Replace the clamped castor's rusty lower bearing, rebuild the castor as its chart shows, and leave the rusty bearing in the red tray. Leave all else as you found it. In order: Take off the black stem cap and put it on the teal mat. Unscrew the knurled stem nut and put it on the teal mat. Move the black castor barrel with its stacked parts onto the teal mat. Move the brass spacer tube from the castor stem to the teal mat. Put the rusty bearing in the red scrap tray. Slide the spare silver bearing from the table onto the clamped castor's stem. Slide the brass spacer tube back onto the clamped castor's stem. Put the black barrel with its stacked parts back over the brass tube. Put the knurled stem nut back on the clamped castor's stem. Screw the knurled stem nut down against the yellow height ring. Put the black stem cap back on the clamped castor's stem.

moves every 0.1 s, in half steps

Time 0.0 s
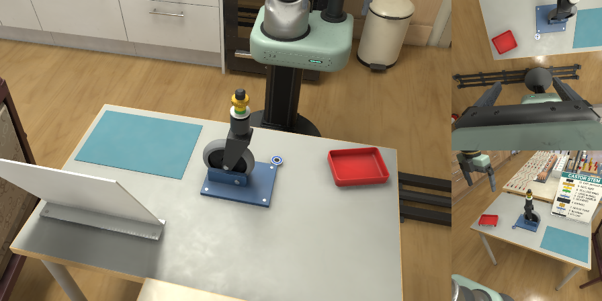C548 R555613448500600500403500523110e545553538

R500500500500500500460
R484504487500518500460
R461512466500544500460
R440520446500572500500
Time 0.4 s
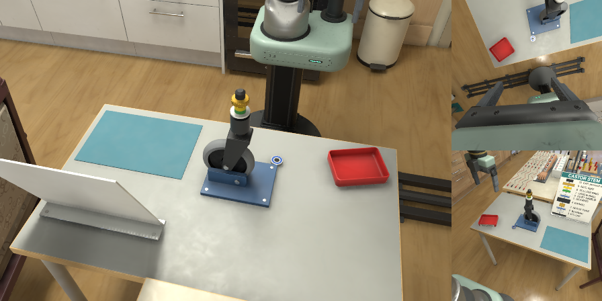C548 R549615443500600500411500545087e544554534

R428524436500594500460
R422526432500604500471
R420526433500606500500
R422526432498606501500
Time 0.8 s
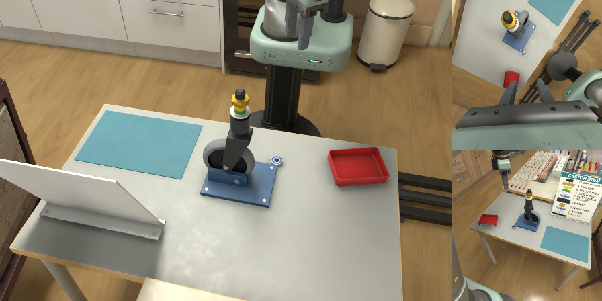C548 R531621428500600501471500596042e540558519

R422526432498608501500
R421526430500608500500
R419524431500606500500
R428522438498596501500
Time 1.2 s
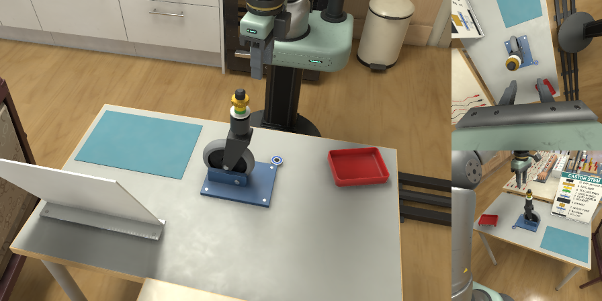C548 R513626412501600501550499587042e535568502

R442520450499578503500
R463512467499550503500
R486506486
hold
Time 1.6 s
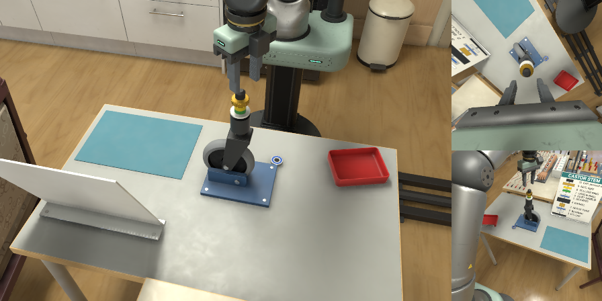C548 R507628406500600500574500567042e533575493

R500500500500500500500
R500500500
hold
R494510507
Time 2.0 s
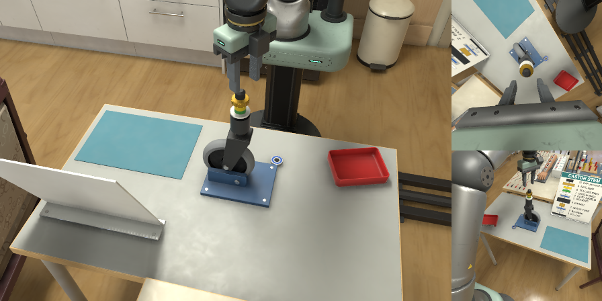C548 R507629407500600500574500567042e533574493

R487524516
R487532516
R494536507
R500532500
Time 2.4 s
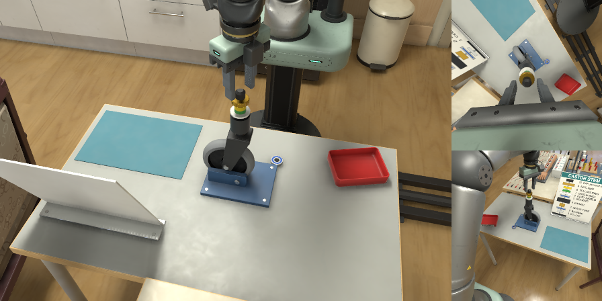C548 R505636409500600500574500567042e532573495

R500520500
R500508500
R500504500
hold
hold
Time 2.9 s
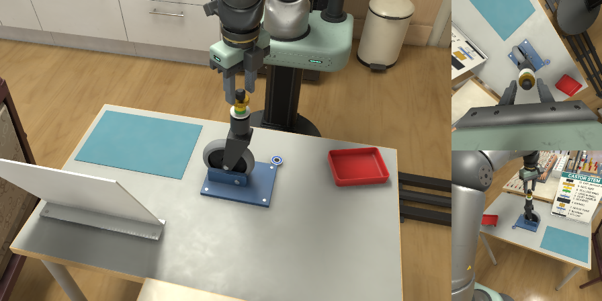C548 R505638409500600500574500567042e532573495

R500500500500500500460
R500500500500500500460
R500500500500500500475
hold
R500498500
R500492500
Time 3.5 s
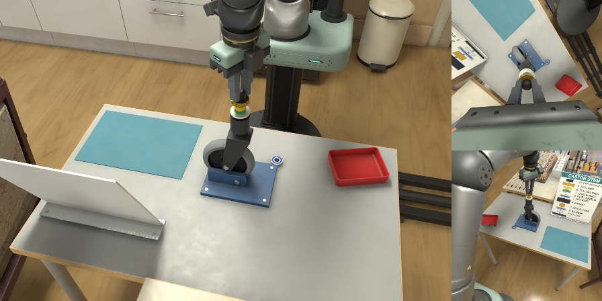C548 R505638409500600500574500567020e532573495

R500484500
R500476500
R500468500
R499486498
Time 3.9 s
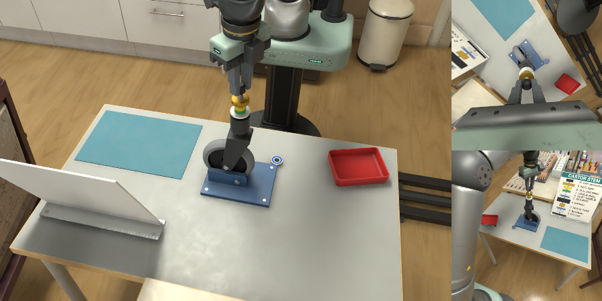C548 R505634409500600500574501567020e532573495

R498488501
R494476507500504500500
R485474512500510500500
R467492526500512500500
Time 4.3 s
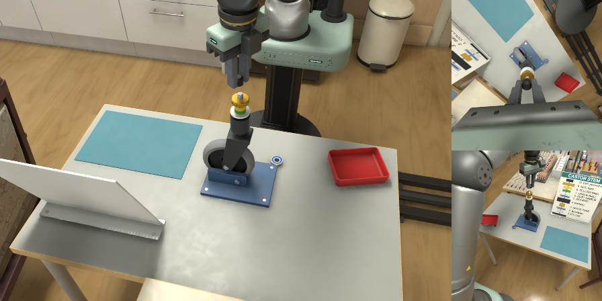C548 R503629410500600500576500565020e532572496

R452516536500514500500
R442538544500516500500
R439556547500516500500
R439564547500516500500
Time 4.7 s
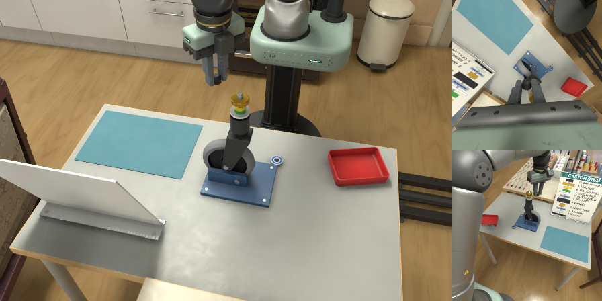C548 R491637420500600500583500555020e529569501

R441568547500516500500
R444570543500516500500
R446570543500516500500
R445572541500516500500
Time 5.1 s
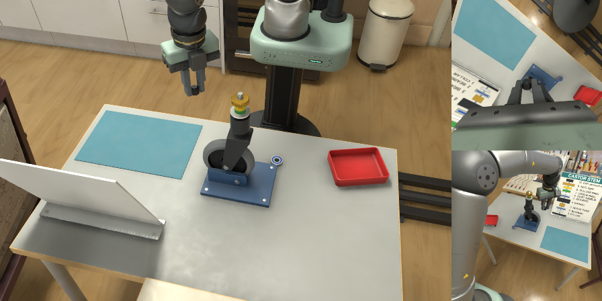C548 R478653430500600500590500544020e525569503

R447574540500516500500
R449576539500516500500e468512495
R449576539500514500500
R449576539500514500500
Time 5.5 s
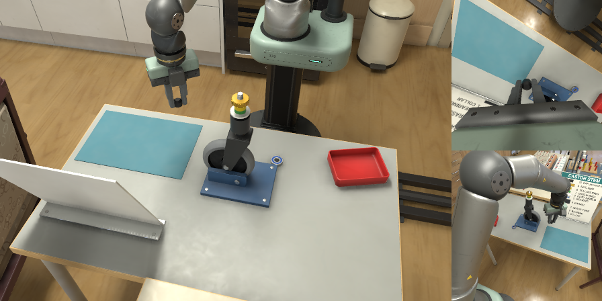C548 R466670439500600500594500533020e518572501

R453578538501516502500
R454580537501516502500
R457580534500516500500
R463578527498514501500
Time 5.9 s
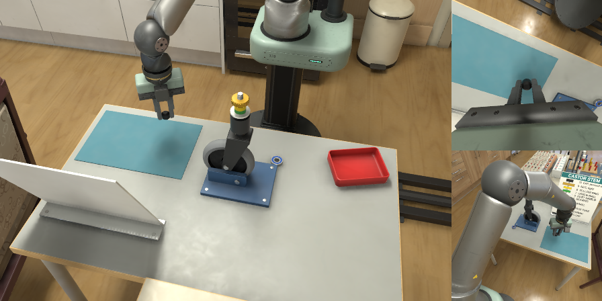C548 R456688447500600500598500521020e511578497

R472574522498508501500
R487562510500504500500
R496550501
R500536500
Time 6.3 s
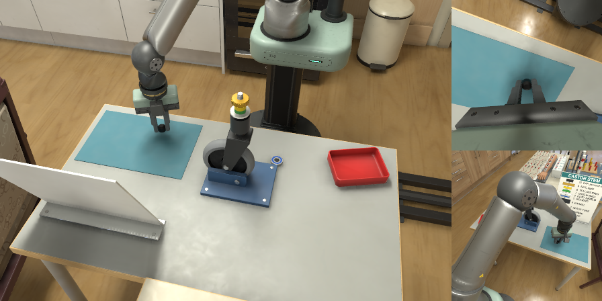C548 R452702449500600500599500517020e506585493

R500524500
R500514500
R500508500
R500504500
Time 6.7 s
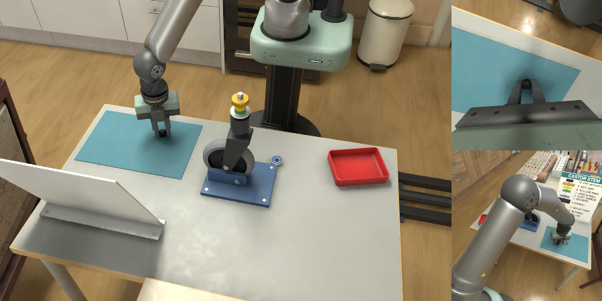C548 R452706450500600500599500517020e504587492

hold
hold
R502502499500500500538
hold
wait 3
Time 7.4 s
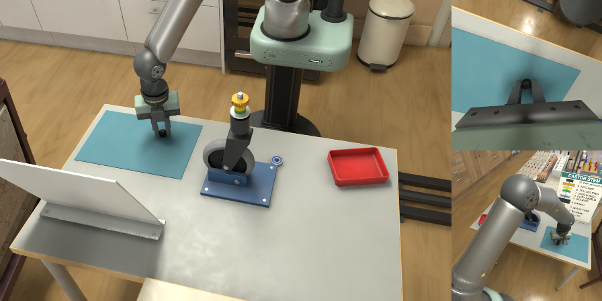C548 R452706450500600500599500517034e505587492

hold
hold
hold
R500494500
R500478500
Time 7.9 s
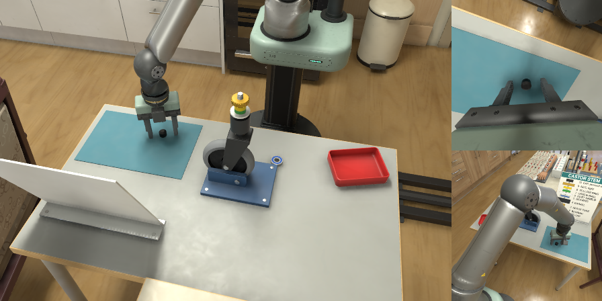C548 R453706449500600500599500517058e505586492

R500458500
R503436497500504500500
R508416493500510500500
R518406486500514500500e532460528
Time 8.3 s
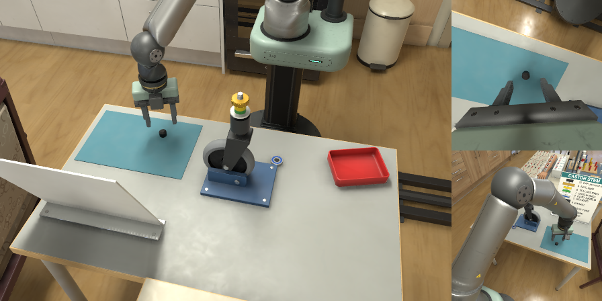C548 R453692449500600500599500514058e509580496

R527402481500514500500
R532402477502514499500
R540406469502516499500
R544412465500516500500
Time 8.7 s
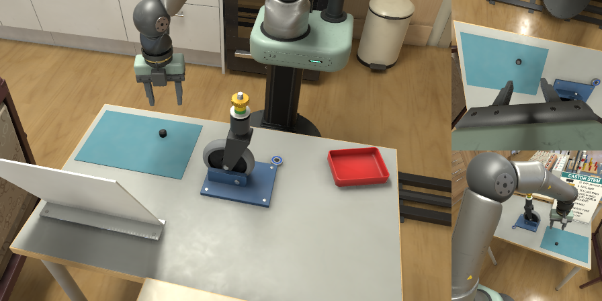C548 R461670443500600500600500502058e518572501

R547414462500516500500
R552416458500516500500
R556420457500516500500
R560424455500516500500
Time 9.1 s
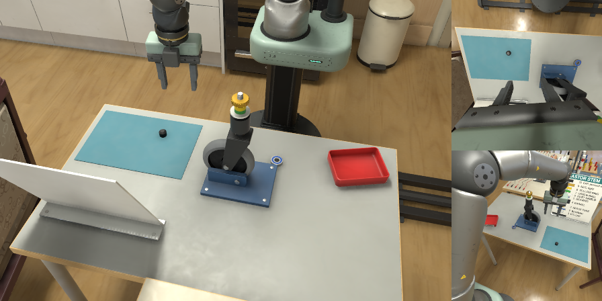C548 R472651434499600500599501489058e526568503

R561430453499516498500
R564434449499516498500
R568436448502514499500
R571444444502514499500
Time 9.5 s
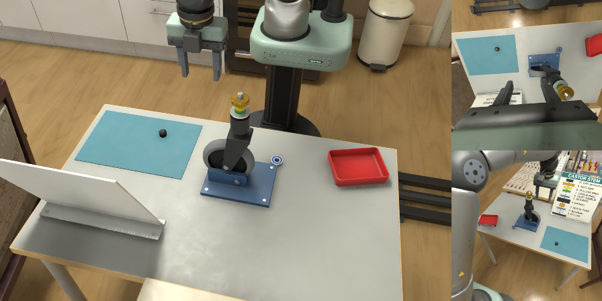C548 R487636423500600500597500477058e532569501

R572456444500516500500
R571476444500516500500e537522464
R563498452500516500500e560534451
R544522465500512500500e562532456
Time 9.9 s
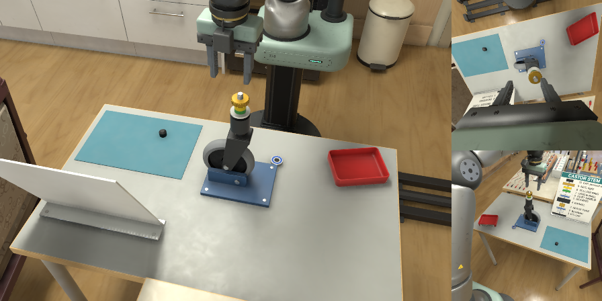C548 R502630411500600500594500465058e541574493

R523536482500508500500e543522472
R504532494e521512488
R501524497
R500524500
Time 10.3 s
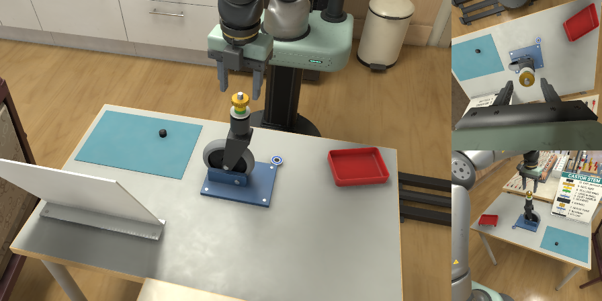C548 R505636409500600500592500462058e547577489

R500528500
R500522500
R500512500
R500506500
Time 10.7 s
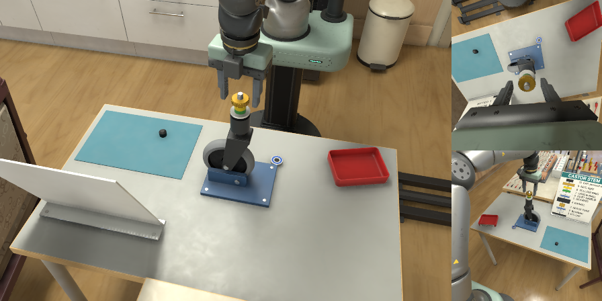C548 R505641409500600500592500462058e548578488

hold
hold
R500498500498502501460
R500500500500502500460
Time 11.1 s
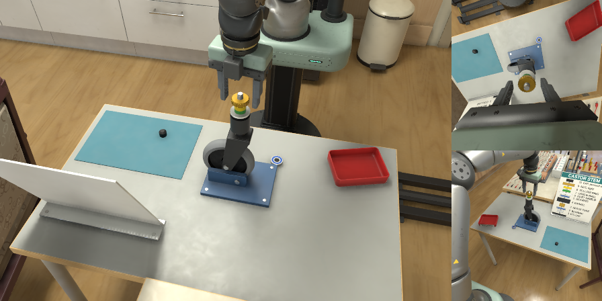C548 R505641409500600500592500461058e548578488

R500500500500500500460
hold
hold
R500500500500500500460
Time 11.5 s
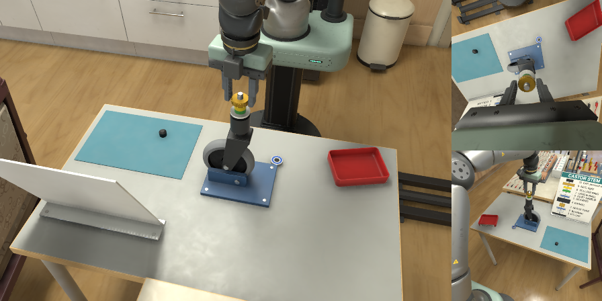C548 R505641409500600500592500461035e548578488

R500500500500500500465
hold
hold
R500500500500484500500
R500500500500460500500
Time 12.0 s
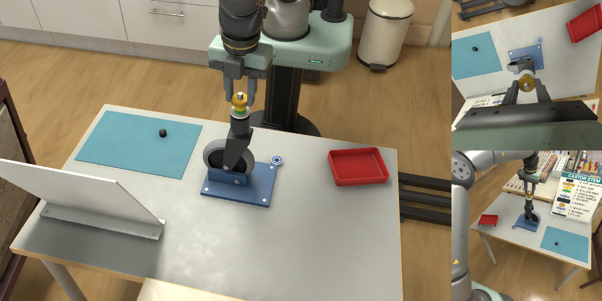C548 R505641409500600500595500469035e548577489

R500500500500432500500
R500500500500408500500
R500500500500396500500
R500500500500392500500
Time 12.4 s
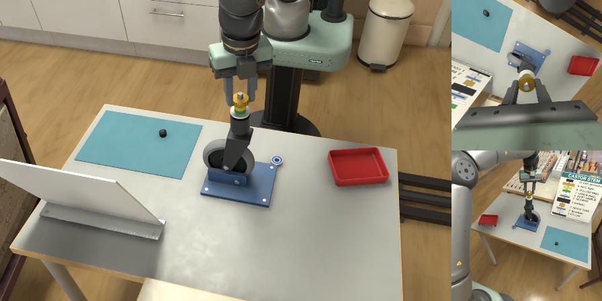C548 R505641409500600500592500539035e544576490

R498500501500392500500
R498500501500392500500
R498500501500392500500
R500500500500394500500
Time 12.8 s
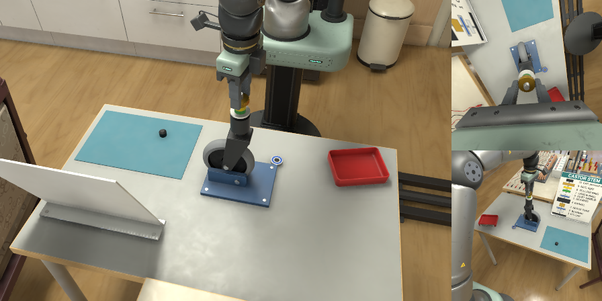C548 R505641409500600500533500594035e540574492

R500498500500394500500
R498498501500392500500
R498498501500392500500
R498498501500394500500
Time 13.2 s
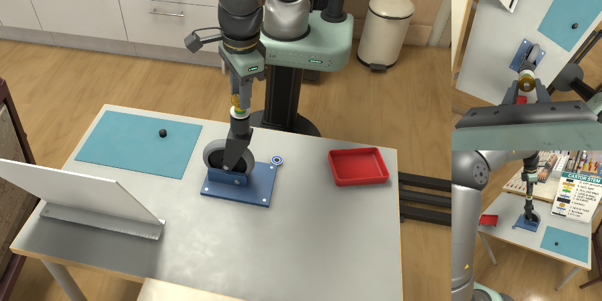C548 R505641409500600500453500588035e535573494

R498498501500392500500
R500498500500392500500
R500498500500394500500
R500498500500394500500
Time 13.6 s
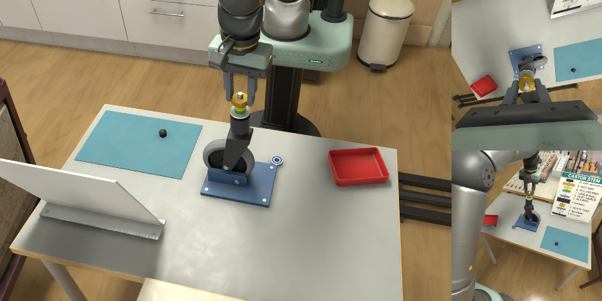C548 R505641409500600500403500525035e531573495

R500498500500392500500
R500498500500392500500
R500496500500392500500
R500496500500392500500
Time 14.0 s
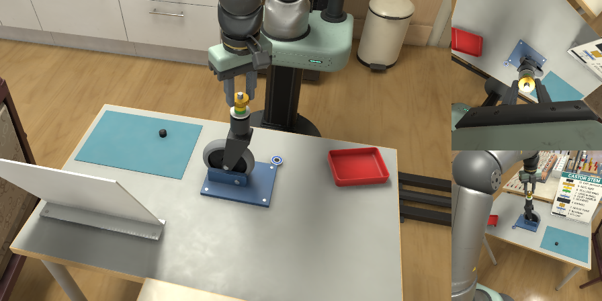C548 R505641409500600500416500445035e527573496

R500496500500392500500
R500496500500394500500
R500496500500394500500
R500496500500392500500
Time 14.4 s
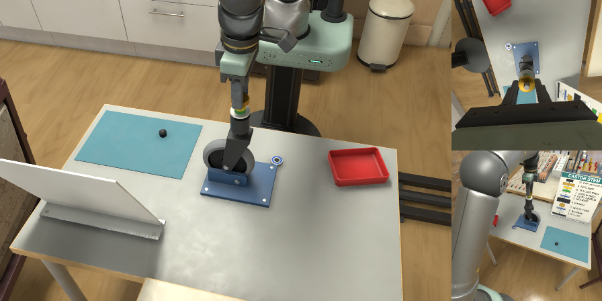C548 R505641409500600500484500401035e523574497

R500496500500392500500
R500496500500392500500
R500496500500392500500
R500496500500392500500
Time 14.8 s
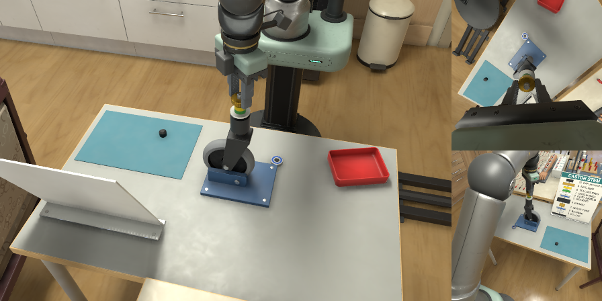C548 R505641409500600500562500422035e518574498

R500496500500392500500
R500494500500394500500
R501494502500422500500
R501494502500466500500
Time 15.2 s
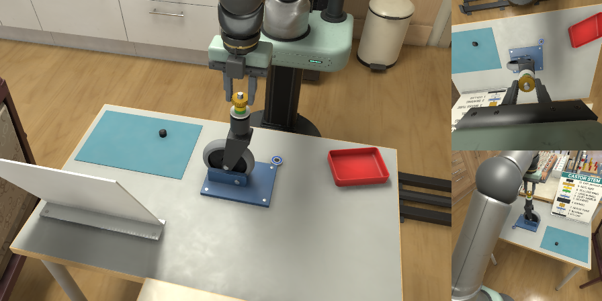C548 R505641409500600500597500476035e514575499

hold
hold
R501494502500500500515
hold
hold
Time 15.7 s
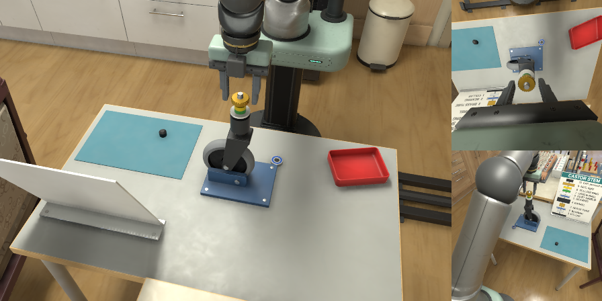C548 R505640409500600499597500477050e514575499

hold
R500504500502506499500
R500502500500526500500
R499502498500552500500
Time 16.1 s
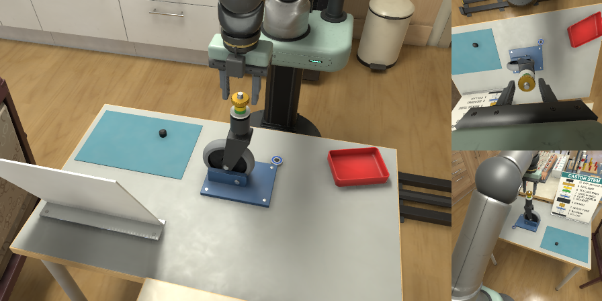C548 R505640409500600500595500469050e515575499

R500502500500580500500
R500502500500600500500
R500500500500606500500
R500502500500606500500
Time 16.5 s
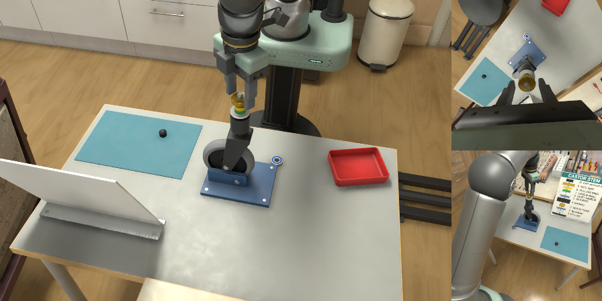C548 R505640409500600500551500414050e518574498

R500502500500606500500
R500500500500608500500
R500502500500608500500
R500502500500608500500
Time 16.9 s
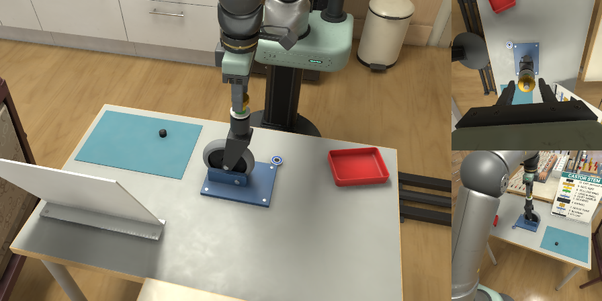C548 R505641409500600500471500404050e523573497

R500500500500606500500
R500500500500606500500
R500500500500608500500
R500500500500608500500
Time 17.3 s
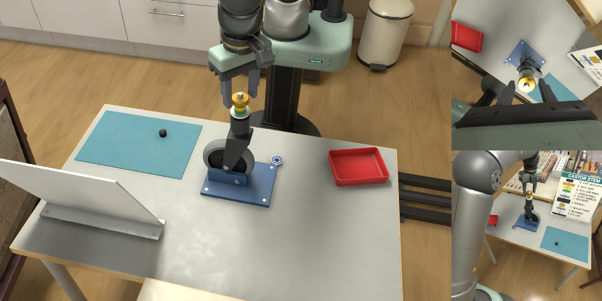C548 R505641409500600500410500457050e527573496

R500500500500606500500
R500500500500606500500
R500500500500608500500
R500500500500608500500
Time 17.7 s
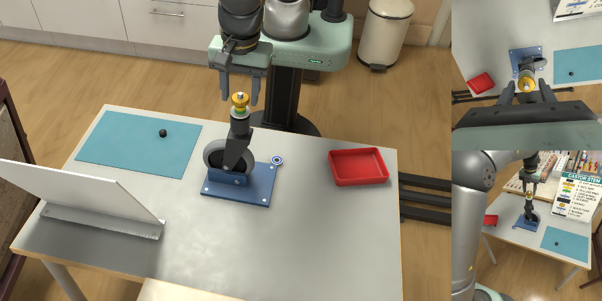C548 R505641409500600500407500537050e531573495

R500500500500606500500
R500500500499606498500
R500500500499608498500
R500500500500608500500
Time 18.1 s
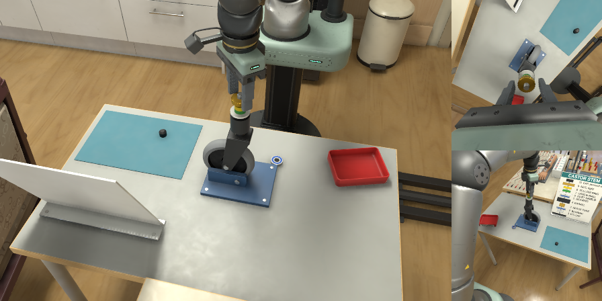C548 R505641409500600500465500594050e535573494

R500502500500606500500
R500500500500606500500
R500500500500608500500
R500500500500608500500e526508490
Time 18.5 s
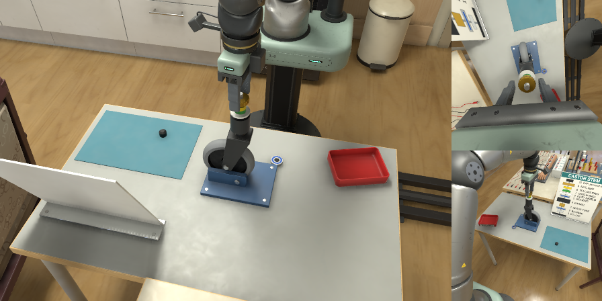C548 R505641409500600500545500589050e539574492

R501500502500606500500
R500500500500606500500
R498500501500608500500
R500500500500608500500
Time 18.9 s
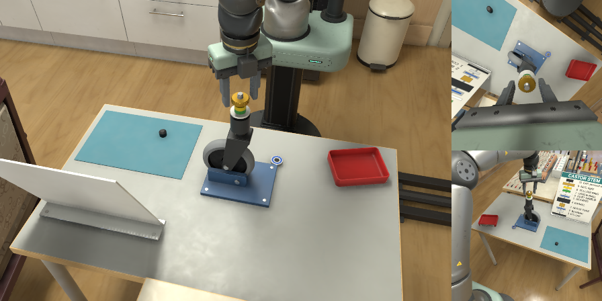C548 R505641409500600500596500526050e544576490

R502500499500606500500
R500500500500596500500
R500500500500556500500
R500500500500518500500
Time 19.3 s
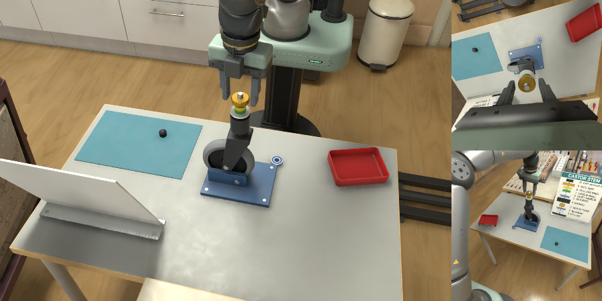C548 R505641409500600500593500462050e548577489

hold
hold
R500500500500498500460
R500500500500500500460
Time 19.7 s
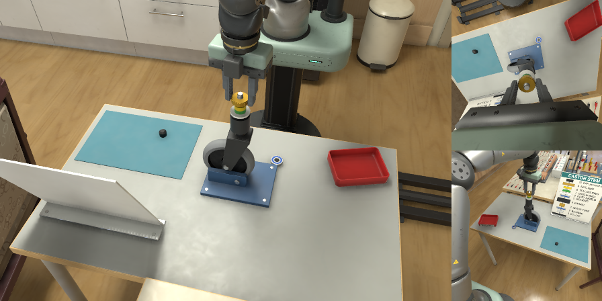C548 R505641409500600500592500461035e548578489

R500500500500500500462
hold
R500500500500494500500
R500500500500474500500
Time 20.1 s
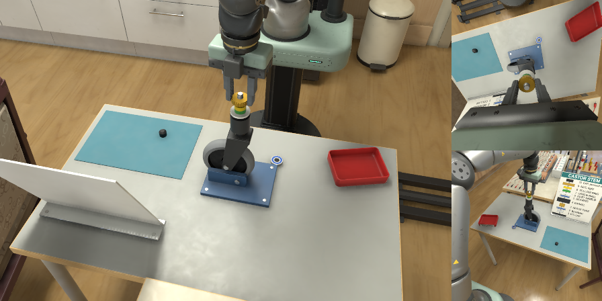C548 R505641409500600500594500466034e548577489

R500500500500448500500
R500500500500420500500
R500500500500400500500
R500500500500394500500
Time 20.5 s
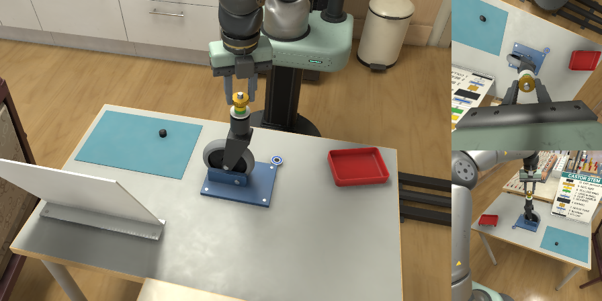C548 R505641409500600500596500529034e545576490

R500500500500394500500
R500500500500392500500
R500500500500392500500
R500498500500394500500
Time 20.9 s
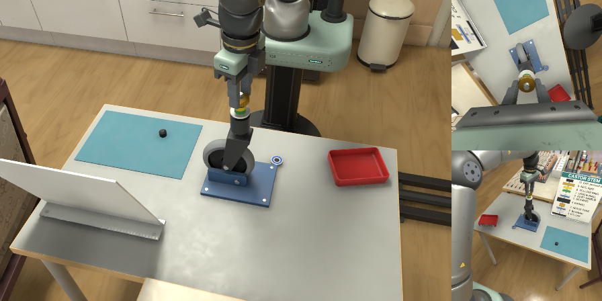C548 R505641409500600500543500590034e540575492

R500498500500392500500
R500498500500392500500
R500498500500392500500
R500498500500394500500
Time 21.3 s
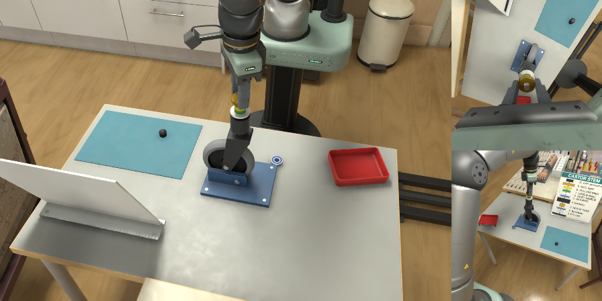C548 R505641409500600500462500593034e536574494

R500498500500394500500
R500498500500392500500
R500498500500392500500
R500498500500392500500
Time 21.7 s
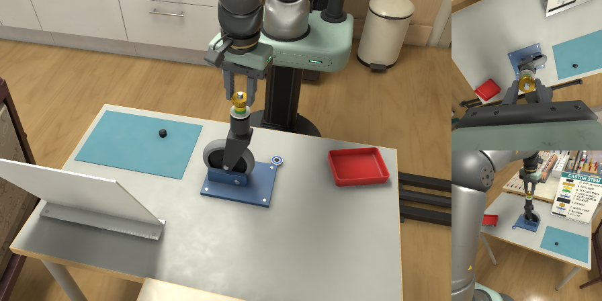C548 R505641409500600500406500535034e532573495

R500498500500392500500
R500496500500394500500
R500496500500394500500
R500496500500392500500
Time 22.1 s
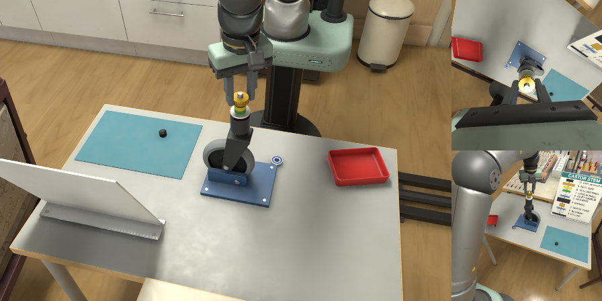C548 R505640409500600500411500454034e527573496

R500496500500392500500
R498496501500392500500
R498496501500392500500
R498496501500394500500
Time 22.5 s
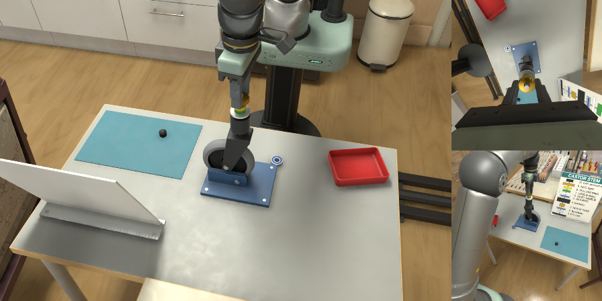C548 R505640409500600500474500403034e523574497

R500496500500394500500
R500496500500392500500
R500496500500392500500
R498496501500392500500
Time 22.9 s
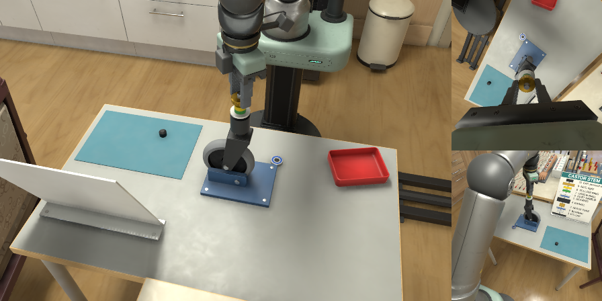C548 R505640409500600500554500416034e519574498

R500494500500394500500
R500494500500394500500
R500494500499402498500
R500494500499442498500
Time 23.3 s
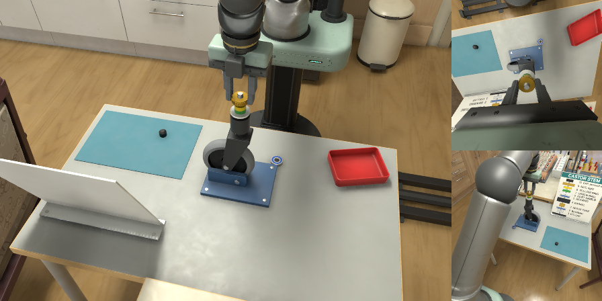C548 R505640409500600501597500474034e514576499

hold
R500494500498498501500
hold
hold
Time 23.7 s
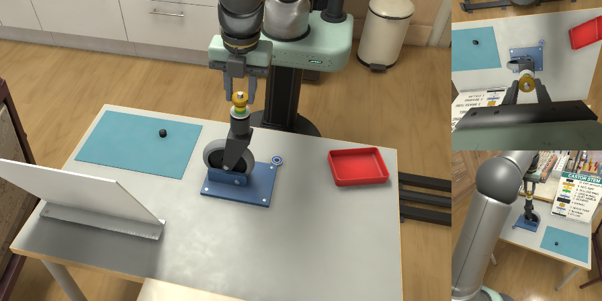C548 R505640409500600500597500477034e514576499

R500494500500500500515
hold
hold
hold
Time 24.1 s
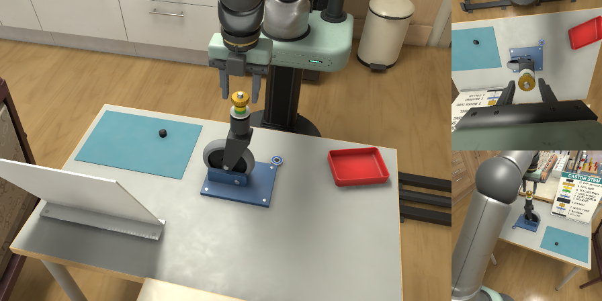C548 R505639409500600500597500477049e514575499

R500504500500506500500
R500502500500526500500
R500502500500552500500
R500502500500580500500
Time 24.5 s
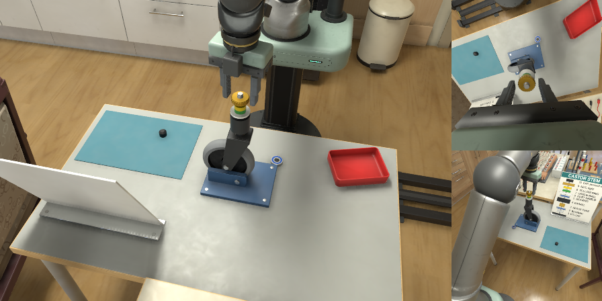C548 R505640409500600500587500450049e515575499

R500502500500600500500
R500500500500606500500
R500502500500606500500
R500502500500606500500
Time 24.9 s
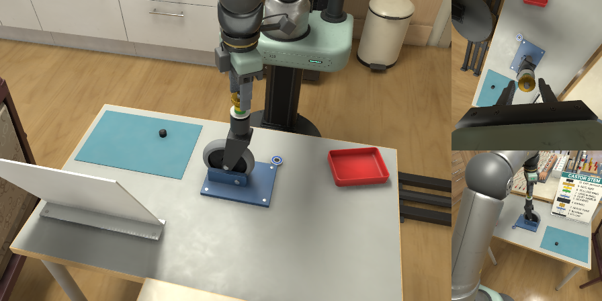C548 R505640409500600500523500403049e520574498

R500500500500608500500
R500500500500608500500
R500502500500606500500
R500502500500606500500
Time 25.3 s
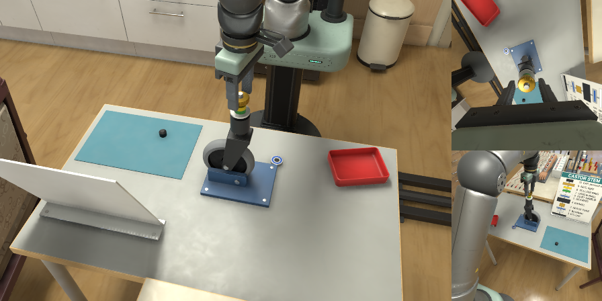C548 R505640409500600500444500417049e524573497

R500500500500608500500
R500500500500608500500
R500500500500608500500
R500500500500608500500
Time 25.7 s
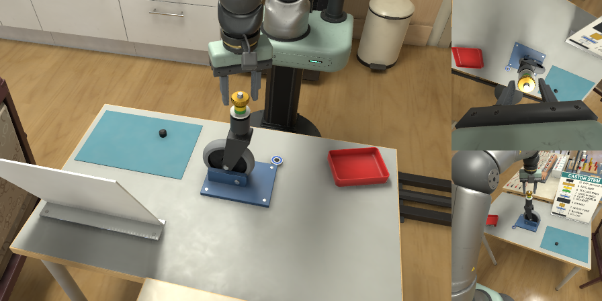C548 R505640409500600500401500486049e528573496

R500500500500606500500
R500500500500606500500
R500500500500606500500
R500500500500608500500
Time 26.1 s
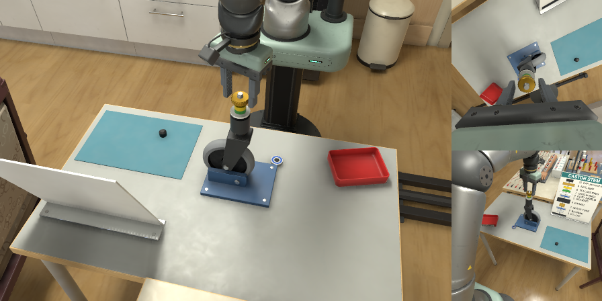C548 R505640409500600500423500564049e532573495

R500500500499608498500
R500500500499606498500
R500500500500606500500
R500500500500608500500
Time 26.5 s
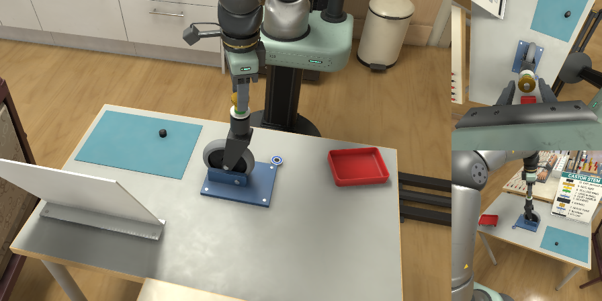C548 R505640409500600500495500600049e536574494

R501500502500608500500
R501500502500608500500
R500500500500606500500e525506488
R500500500500606500500
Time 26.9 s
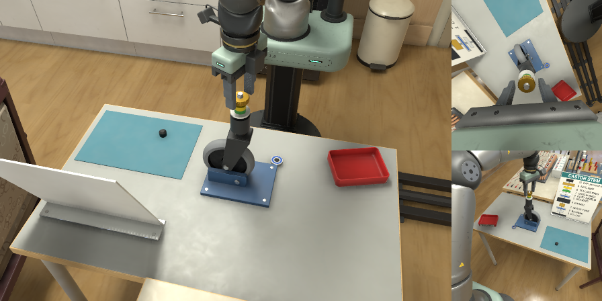C548 R505640409500600500570500571049e541575492

R500500500500608500500
R498500501500608500500
R499500498500606500500
R502502499500606500500
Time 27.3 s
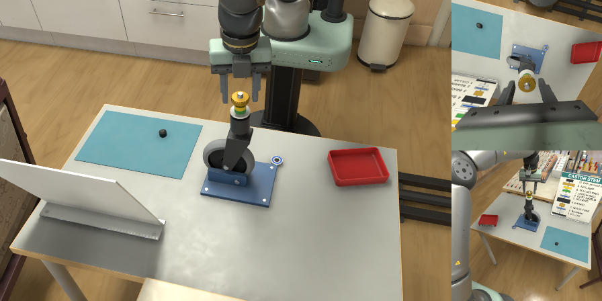C548 R505640409500600500600500496049e545576490

R500502500500598500500
R500500500500558500500
hold
hold
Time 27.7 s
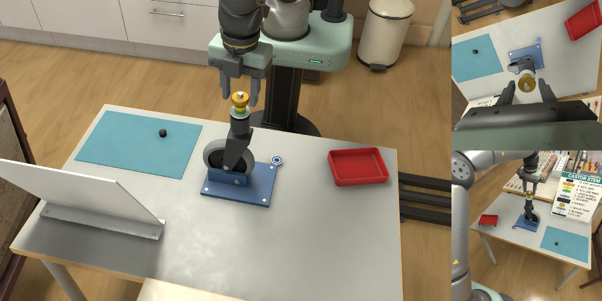C548 R505640409500600500592500461049e548577489

R500500500500500500460
R500500500500500500460
R500500500500500500465
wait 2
R500500500500484500500
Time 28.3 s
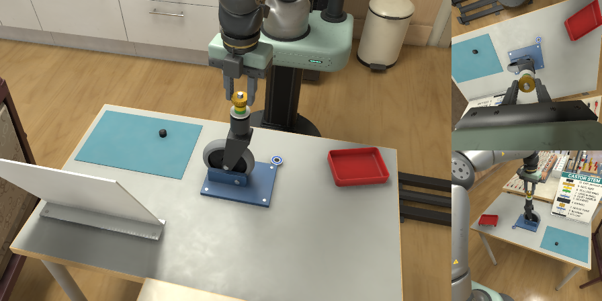C548 R505640409500600500592500461035e548577489

R500498500500460500500
R500498500500432500500
R500498500500408500500
R500498500500396500500
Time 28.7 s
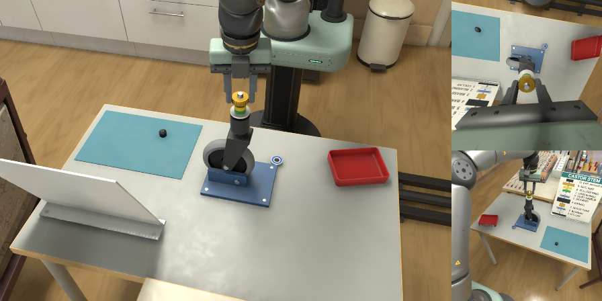C548 R505640409500600500600500509035e545576490

R500498500500394500500
R500498500500394500500
R500498500500394500500
R500498500500392500500
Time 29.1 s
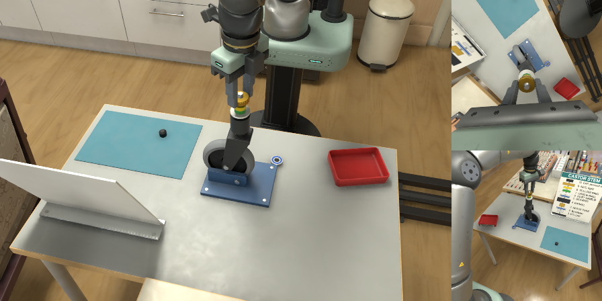C548 R505640409500600500561500579035e541575492

R500498500500392500500
R500498500500392500500
R500498500500392500500
R500496500500394500500
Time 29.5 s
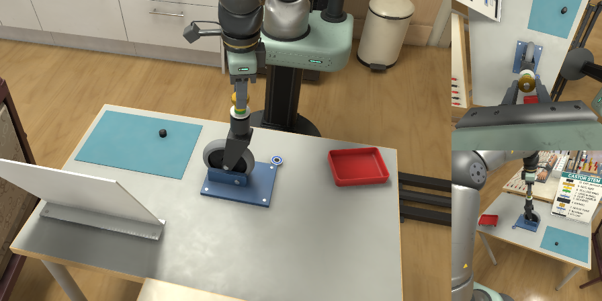C548 R505640409500600500482500598035e536574493

R500496500500394500500
R500496500500392500500
R500496500500392500500
R500496500500392500500
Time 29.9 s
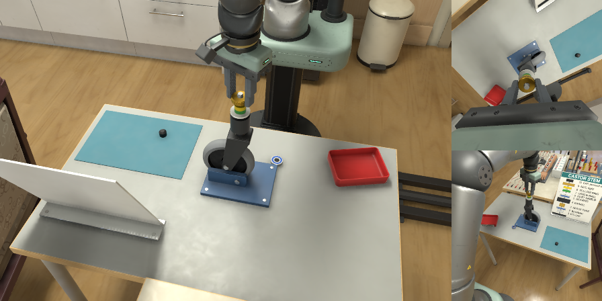C548 R505640409500600500415500553035e532573495

R500496500500392500500
R500496500500394500500
R500496500500394500500
R500496500500392500500
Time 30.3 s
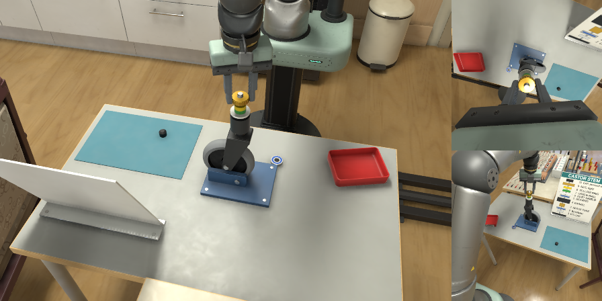C548 R505640409500600500403500474035e528573496

R500494500500392500500
R500494500500392500500
R500494500500392500500
R500494500500392500500
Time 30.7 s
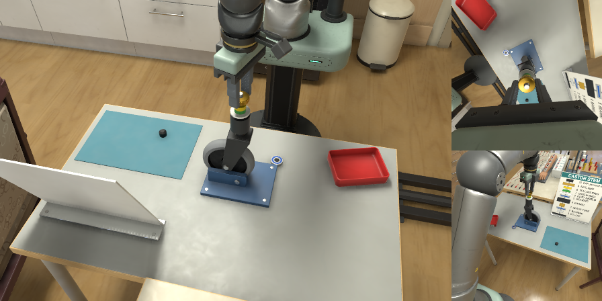C548 R505640409500600500455500411035e524573497

R500494500500394500500
R500494500500394500500
R500494500500392500500
R500494500500392500500
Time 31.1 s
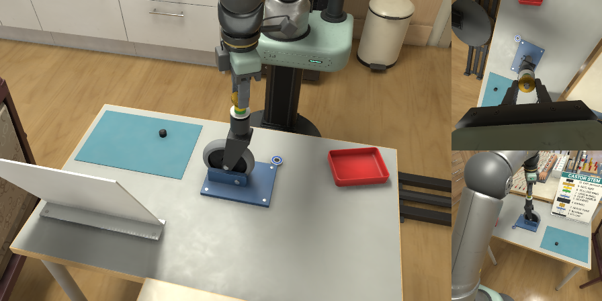C548 R505640409500600500535500406035e519574498

R500494500500392500500
R500494500500392500500
R500494500500394500500
R500492500500422500500
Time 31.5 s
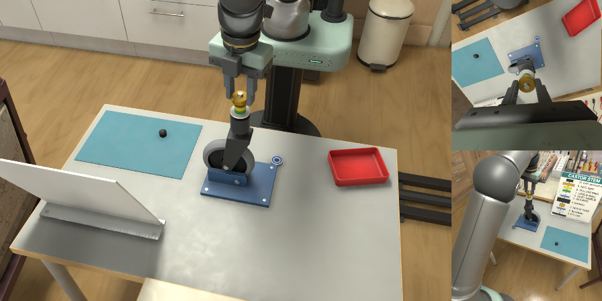C548 R505640409500600500593500463035e515575499

R500494500500466500500
hold
R500494500500500500500
R500494500500500500514
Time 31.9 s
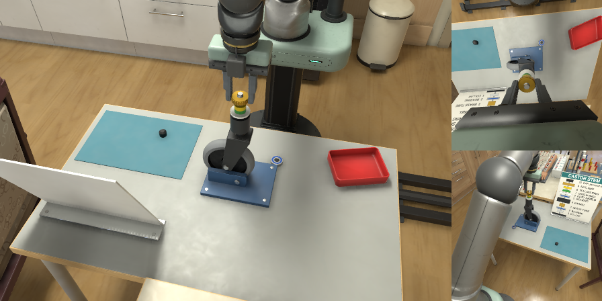C548 R505640409500600500597500477035e514575499

hold
hold
R500502500500516500500
R500502500500540500500
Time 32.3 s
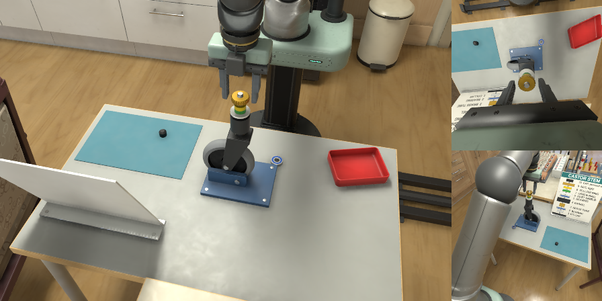C548 R505639409500600500596500472049e514575499

R501502502500566500500
R500502500500590500500
R500502500500604500500
R500502500500606500500
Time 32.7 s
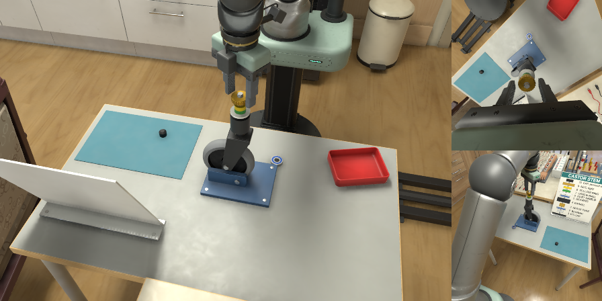C548 R505640409500600500560500420049e518574498

R500502500500606500500
R500500500500608500500
R500500500500608500500
R500500500500608500500
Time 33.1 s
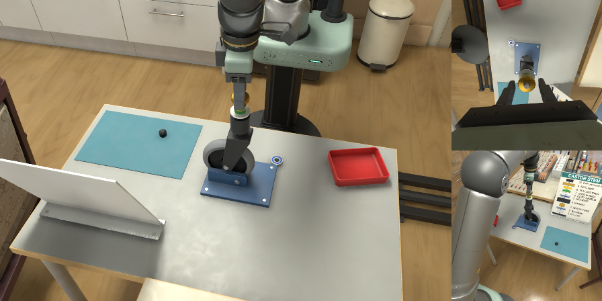C548 R505640409500600500482500402049e522573498

R500502500500608500500
R500502500500606500500
R500500500500606500500
R500500500500608500500
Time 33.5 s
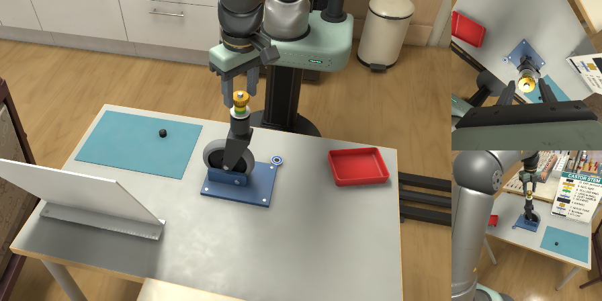C548 R505640409500600500415499447049e527573497

R500500500500608500500
R500500500500606500500
R500500500500606500500
R500500500499608498500
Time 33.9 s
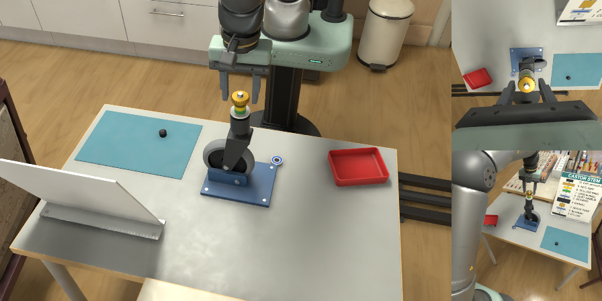C548 R505640409499600500404499527049e531573495

R500500500499608498500
R500500500500606500500
R500500500500606500500
R500500500500608500500
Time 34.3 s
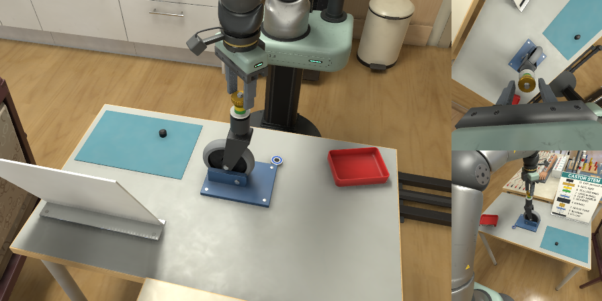C548 R505640409500600500455500589049e535573494

R501500502502608499500
R500500500500608500500
R500500500500606500500e525506492
R502500499500606500500
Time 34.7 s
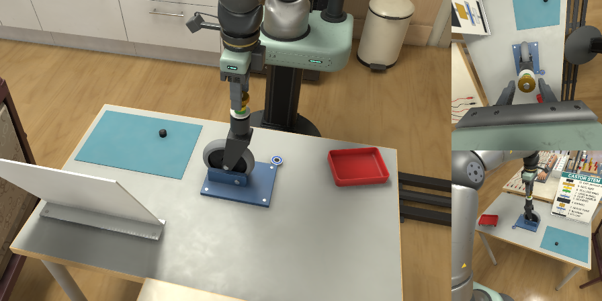C548 R505640409500600500536500593049e539574492

R501500497500608500500
R498500501500608500500
R500500500500606500500
R500500500500606500500
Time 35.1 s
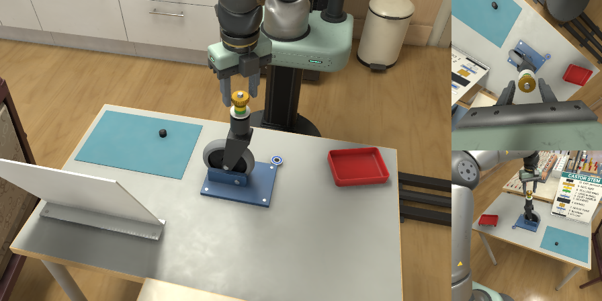C548 R505640409500600500593500537049e544576490

R500500500500608500500
R500500500500606500500
R500500500500578500500
R500500500500534500500
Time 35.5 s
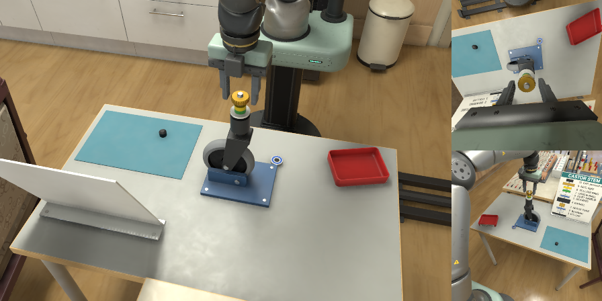C548 R505640409500600500593500464049e547577489

hold
hold
R500500500501500502460
R500500500500500500460
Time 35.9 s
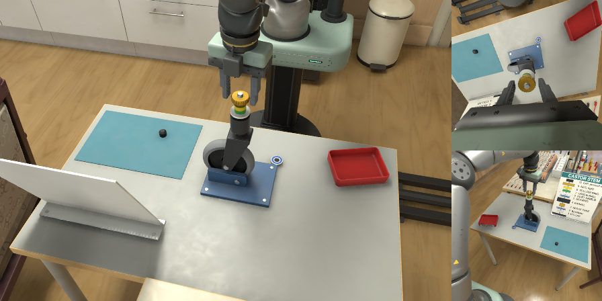C548 R505640409500600500592500461049e548577489

R500500500500500500460
hold
hold
R500500500500500500465
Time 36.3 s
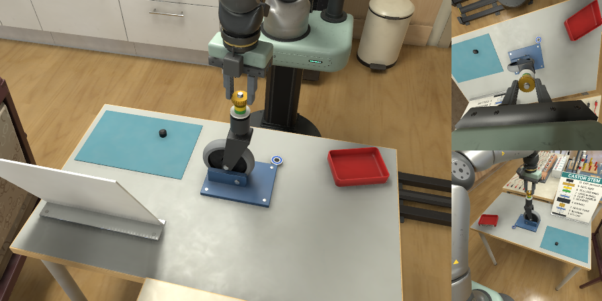C548 R505640409500600500592500461035e548577489

R500500500500494500500
R500500500500472500500
R500500500500446500500
R500500500500420500500
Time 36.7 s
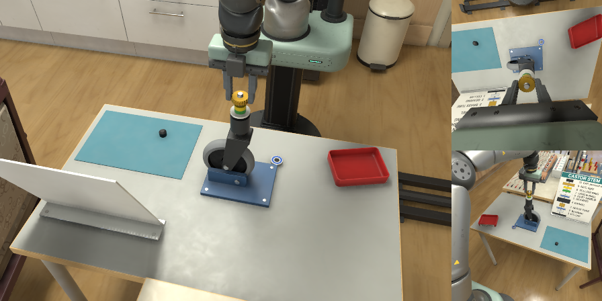C548 R505640409500600500598500482035e547577489

R500500500500402500500
R500500500500394500500
R500500500500392500500
R500500500500394500500
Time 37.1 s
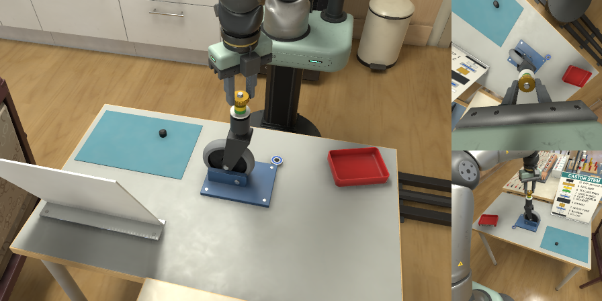C548 R505640409500600500582500557035e542575491

R500500500500394500500
R500500500500392500500
R500500500500392500500
R500498500500392500500
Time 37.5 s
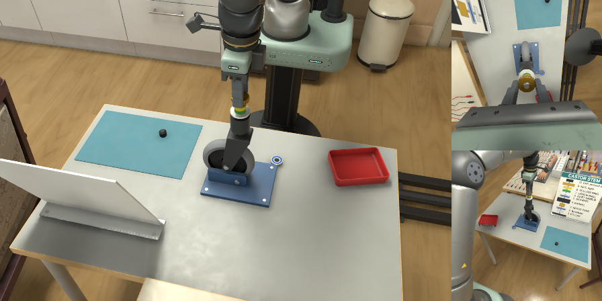C548 R505640409500600500513500599035e538574493

R500498500500392500500
R500498500500394500500
R500498500500394500500
R500498500500392500500
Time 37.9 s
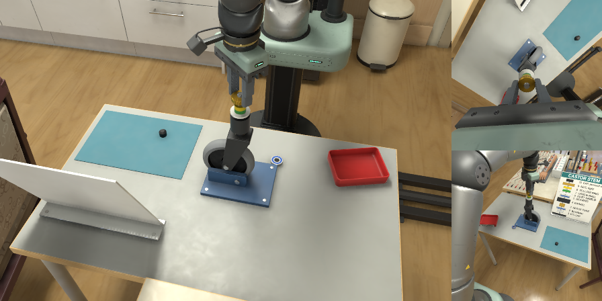C548 R505640409500600500436500577035e534573495

R500498500500392500500
R500498500500392500500
R500498500500394500500
R500498500500394500500
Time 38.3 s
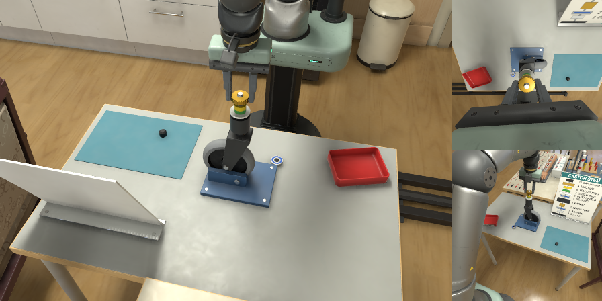C548 R505640409500600500400500505035e530573496

R500498500500392500500
R500496500500392500500
R500496500500392500500
R500496500500392500500
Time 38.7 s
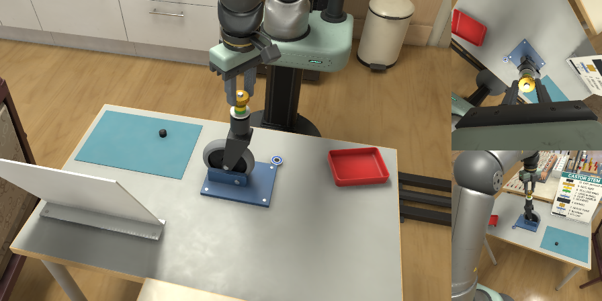C548 R505640409500600500430500429035e525573497

R500496500500394500500
R500496500500392500500
R500496500500392500500
R500496500500392500500
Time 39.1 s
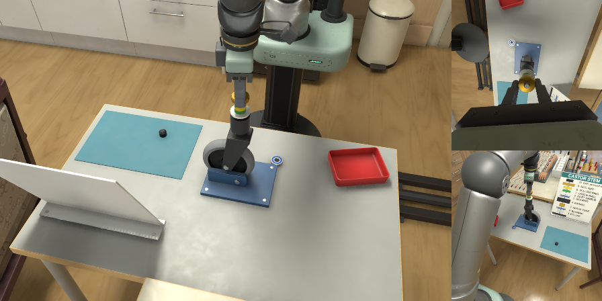C548 R505640409500600500505500400035e521574498

R500496500500394500500
R500496500500394500500
R500496500500392500500
R500494500500392500500
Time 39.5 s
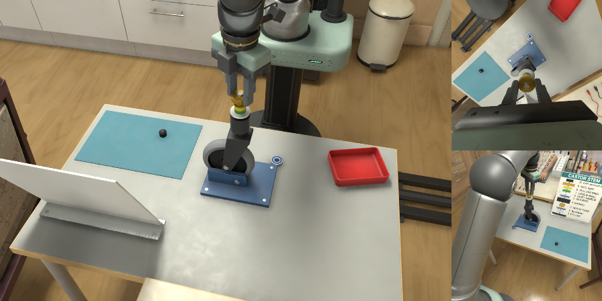C548 R505639409500600500577500436035e517575499

R501498502500404500500
R500502500500444500500
R500502500500482500500
R500500500
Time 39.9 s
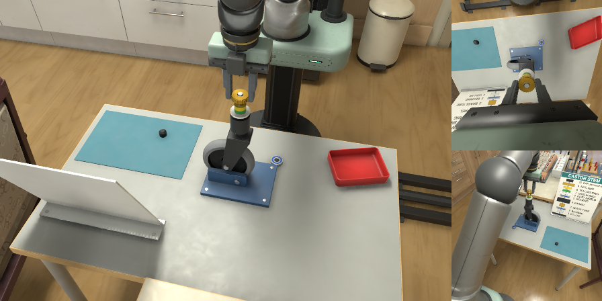C548 R505639409500600500597500477035e514575499

hold
hold
R500498500
R500490500
R500480500
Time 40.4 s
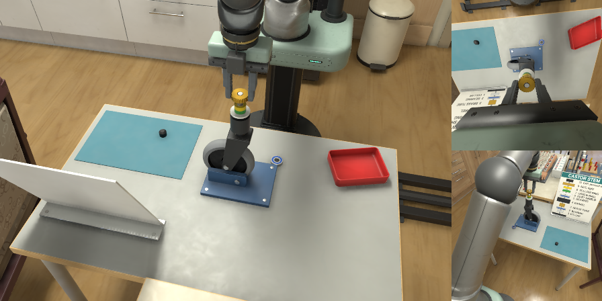C548 R505638409500600500597500477035e514575499

R500468500
R498460501500504500500
R491458504500526500500
R476464509500552500500
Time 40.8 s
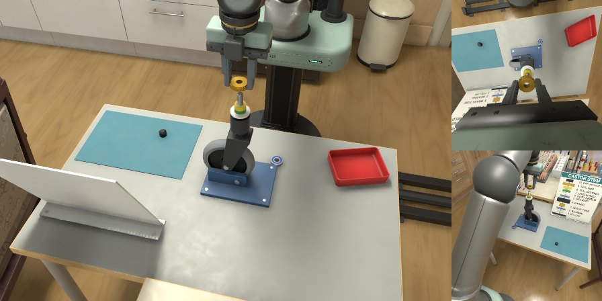C548 R504630409500600500595500469035e515575499

R452492519500576500500
R431524527500592500500
R422550531500598500500
R422562531500598500500
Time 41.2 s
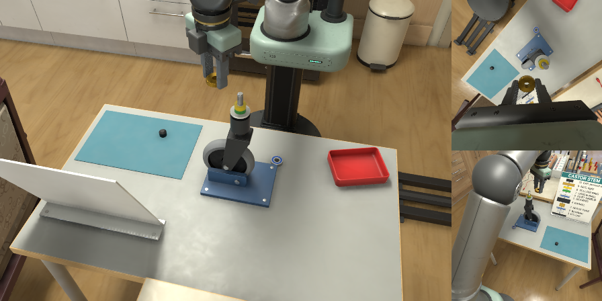C548 R490634415500600500555500417035e514573502

R425570527500600500500
R429574528500600500500
R431578527500600500500
R433578526500598500500
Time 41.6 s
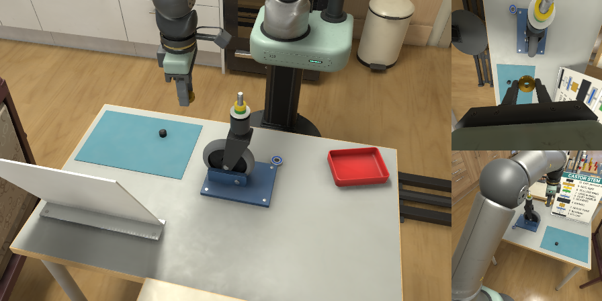C548 R474650421500600500481500402035e510575502

R435582526500598500500
R437582525500600500500e489522477
R440584523500600500500
R445586519501600502500
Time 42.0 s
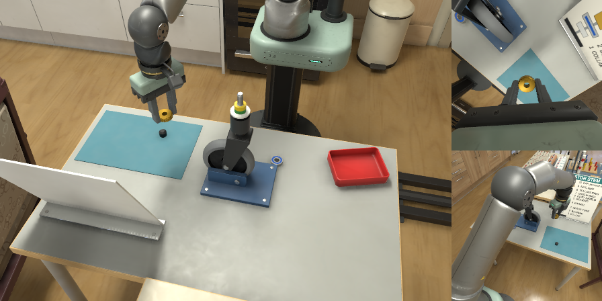C548 R460669426500600500418500443035e506580498

R448590520501600502500
R453594518500596500500
R465592514500582500500
R476584509500562500500
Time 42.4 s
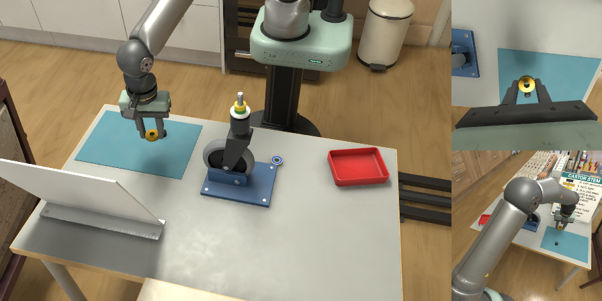C548 R449690430500600500401500511035e502590491

R489568504500534500500
R496552501
R500536500
R500524500
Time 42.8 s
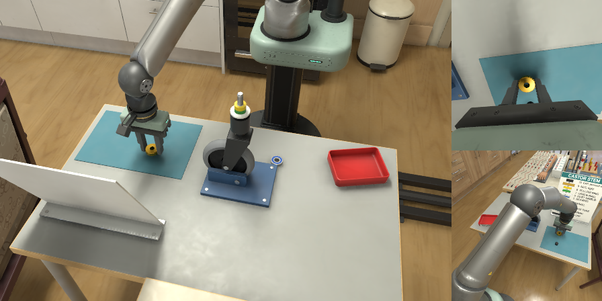C548 R448702431500600500404500526035e500596487

R500516500500500500500
R500510500
hold
hold
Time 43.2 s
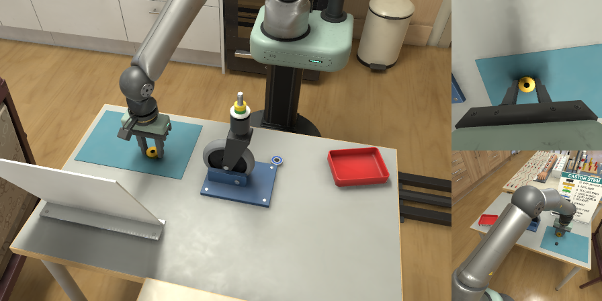C548 R448705431500600500404500526035e499597486

R502502499500500500530
hold
hold
hold
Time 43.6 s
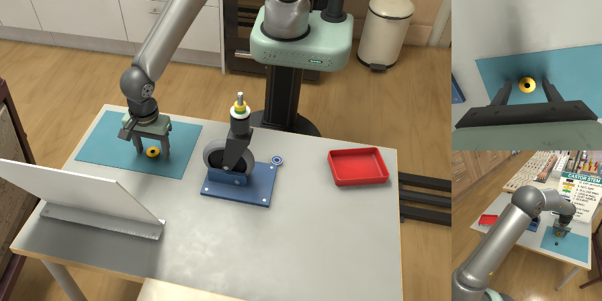C548 R448705431500600500404500527065e500597486

R498494501
R498480501
R506460498
R517438493
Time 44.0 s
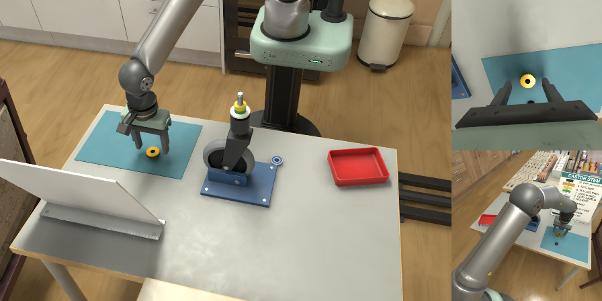C548 R449699430500600500404500526065e501595488

R530422488
R539412485
R547408482
R549408483
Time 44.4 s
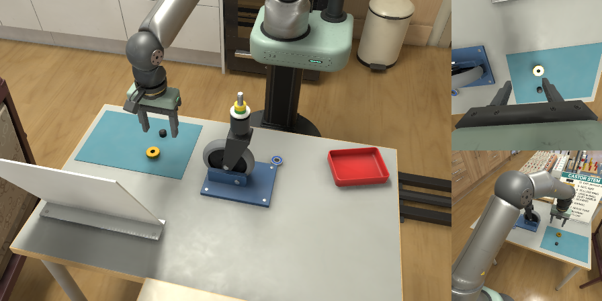C548 R458679427500600500404500526065e508585491

R551410482
R552410480
R554410479
R556412478
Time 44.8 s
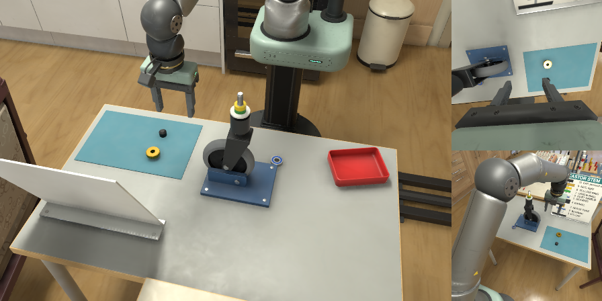C548 R470658422500600500404500527065e517577495

R556414478
R558416477
R561418476
R563418475
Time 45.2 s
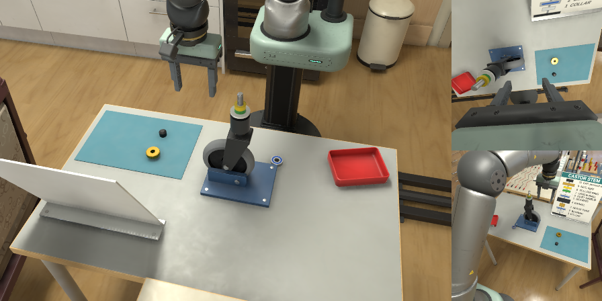C548 R483639417500600500404500527065e523573498

R567422474
R571430472
R571448472
R563474475
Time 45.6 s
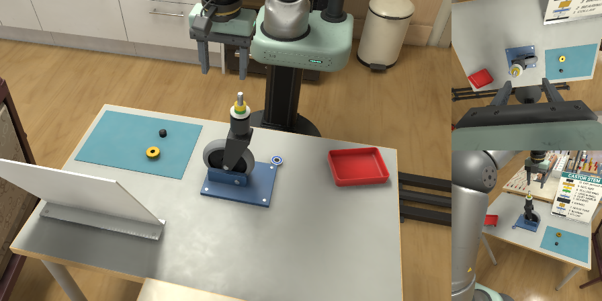C548 R499626411500600500404500527065e529572496

R548514481
R532552488
R515572494
R506574498
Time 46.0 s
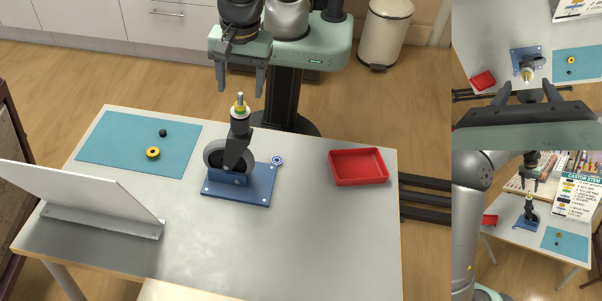C548 R505637409500600500404500526065e532573495

R500570500
R500568500
R500560500
R500544500
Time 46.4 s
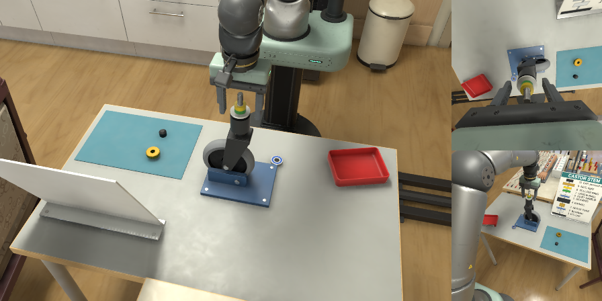C548 R505651409500600500404500527065e532574493

R498528501
R498516501
R500510500
hold
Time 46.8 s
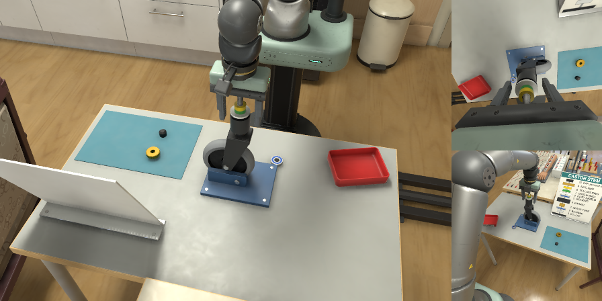C548 R505655409500600500404500527065e532575493

hold
hold
R500500500500500500460
R500500500500500500460
R500500500500500500460
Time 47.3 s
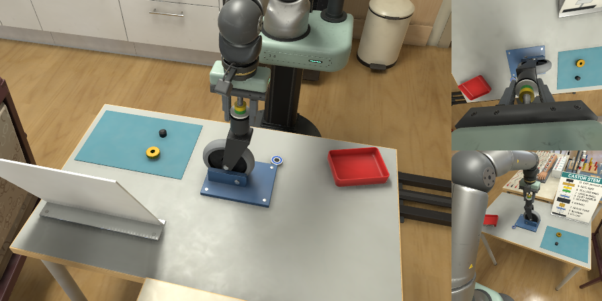C548 R505655409500600500404500526042e532575493

R500500500500500500490
R500496500500500500490
R500490500500500500490
R500476500
R500462500
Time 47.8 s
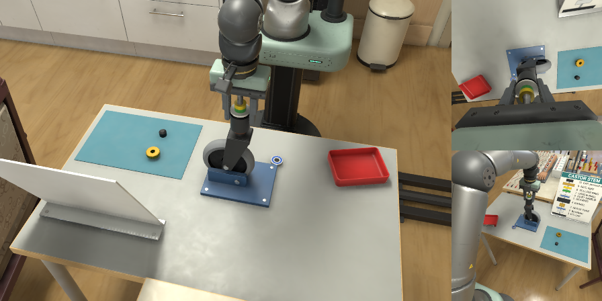C548 R505653409500600500404500526043e532575493

R501450502
R500440500
R500434500
R500432500
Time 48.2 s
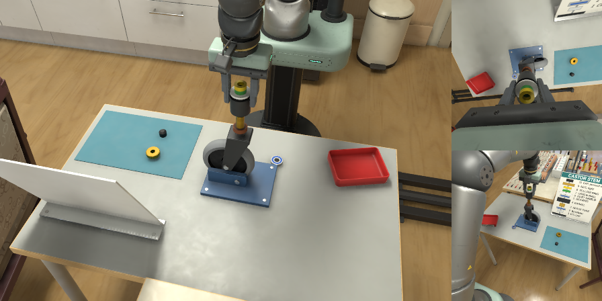C548 R505640409500600500404500526043e532573495

R500436500
R500444500
R496452501
R488458503
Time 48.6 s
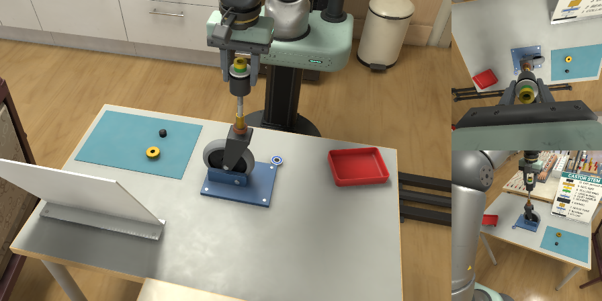C548 R505627409500600500404500527043e532573495

R474474506
R461498509
R452518510
R451532511
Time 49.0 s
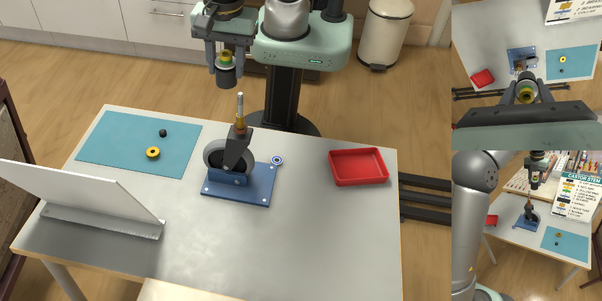C548 R497626411500600500404500527043e528574495

R451540511
R454542509
R457546510
R459548510
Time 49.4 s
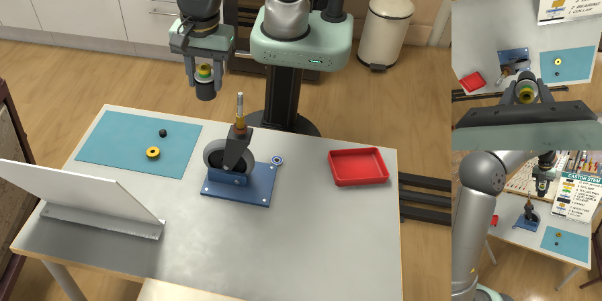C548 R487635413500600500404500526043e524575495

R461550509
R462550508
R464550508
R466552507
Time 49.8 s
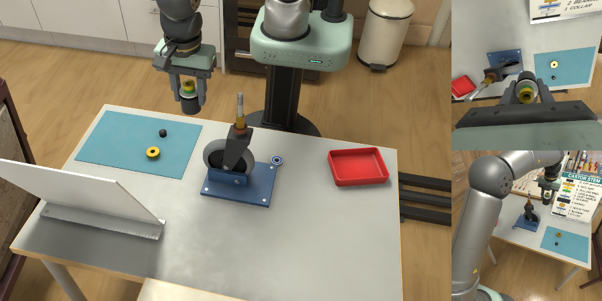C548 R478647415500600500404500526043e520577494

R468554506
R469554508e489514489
R471554507
R472556506
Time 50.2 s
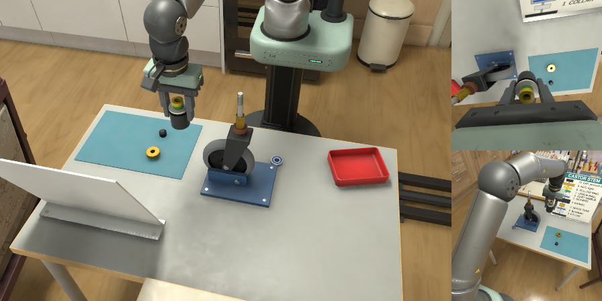C548 R471660416500600500404500526043e517580491

R472556506
R474558506
R478558504
R480560504
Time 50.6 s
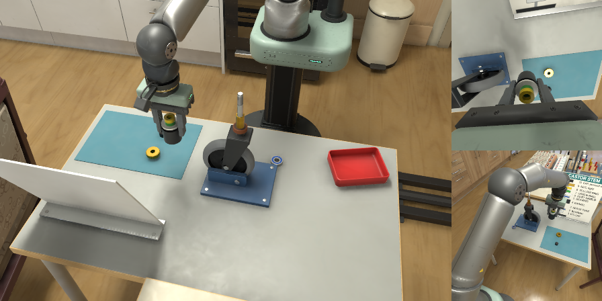C548 R465673418500600500404500527043e513585489

R483560505
R484562504
R490560502
R494560500
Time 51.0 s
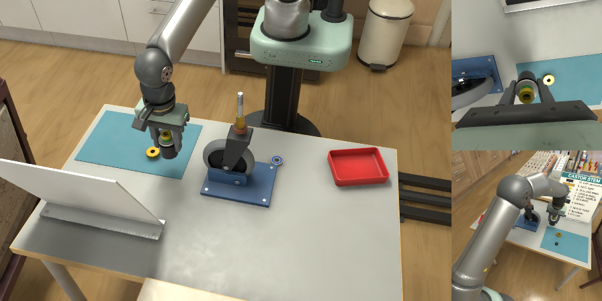C548 R462687418500600500404500527043e509591485

R496556501
R498548501
R500538500
R500526500
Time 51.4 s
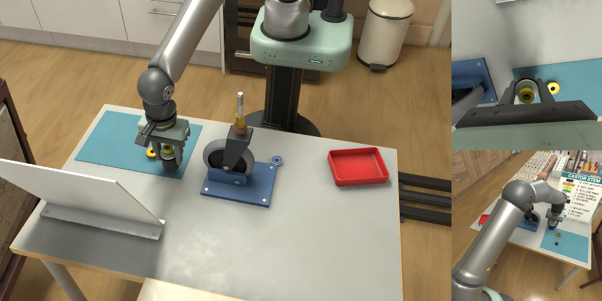C548 R461698418500600500404500526043e507596483

R501518502
R500512500
R500506500
hold
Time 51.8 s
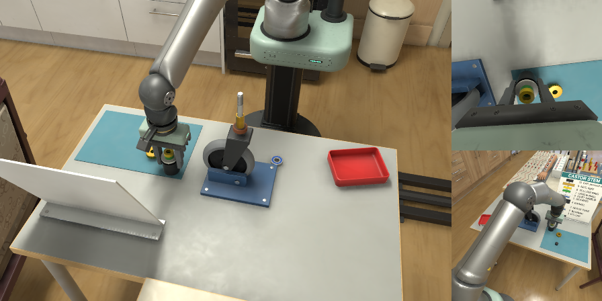C548 R461701418500600500404500526043e507597482

hold
R500502500500500500513
hold
hold
hold
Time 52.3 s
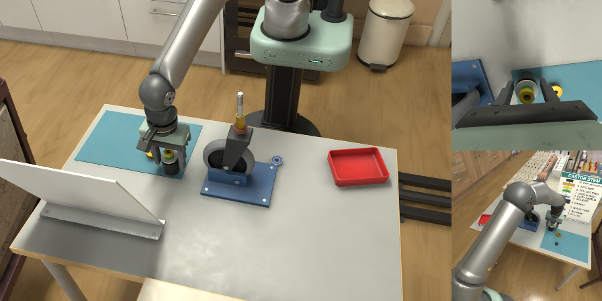C548 R461701418500600500404500526056e507597482

R500490500
R500472500
R500452500
R500438500
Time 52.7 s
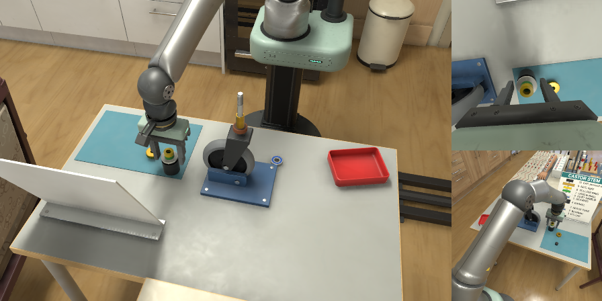C548 R461695418500600500404500526056e508594484

R504424499
R510408498
R520398496
R528398494
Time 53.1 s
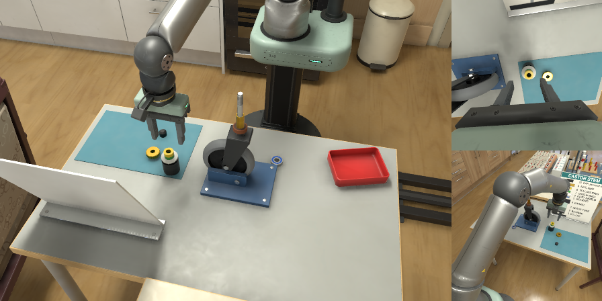C548 R464675418500600500404500527056e512586488

R535400491
R541402490
R549404489
R555408487
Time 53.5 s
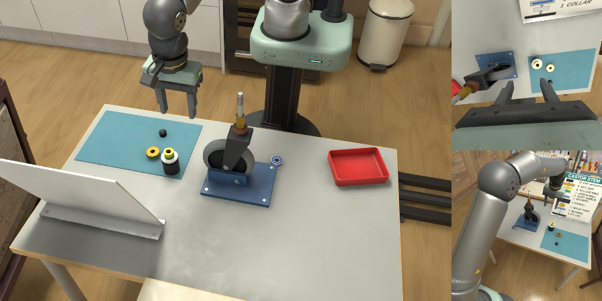C548 R473653416500600500404500527056e518579493

R560410487
R563414486
R569420484
R575426483
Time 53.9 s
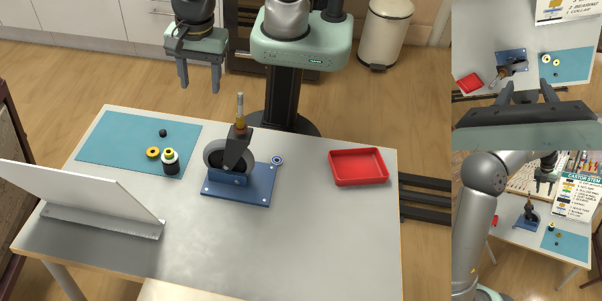C548 R487634413500600500404500527056e525575495

R575444483
R571472483
R557510486
R538548492
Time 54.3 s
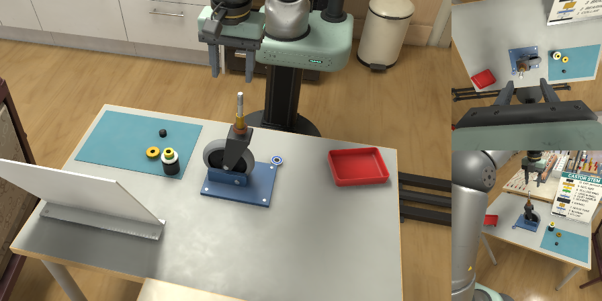C548 R502627409500600500404500527056e531573495

R520570496
R508574499
R500570500
R497570499
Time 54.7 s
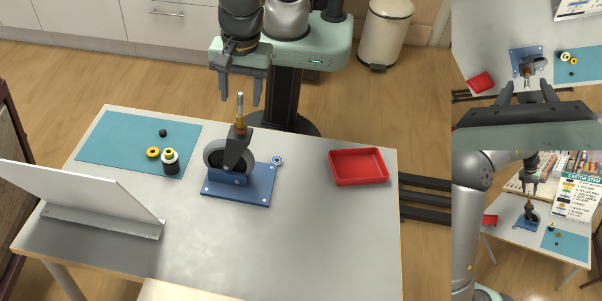C548 R505643409500600500404500527056e532573494

R500560500
R500544500
R500528500
R500518500
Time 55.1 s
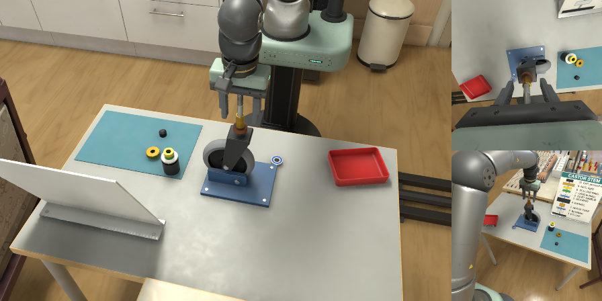C548 R505654409500600500404500527056e532575493

R501510502
hold
hold
hold
R499498498500500500460
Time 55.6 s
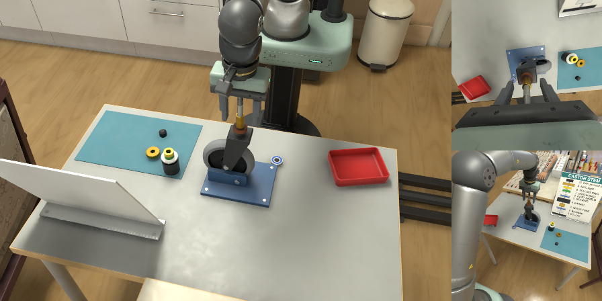C548 R505655409500600500404500527056e532575493

R500500500500500500460
R500500500500500500460
R500500500500500500482
hold
hold
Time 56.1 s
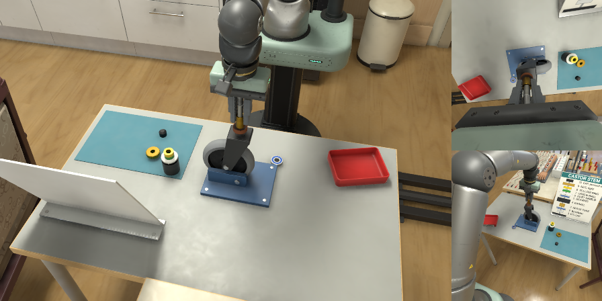C548 R505655409500600500404500526017e532575493

R500496500
R500490500
R500478500
R500468500
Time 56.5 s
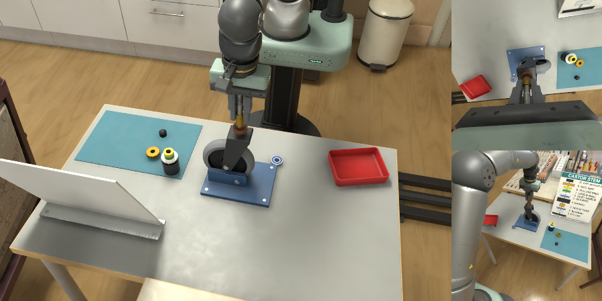C548 R505652409500600500404500526017e532575493

R500456500
R500444500
R500436500
R500434500
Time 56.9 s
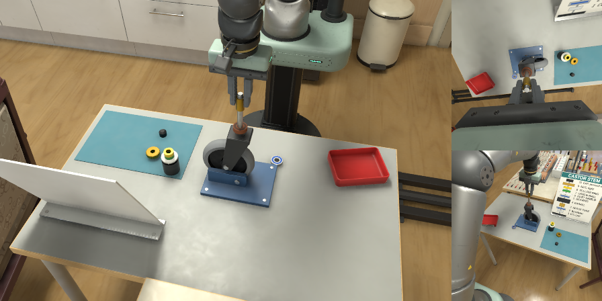C548 R505641409500600500404500526017e532573495

R500440500
R500448500
R493458505
R482470514
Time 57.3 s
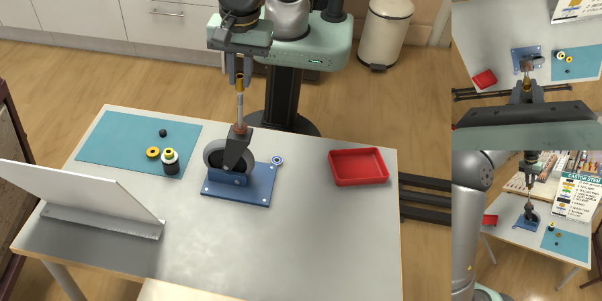C548 R504629409500600500404500527017e532573496

R462488528
R441510542
R432530550
R432546550
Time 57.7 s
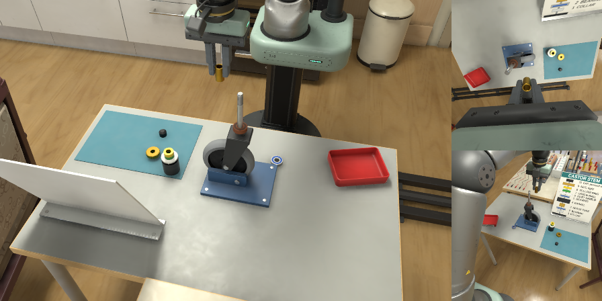C548 R493630418500600500404500526017e528569501

R435556547e488492518
R438564544
R444570539
R450576537
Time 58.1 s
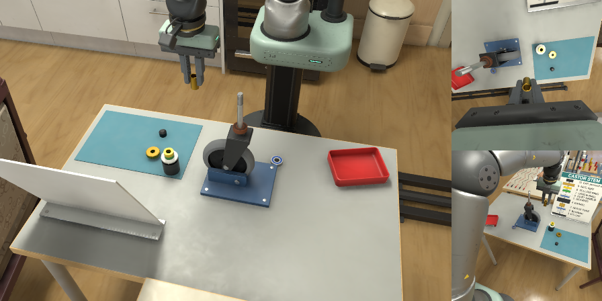C548 R479644428500600500404500527017e524569504

R457582532
R462584528
R466588524
R471592520
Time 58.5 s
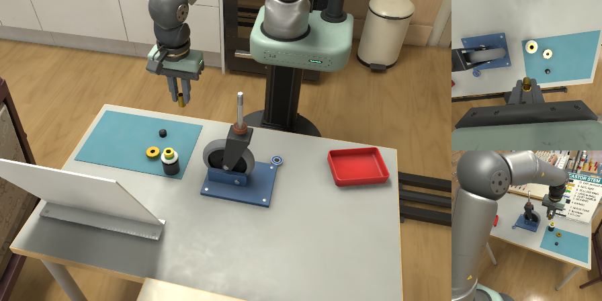C548 R470664434500600500404500527017e519571502

R478594515
R484594513
R488592509
R495588504
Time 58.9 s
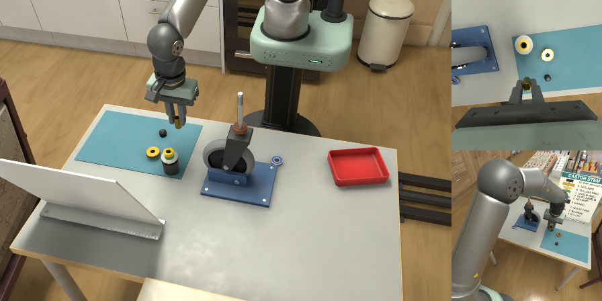C548 R466685437500600500404500526017e514578496

R496576501
R499560503
R501544502
R500530500
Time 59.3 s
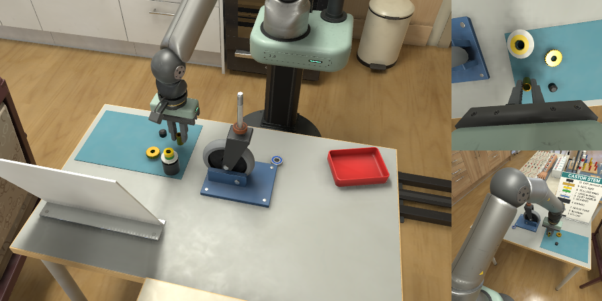C548 R466699437500600500404500527017e510583492

R499520498
R500512500
R502506499
hold
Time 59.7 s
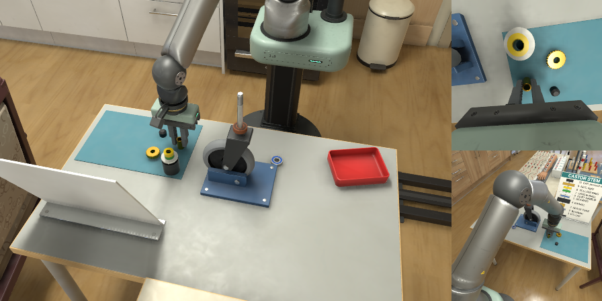C548 R466702437500600500404500527017e510585490

hold
hold
R500500500500500500537
hold
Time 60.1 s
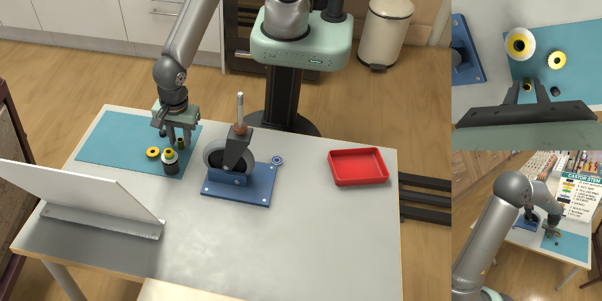C548 R466702437500600500404500526047e510585490

hold
hold
R500496500
R500482500
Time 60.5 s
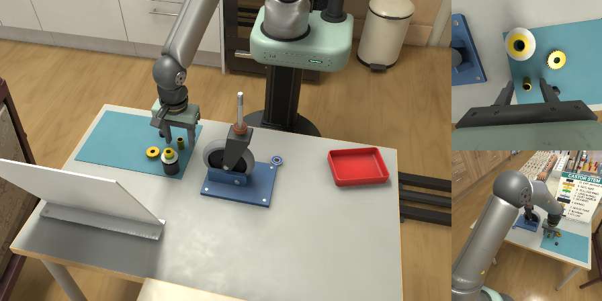C548 R466702437500600500404500527054e510585491

R500462500498500501500
R507438497491500504500
R517420493483500505500
R535410486474500506500
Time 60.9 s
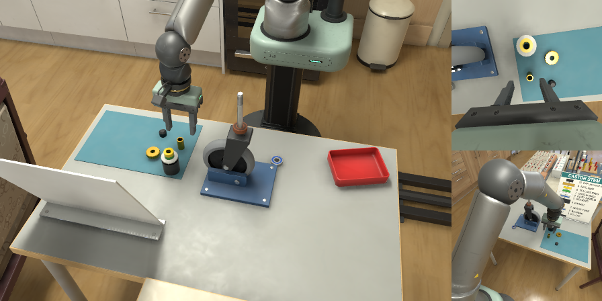C548 R469687436497599490404500527054e514577498

R550410480469500508500
R566416476468500511500
R575426473467500509500
R582434468469500508500
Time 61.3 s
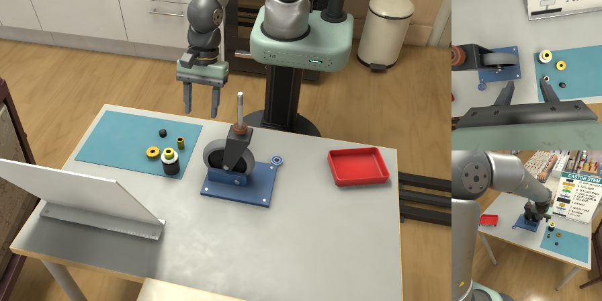C548 R484669430490593466404500527054e525563513

R586440466469500508500
R591446462467500509500
R585454458467500509500
R568470454472500506500
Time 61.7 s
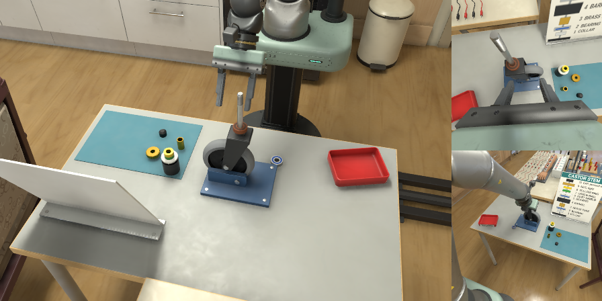C548 R503657421485581444404500527054e536557524

R545486455479500506500
R516502453
R496512452496500501500
R488512458
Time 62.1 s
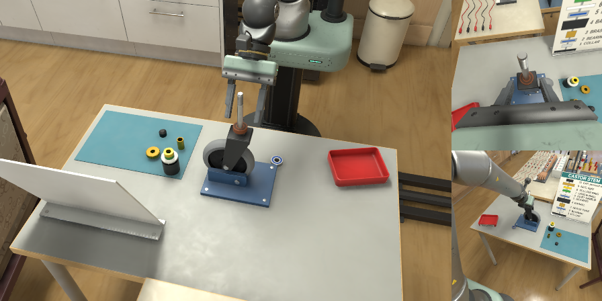C548 R506658411482577438404500527054e538559518

R490508469
R494506479
R497504486
hold
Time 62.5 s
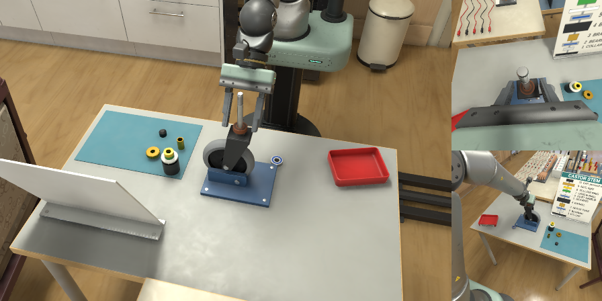C548 R505659407483576438404500527054e537561513

hold
hold
R498500501500500500460
R498500501500500500460
R500500500500500500460
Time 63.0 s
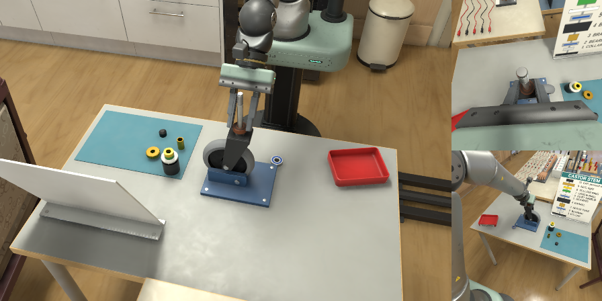C548 R504659407483576438404500527031e536561513

R500500500500500500490
R500496500500500500490
R500490500500500500490
R500478500
R500464500
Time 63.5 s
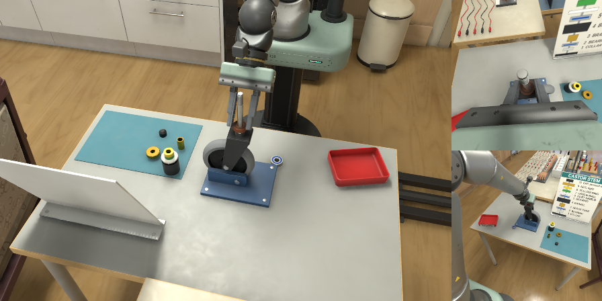C548 R504658407483577438404500527031e537561514

R500448500
R501430502
R501418502
R500418500
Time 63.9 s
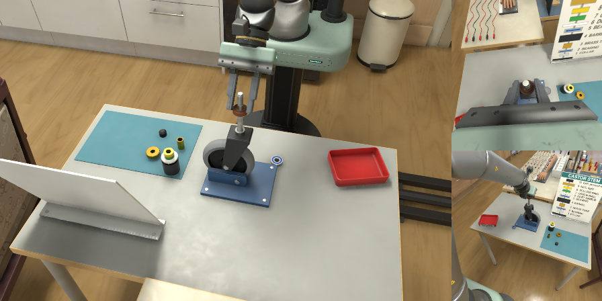C548 R505644407483577438404500527031e539558520

R500424500
R501436502
R507446502
R517456504
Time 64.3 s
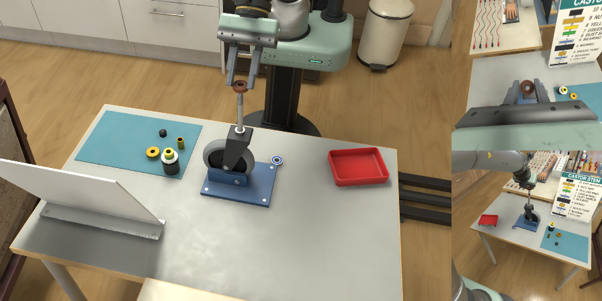C548 R505629407483576438404500527031e541556526

R540482504
R567510506
R582534507
R585550508
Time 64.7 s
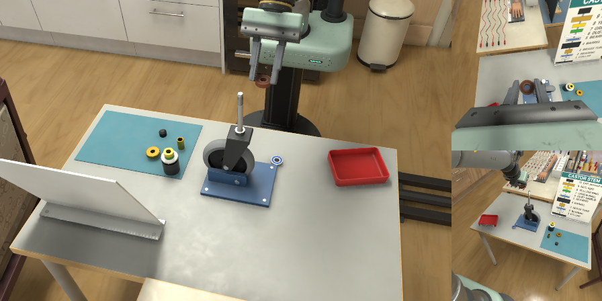C548 R518630408483576438404500527031e544555529

R585562510
R585566510
R583568508
R578570508
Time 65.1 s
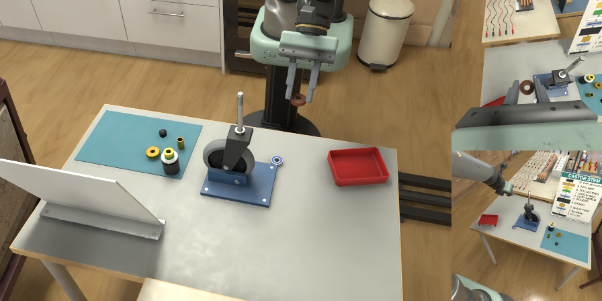C548 R537644410483576438404500527031e551556526

R576572509e560514472
R576572507e573520472
R576574507
R572576508
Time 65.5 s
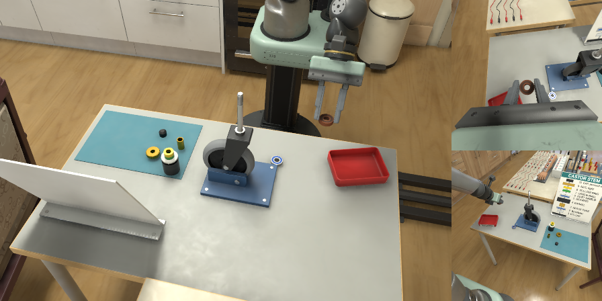C548 R554661412483576438404500527031e567561520

R572576508
R569578507
R567580506
R565582507
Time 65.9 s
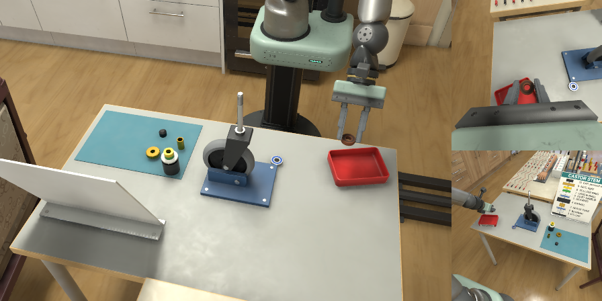C548 R570679413483576438404500527031e588571515

R554578507
R538568504
R522548502
R509520501
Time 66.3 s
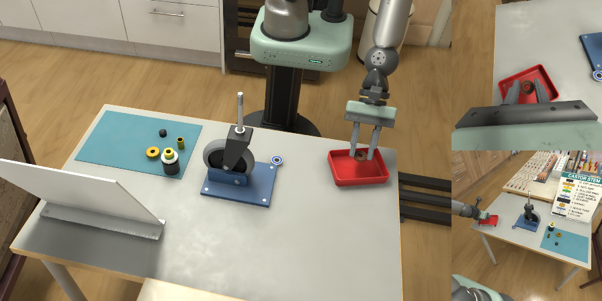C548 R579693414483576438404500527031e602583512

hold
hold
R500500500
R500506500
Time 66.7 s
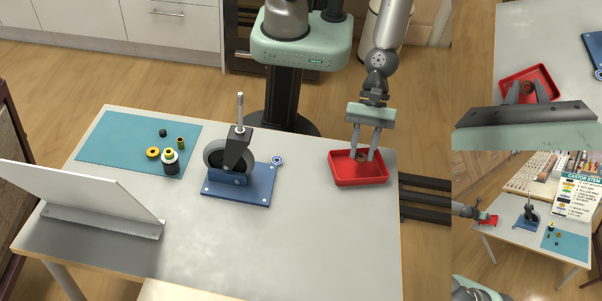C548 R579694414483576438404500527031e602583512

R500518500
R500526500
R500528500
R501528502
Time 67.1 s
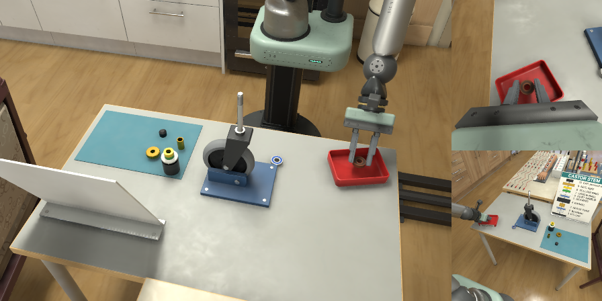C548 R579699414483576438404500527031e605587510

R500528500
R500524500
R500516500
R501508502
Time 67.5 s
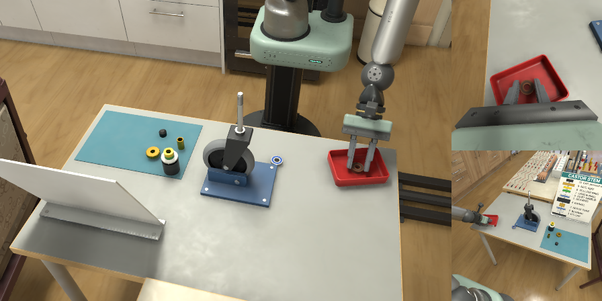C548 R579704414483576438404500527031e608592508

hold
hold
R500504500500500500523
hold
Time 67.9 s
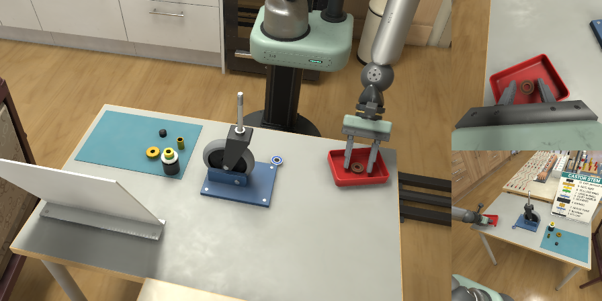C548 R579704414483576438404500527054e608592508

hold
hold
R500490500
R500476500
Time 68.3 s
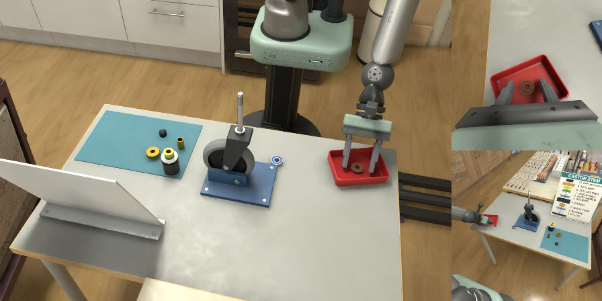C548 R579703414483576438404500527054e608591509

R494460502500502500500
R486446503502506499500
R467442509500510500500
R440452513500512500500
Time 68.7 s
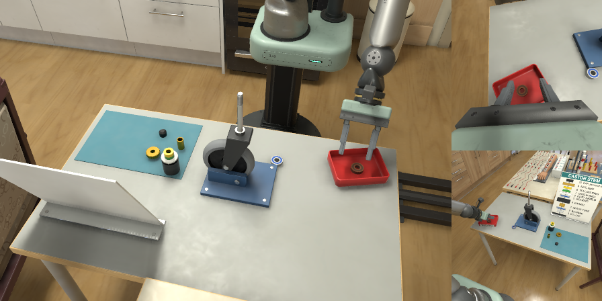C548 R573691416479576439405500532054e601582512

R423470517500514500500
R409486521500516500500
R406500524500516500500
R404510523500514500500
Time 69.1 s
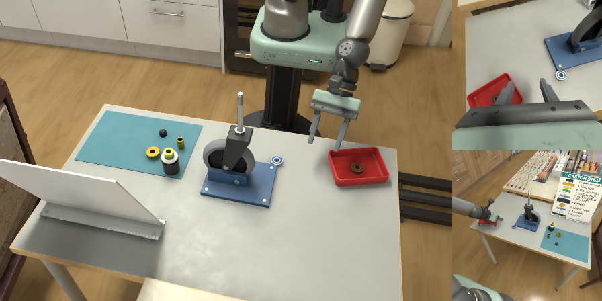C548 R553689421473577442410500543054e595578511

R407518521500514500500
R407526521500516500500
R417528519500514500500e496524463
R436528517501510502500e502528467
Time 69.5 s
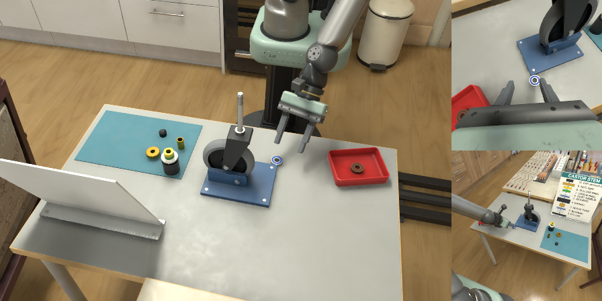C548 R534695425467577445415500552054e592581504

R461520511501508502500
R484510504500504500500
hold
hold
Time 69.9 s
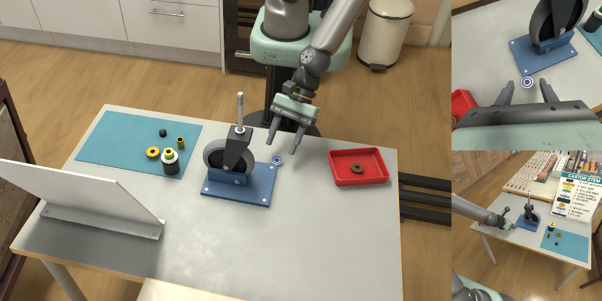C548 R531697426465577446416500554054e592583501

R496512495
R493524488
R492532484
R490534485
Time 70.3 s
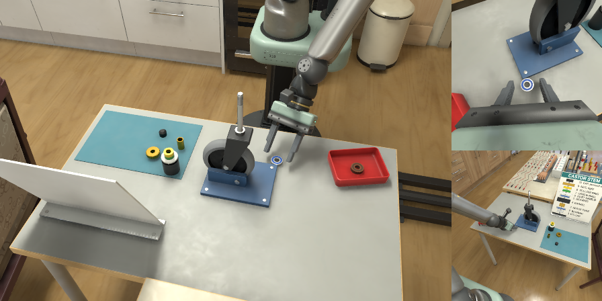C548 R529702423465577446416500554054e592587496

R494526490
R495512493
hold
R500502500
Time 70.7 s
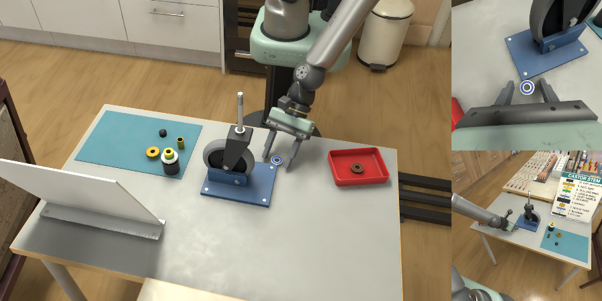C548 R528705422465577446416500554054e592591493

hold
hold
R500500500500500500460
R500500500500500500460
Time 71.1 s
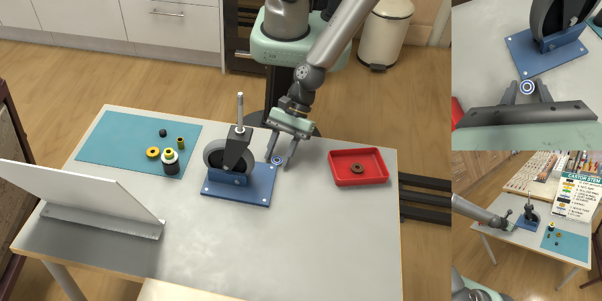C548 R528705422465577446416500554031e592591493

R500500500500500500461
hold
R500498500
R500488500
R498474501
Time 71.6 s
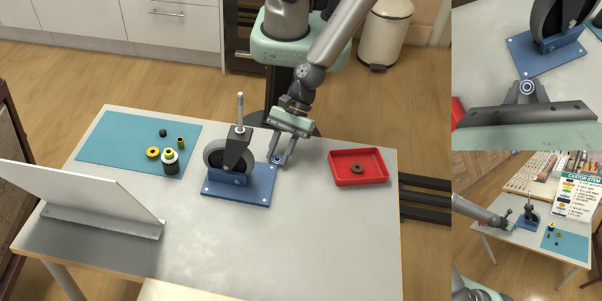C548 R528703422465577446416500554030e592590494

R498454501
R500434500
R500414500
R499404498
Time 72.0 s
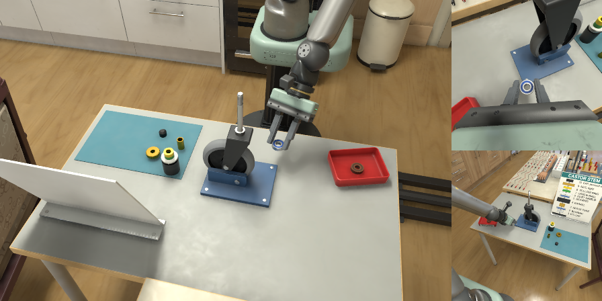C548 R528687422465577446416500554030e585577502

R499400498
R497400497
R495400498
R494400496
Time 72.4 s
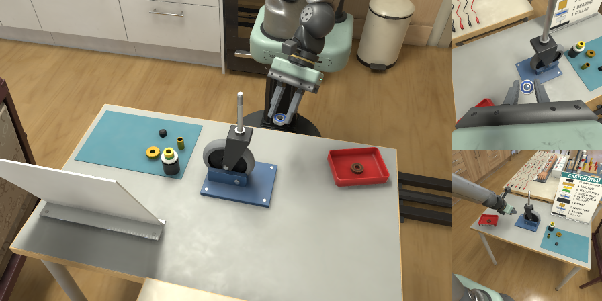C548 R527664422465577446416500554030e571563518

R493400494e431460559
R488400492
R480402488
R476406483
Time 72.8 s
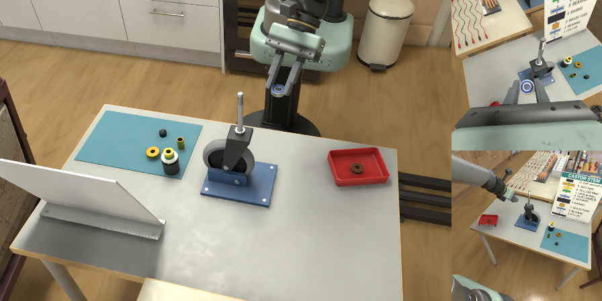C548 R524642420465577446416500554030e557555530

R465414477
R454426471
R440454461
R432482458
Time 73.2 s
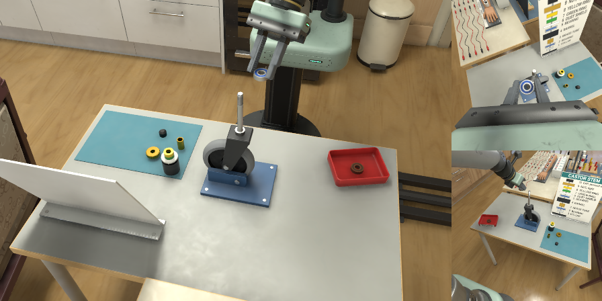C548 R512629413465577446416500554030e552555530

R437506460
R452518470
R474514482
R491504495
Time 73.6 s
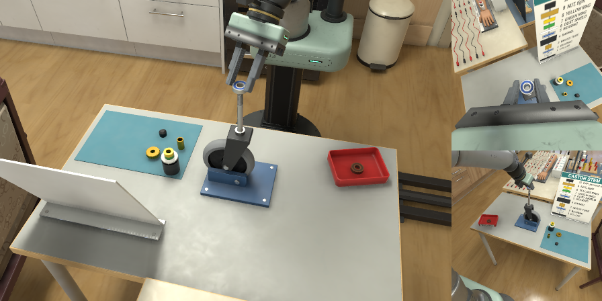C548 R504631407465577446416500554030e551558521

hold
hold
R501504502
R501510502
R502514499
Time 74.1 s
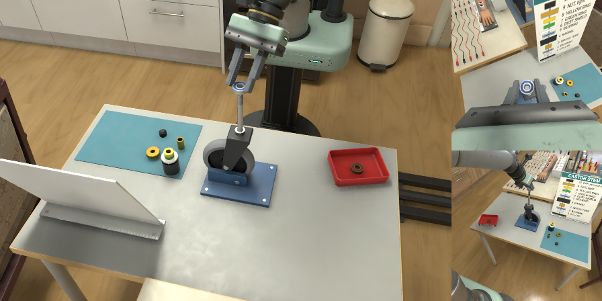C548 R504632407465576446416500554030e551558520

R502516499
R500522500
R498530501
R500542500
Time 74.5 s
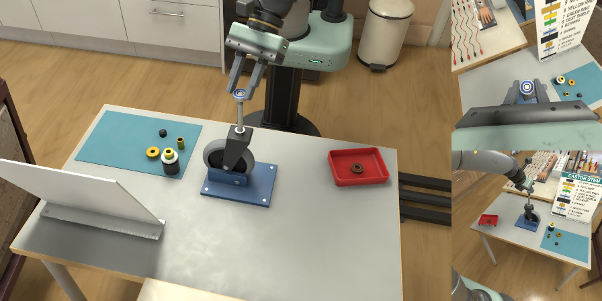C548 R504637407465577446416500554030e552559518

R500550500
R500552500
R500552500
R501554502
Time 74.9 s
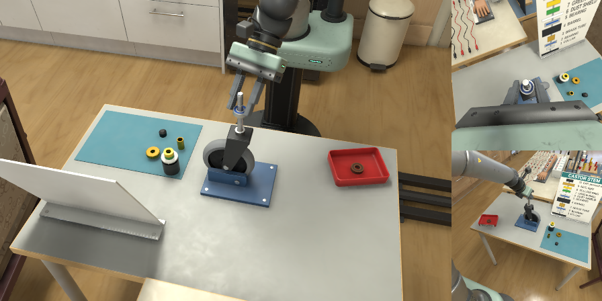C548 R504649407465576446416500554030e553561513

R501552502
R500542500
R500530500
R500520500
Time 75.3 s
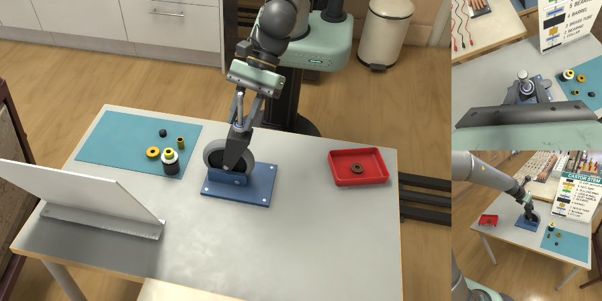C548 R504658407465576446416500554030e554564509

R500512500
hold
hold
R500504500500500500514
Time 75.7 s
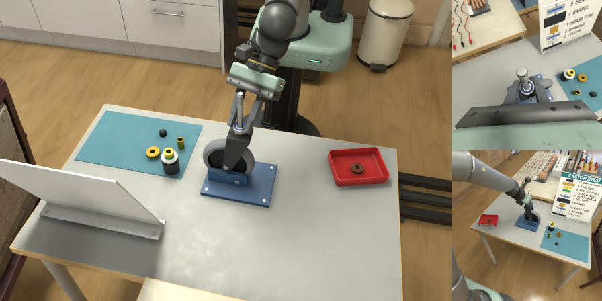C548 R504660407465576446416500554030e554564508

hold
R500502500
hold
R502496506
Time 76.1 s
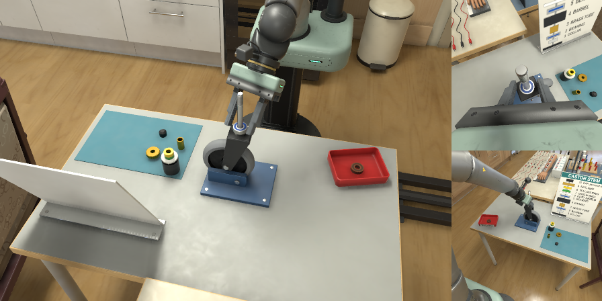C548 R504660407465576446416500554044e554564508

R510494515
R516492524
R517492526
R517494526
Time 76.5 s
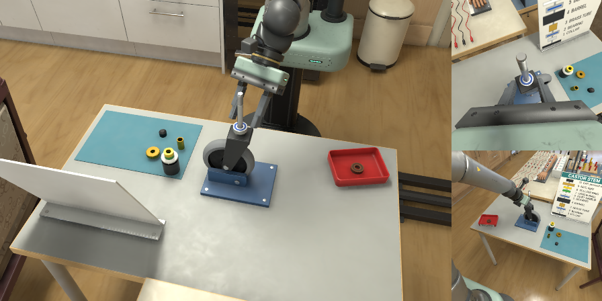C548 R507658412465576445416500554044e556562512

R517496526
R512498530504498499500
R506504538510496494500
R492518544517492489500
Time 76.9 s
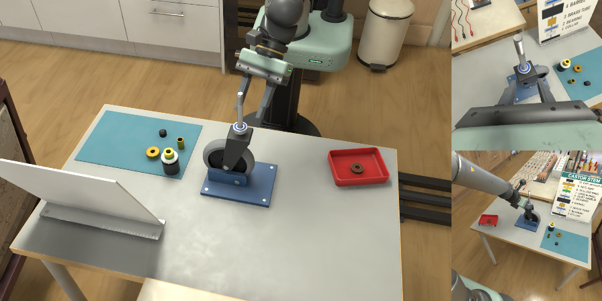C548 R510658419468579448415500553044e556559518

R466534544521490488500e444496500
R446546538523488487500e443506481
R439554530525488486500e436514469
R429554528525488488500e433520460
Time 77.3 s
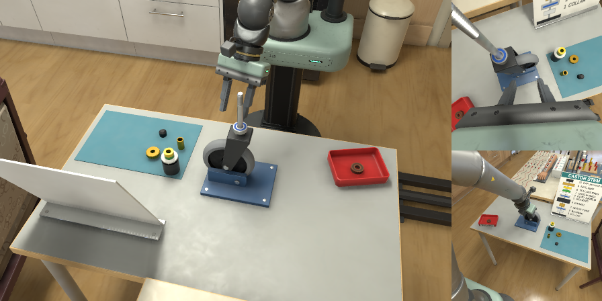C548 R499668427480590460411500545044e542560515

R428556524525486488500
R425558523525488488500
R424560521528488489500
R426558518528488489500
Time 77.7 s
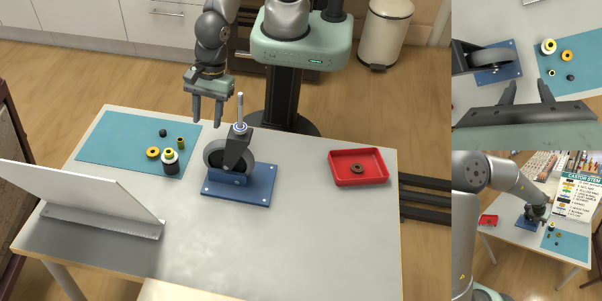C548 R483681432491597478407500536044e528568504

R426558518527488492500
R432556518525488492500
R446548517521490494500
R462534513516494496500
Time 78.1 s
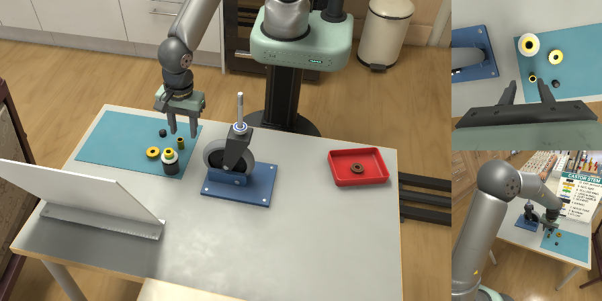C548 R468693436499600497404500528044e516580493

R483516507
R496504501
hold
hold
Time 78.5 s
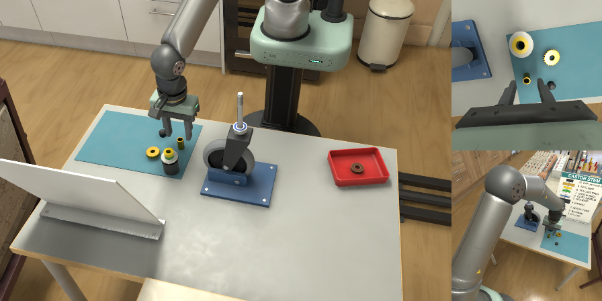C548 R466695437500600500404500527044e514582491

R500514500
R500526500
R500528500
R500522500
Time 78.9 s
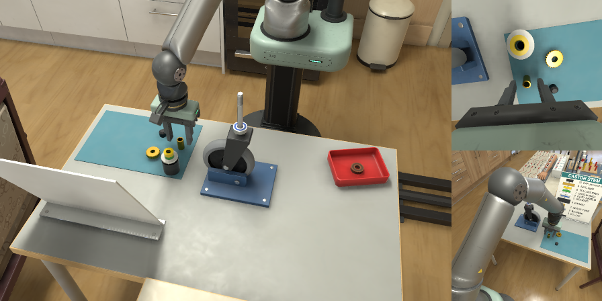C548 R466700437500600500404500527044e513584490

R500518500
R500512500
R500506500
hold
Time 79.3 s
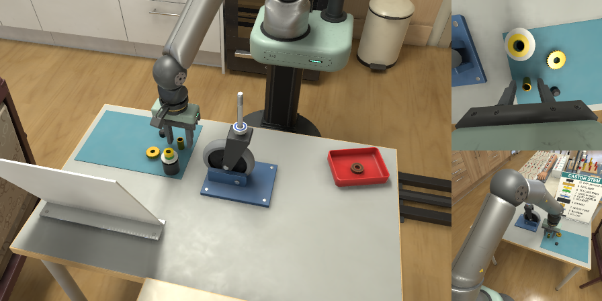C548 R466702437500600500404500527044e512585489

hold
R500500500500500500460
R500500500500500500460
R500500500500500500464
hold
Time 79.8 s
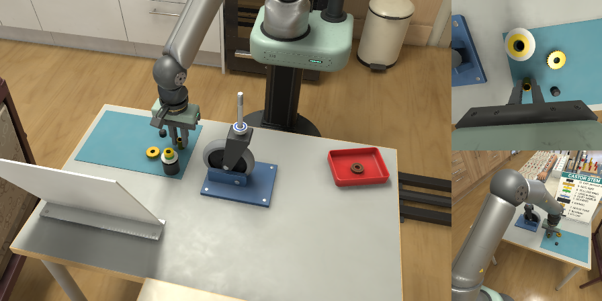C548 R466702437500600500404500527017e512585489

R500498500
R500488500
R500474500
R504452499
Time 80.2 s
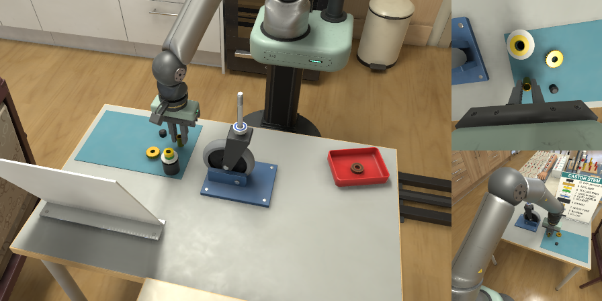C548 R466698437500600500404500527017e513584490

R507430495
R512410491
R516402487
R520398486
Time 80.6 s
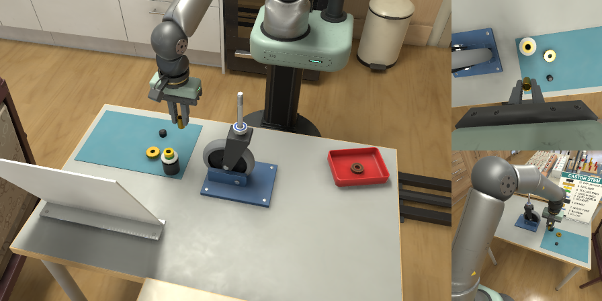C548 R469678435500600500404500527017e518576496

R522400485
R524400484
R527402481
R532404477
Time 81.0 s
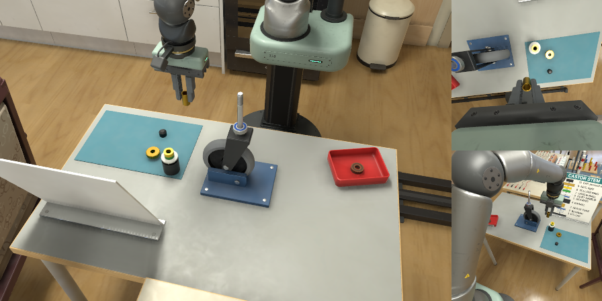C548 R475655431500600500404500527017e524570502

R533404474
R538408470
R545414467
R554420462
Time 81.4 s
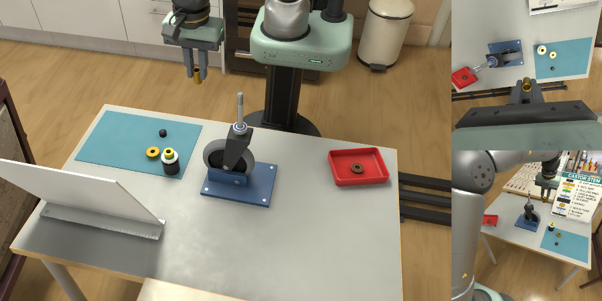C548 R484635424500600500404500527017e528568503

R562432456
R572456448
R575480445e527522464
R566504450e525522466
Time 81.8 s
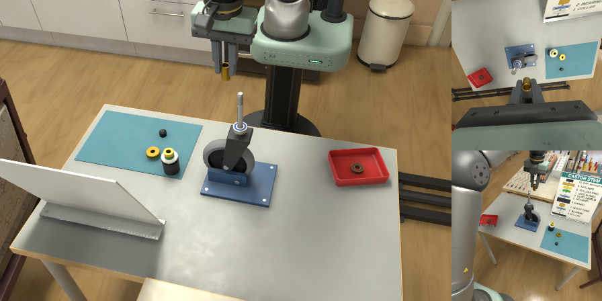C548 R500627413500600500404500527017e533571498

R551516461
R526512479
R509506494
hold
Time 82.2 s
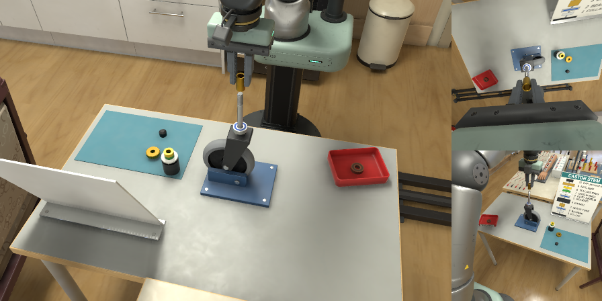C548 R505629409500600500404500527017e535573494

hold
R500504500
R500510500
R500514500
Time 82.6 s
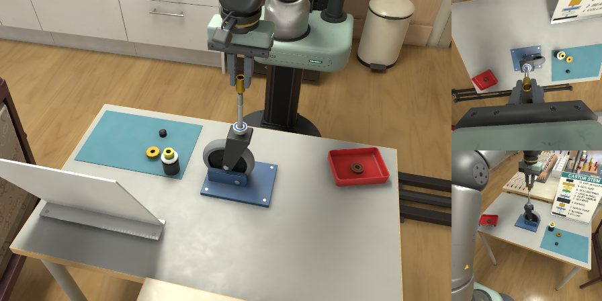C548 R505631409500600500404500527017e535573494

R499516498
R500520500
R500530500
R500536500
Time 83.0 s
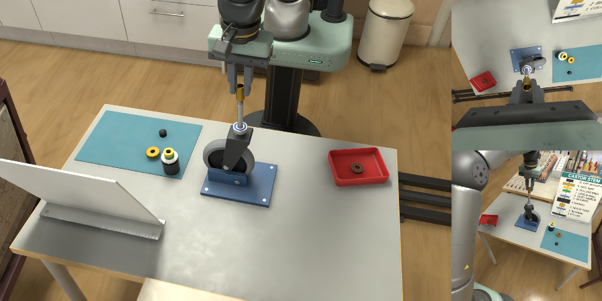C548 R505636409500600500404500527017e535573494

R500544500
R500544500
R500544500
R500546500
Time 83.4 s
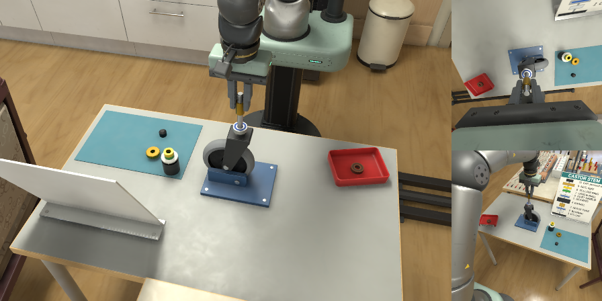C548 R505646409500600500404500527017e535574493

R500544500
R500538500
R500530500
R500520500
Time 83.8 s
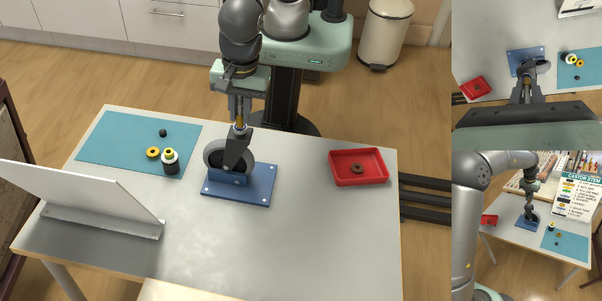C548 R505654409500600500404500527017e535575492

R500512500
R500504500
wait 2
R500502500500498500540
R500502500500498500540
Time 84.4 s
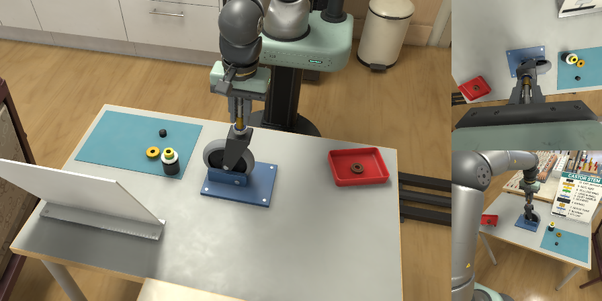C548 R505655409500600500404500527022e535575492

R500502500500500500540
R500500500500500500512
hold
hold
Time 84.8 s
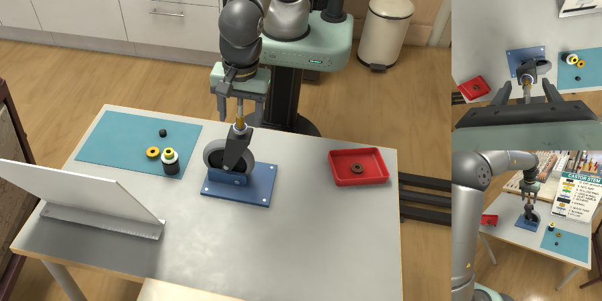C548 R505655409500600500404500526065e535576492

R500488500
R500472500
R500454500
R498442501
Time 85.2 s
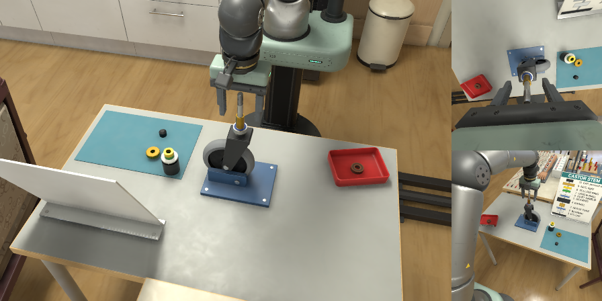C548 R505650409500600500404500526065e535575493

R498434501
R500432500
R494426502
R480418504
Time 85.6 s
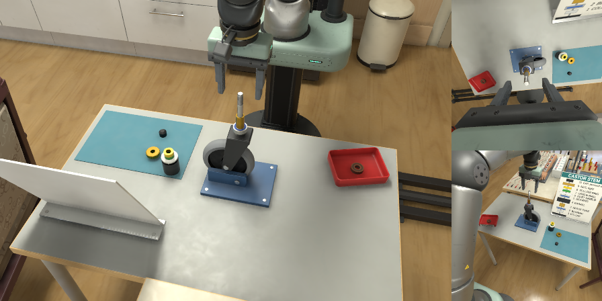C548 R504634409500600500404500526065e535573495

R461422509
R446438510
R435470515
R429510515
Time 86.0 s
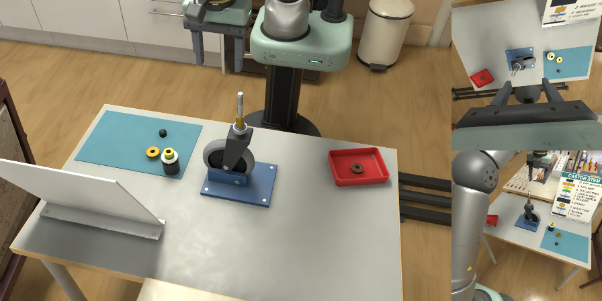C548 R493621411500600500404500526065e529575494

R429546515
R437572514
R445586513
R452594510
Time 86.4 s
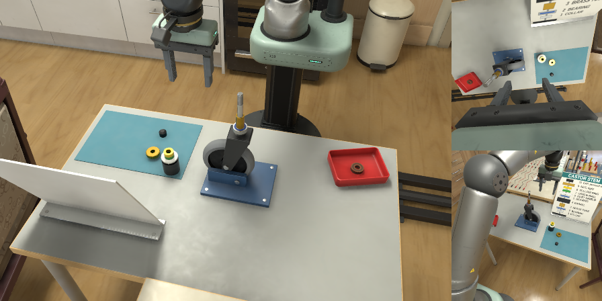C548 R479635415500600500404500526065e523577494

R458598508
R462598508
R464598508
R466600507e485526478
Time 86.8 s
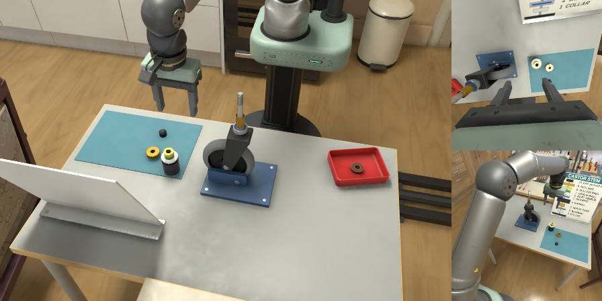C548 R470657416500600500403500526065e518581491

R471600507
R472600506
R472592506
R476576505
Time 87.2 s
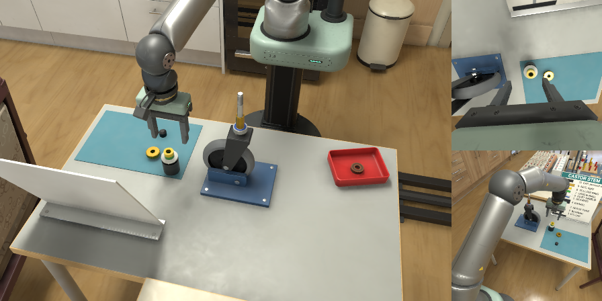C548 R463679418500600500404500526065e514588486

R484550504
R492522501
hold
hold
hold
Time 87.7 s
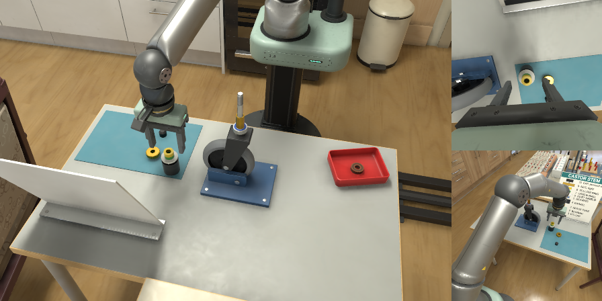C548 R461686418500600500404500526065e512591484

hold
R500512500
R500528500
R500540500
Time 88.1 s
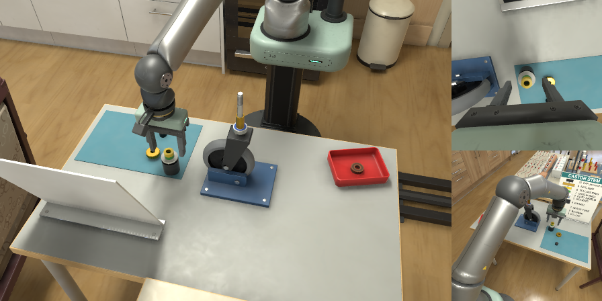C548 R461690418500600500403500526065e511592483

R500544500
R500546500
R500542500
R500530500
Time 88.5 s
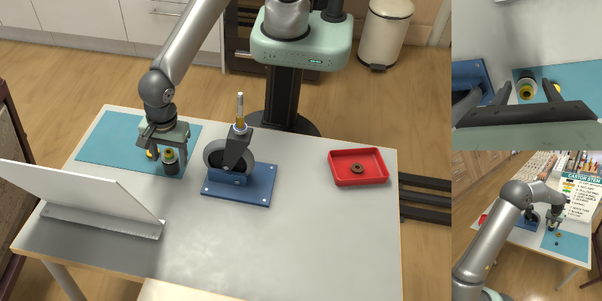C548 R461700418500600500403500526065e510596481

R500518500
hold
hold
hold
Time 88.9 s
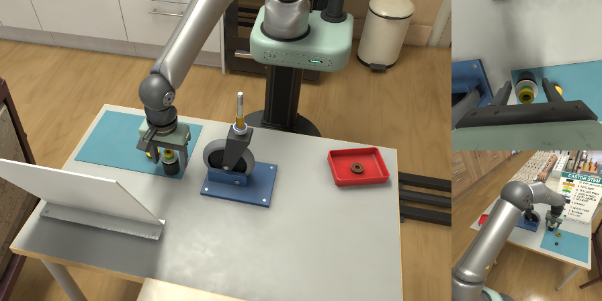C548 R461701418500600500404500526065e509597480

R500500500500502500460
R500500500500502500460
R500500500500500500460
R500500500500498500490
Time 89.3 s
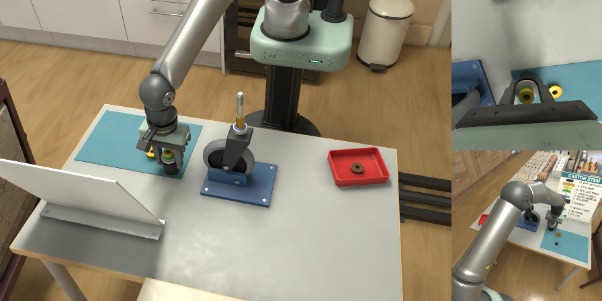C548 R461701418500600500404500527042e509597480

R500494500500500500490
R500482500500500500490
R502464499
R502446499
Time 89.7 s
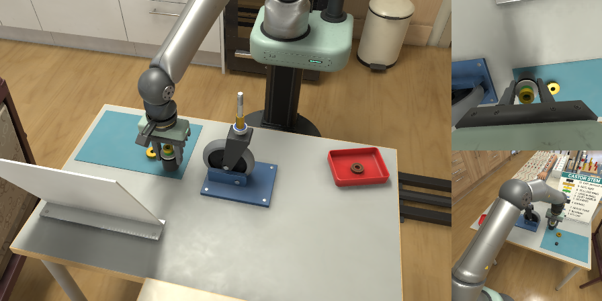C548 R461696418500600500404500526043e510595481

R504432500
R508422499
R510416498
R512416497
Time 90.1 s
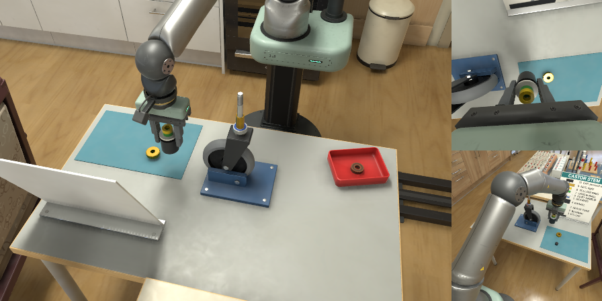C548 R463678418500600500404500526043e513588486

R516416496
R517418495
R519418495
R522420496
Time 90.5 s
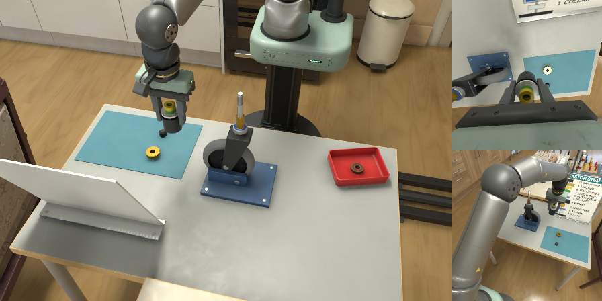C548 R467660417500600500404500526043e517582490

R526420494
R529422493
R533424491
R536424492
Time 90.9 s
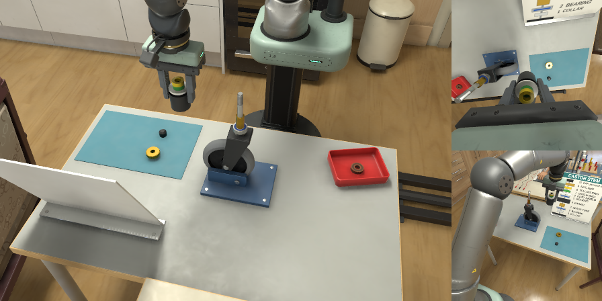C548 R474642415500600500404500526043e521578493

R540428493
R548432490
R557440486
R563450486
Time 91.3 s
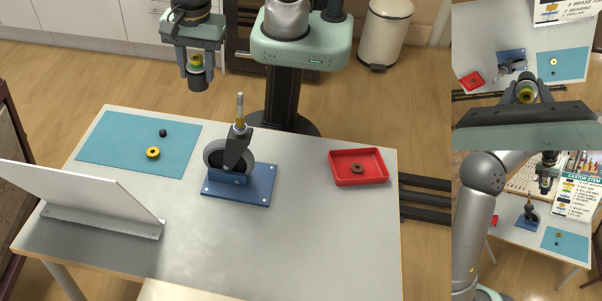C548 R486628413500600500404500526043e525575494

R571468485
R577490483
R573506484
R558514488
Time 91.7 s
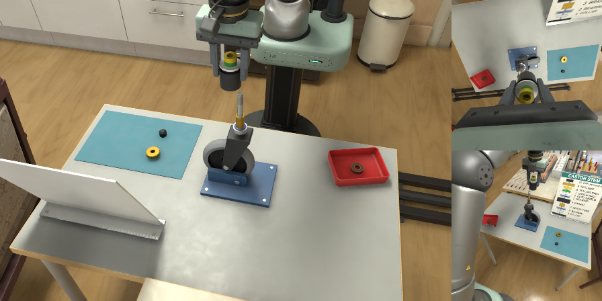C548 R502626410500600500404500526043e532573495

R538514492
R516508496
hold
hold
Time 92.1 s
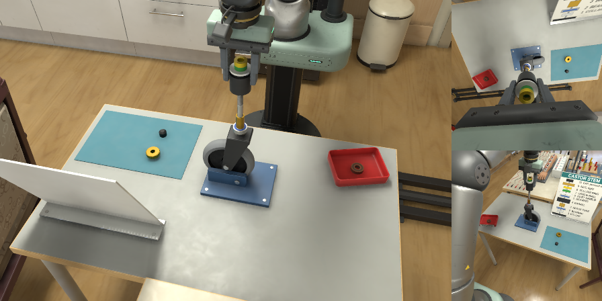C548 R505628409500600500404500527043e534573495

R500500500
R500502500
R500508500
R500518500e507502497
R502530499e509502496
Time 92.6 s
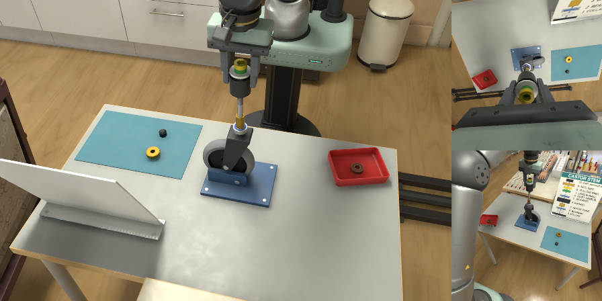C548 R505630409500600500404500526043e535573495

R501536497
R498538501
R498538501
R500532500
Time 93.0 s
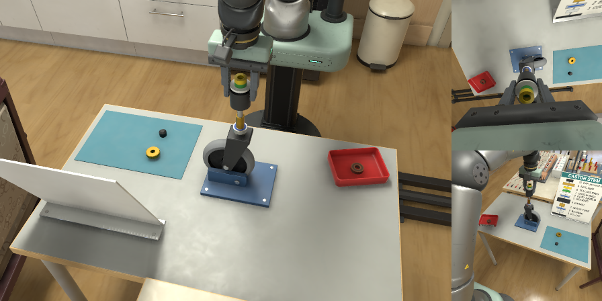C548 R505639409500600500404500527043e535574494

R500526500
R500522500
R500524500
R500524500
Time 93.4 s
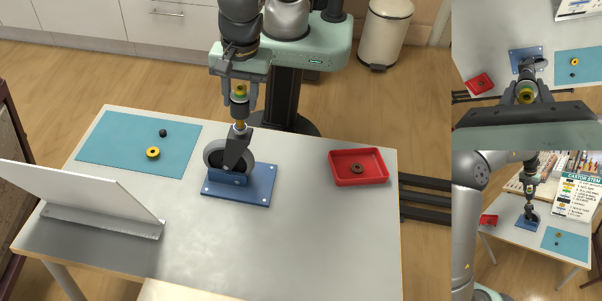C548 R505645409500600500404500526043e535574493

R501522502
R501522502
R500524500
R500524500
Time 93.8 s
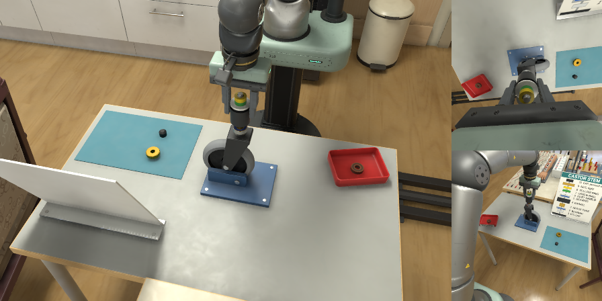C548 R505650409500600500404500526043e535575493

R500524500
R500520500
R500518500
R500514500
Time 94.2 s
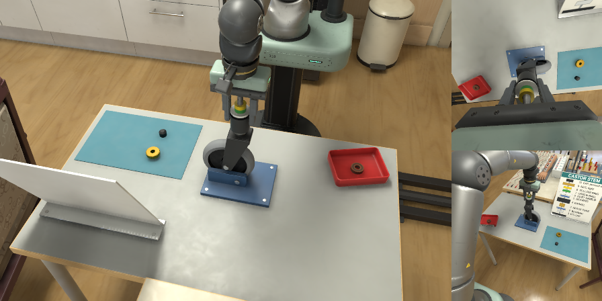C548 R505654409500600500404500526043e535575492

R500514500
R500514500
hold
R500508500
R500502500
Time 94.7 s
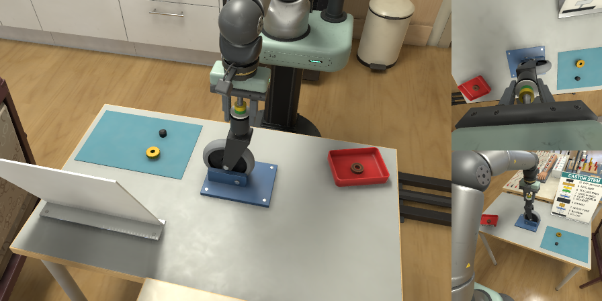C548 R505655409500600500404500526043e535575492

hold
hold
R500502500500500500515
hold
hold
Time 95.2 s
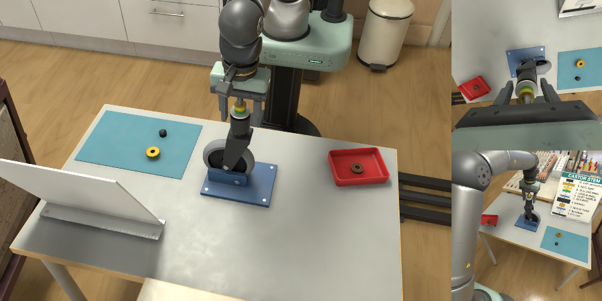C548 R505655409500600500404500526058e535575492

hold
R500490500
R500472500
R500454500
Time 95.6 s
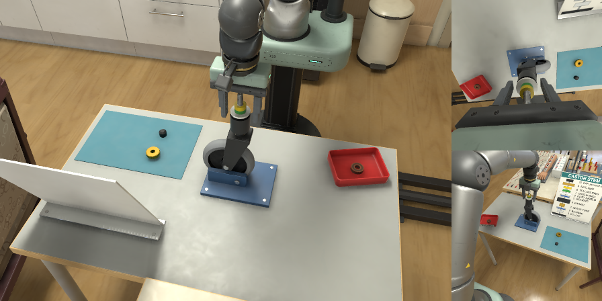C548 R505651409500600500404500526058e535575492

R500442500
R500434500
R500432500
R496430501
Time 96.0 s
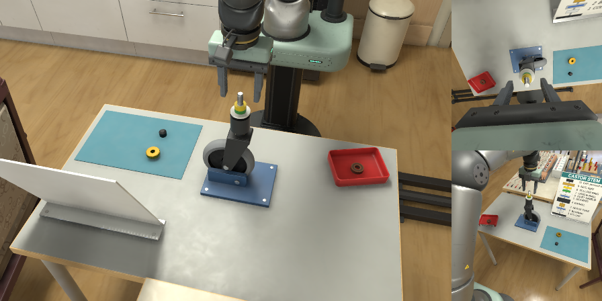C548 R505636409500600500404500526058e535573494

R489426504
R476440509
R461472515
R448512520
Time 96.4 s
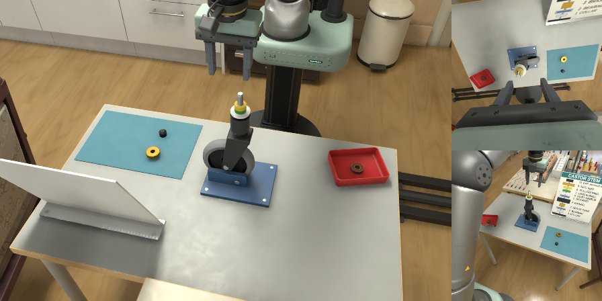C548 R498626411500600500404500526058e532573495

R435546526
R430568525
R435578526
R439582524
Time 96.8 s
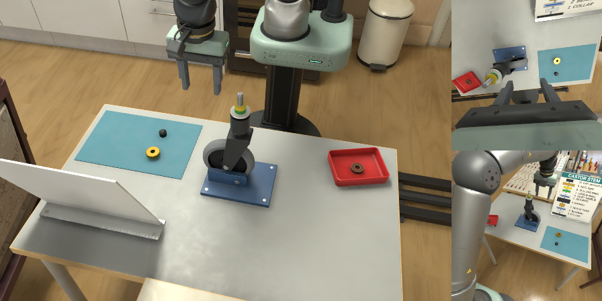C548 R483642417500600500404500526058e527573496

R440584523
R442586523
R444586522
R446588521
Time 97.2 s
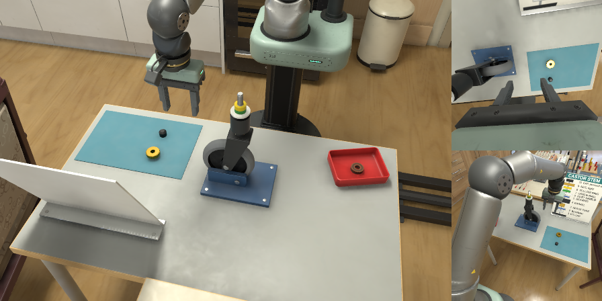C548 R470661422500600500404500526058e521577494

R446588521
R446588521
R445588519e467536476
R448588520
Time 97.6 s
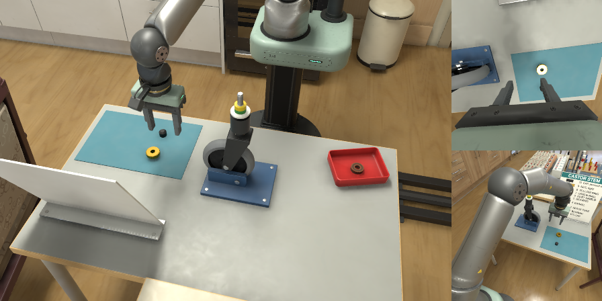C548 R458681427500600500404500526058e513584490

R450590520
R452580519
R459566516
R474544510
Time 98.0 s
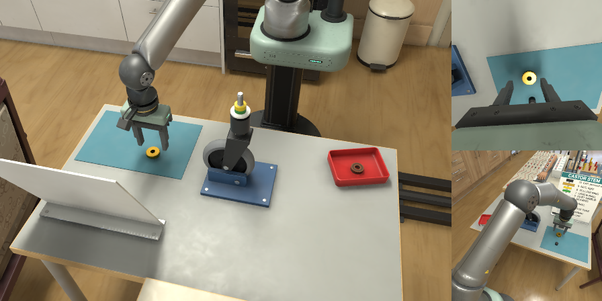C548 R449698431500600500404500526058e504593487

R489520504
hold
R500498500
hold
hold
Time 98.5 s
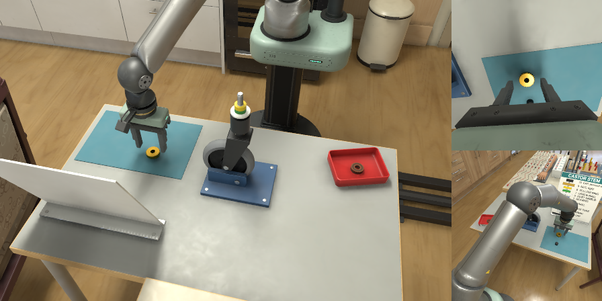C548 R448699431500600500404500526058e503594486

R500516500
R500530500
R500528500
R500516500
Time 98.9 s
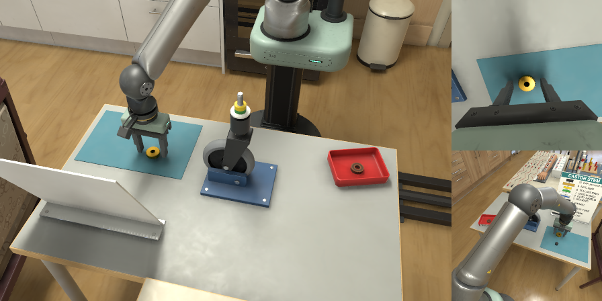C548 R448704431500600500404500526058e502597485

R500508500
hold
hold
R500500500500500500460
R500500500500500500460
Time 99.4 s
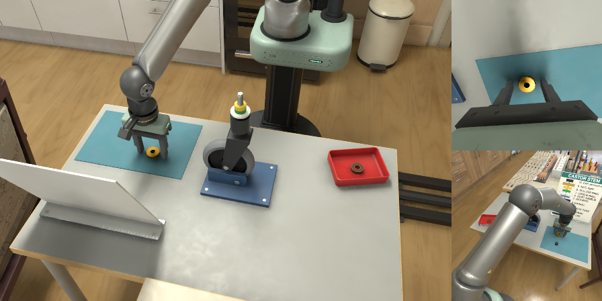C548 R448705431500600500404500526053e502597485

R500500500500500500460
R500500500500500500490
R500498500500500500490
R500488500500500500490
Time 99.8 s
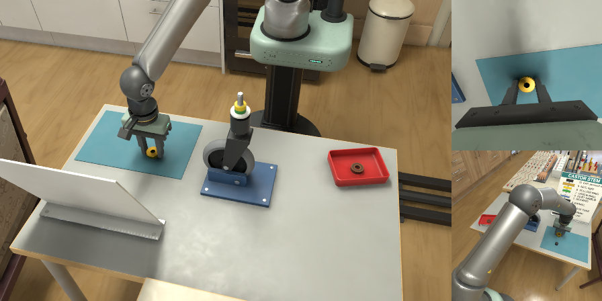C548 R448704431500600500404500526035e502597485

R500474500500496500500
R506452498500478500500
R511432496500454500500
R519416493500432500500
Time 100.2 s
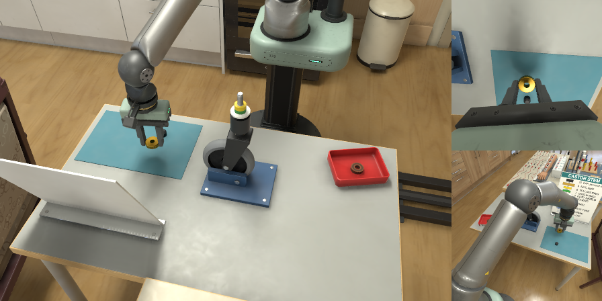C548 R450692430500600500400500501035e503592488

R524408491500418500500
R530404488502412499500
R532404488502412499500
R535406486500412500500
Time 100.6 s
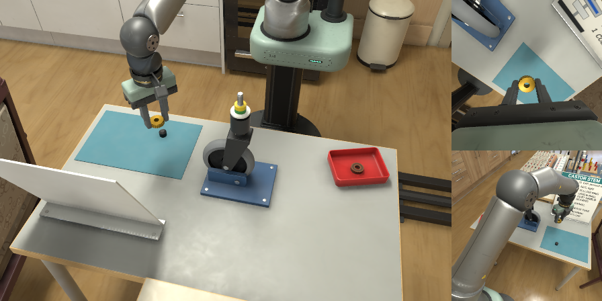C548 R456671427500600500421500438035e505582496

R540408487500412500500
R541410484500412500500
R545412482500412500500
R550414480500412500500
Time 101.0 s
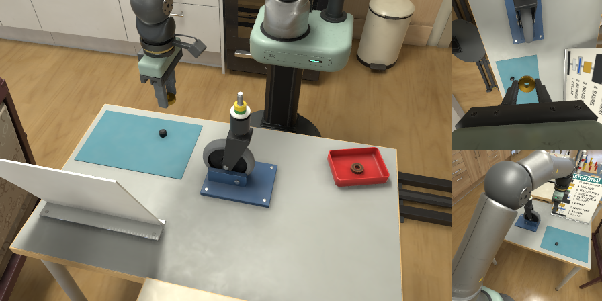C548 R466651424499600500478500402035e509576502

R554418479500410500500
R560422477499410498500
R565428474502412499500
R573440472500412500500
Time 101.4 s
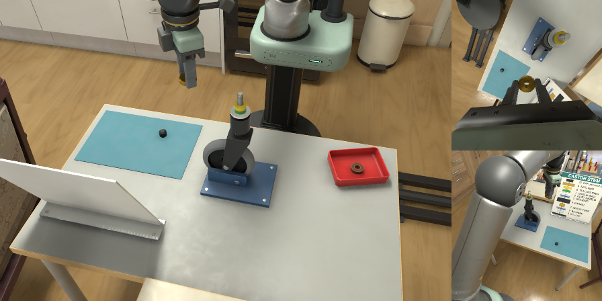C548 R480634418500600500546500411035e512573503

R582454468500412500500
R588474466500412500500
R589496465500414500500
R576510470499426498500
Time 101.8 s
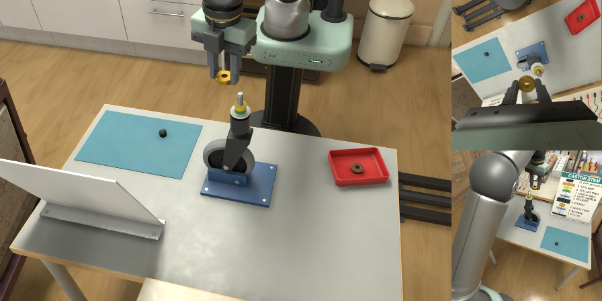C548 R499629411499600500591500458035e516573500

R556518478499444498500
R530514488500470500500
R509506496500490500500
hold
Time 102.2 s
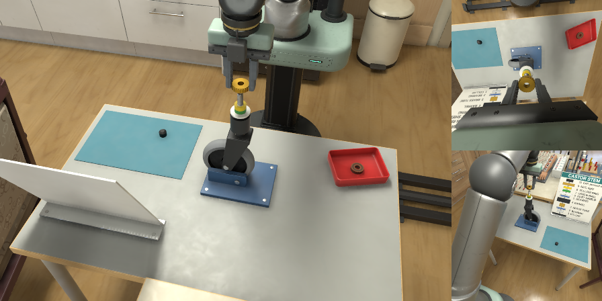C548 R505632409500600500597500478035e517574499

hold
R500504500
R500510500
R500516500
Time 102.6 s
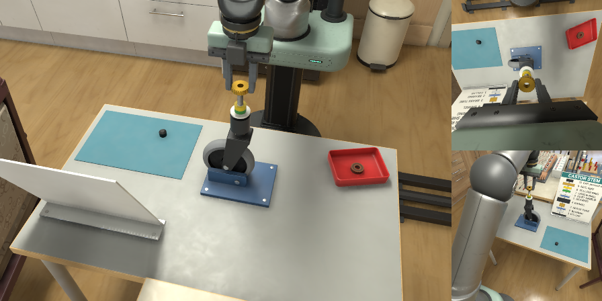C548 R505634409500600500597500477035e517574499

R499518503
R498522501
R500526500
R502522499
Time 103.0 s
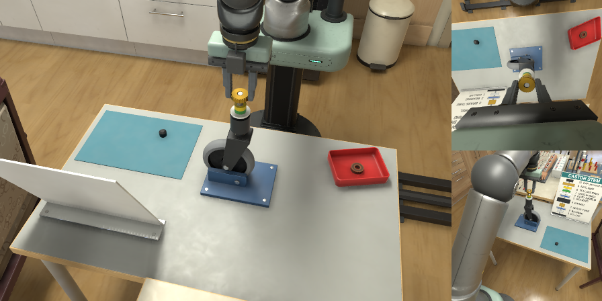C548 R505639409500600500597500477035e516575499

R500514500
hold
R500504500
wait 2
R500504500500524500500
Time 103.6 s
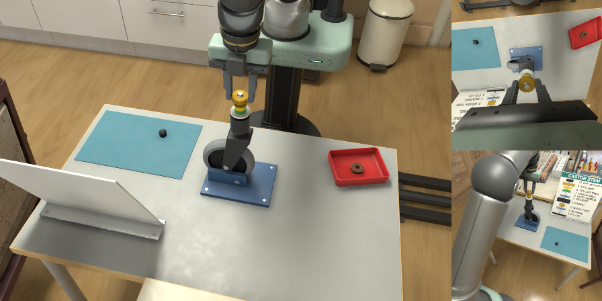C548 R505639409500600500597500475035e516575499

R500504500500552500500
R500504500500580500500
R500504500500600500500
R500504500500606500500
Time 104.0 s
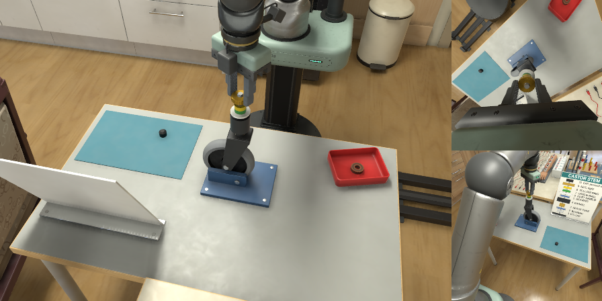C548 R505639409500600500562500422035e519574498

R500504500500608500500
R500504500500610500500
R500504500500610500500
R500504500500608500500
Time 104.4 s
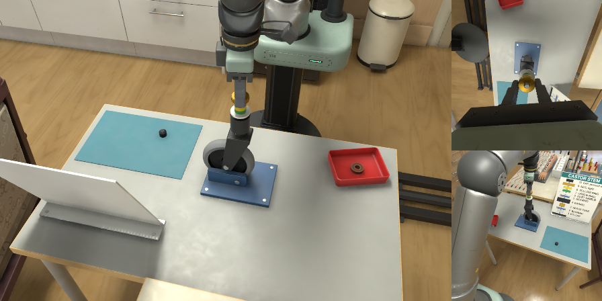C548 R505640409500600500484500401035e524573497

R500504500500608500500
R500504500500610500500
R500504500500610500500
R500504500500608500500
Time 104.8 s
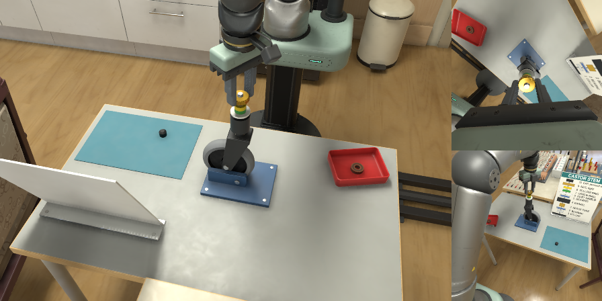C548 R505640409500600500417500445035e528573496

R500504500500608500500
R500504500500610500500
R500504500500610500500
R500504500500608500500
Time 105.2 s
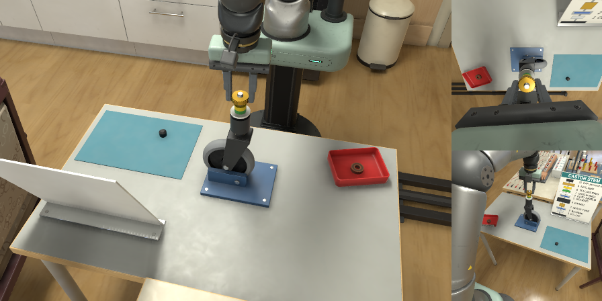C548 R505640409500600500403500524035e531573495

R500504500500608500500
R500504500500610500500
R500504500500610500500
R500504500500610500500
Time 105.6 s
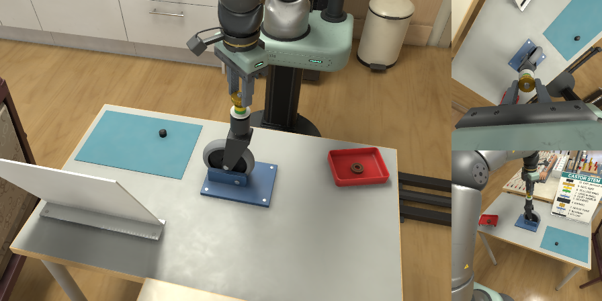C548 R505640409500600500453500588035e535573494

R500504500500608500500
R500504500500608500500
R500504500500608500500
R500504500500610500500
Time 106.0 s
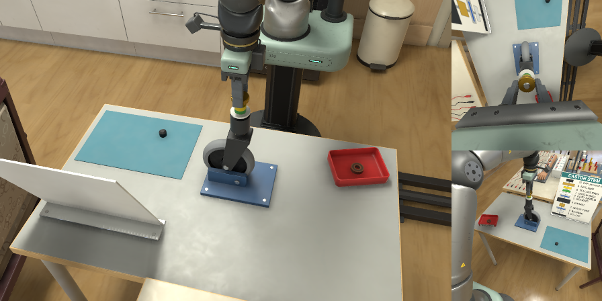C548 R505640409500600500533500594035e539574492

R500504500500610500500
R500504500500608500500
R500504500500608500500
R500504500500610500500
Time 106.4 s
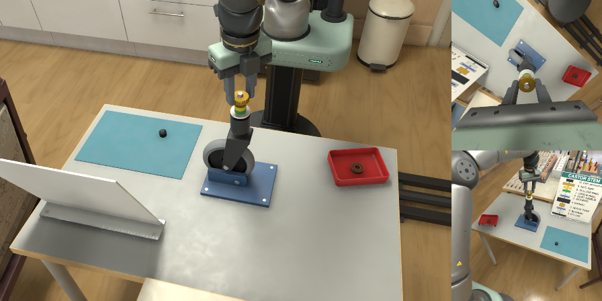C548 R505640409500600500592500539035e544575491

R500504500500610500500
R500504500500608500500
R500504500500600500500
R500504500500564500500
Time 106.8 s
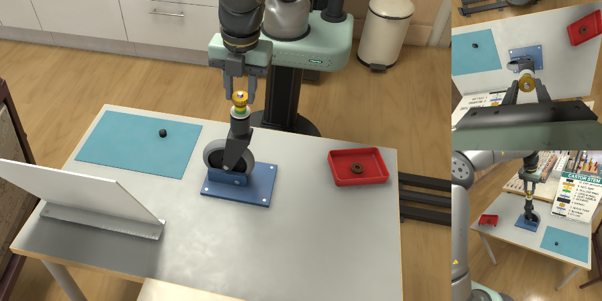C548 R505640409500600499594500466035e548577489

hold
hold
hold
R500504500502502499514
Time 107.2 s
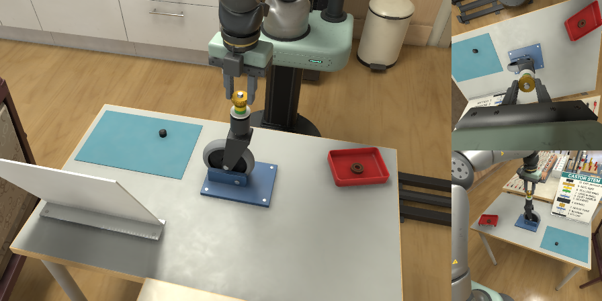C548 R505640409500600500592500462036e548577489

hold
R500502500500500500500
hold
R500500500500486500500
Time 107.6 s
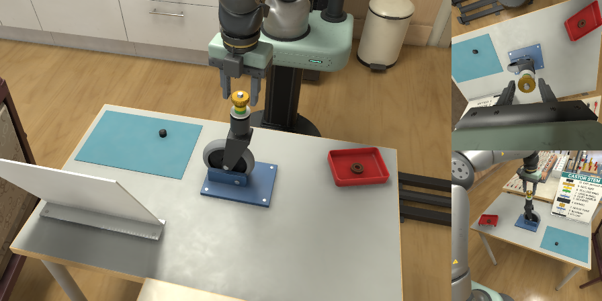C548 R505640409500600500593500463049e548578488

R499500498500464500500
R500498500500436500500
R500498500500410500500
R500498500500398500500
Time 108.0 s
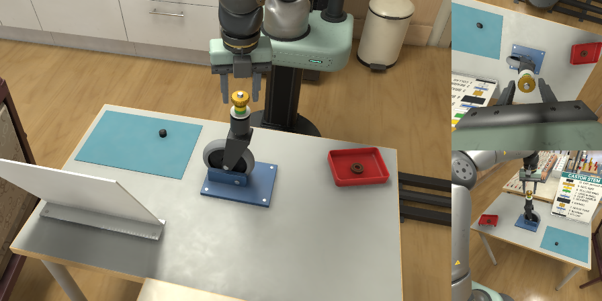C548 R505640409500600500598500517049e546576489

R500498500500394500500
R500498500500392500500
R500500500500392500500
R500500500500394500500
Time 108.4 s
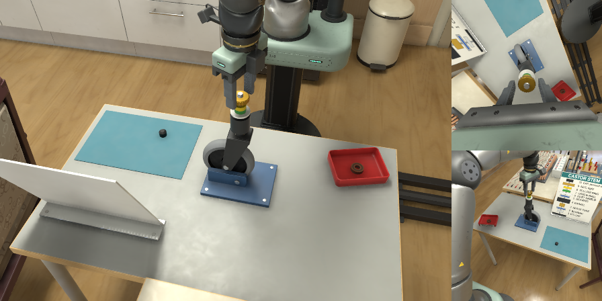C548 R505640409500600500554500584049e541575492

R500500500500394500500
R499500498499392498500
R500500500500392500500
R500500500500394500500
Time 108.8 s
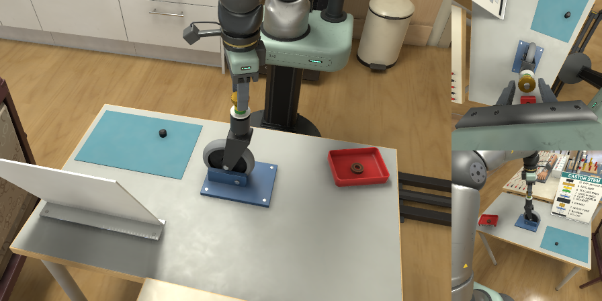C548 R505640409500600500474500597049e537574493

R500500500500394500500e488500503
R498500501500392500500
R503500501500392500500
R500500500500394500500
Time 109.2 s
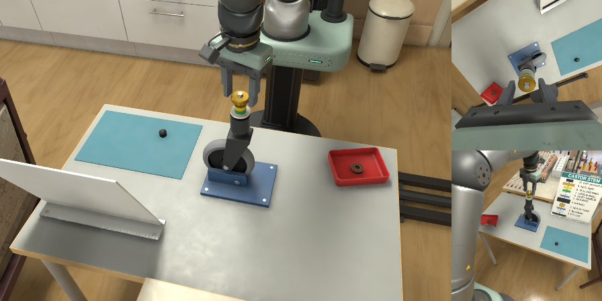C548 R505640409500600500411500546049e534573495

R500500500500394500500
R500500500500392500500
R500500500500392500500
R500500500500394500500
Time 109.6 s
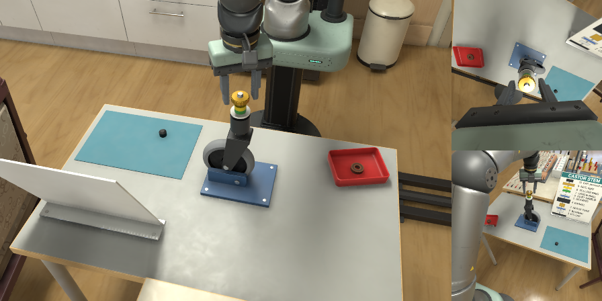C548 R505640409500600500406500465049e529573496

R500500500500394500500
R500500500500392500500
R500500500500392500500
R500500500500392500500
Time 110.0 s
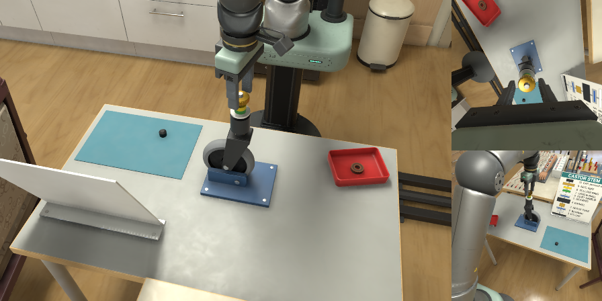C548 R505640409500600500462500407049e525573497

R500500500500394500500
R500500500498394501500
R500500500498392501500
R500500500500392500500
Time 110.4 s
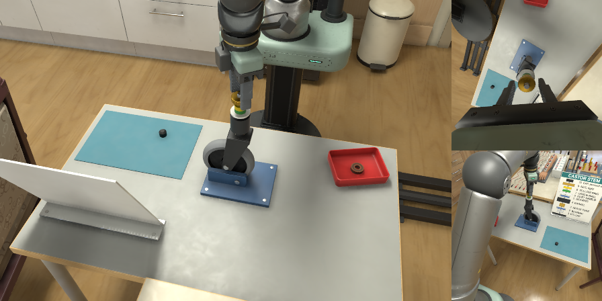C548 R505640409500600500543500410049e521574498

R500500500500394500500
R500500500500394500500
R500500500500392500500
R499502498500418500500
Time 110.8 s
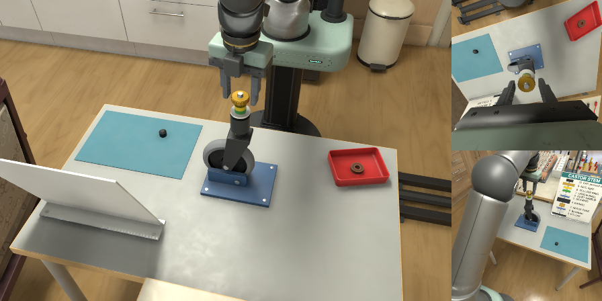C548 R505640409500600500595500468049e516575498

R500500500500462500500
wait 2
R498500501
hold
R500500500500500500460
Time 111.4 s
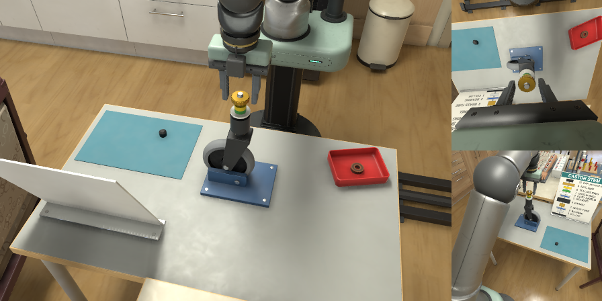C548 R505640409500600500597500477049e515575499

R500500500500500500460
R500500500500500500460
hold
R500500500500504500500
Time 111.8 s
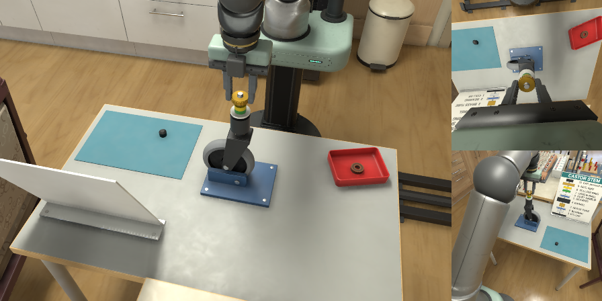C548 R505640409500600500597500477035e515575499

R500500500500524500500
R500502500500550500500
R500502500500578500500
R500502500500598500500
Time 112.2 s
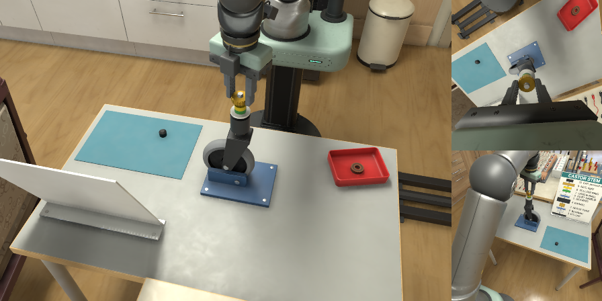C548 R505640409500600500576500436035e517575498

R500502500500606500500
R500502500500606500500
R500502500500606500500
R500502500500608500500
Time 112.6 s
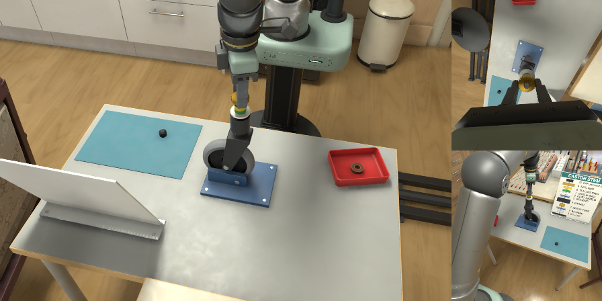C548 R505640409500600500505500400035e522574498

R500502500500608500500
R500502500500606500500
R500502500500606500500
R500502500500608500500
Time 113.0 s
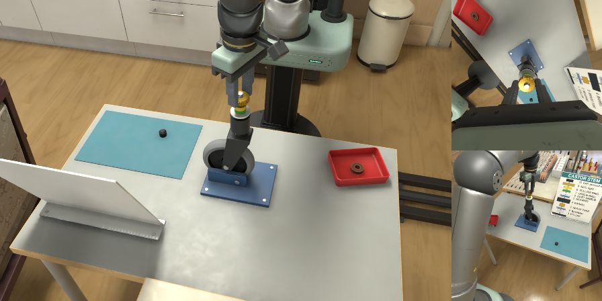C548 R505640409500600500430500429035e526573497

R500502500500608500500
R500502500500608500500
R500502500500608500500
R499502498500608500500
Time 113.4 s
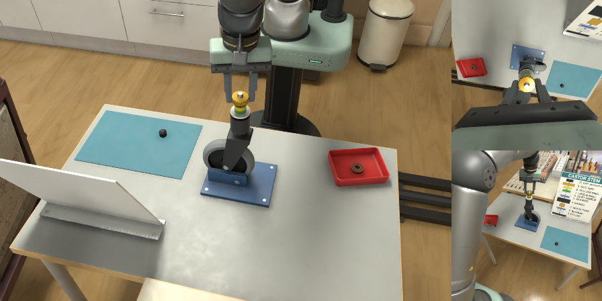C548 R505640409500600500400500505035e530573496

R499502498500608500500
R499502498500608500500
R499502498500606500500
R499502498500606500500
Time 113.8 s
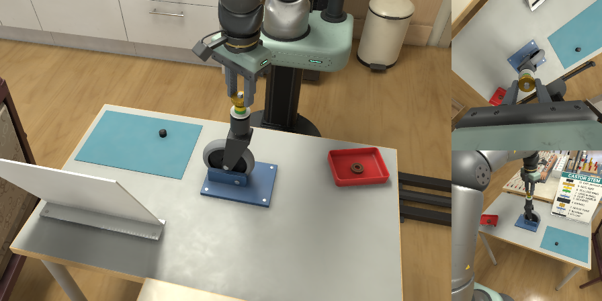C548 R505640409500600500436500577035e534573494

R499502498500608500500
R499502498500608500500
R500502500500608500500
R500502500500608500500
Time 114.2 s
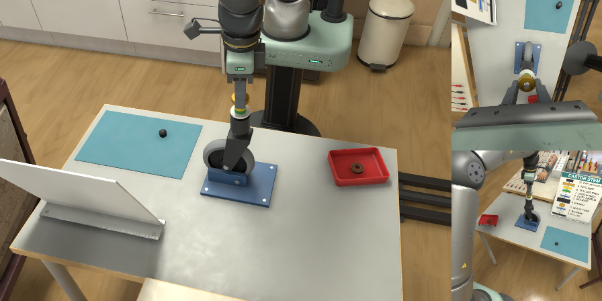C548 R505640409500600500514500599035e538574493

R500502500500606500500e526506490
R500502500500606500500
R500502500500608500500
R498502501500608500500
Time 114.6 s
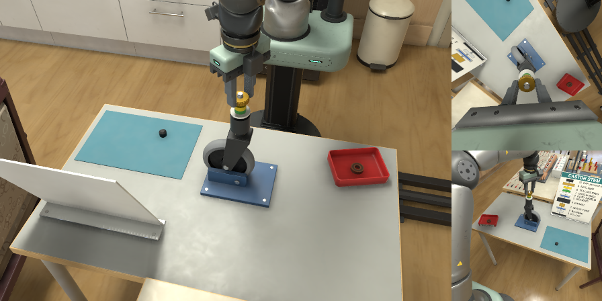C548 R505640409500600500582500557035e543575491

R500502500500608500500
R500502500500608500500
R500502500500608500500
R500502500500600500500
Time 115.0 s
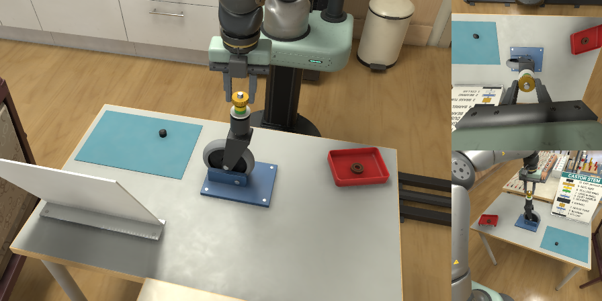C548 R505640409500600500598500478035e547577489

R500502500500560500500
R500502500500520500500
hold
hold
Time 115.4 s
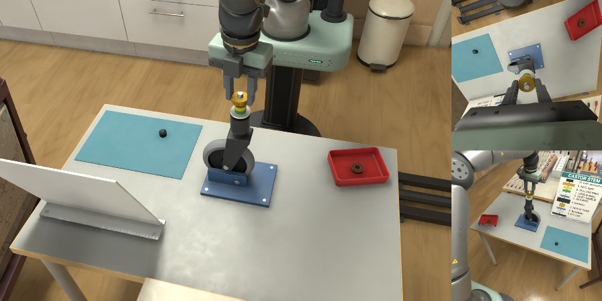C548 R505640409500600500592500461035e549578488

R500502500500498500514
hold
hold
hold
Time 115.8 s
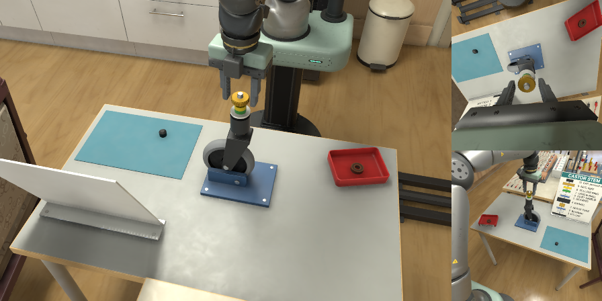C548 R505641409500600500592500461049e549578488

R500500500500496500500
R500498500500476500500
R500498500500450500500
R498498501500424500500
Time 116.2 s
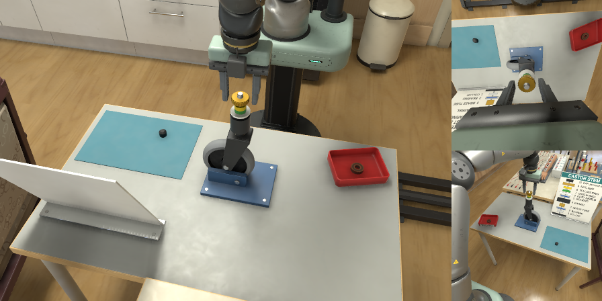C548 R505640409500600500599500488049e548577489

R500500500500402500500
R500500500500394500500
R500500500500394500500
R500500500500394500500
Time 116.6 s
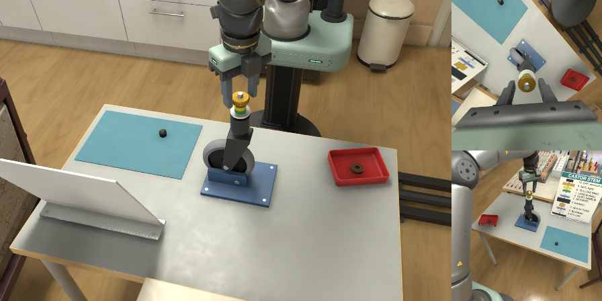C548 R505640409500600500577500564049e543575491

R500500500500392500500
R500500500500392500500
R500500500500394500500
R500500500500394500500
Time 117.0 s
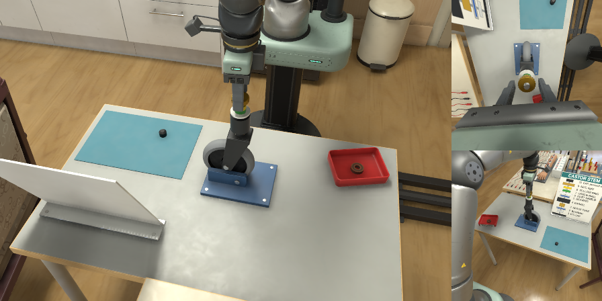C548 R505640409500600500505500600049e539574493

R500500500500392500500
R500500500500392500500
R500500500500394500500
R500500500500394500500
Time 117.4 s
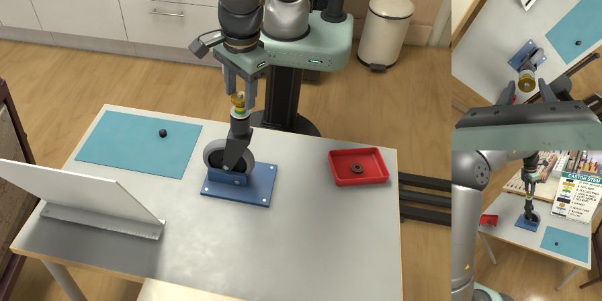C548 R505640409500600500430500571049e535573494

R500500500500392500500
R500500500500392500500
R500500500500394500500
R500500500500394500500
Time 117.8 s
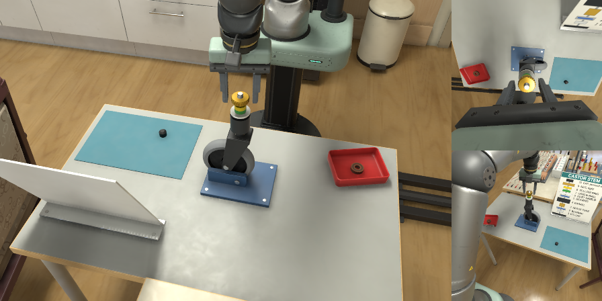C548 R505640409500600500400500496049e530573496

R500500500500392500500
R500500500501392502500
R500500500501394502500
R500500500500394500500
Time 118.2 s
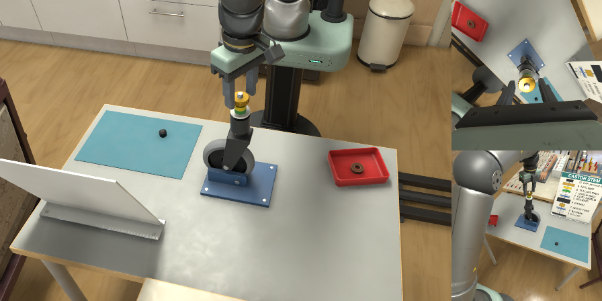C548 R505640409500600500435500424049e526573496

R500500500500392500500
R500500500500392500500
R500500500500394500500
R500500500500392500500
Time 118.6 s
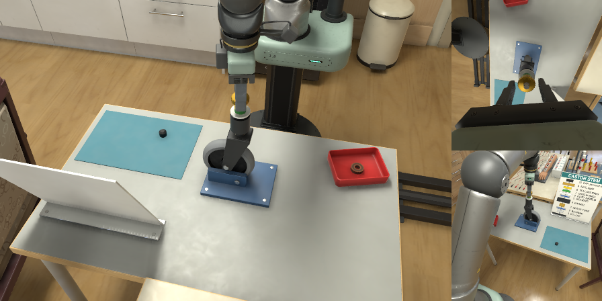C548 R505640409500600500513500401049e522574498

R500500500500392500500
R498500501500394500500
R500500500500394500500e488502503
R502500499500392500500
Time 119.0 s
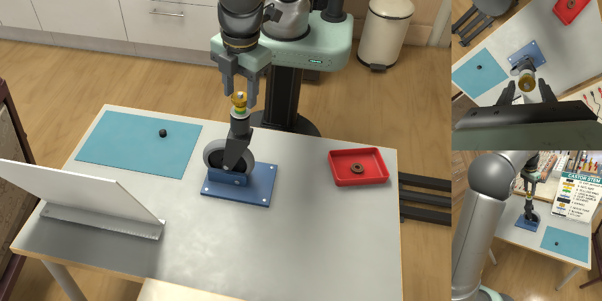C548 R505640409500600500582500443049e518574498

R500500500500400500500
R498500501500440500500
R500500500500480500500
hold
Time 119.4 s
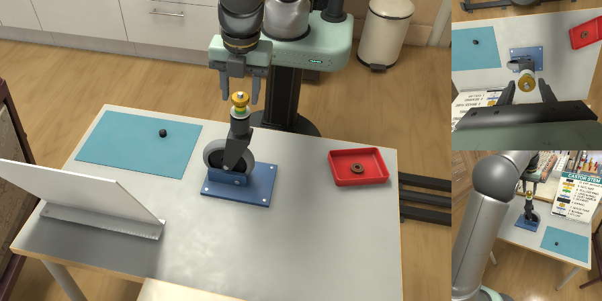C548 R505640409500600500597500477049e516575499

hold
R500500500500500500460
R500500500500500500460
R500500500500500500465
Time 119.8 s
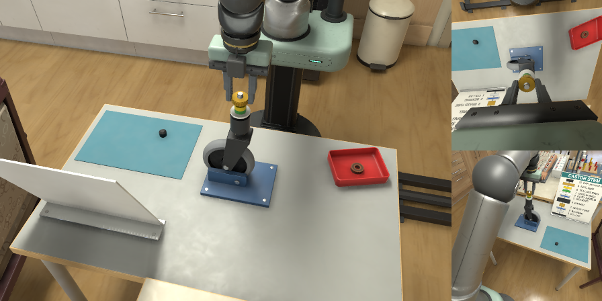C548 R505640409500600500597500478034e516575499

hold
R500500500500504500500
R500502500500526500500
R500502500500550500500
R500502500500576500500
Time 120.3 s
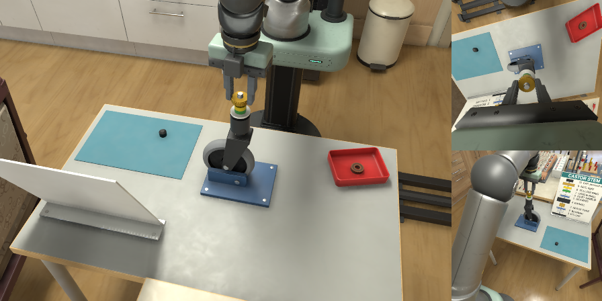C548 R505640409500600500591500459034e517575498

R500502500500598500500
R500502500500606500500
R500502500500608500500
R500502500500608500500
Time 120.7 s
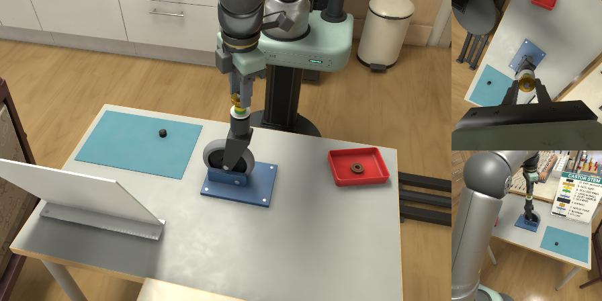C548 R505640409500600500535500406034e521574498

R500502500500608500500
R500502500500608500500
R500502500500606500500
R500502500500606500500
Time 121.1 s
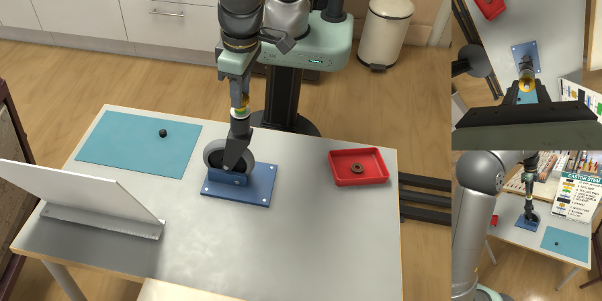C548 R505640409500600500454500411034e525573497

R500502500500608500500
R500502500500608500500
R500504500500608500500
R500504500500608500500
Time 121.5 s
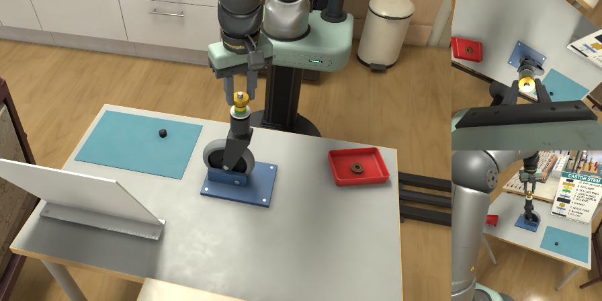C548 R505640409500600500403500474034e529573496

R500504500500606500500
R500502500500606500500
R500502500500608500500
R500502500500608500500
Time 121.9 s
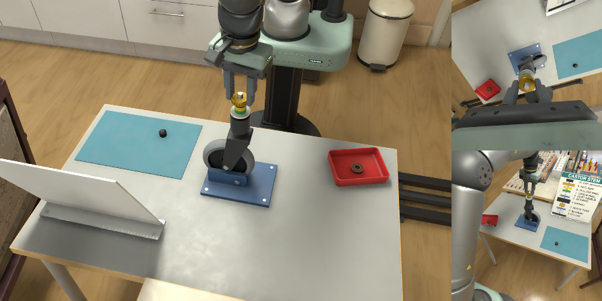C548 R505640409500600500416500554034e533573495

R500502500500606500500
R500502500500606500500
R500502500500608500500
R500502500500608500500
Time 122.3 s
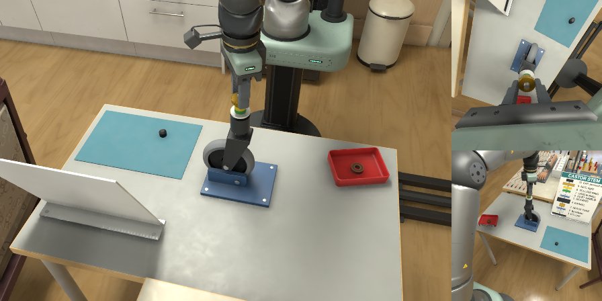C548 R505640409500600500482500598034e537574493

R500502500500608500500
R500502500500608500500
R500502500500608500500
R500502500500606500500
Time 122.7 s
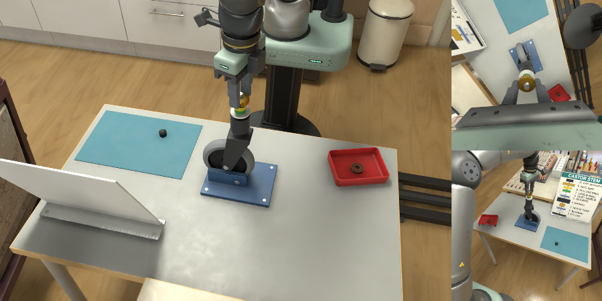C548 R505641409500600500561500579034e542575492

R500504500500606500500
R500504500500608500500
R500504500500608500500e525512488
R500504500500608500500
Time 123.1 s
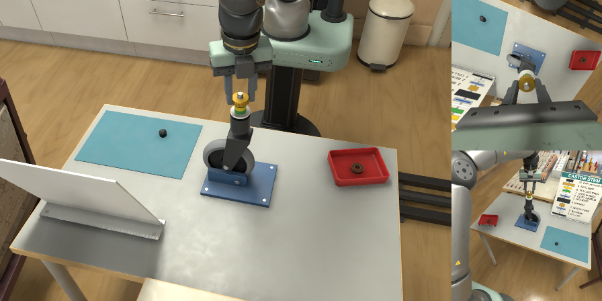C548 R505641409500600500600500508034e546577489

R500502500500600500500
R500502500500560500500
R500502500500520500500
hold
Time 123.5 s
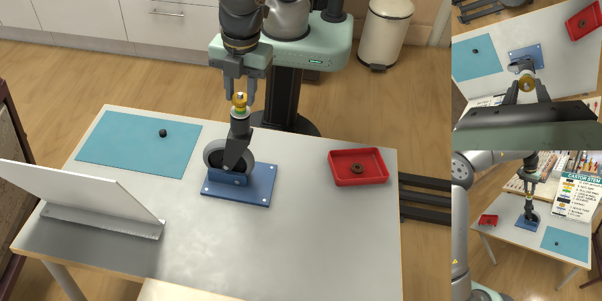C548 R505641409500600500592500461034e549578488

hold
R500502500500498500515
hold
hold
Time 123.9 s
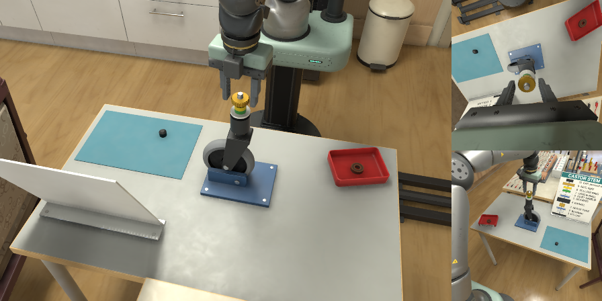C548 R505641409500600500592500461049e549578488

hold
R500500500500496500500
R500500500500476500500
R500498500500450500500
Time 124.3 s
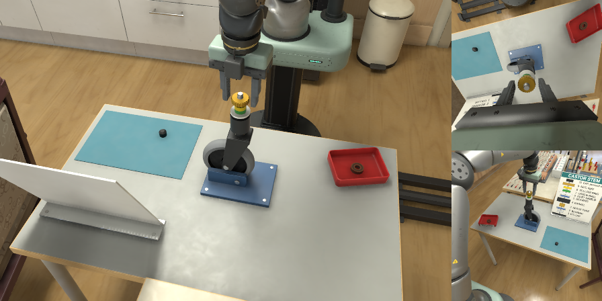C548 R505641409500600500595500469049e549578488

R498498501500424500500
R500500500500404500500
R500500500500394500500
R500500500500392500500
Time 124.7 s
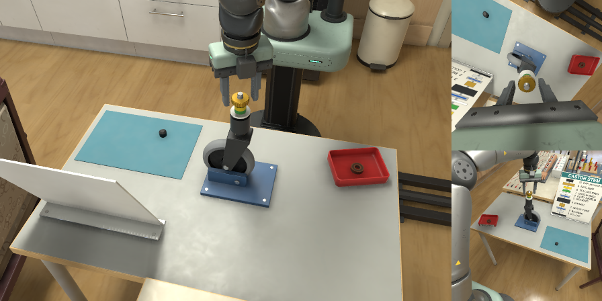C548 R505641409500600500593500537049e545576490

R500500500500392500500
R500500500500394500500
R500500500500394500500
R500500500500392500500
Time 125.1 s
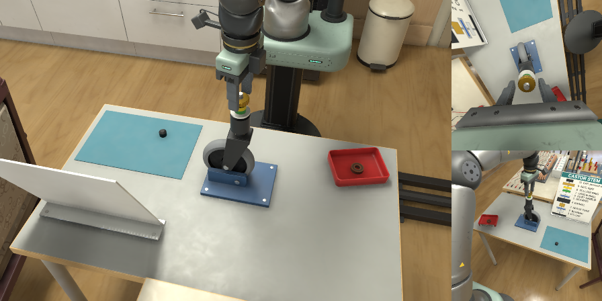C548 R505641409500600500536500593049e540574492

R500500500502392499500
R500500500502394499500
R500500500500394500500
R500500500500392500500
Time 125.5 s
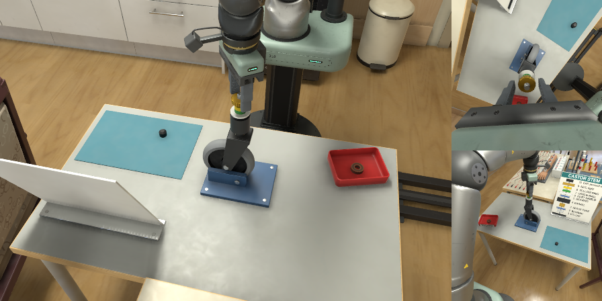C548 R505641409500600500455500589049e536574494

R500500500500392500500
R500500500500394500500
R500500500500394500500
R500502500500392500500
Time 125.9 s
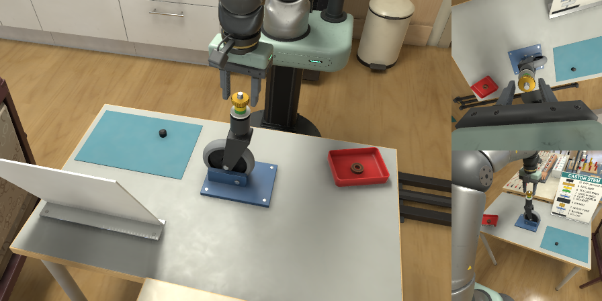C548 R505641409500600500404500527049e532573495

R500500500500392500500
R500498500500394500500
R499500498500394500500
R500502500500392500500
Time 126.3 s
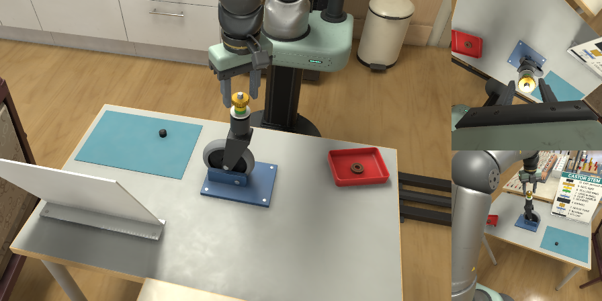C548 R505641409500600500415500447049e527573496

R500500500500392500500
R500500500500394500500
R500500500500394500500
R500500500500392500500
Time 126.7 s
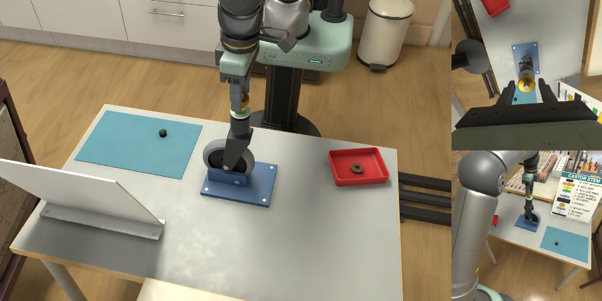C548 R505641409500600500482500402049e523574497

R500500500500392500500
R500500500500394500500
R500500500500394500500
R500500500500392500500
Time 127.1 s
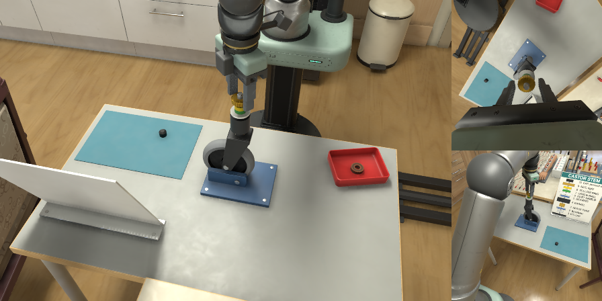C548 R505641409500600500560500420049e518575498

R500500500500392500500e488502503
R500500500500400500500
R500500500500440500500
R498500501500480500500
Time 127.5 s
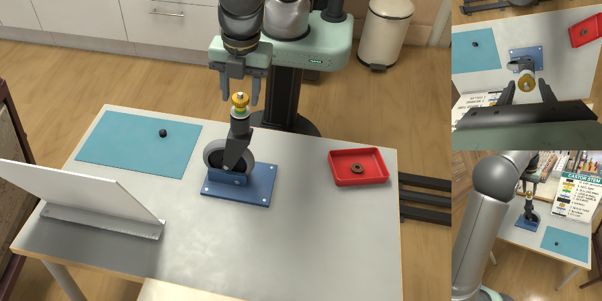C548 R505641409500600500597500476049e516575498

hold
hold
R500500500500502500460
R500500500500500500460
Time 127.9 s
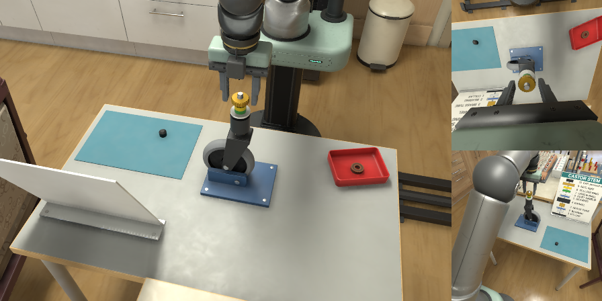C548 R505641409500600500597500477035e516575498

R500500500500500500465
hold
R500500500500504500500
R500500500500524500500
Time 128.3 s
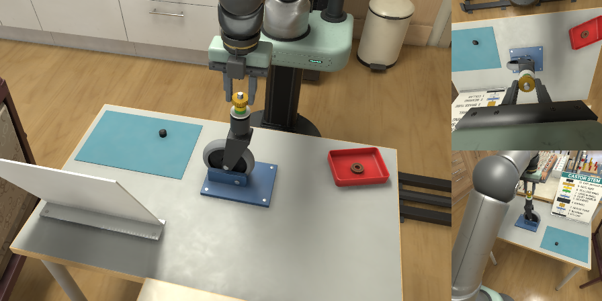C548 R505641409500600500597500476035e516575498

R500502500500550500500
R500502500500576500500
R500502500500598500500
R500502500500606500500
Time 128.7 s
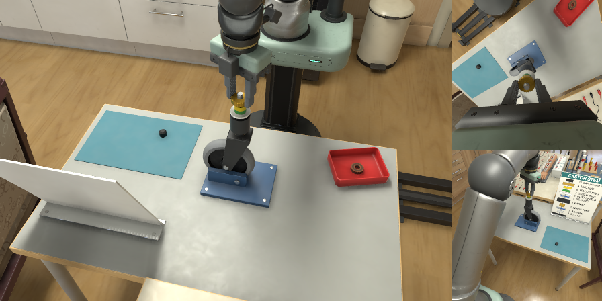C548 R505641409500600500570500428035e519574498

R500502500500606500500
R500502500500606500500
R500502500500606500500
R500502500500606500500
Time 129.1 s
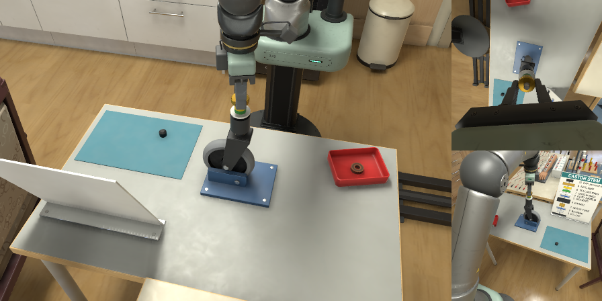C548 R505641409500600500495500400035e523574497

R500502500500606500500
R500502500500606500500
R500502500500606500500
R500502500500606500500
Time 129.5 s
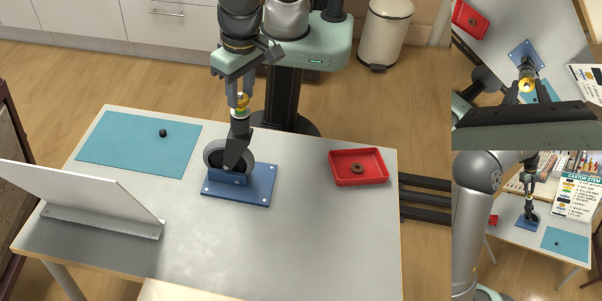C548 R505641409500600500424500435035e527573496

R500502500500606500500
R500502500501606502500
R500502500500606500500
R500502500500606500500
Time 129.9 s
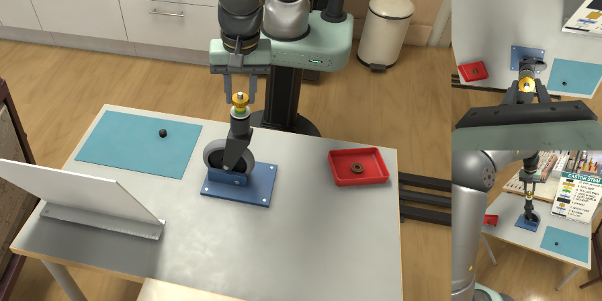C548 R505641409500600500401500512035e531573495

R500502500500606500500
R500502500500606500500
R500502500502606499500
R500502500500606500500
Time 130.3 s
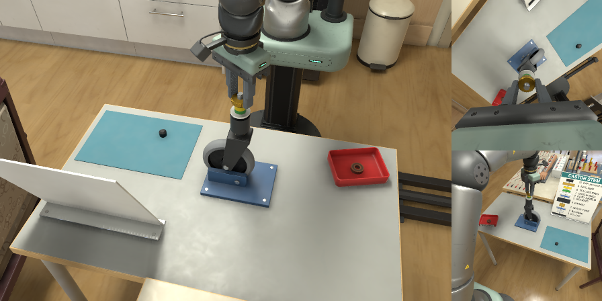C548 R505641409500600500441500581035e535573494

R500502500500606500500
R500502500500606500500
R500502500500606500500
R500502500500606500500
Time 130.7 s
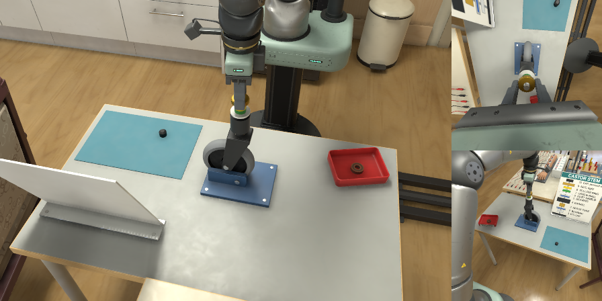C548 R505641409500600500519500598035e539574492

R500502500500606500500
R500502500500606500500
R500502500500606500500
R500502500500608500500
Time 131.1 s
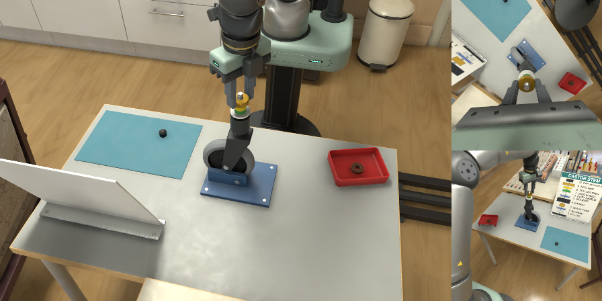C548 R505641409500600500585500553035e543576491

R500502500500608500500
R500502500500606500500
R500502500500600500500e525512486
R500502500500564500500
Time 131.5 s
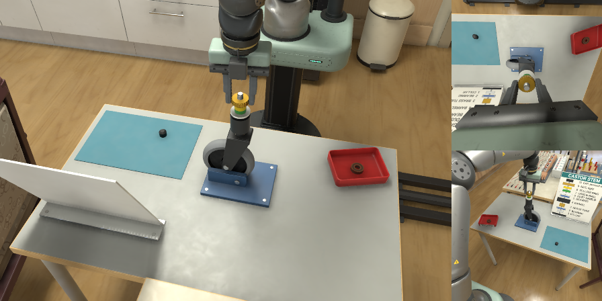C548 R505641409500600500598500478036e548578488

R500502500500524500500
hold
hold
R500500500500500500515
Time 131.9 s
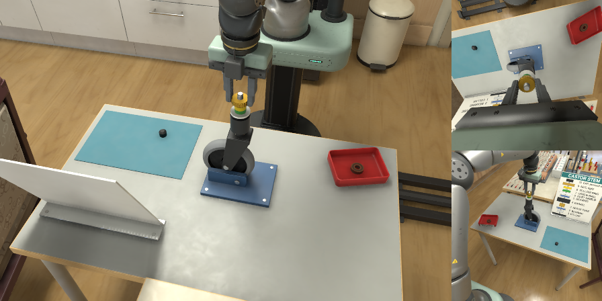C548 R505641409500600500595500467035e549578488

hold
hold
hold
R500500500500496500500
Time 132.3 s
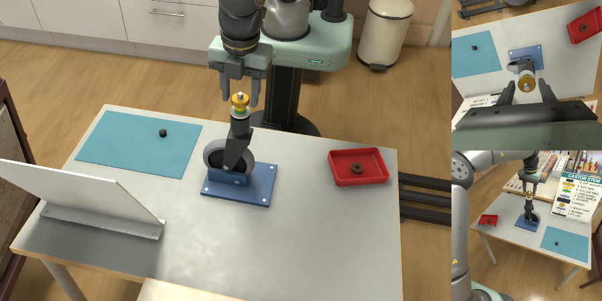C548 R505641409500600500595500467050e549578488

R500500500500476500500
R500500500500450500500
R497498499500426500500
R499498498500410500500
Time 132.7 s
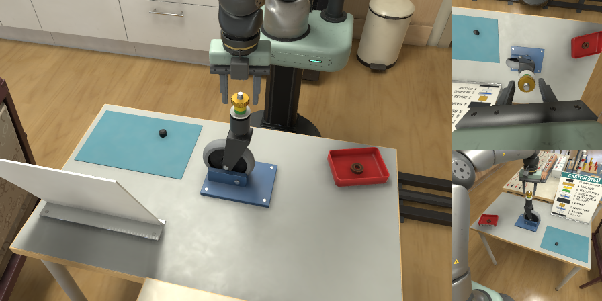C548 R505641409500600500600500503050e547577489

R500500500500406500500
R501500502500404500500
R500500500500402500500
R500500500500402500500
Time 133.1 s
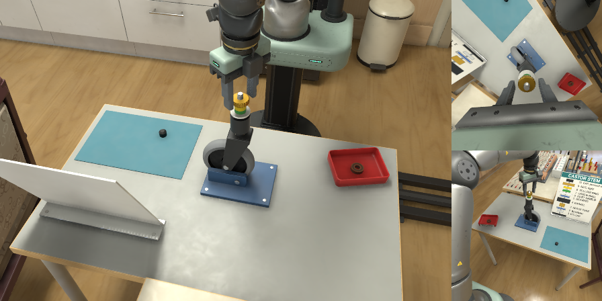C548 R505641409500600500571500570050e543575491

R500500500500402500500
R500500500500410500500
R500500500500444500500
hold
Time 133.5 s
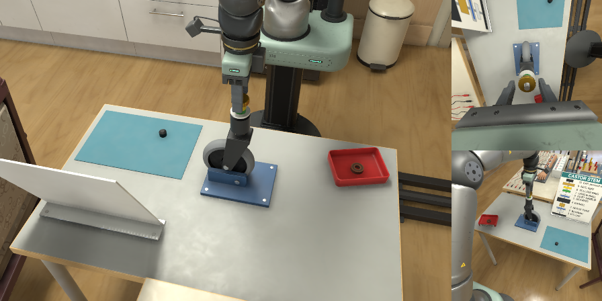C548 R505641409500600500518500598050e539574492

hold
hold
R500500500500500500460
R500500500500500500460
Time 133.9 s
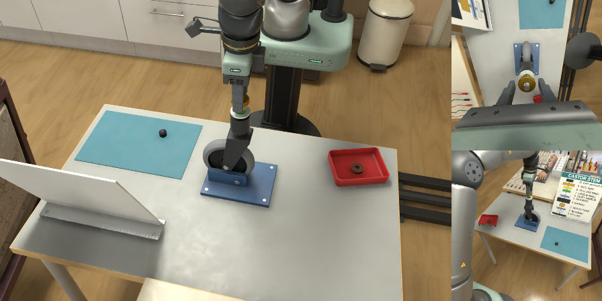C548 R505641409500600500517500599036e539574492

R500500500500500500465
hold
R500500500500514500500
R500502500500536500500
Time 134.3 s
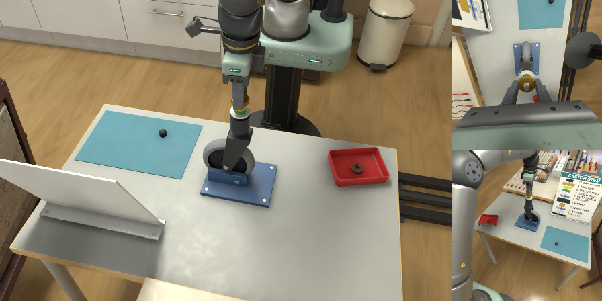C548 R505641409500600500520500598035e540574492

R500502500500562500500
R500502500500582500500
R500502500500590500500
R500502500500596500500
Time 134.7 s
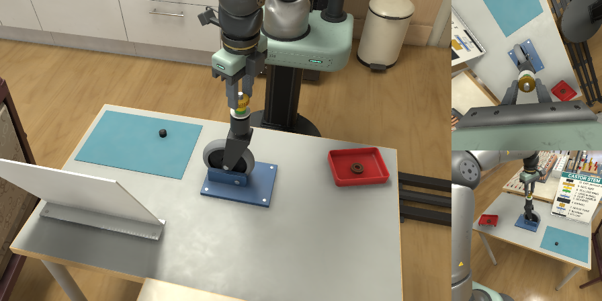C548 R505641409500600500569500572036e542575491

R500502500500596500500
R500502500500594500500
R500500500500574500500
R499500498500536500500
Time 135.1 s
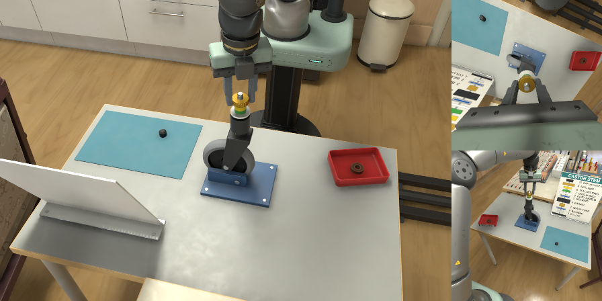C548 R505641409500600500599500515035e546576489

R500500500500510500500
hold
hold
R500500500500502500513
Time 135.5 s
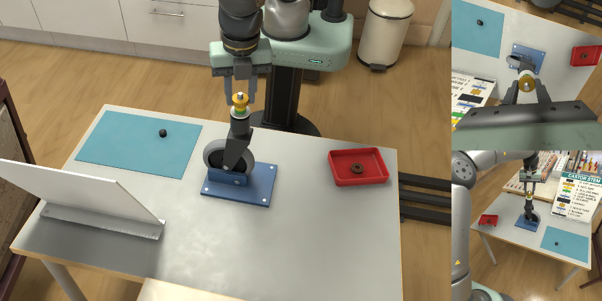C548 R505641409500600500599500511039e546577489

hold
hold
hold
R500490500
R500474500
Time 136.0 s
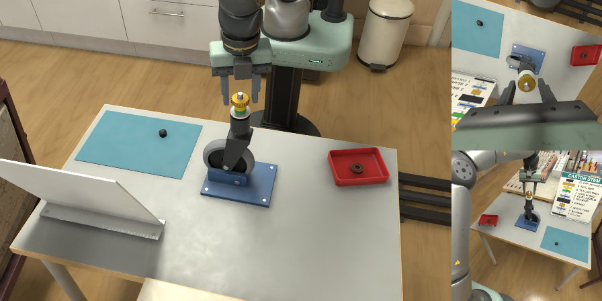C548 R505641409500600500599500510047e546577489

R498468501
R500476500
R498476501
R493460505
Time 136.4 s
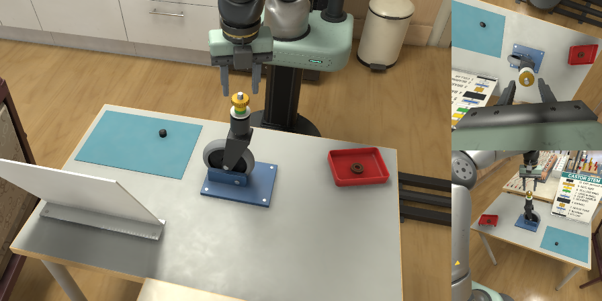C548 R505634409500600500599500510047e545576490

R481460516
R463480527
R449510539
R439540547
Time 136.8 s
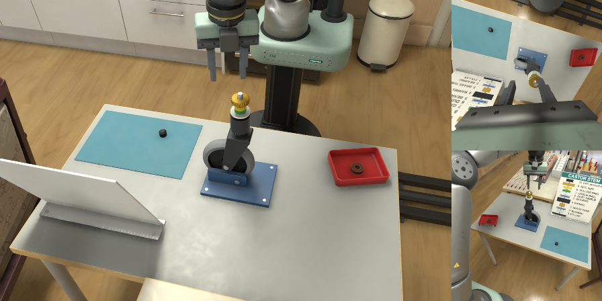C548 R497630415500600500599500510047e542573493

R434560552
R437570548
R440576545
R444580543
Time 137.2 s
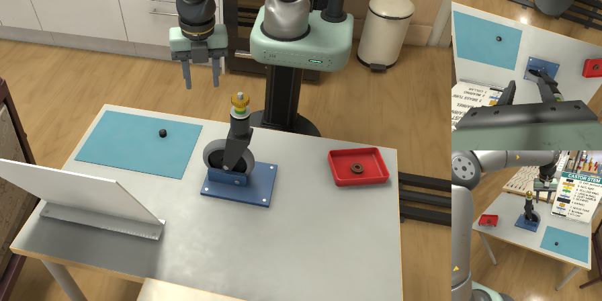C548 R483645426500600500599500510047e538572496

R446580543
R447582540
R449584539
R449584539
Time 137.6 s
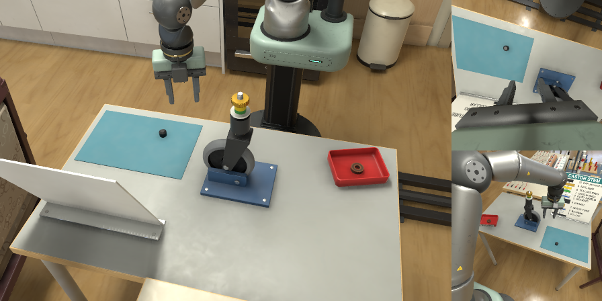C548 R471664435500600500599500511047e533574493

R451584539e472526477
R450586537
R452586536
R453588538
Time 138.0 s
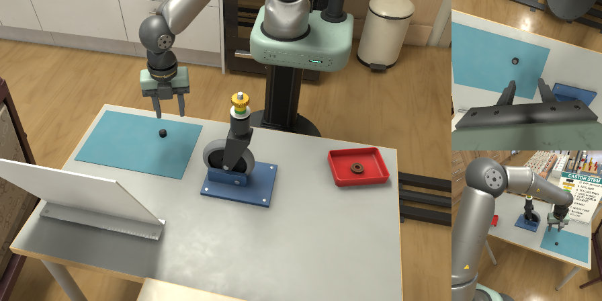C548 R460683443500600500599500510047e525581488

R459580533
R465566526
R477544518
R490518508
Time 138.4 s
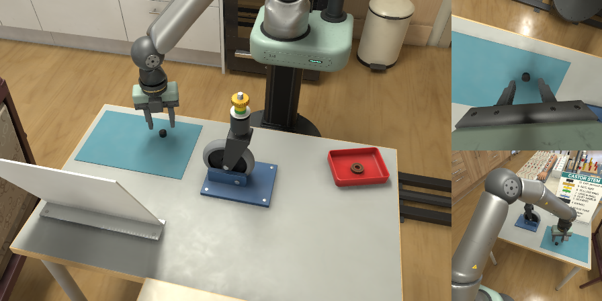C548 R452698449500600500599500510047e517587485

hold
hold
hold
R500514500
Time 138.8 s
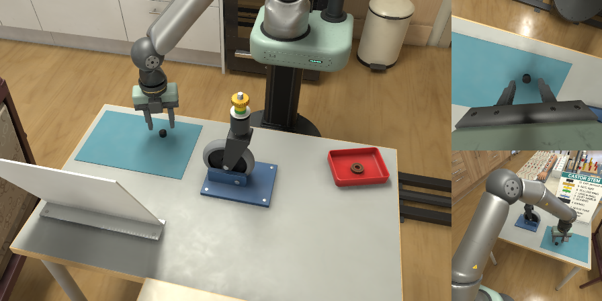C548 R452699450500600500599500510047e517587485

R500528500
R499528498
R500522500
R500518500
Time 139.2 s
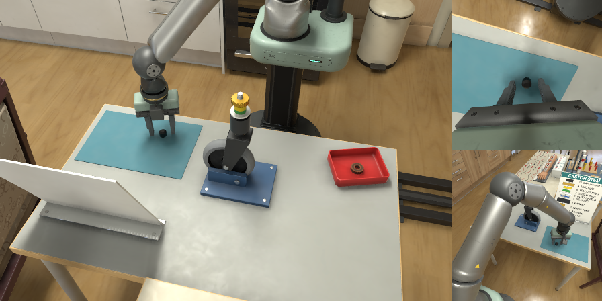C548 R452705450500600500599500510047e515590483

R500512500
hold
R500502500
hold
hold
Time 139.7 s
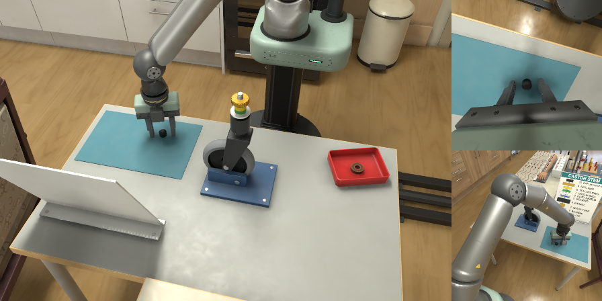C548 R452706450500600500599500510047e515591483

R500500500500500500460
R500500500500500500460
R500500500500500500473
hold
R500498500
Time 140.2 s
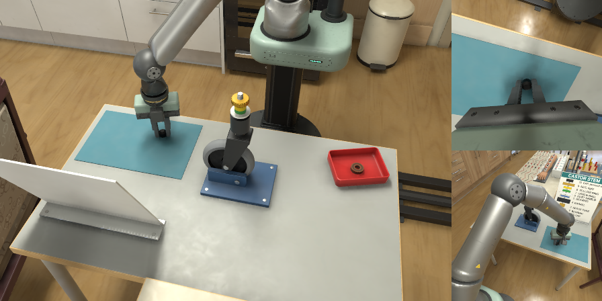C548 R452706450500600500599500510020e515591483

R500488500
R502474499
R505452496
R510430492500498500500
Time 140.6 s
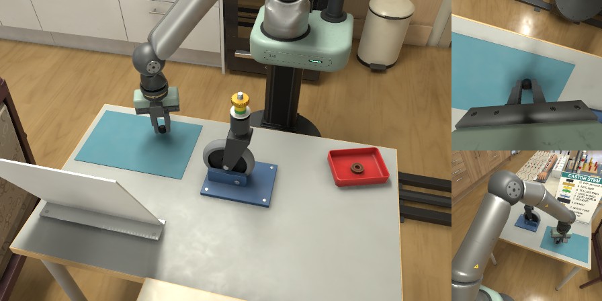C548 R453700449500600500599500510020e517588484

R518414486500496500500
R525406482500496500500
R530402478502496499500
R531404475502496499500
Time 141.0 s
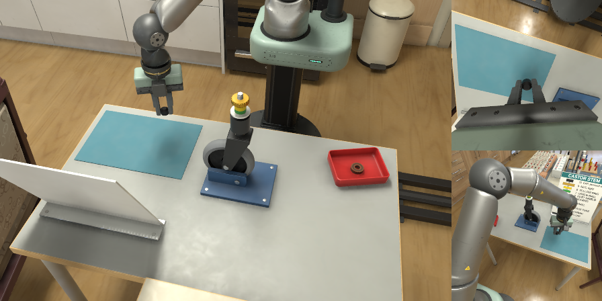C548 R458679445500600500599500513020e524579490

R534406472500496500500
R537406473500496500500
R540408469500496500500
R543412466500496500500
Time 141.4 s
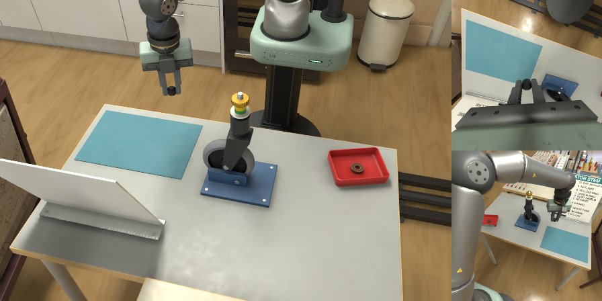C548 R466658439499600500599501517020e531572496

R548416464500496500500
R551418461499496498500
R554424457501496497500
R559432453502496499500
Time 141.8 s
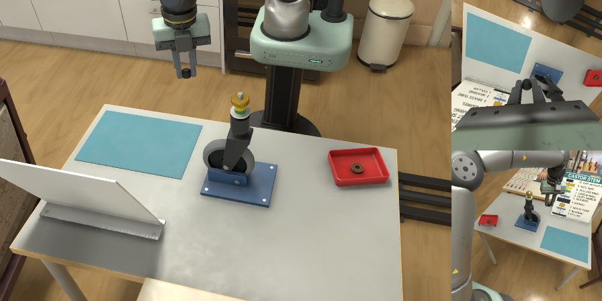C548 R477639430500600500598500520020e536570498

R568444448500496500500
R572456444500496500500
R577476438500494500500
R578498437
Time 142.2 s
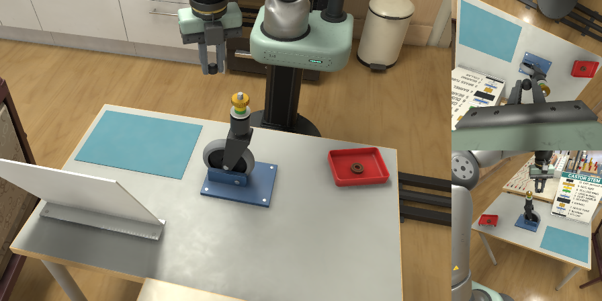C548 R494629418500600500597500523020e541572495

R568514448500498500500
R551522461500498500500
R526516479499498498500
R509504494
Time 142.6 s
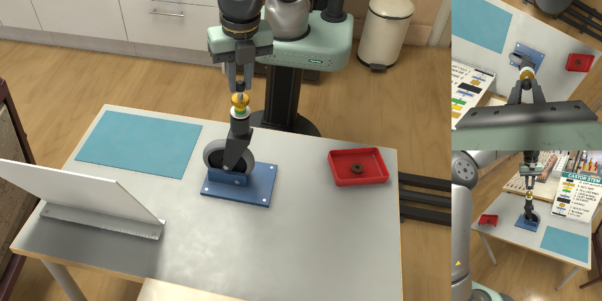C548 R505633409500600500597500525020e544576490

hold
hold
R500506500
R500510500
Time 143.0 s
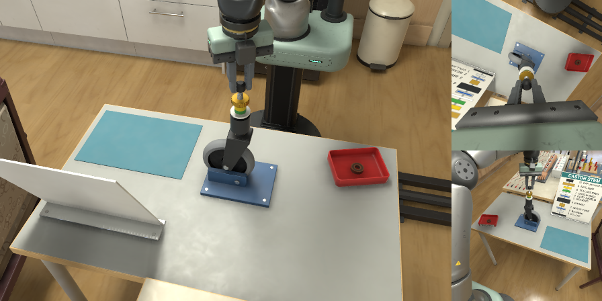C548 R505633409500600500597500525020e544576490

R499514498
R499516498
R500516500
R501514502
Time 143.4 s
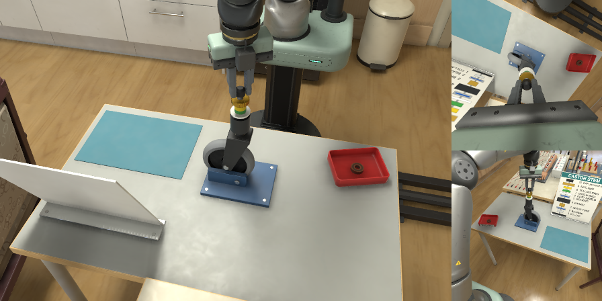C548 R505636409500600500597500525020e545576490

R500516500
R500514500
R500518500
R500524500
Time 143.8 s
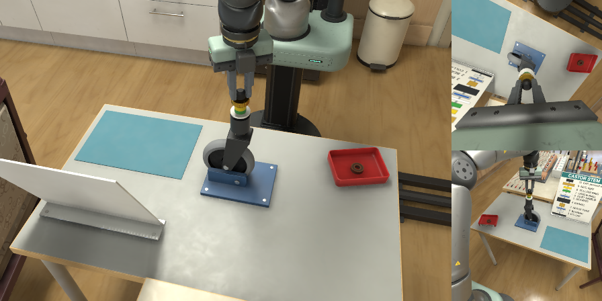C548 R505638409500600499597500525020e545576490

R500528500
R499528498
R499528498
hold
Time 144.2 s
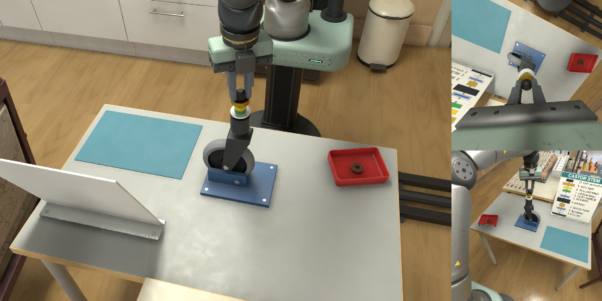C548 R505638409500600499597500525020e545576490

hold
R499516498
R499508498
R499502498
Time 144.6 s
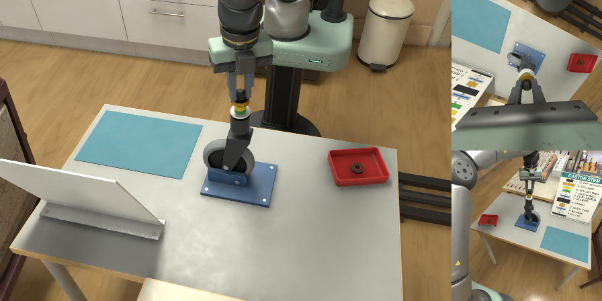C548 R505638409500600500597500525020e545576490

R499496498
hold
hold
R499496498500500500540
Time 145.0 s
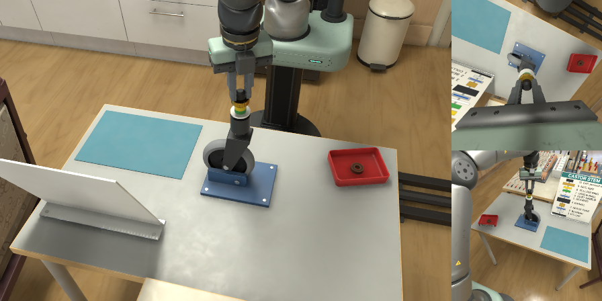C548 R505638409500600500597500525021e545576490

R499496498500500500540
R500496500500500500540
R500500500500500500540
R500500500500500500536
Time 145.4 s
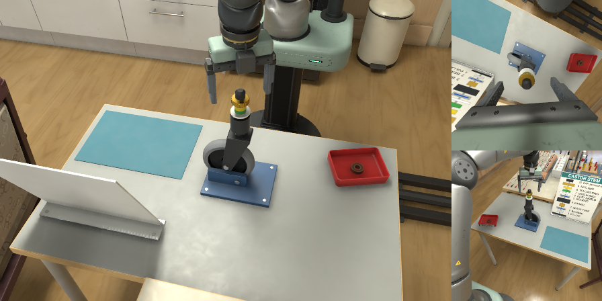C548 R505638409500600500597500525110e545576490

hold
hold
hold
R500492500
R500476500
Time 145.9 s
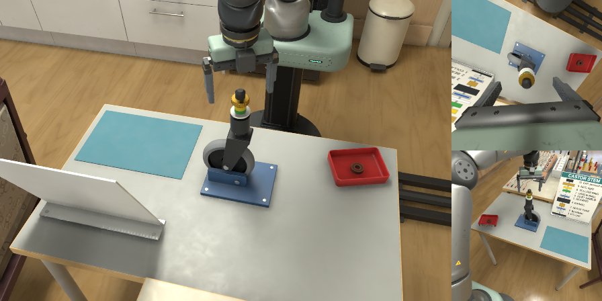C548 R505636409500600500597500525110e545576490

R501456508
R505440524
R513436544
R520444567
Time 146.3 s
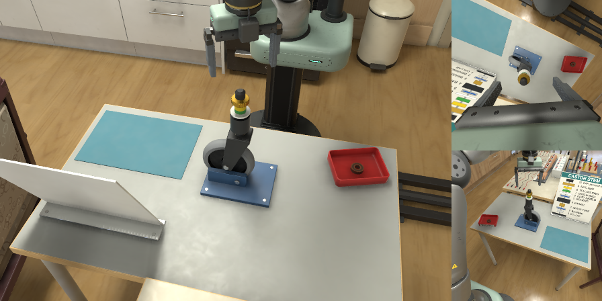C548 R507624416500600500597500525110e545571496

R521460576
R520474572
R513486551
R507494523
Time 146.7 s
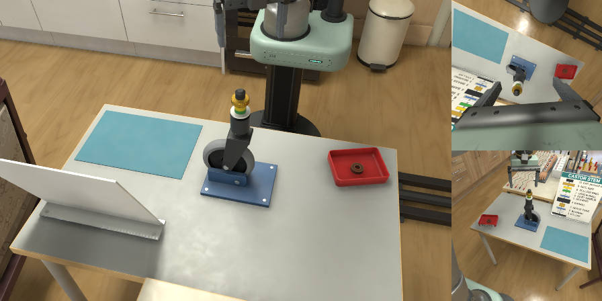C548 R511618429500600500597500525110e548562511

hold
hold
hold
hold
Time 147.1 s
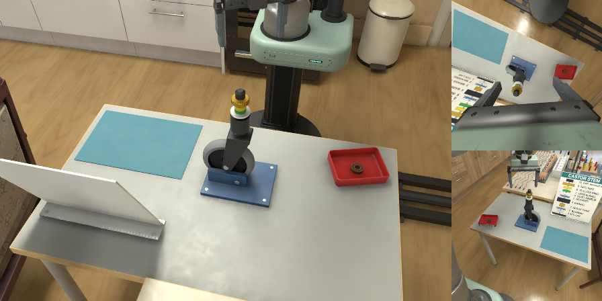C548 R511618429500600500597500525110e548562512

hold
hold
hold
hold
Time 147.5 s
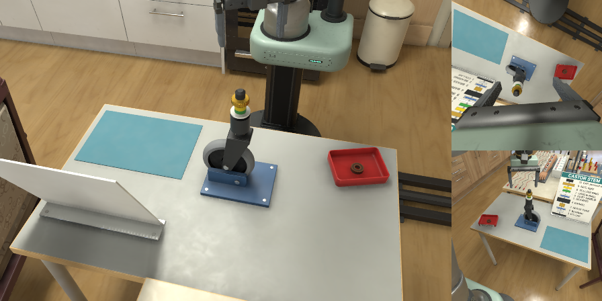C548 R511618429500600500597500525110e548562511

done
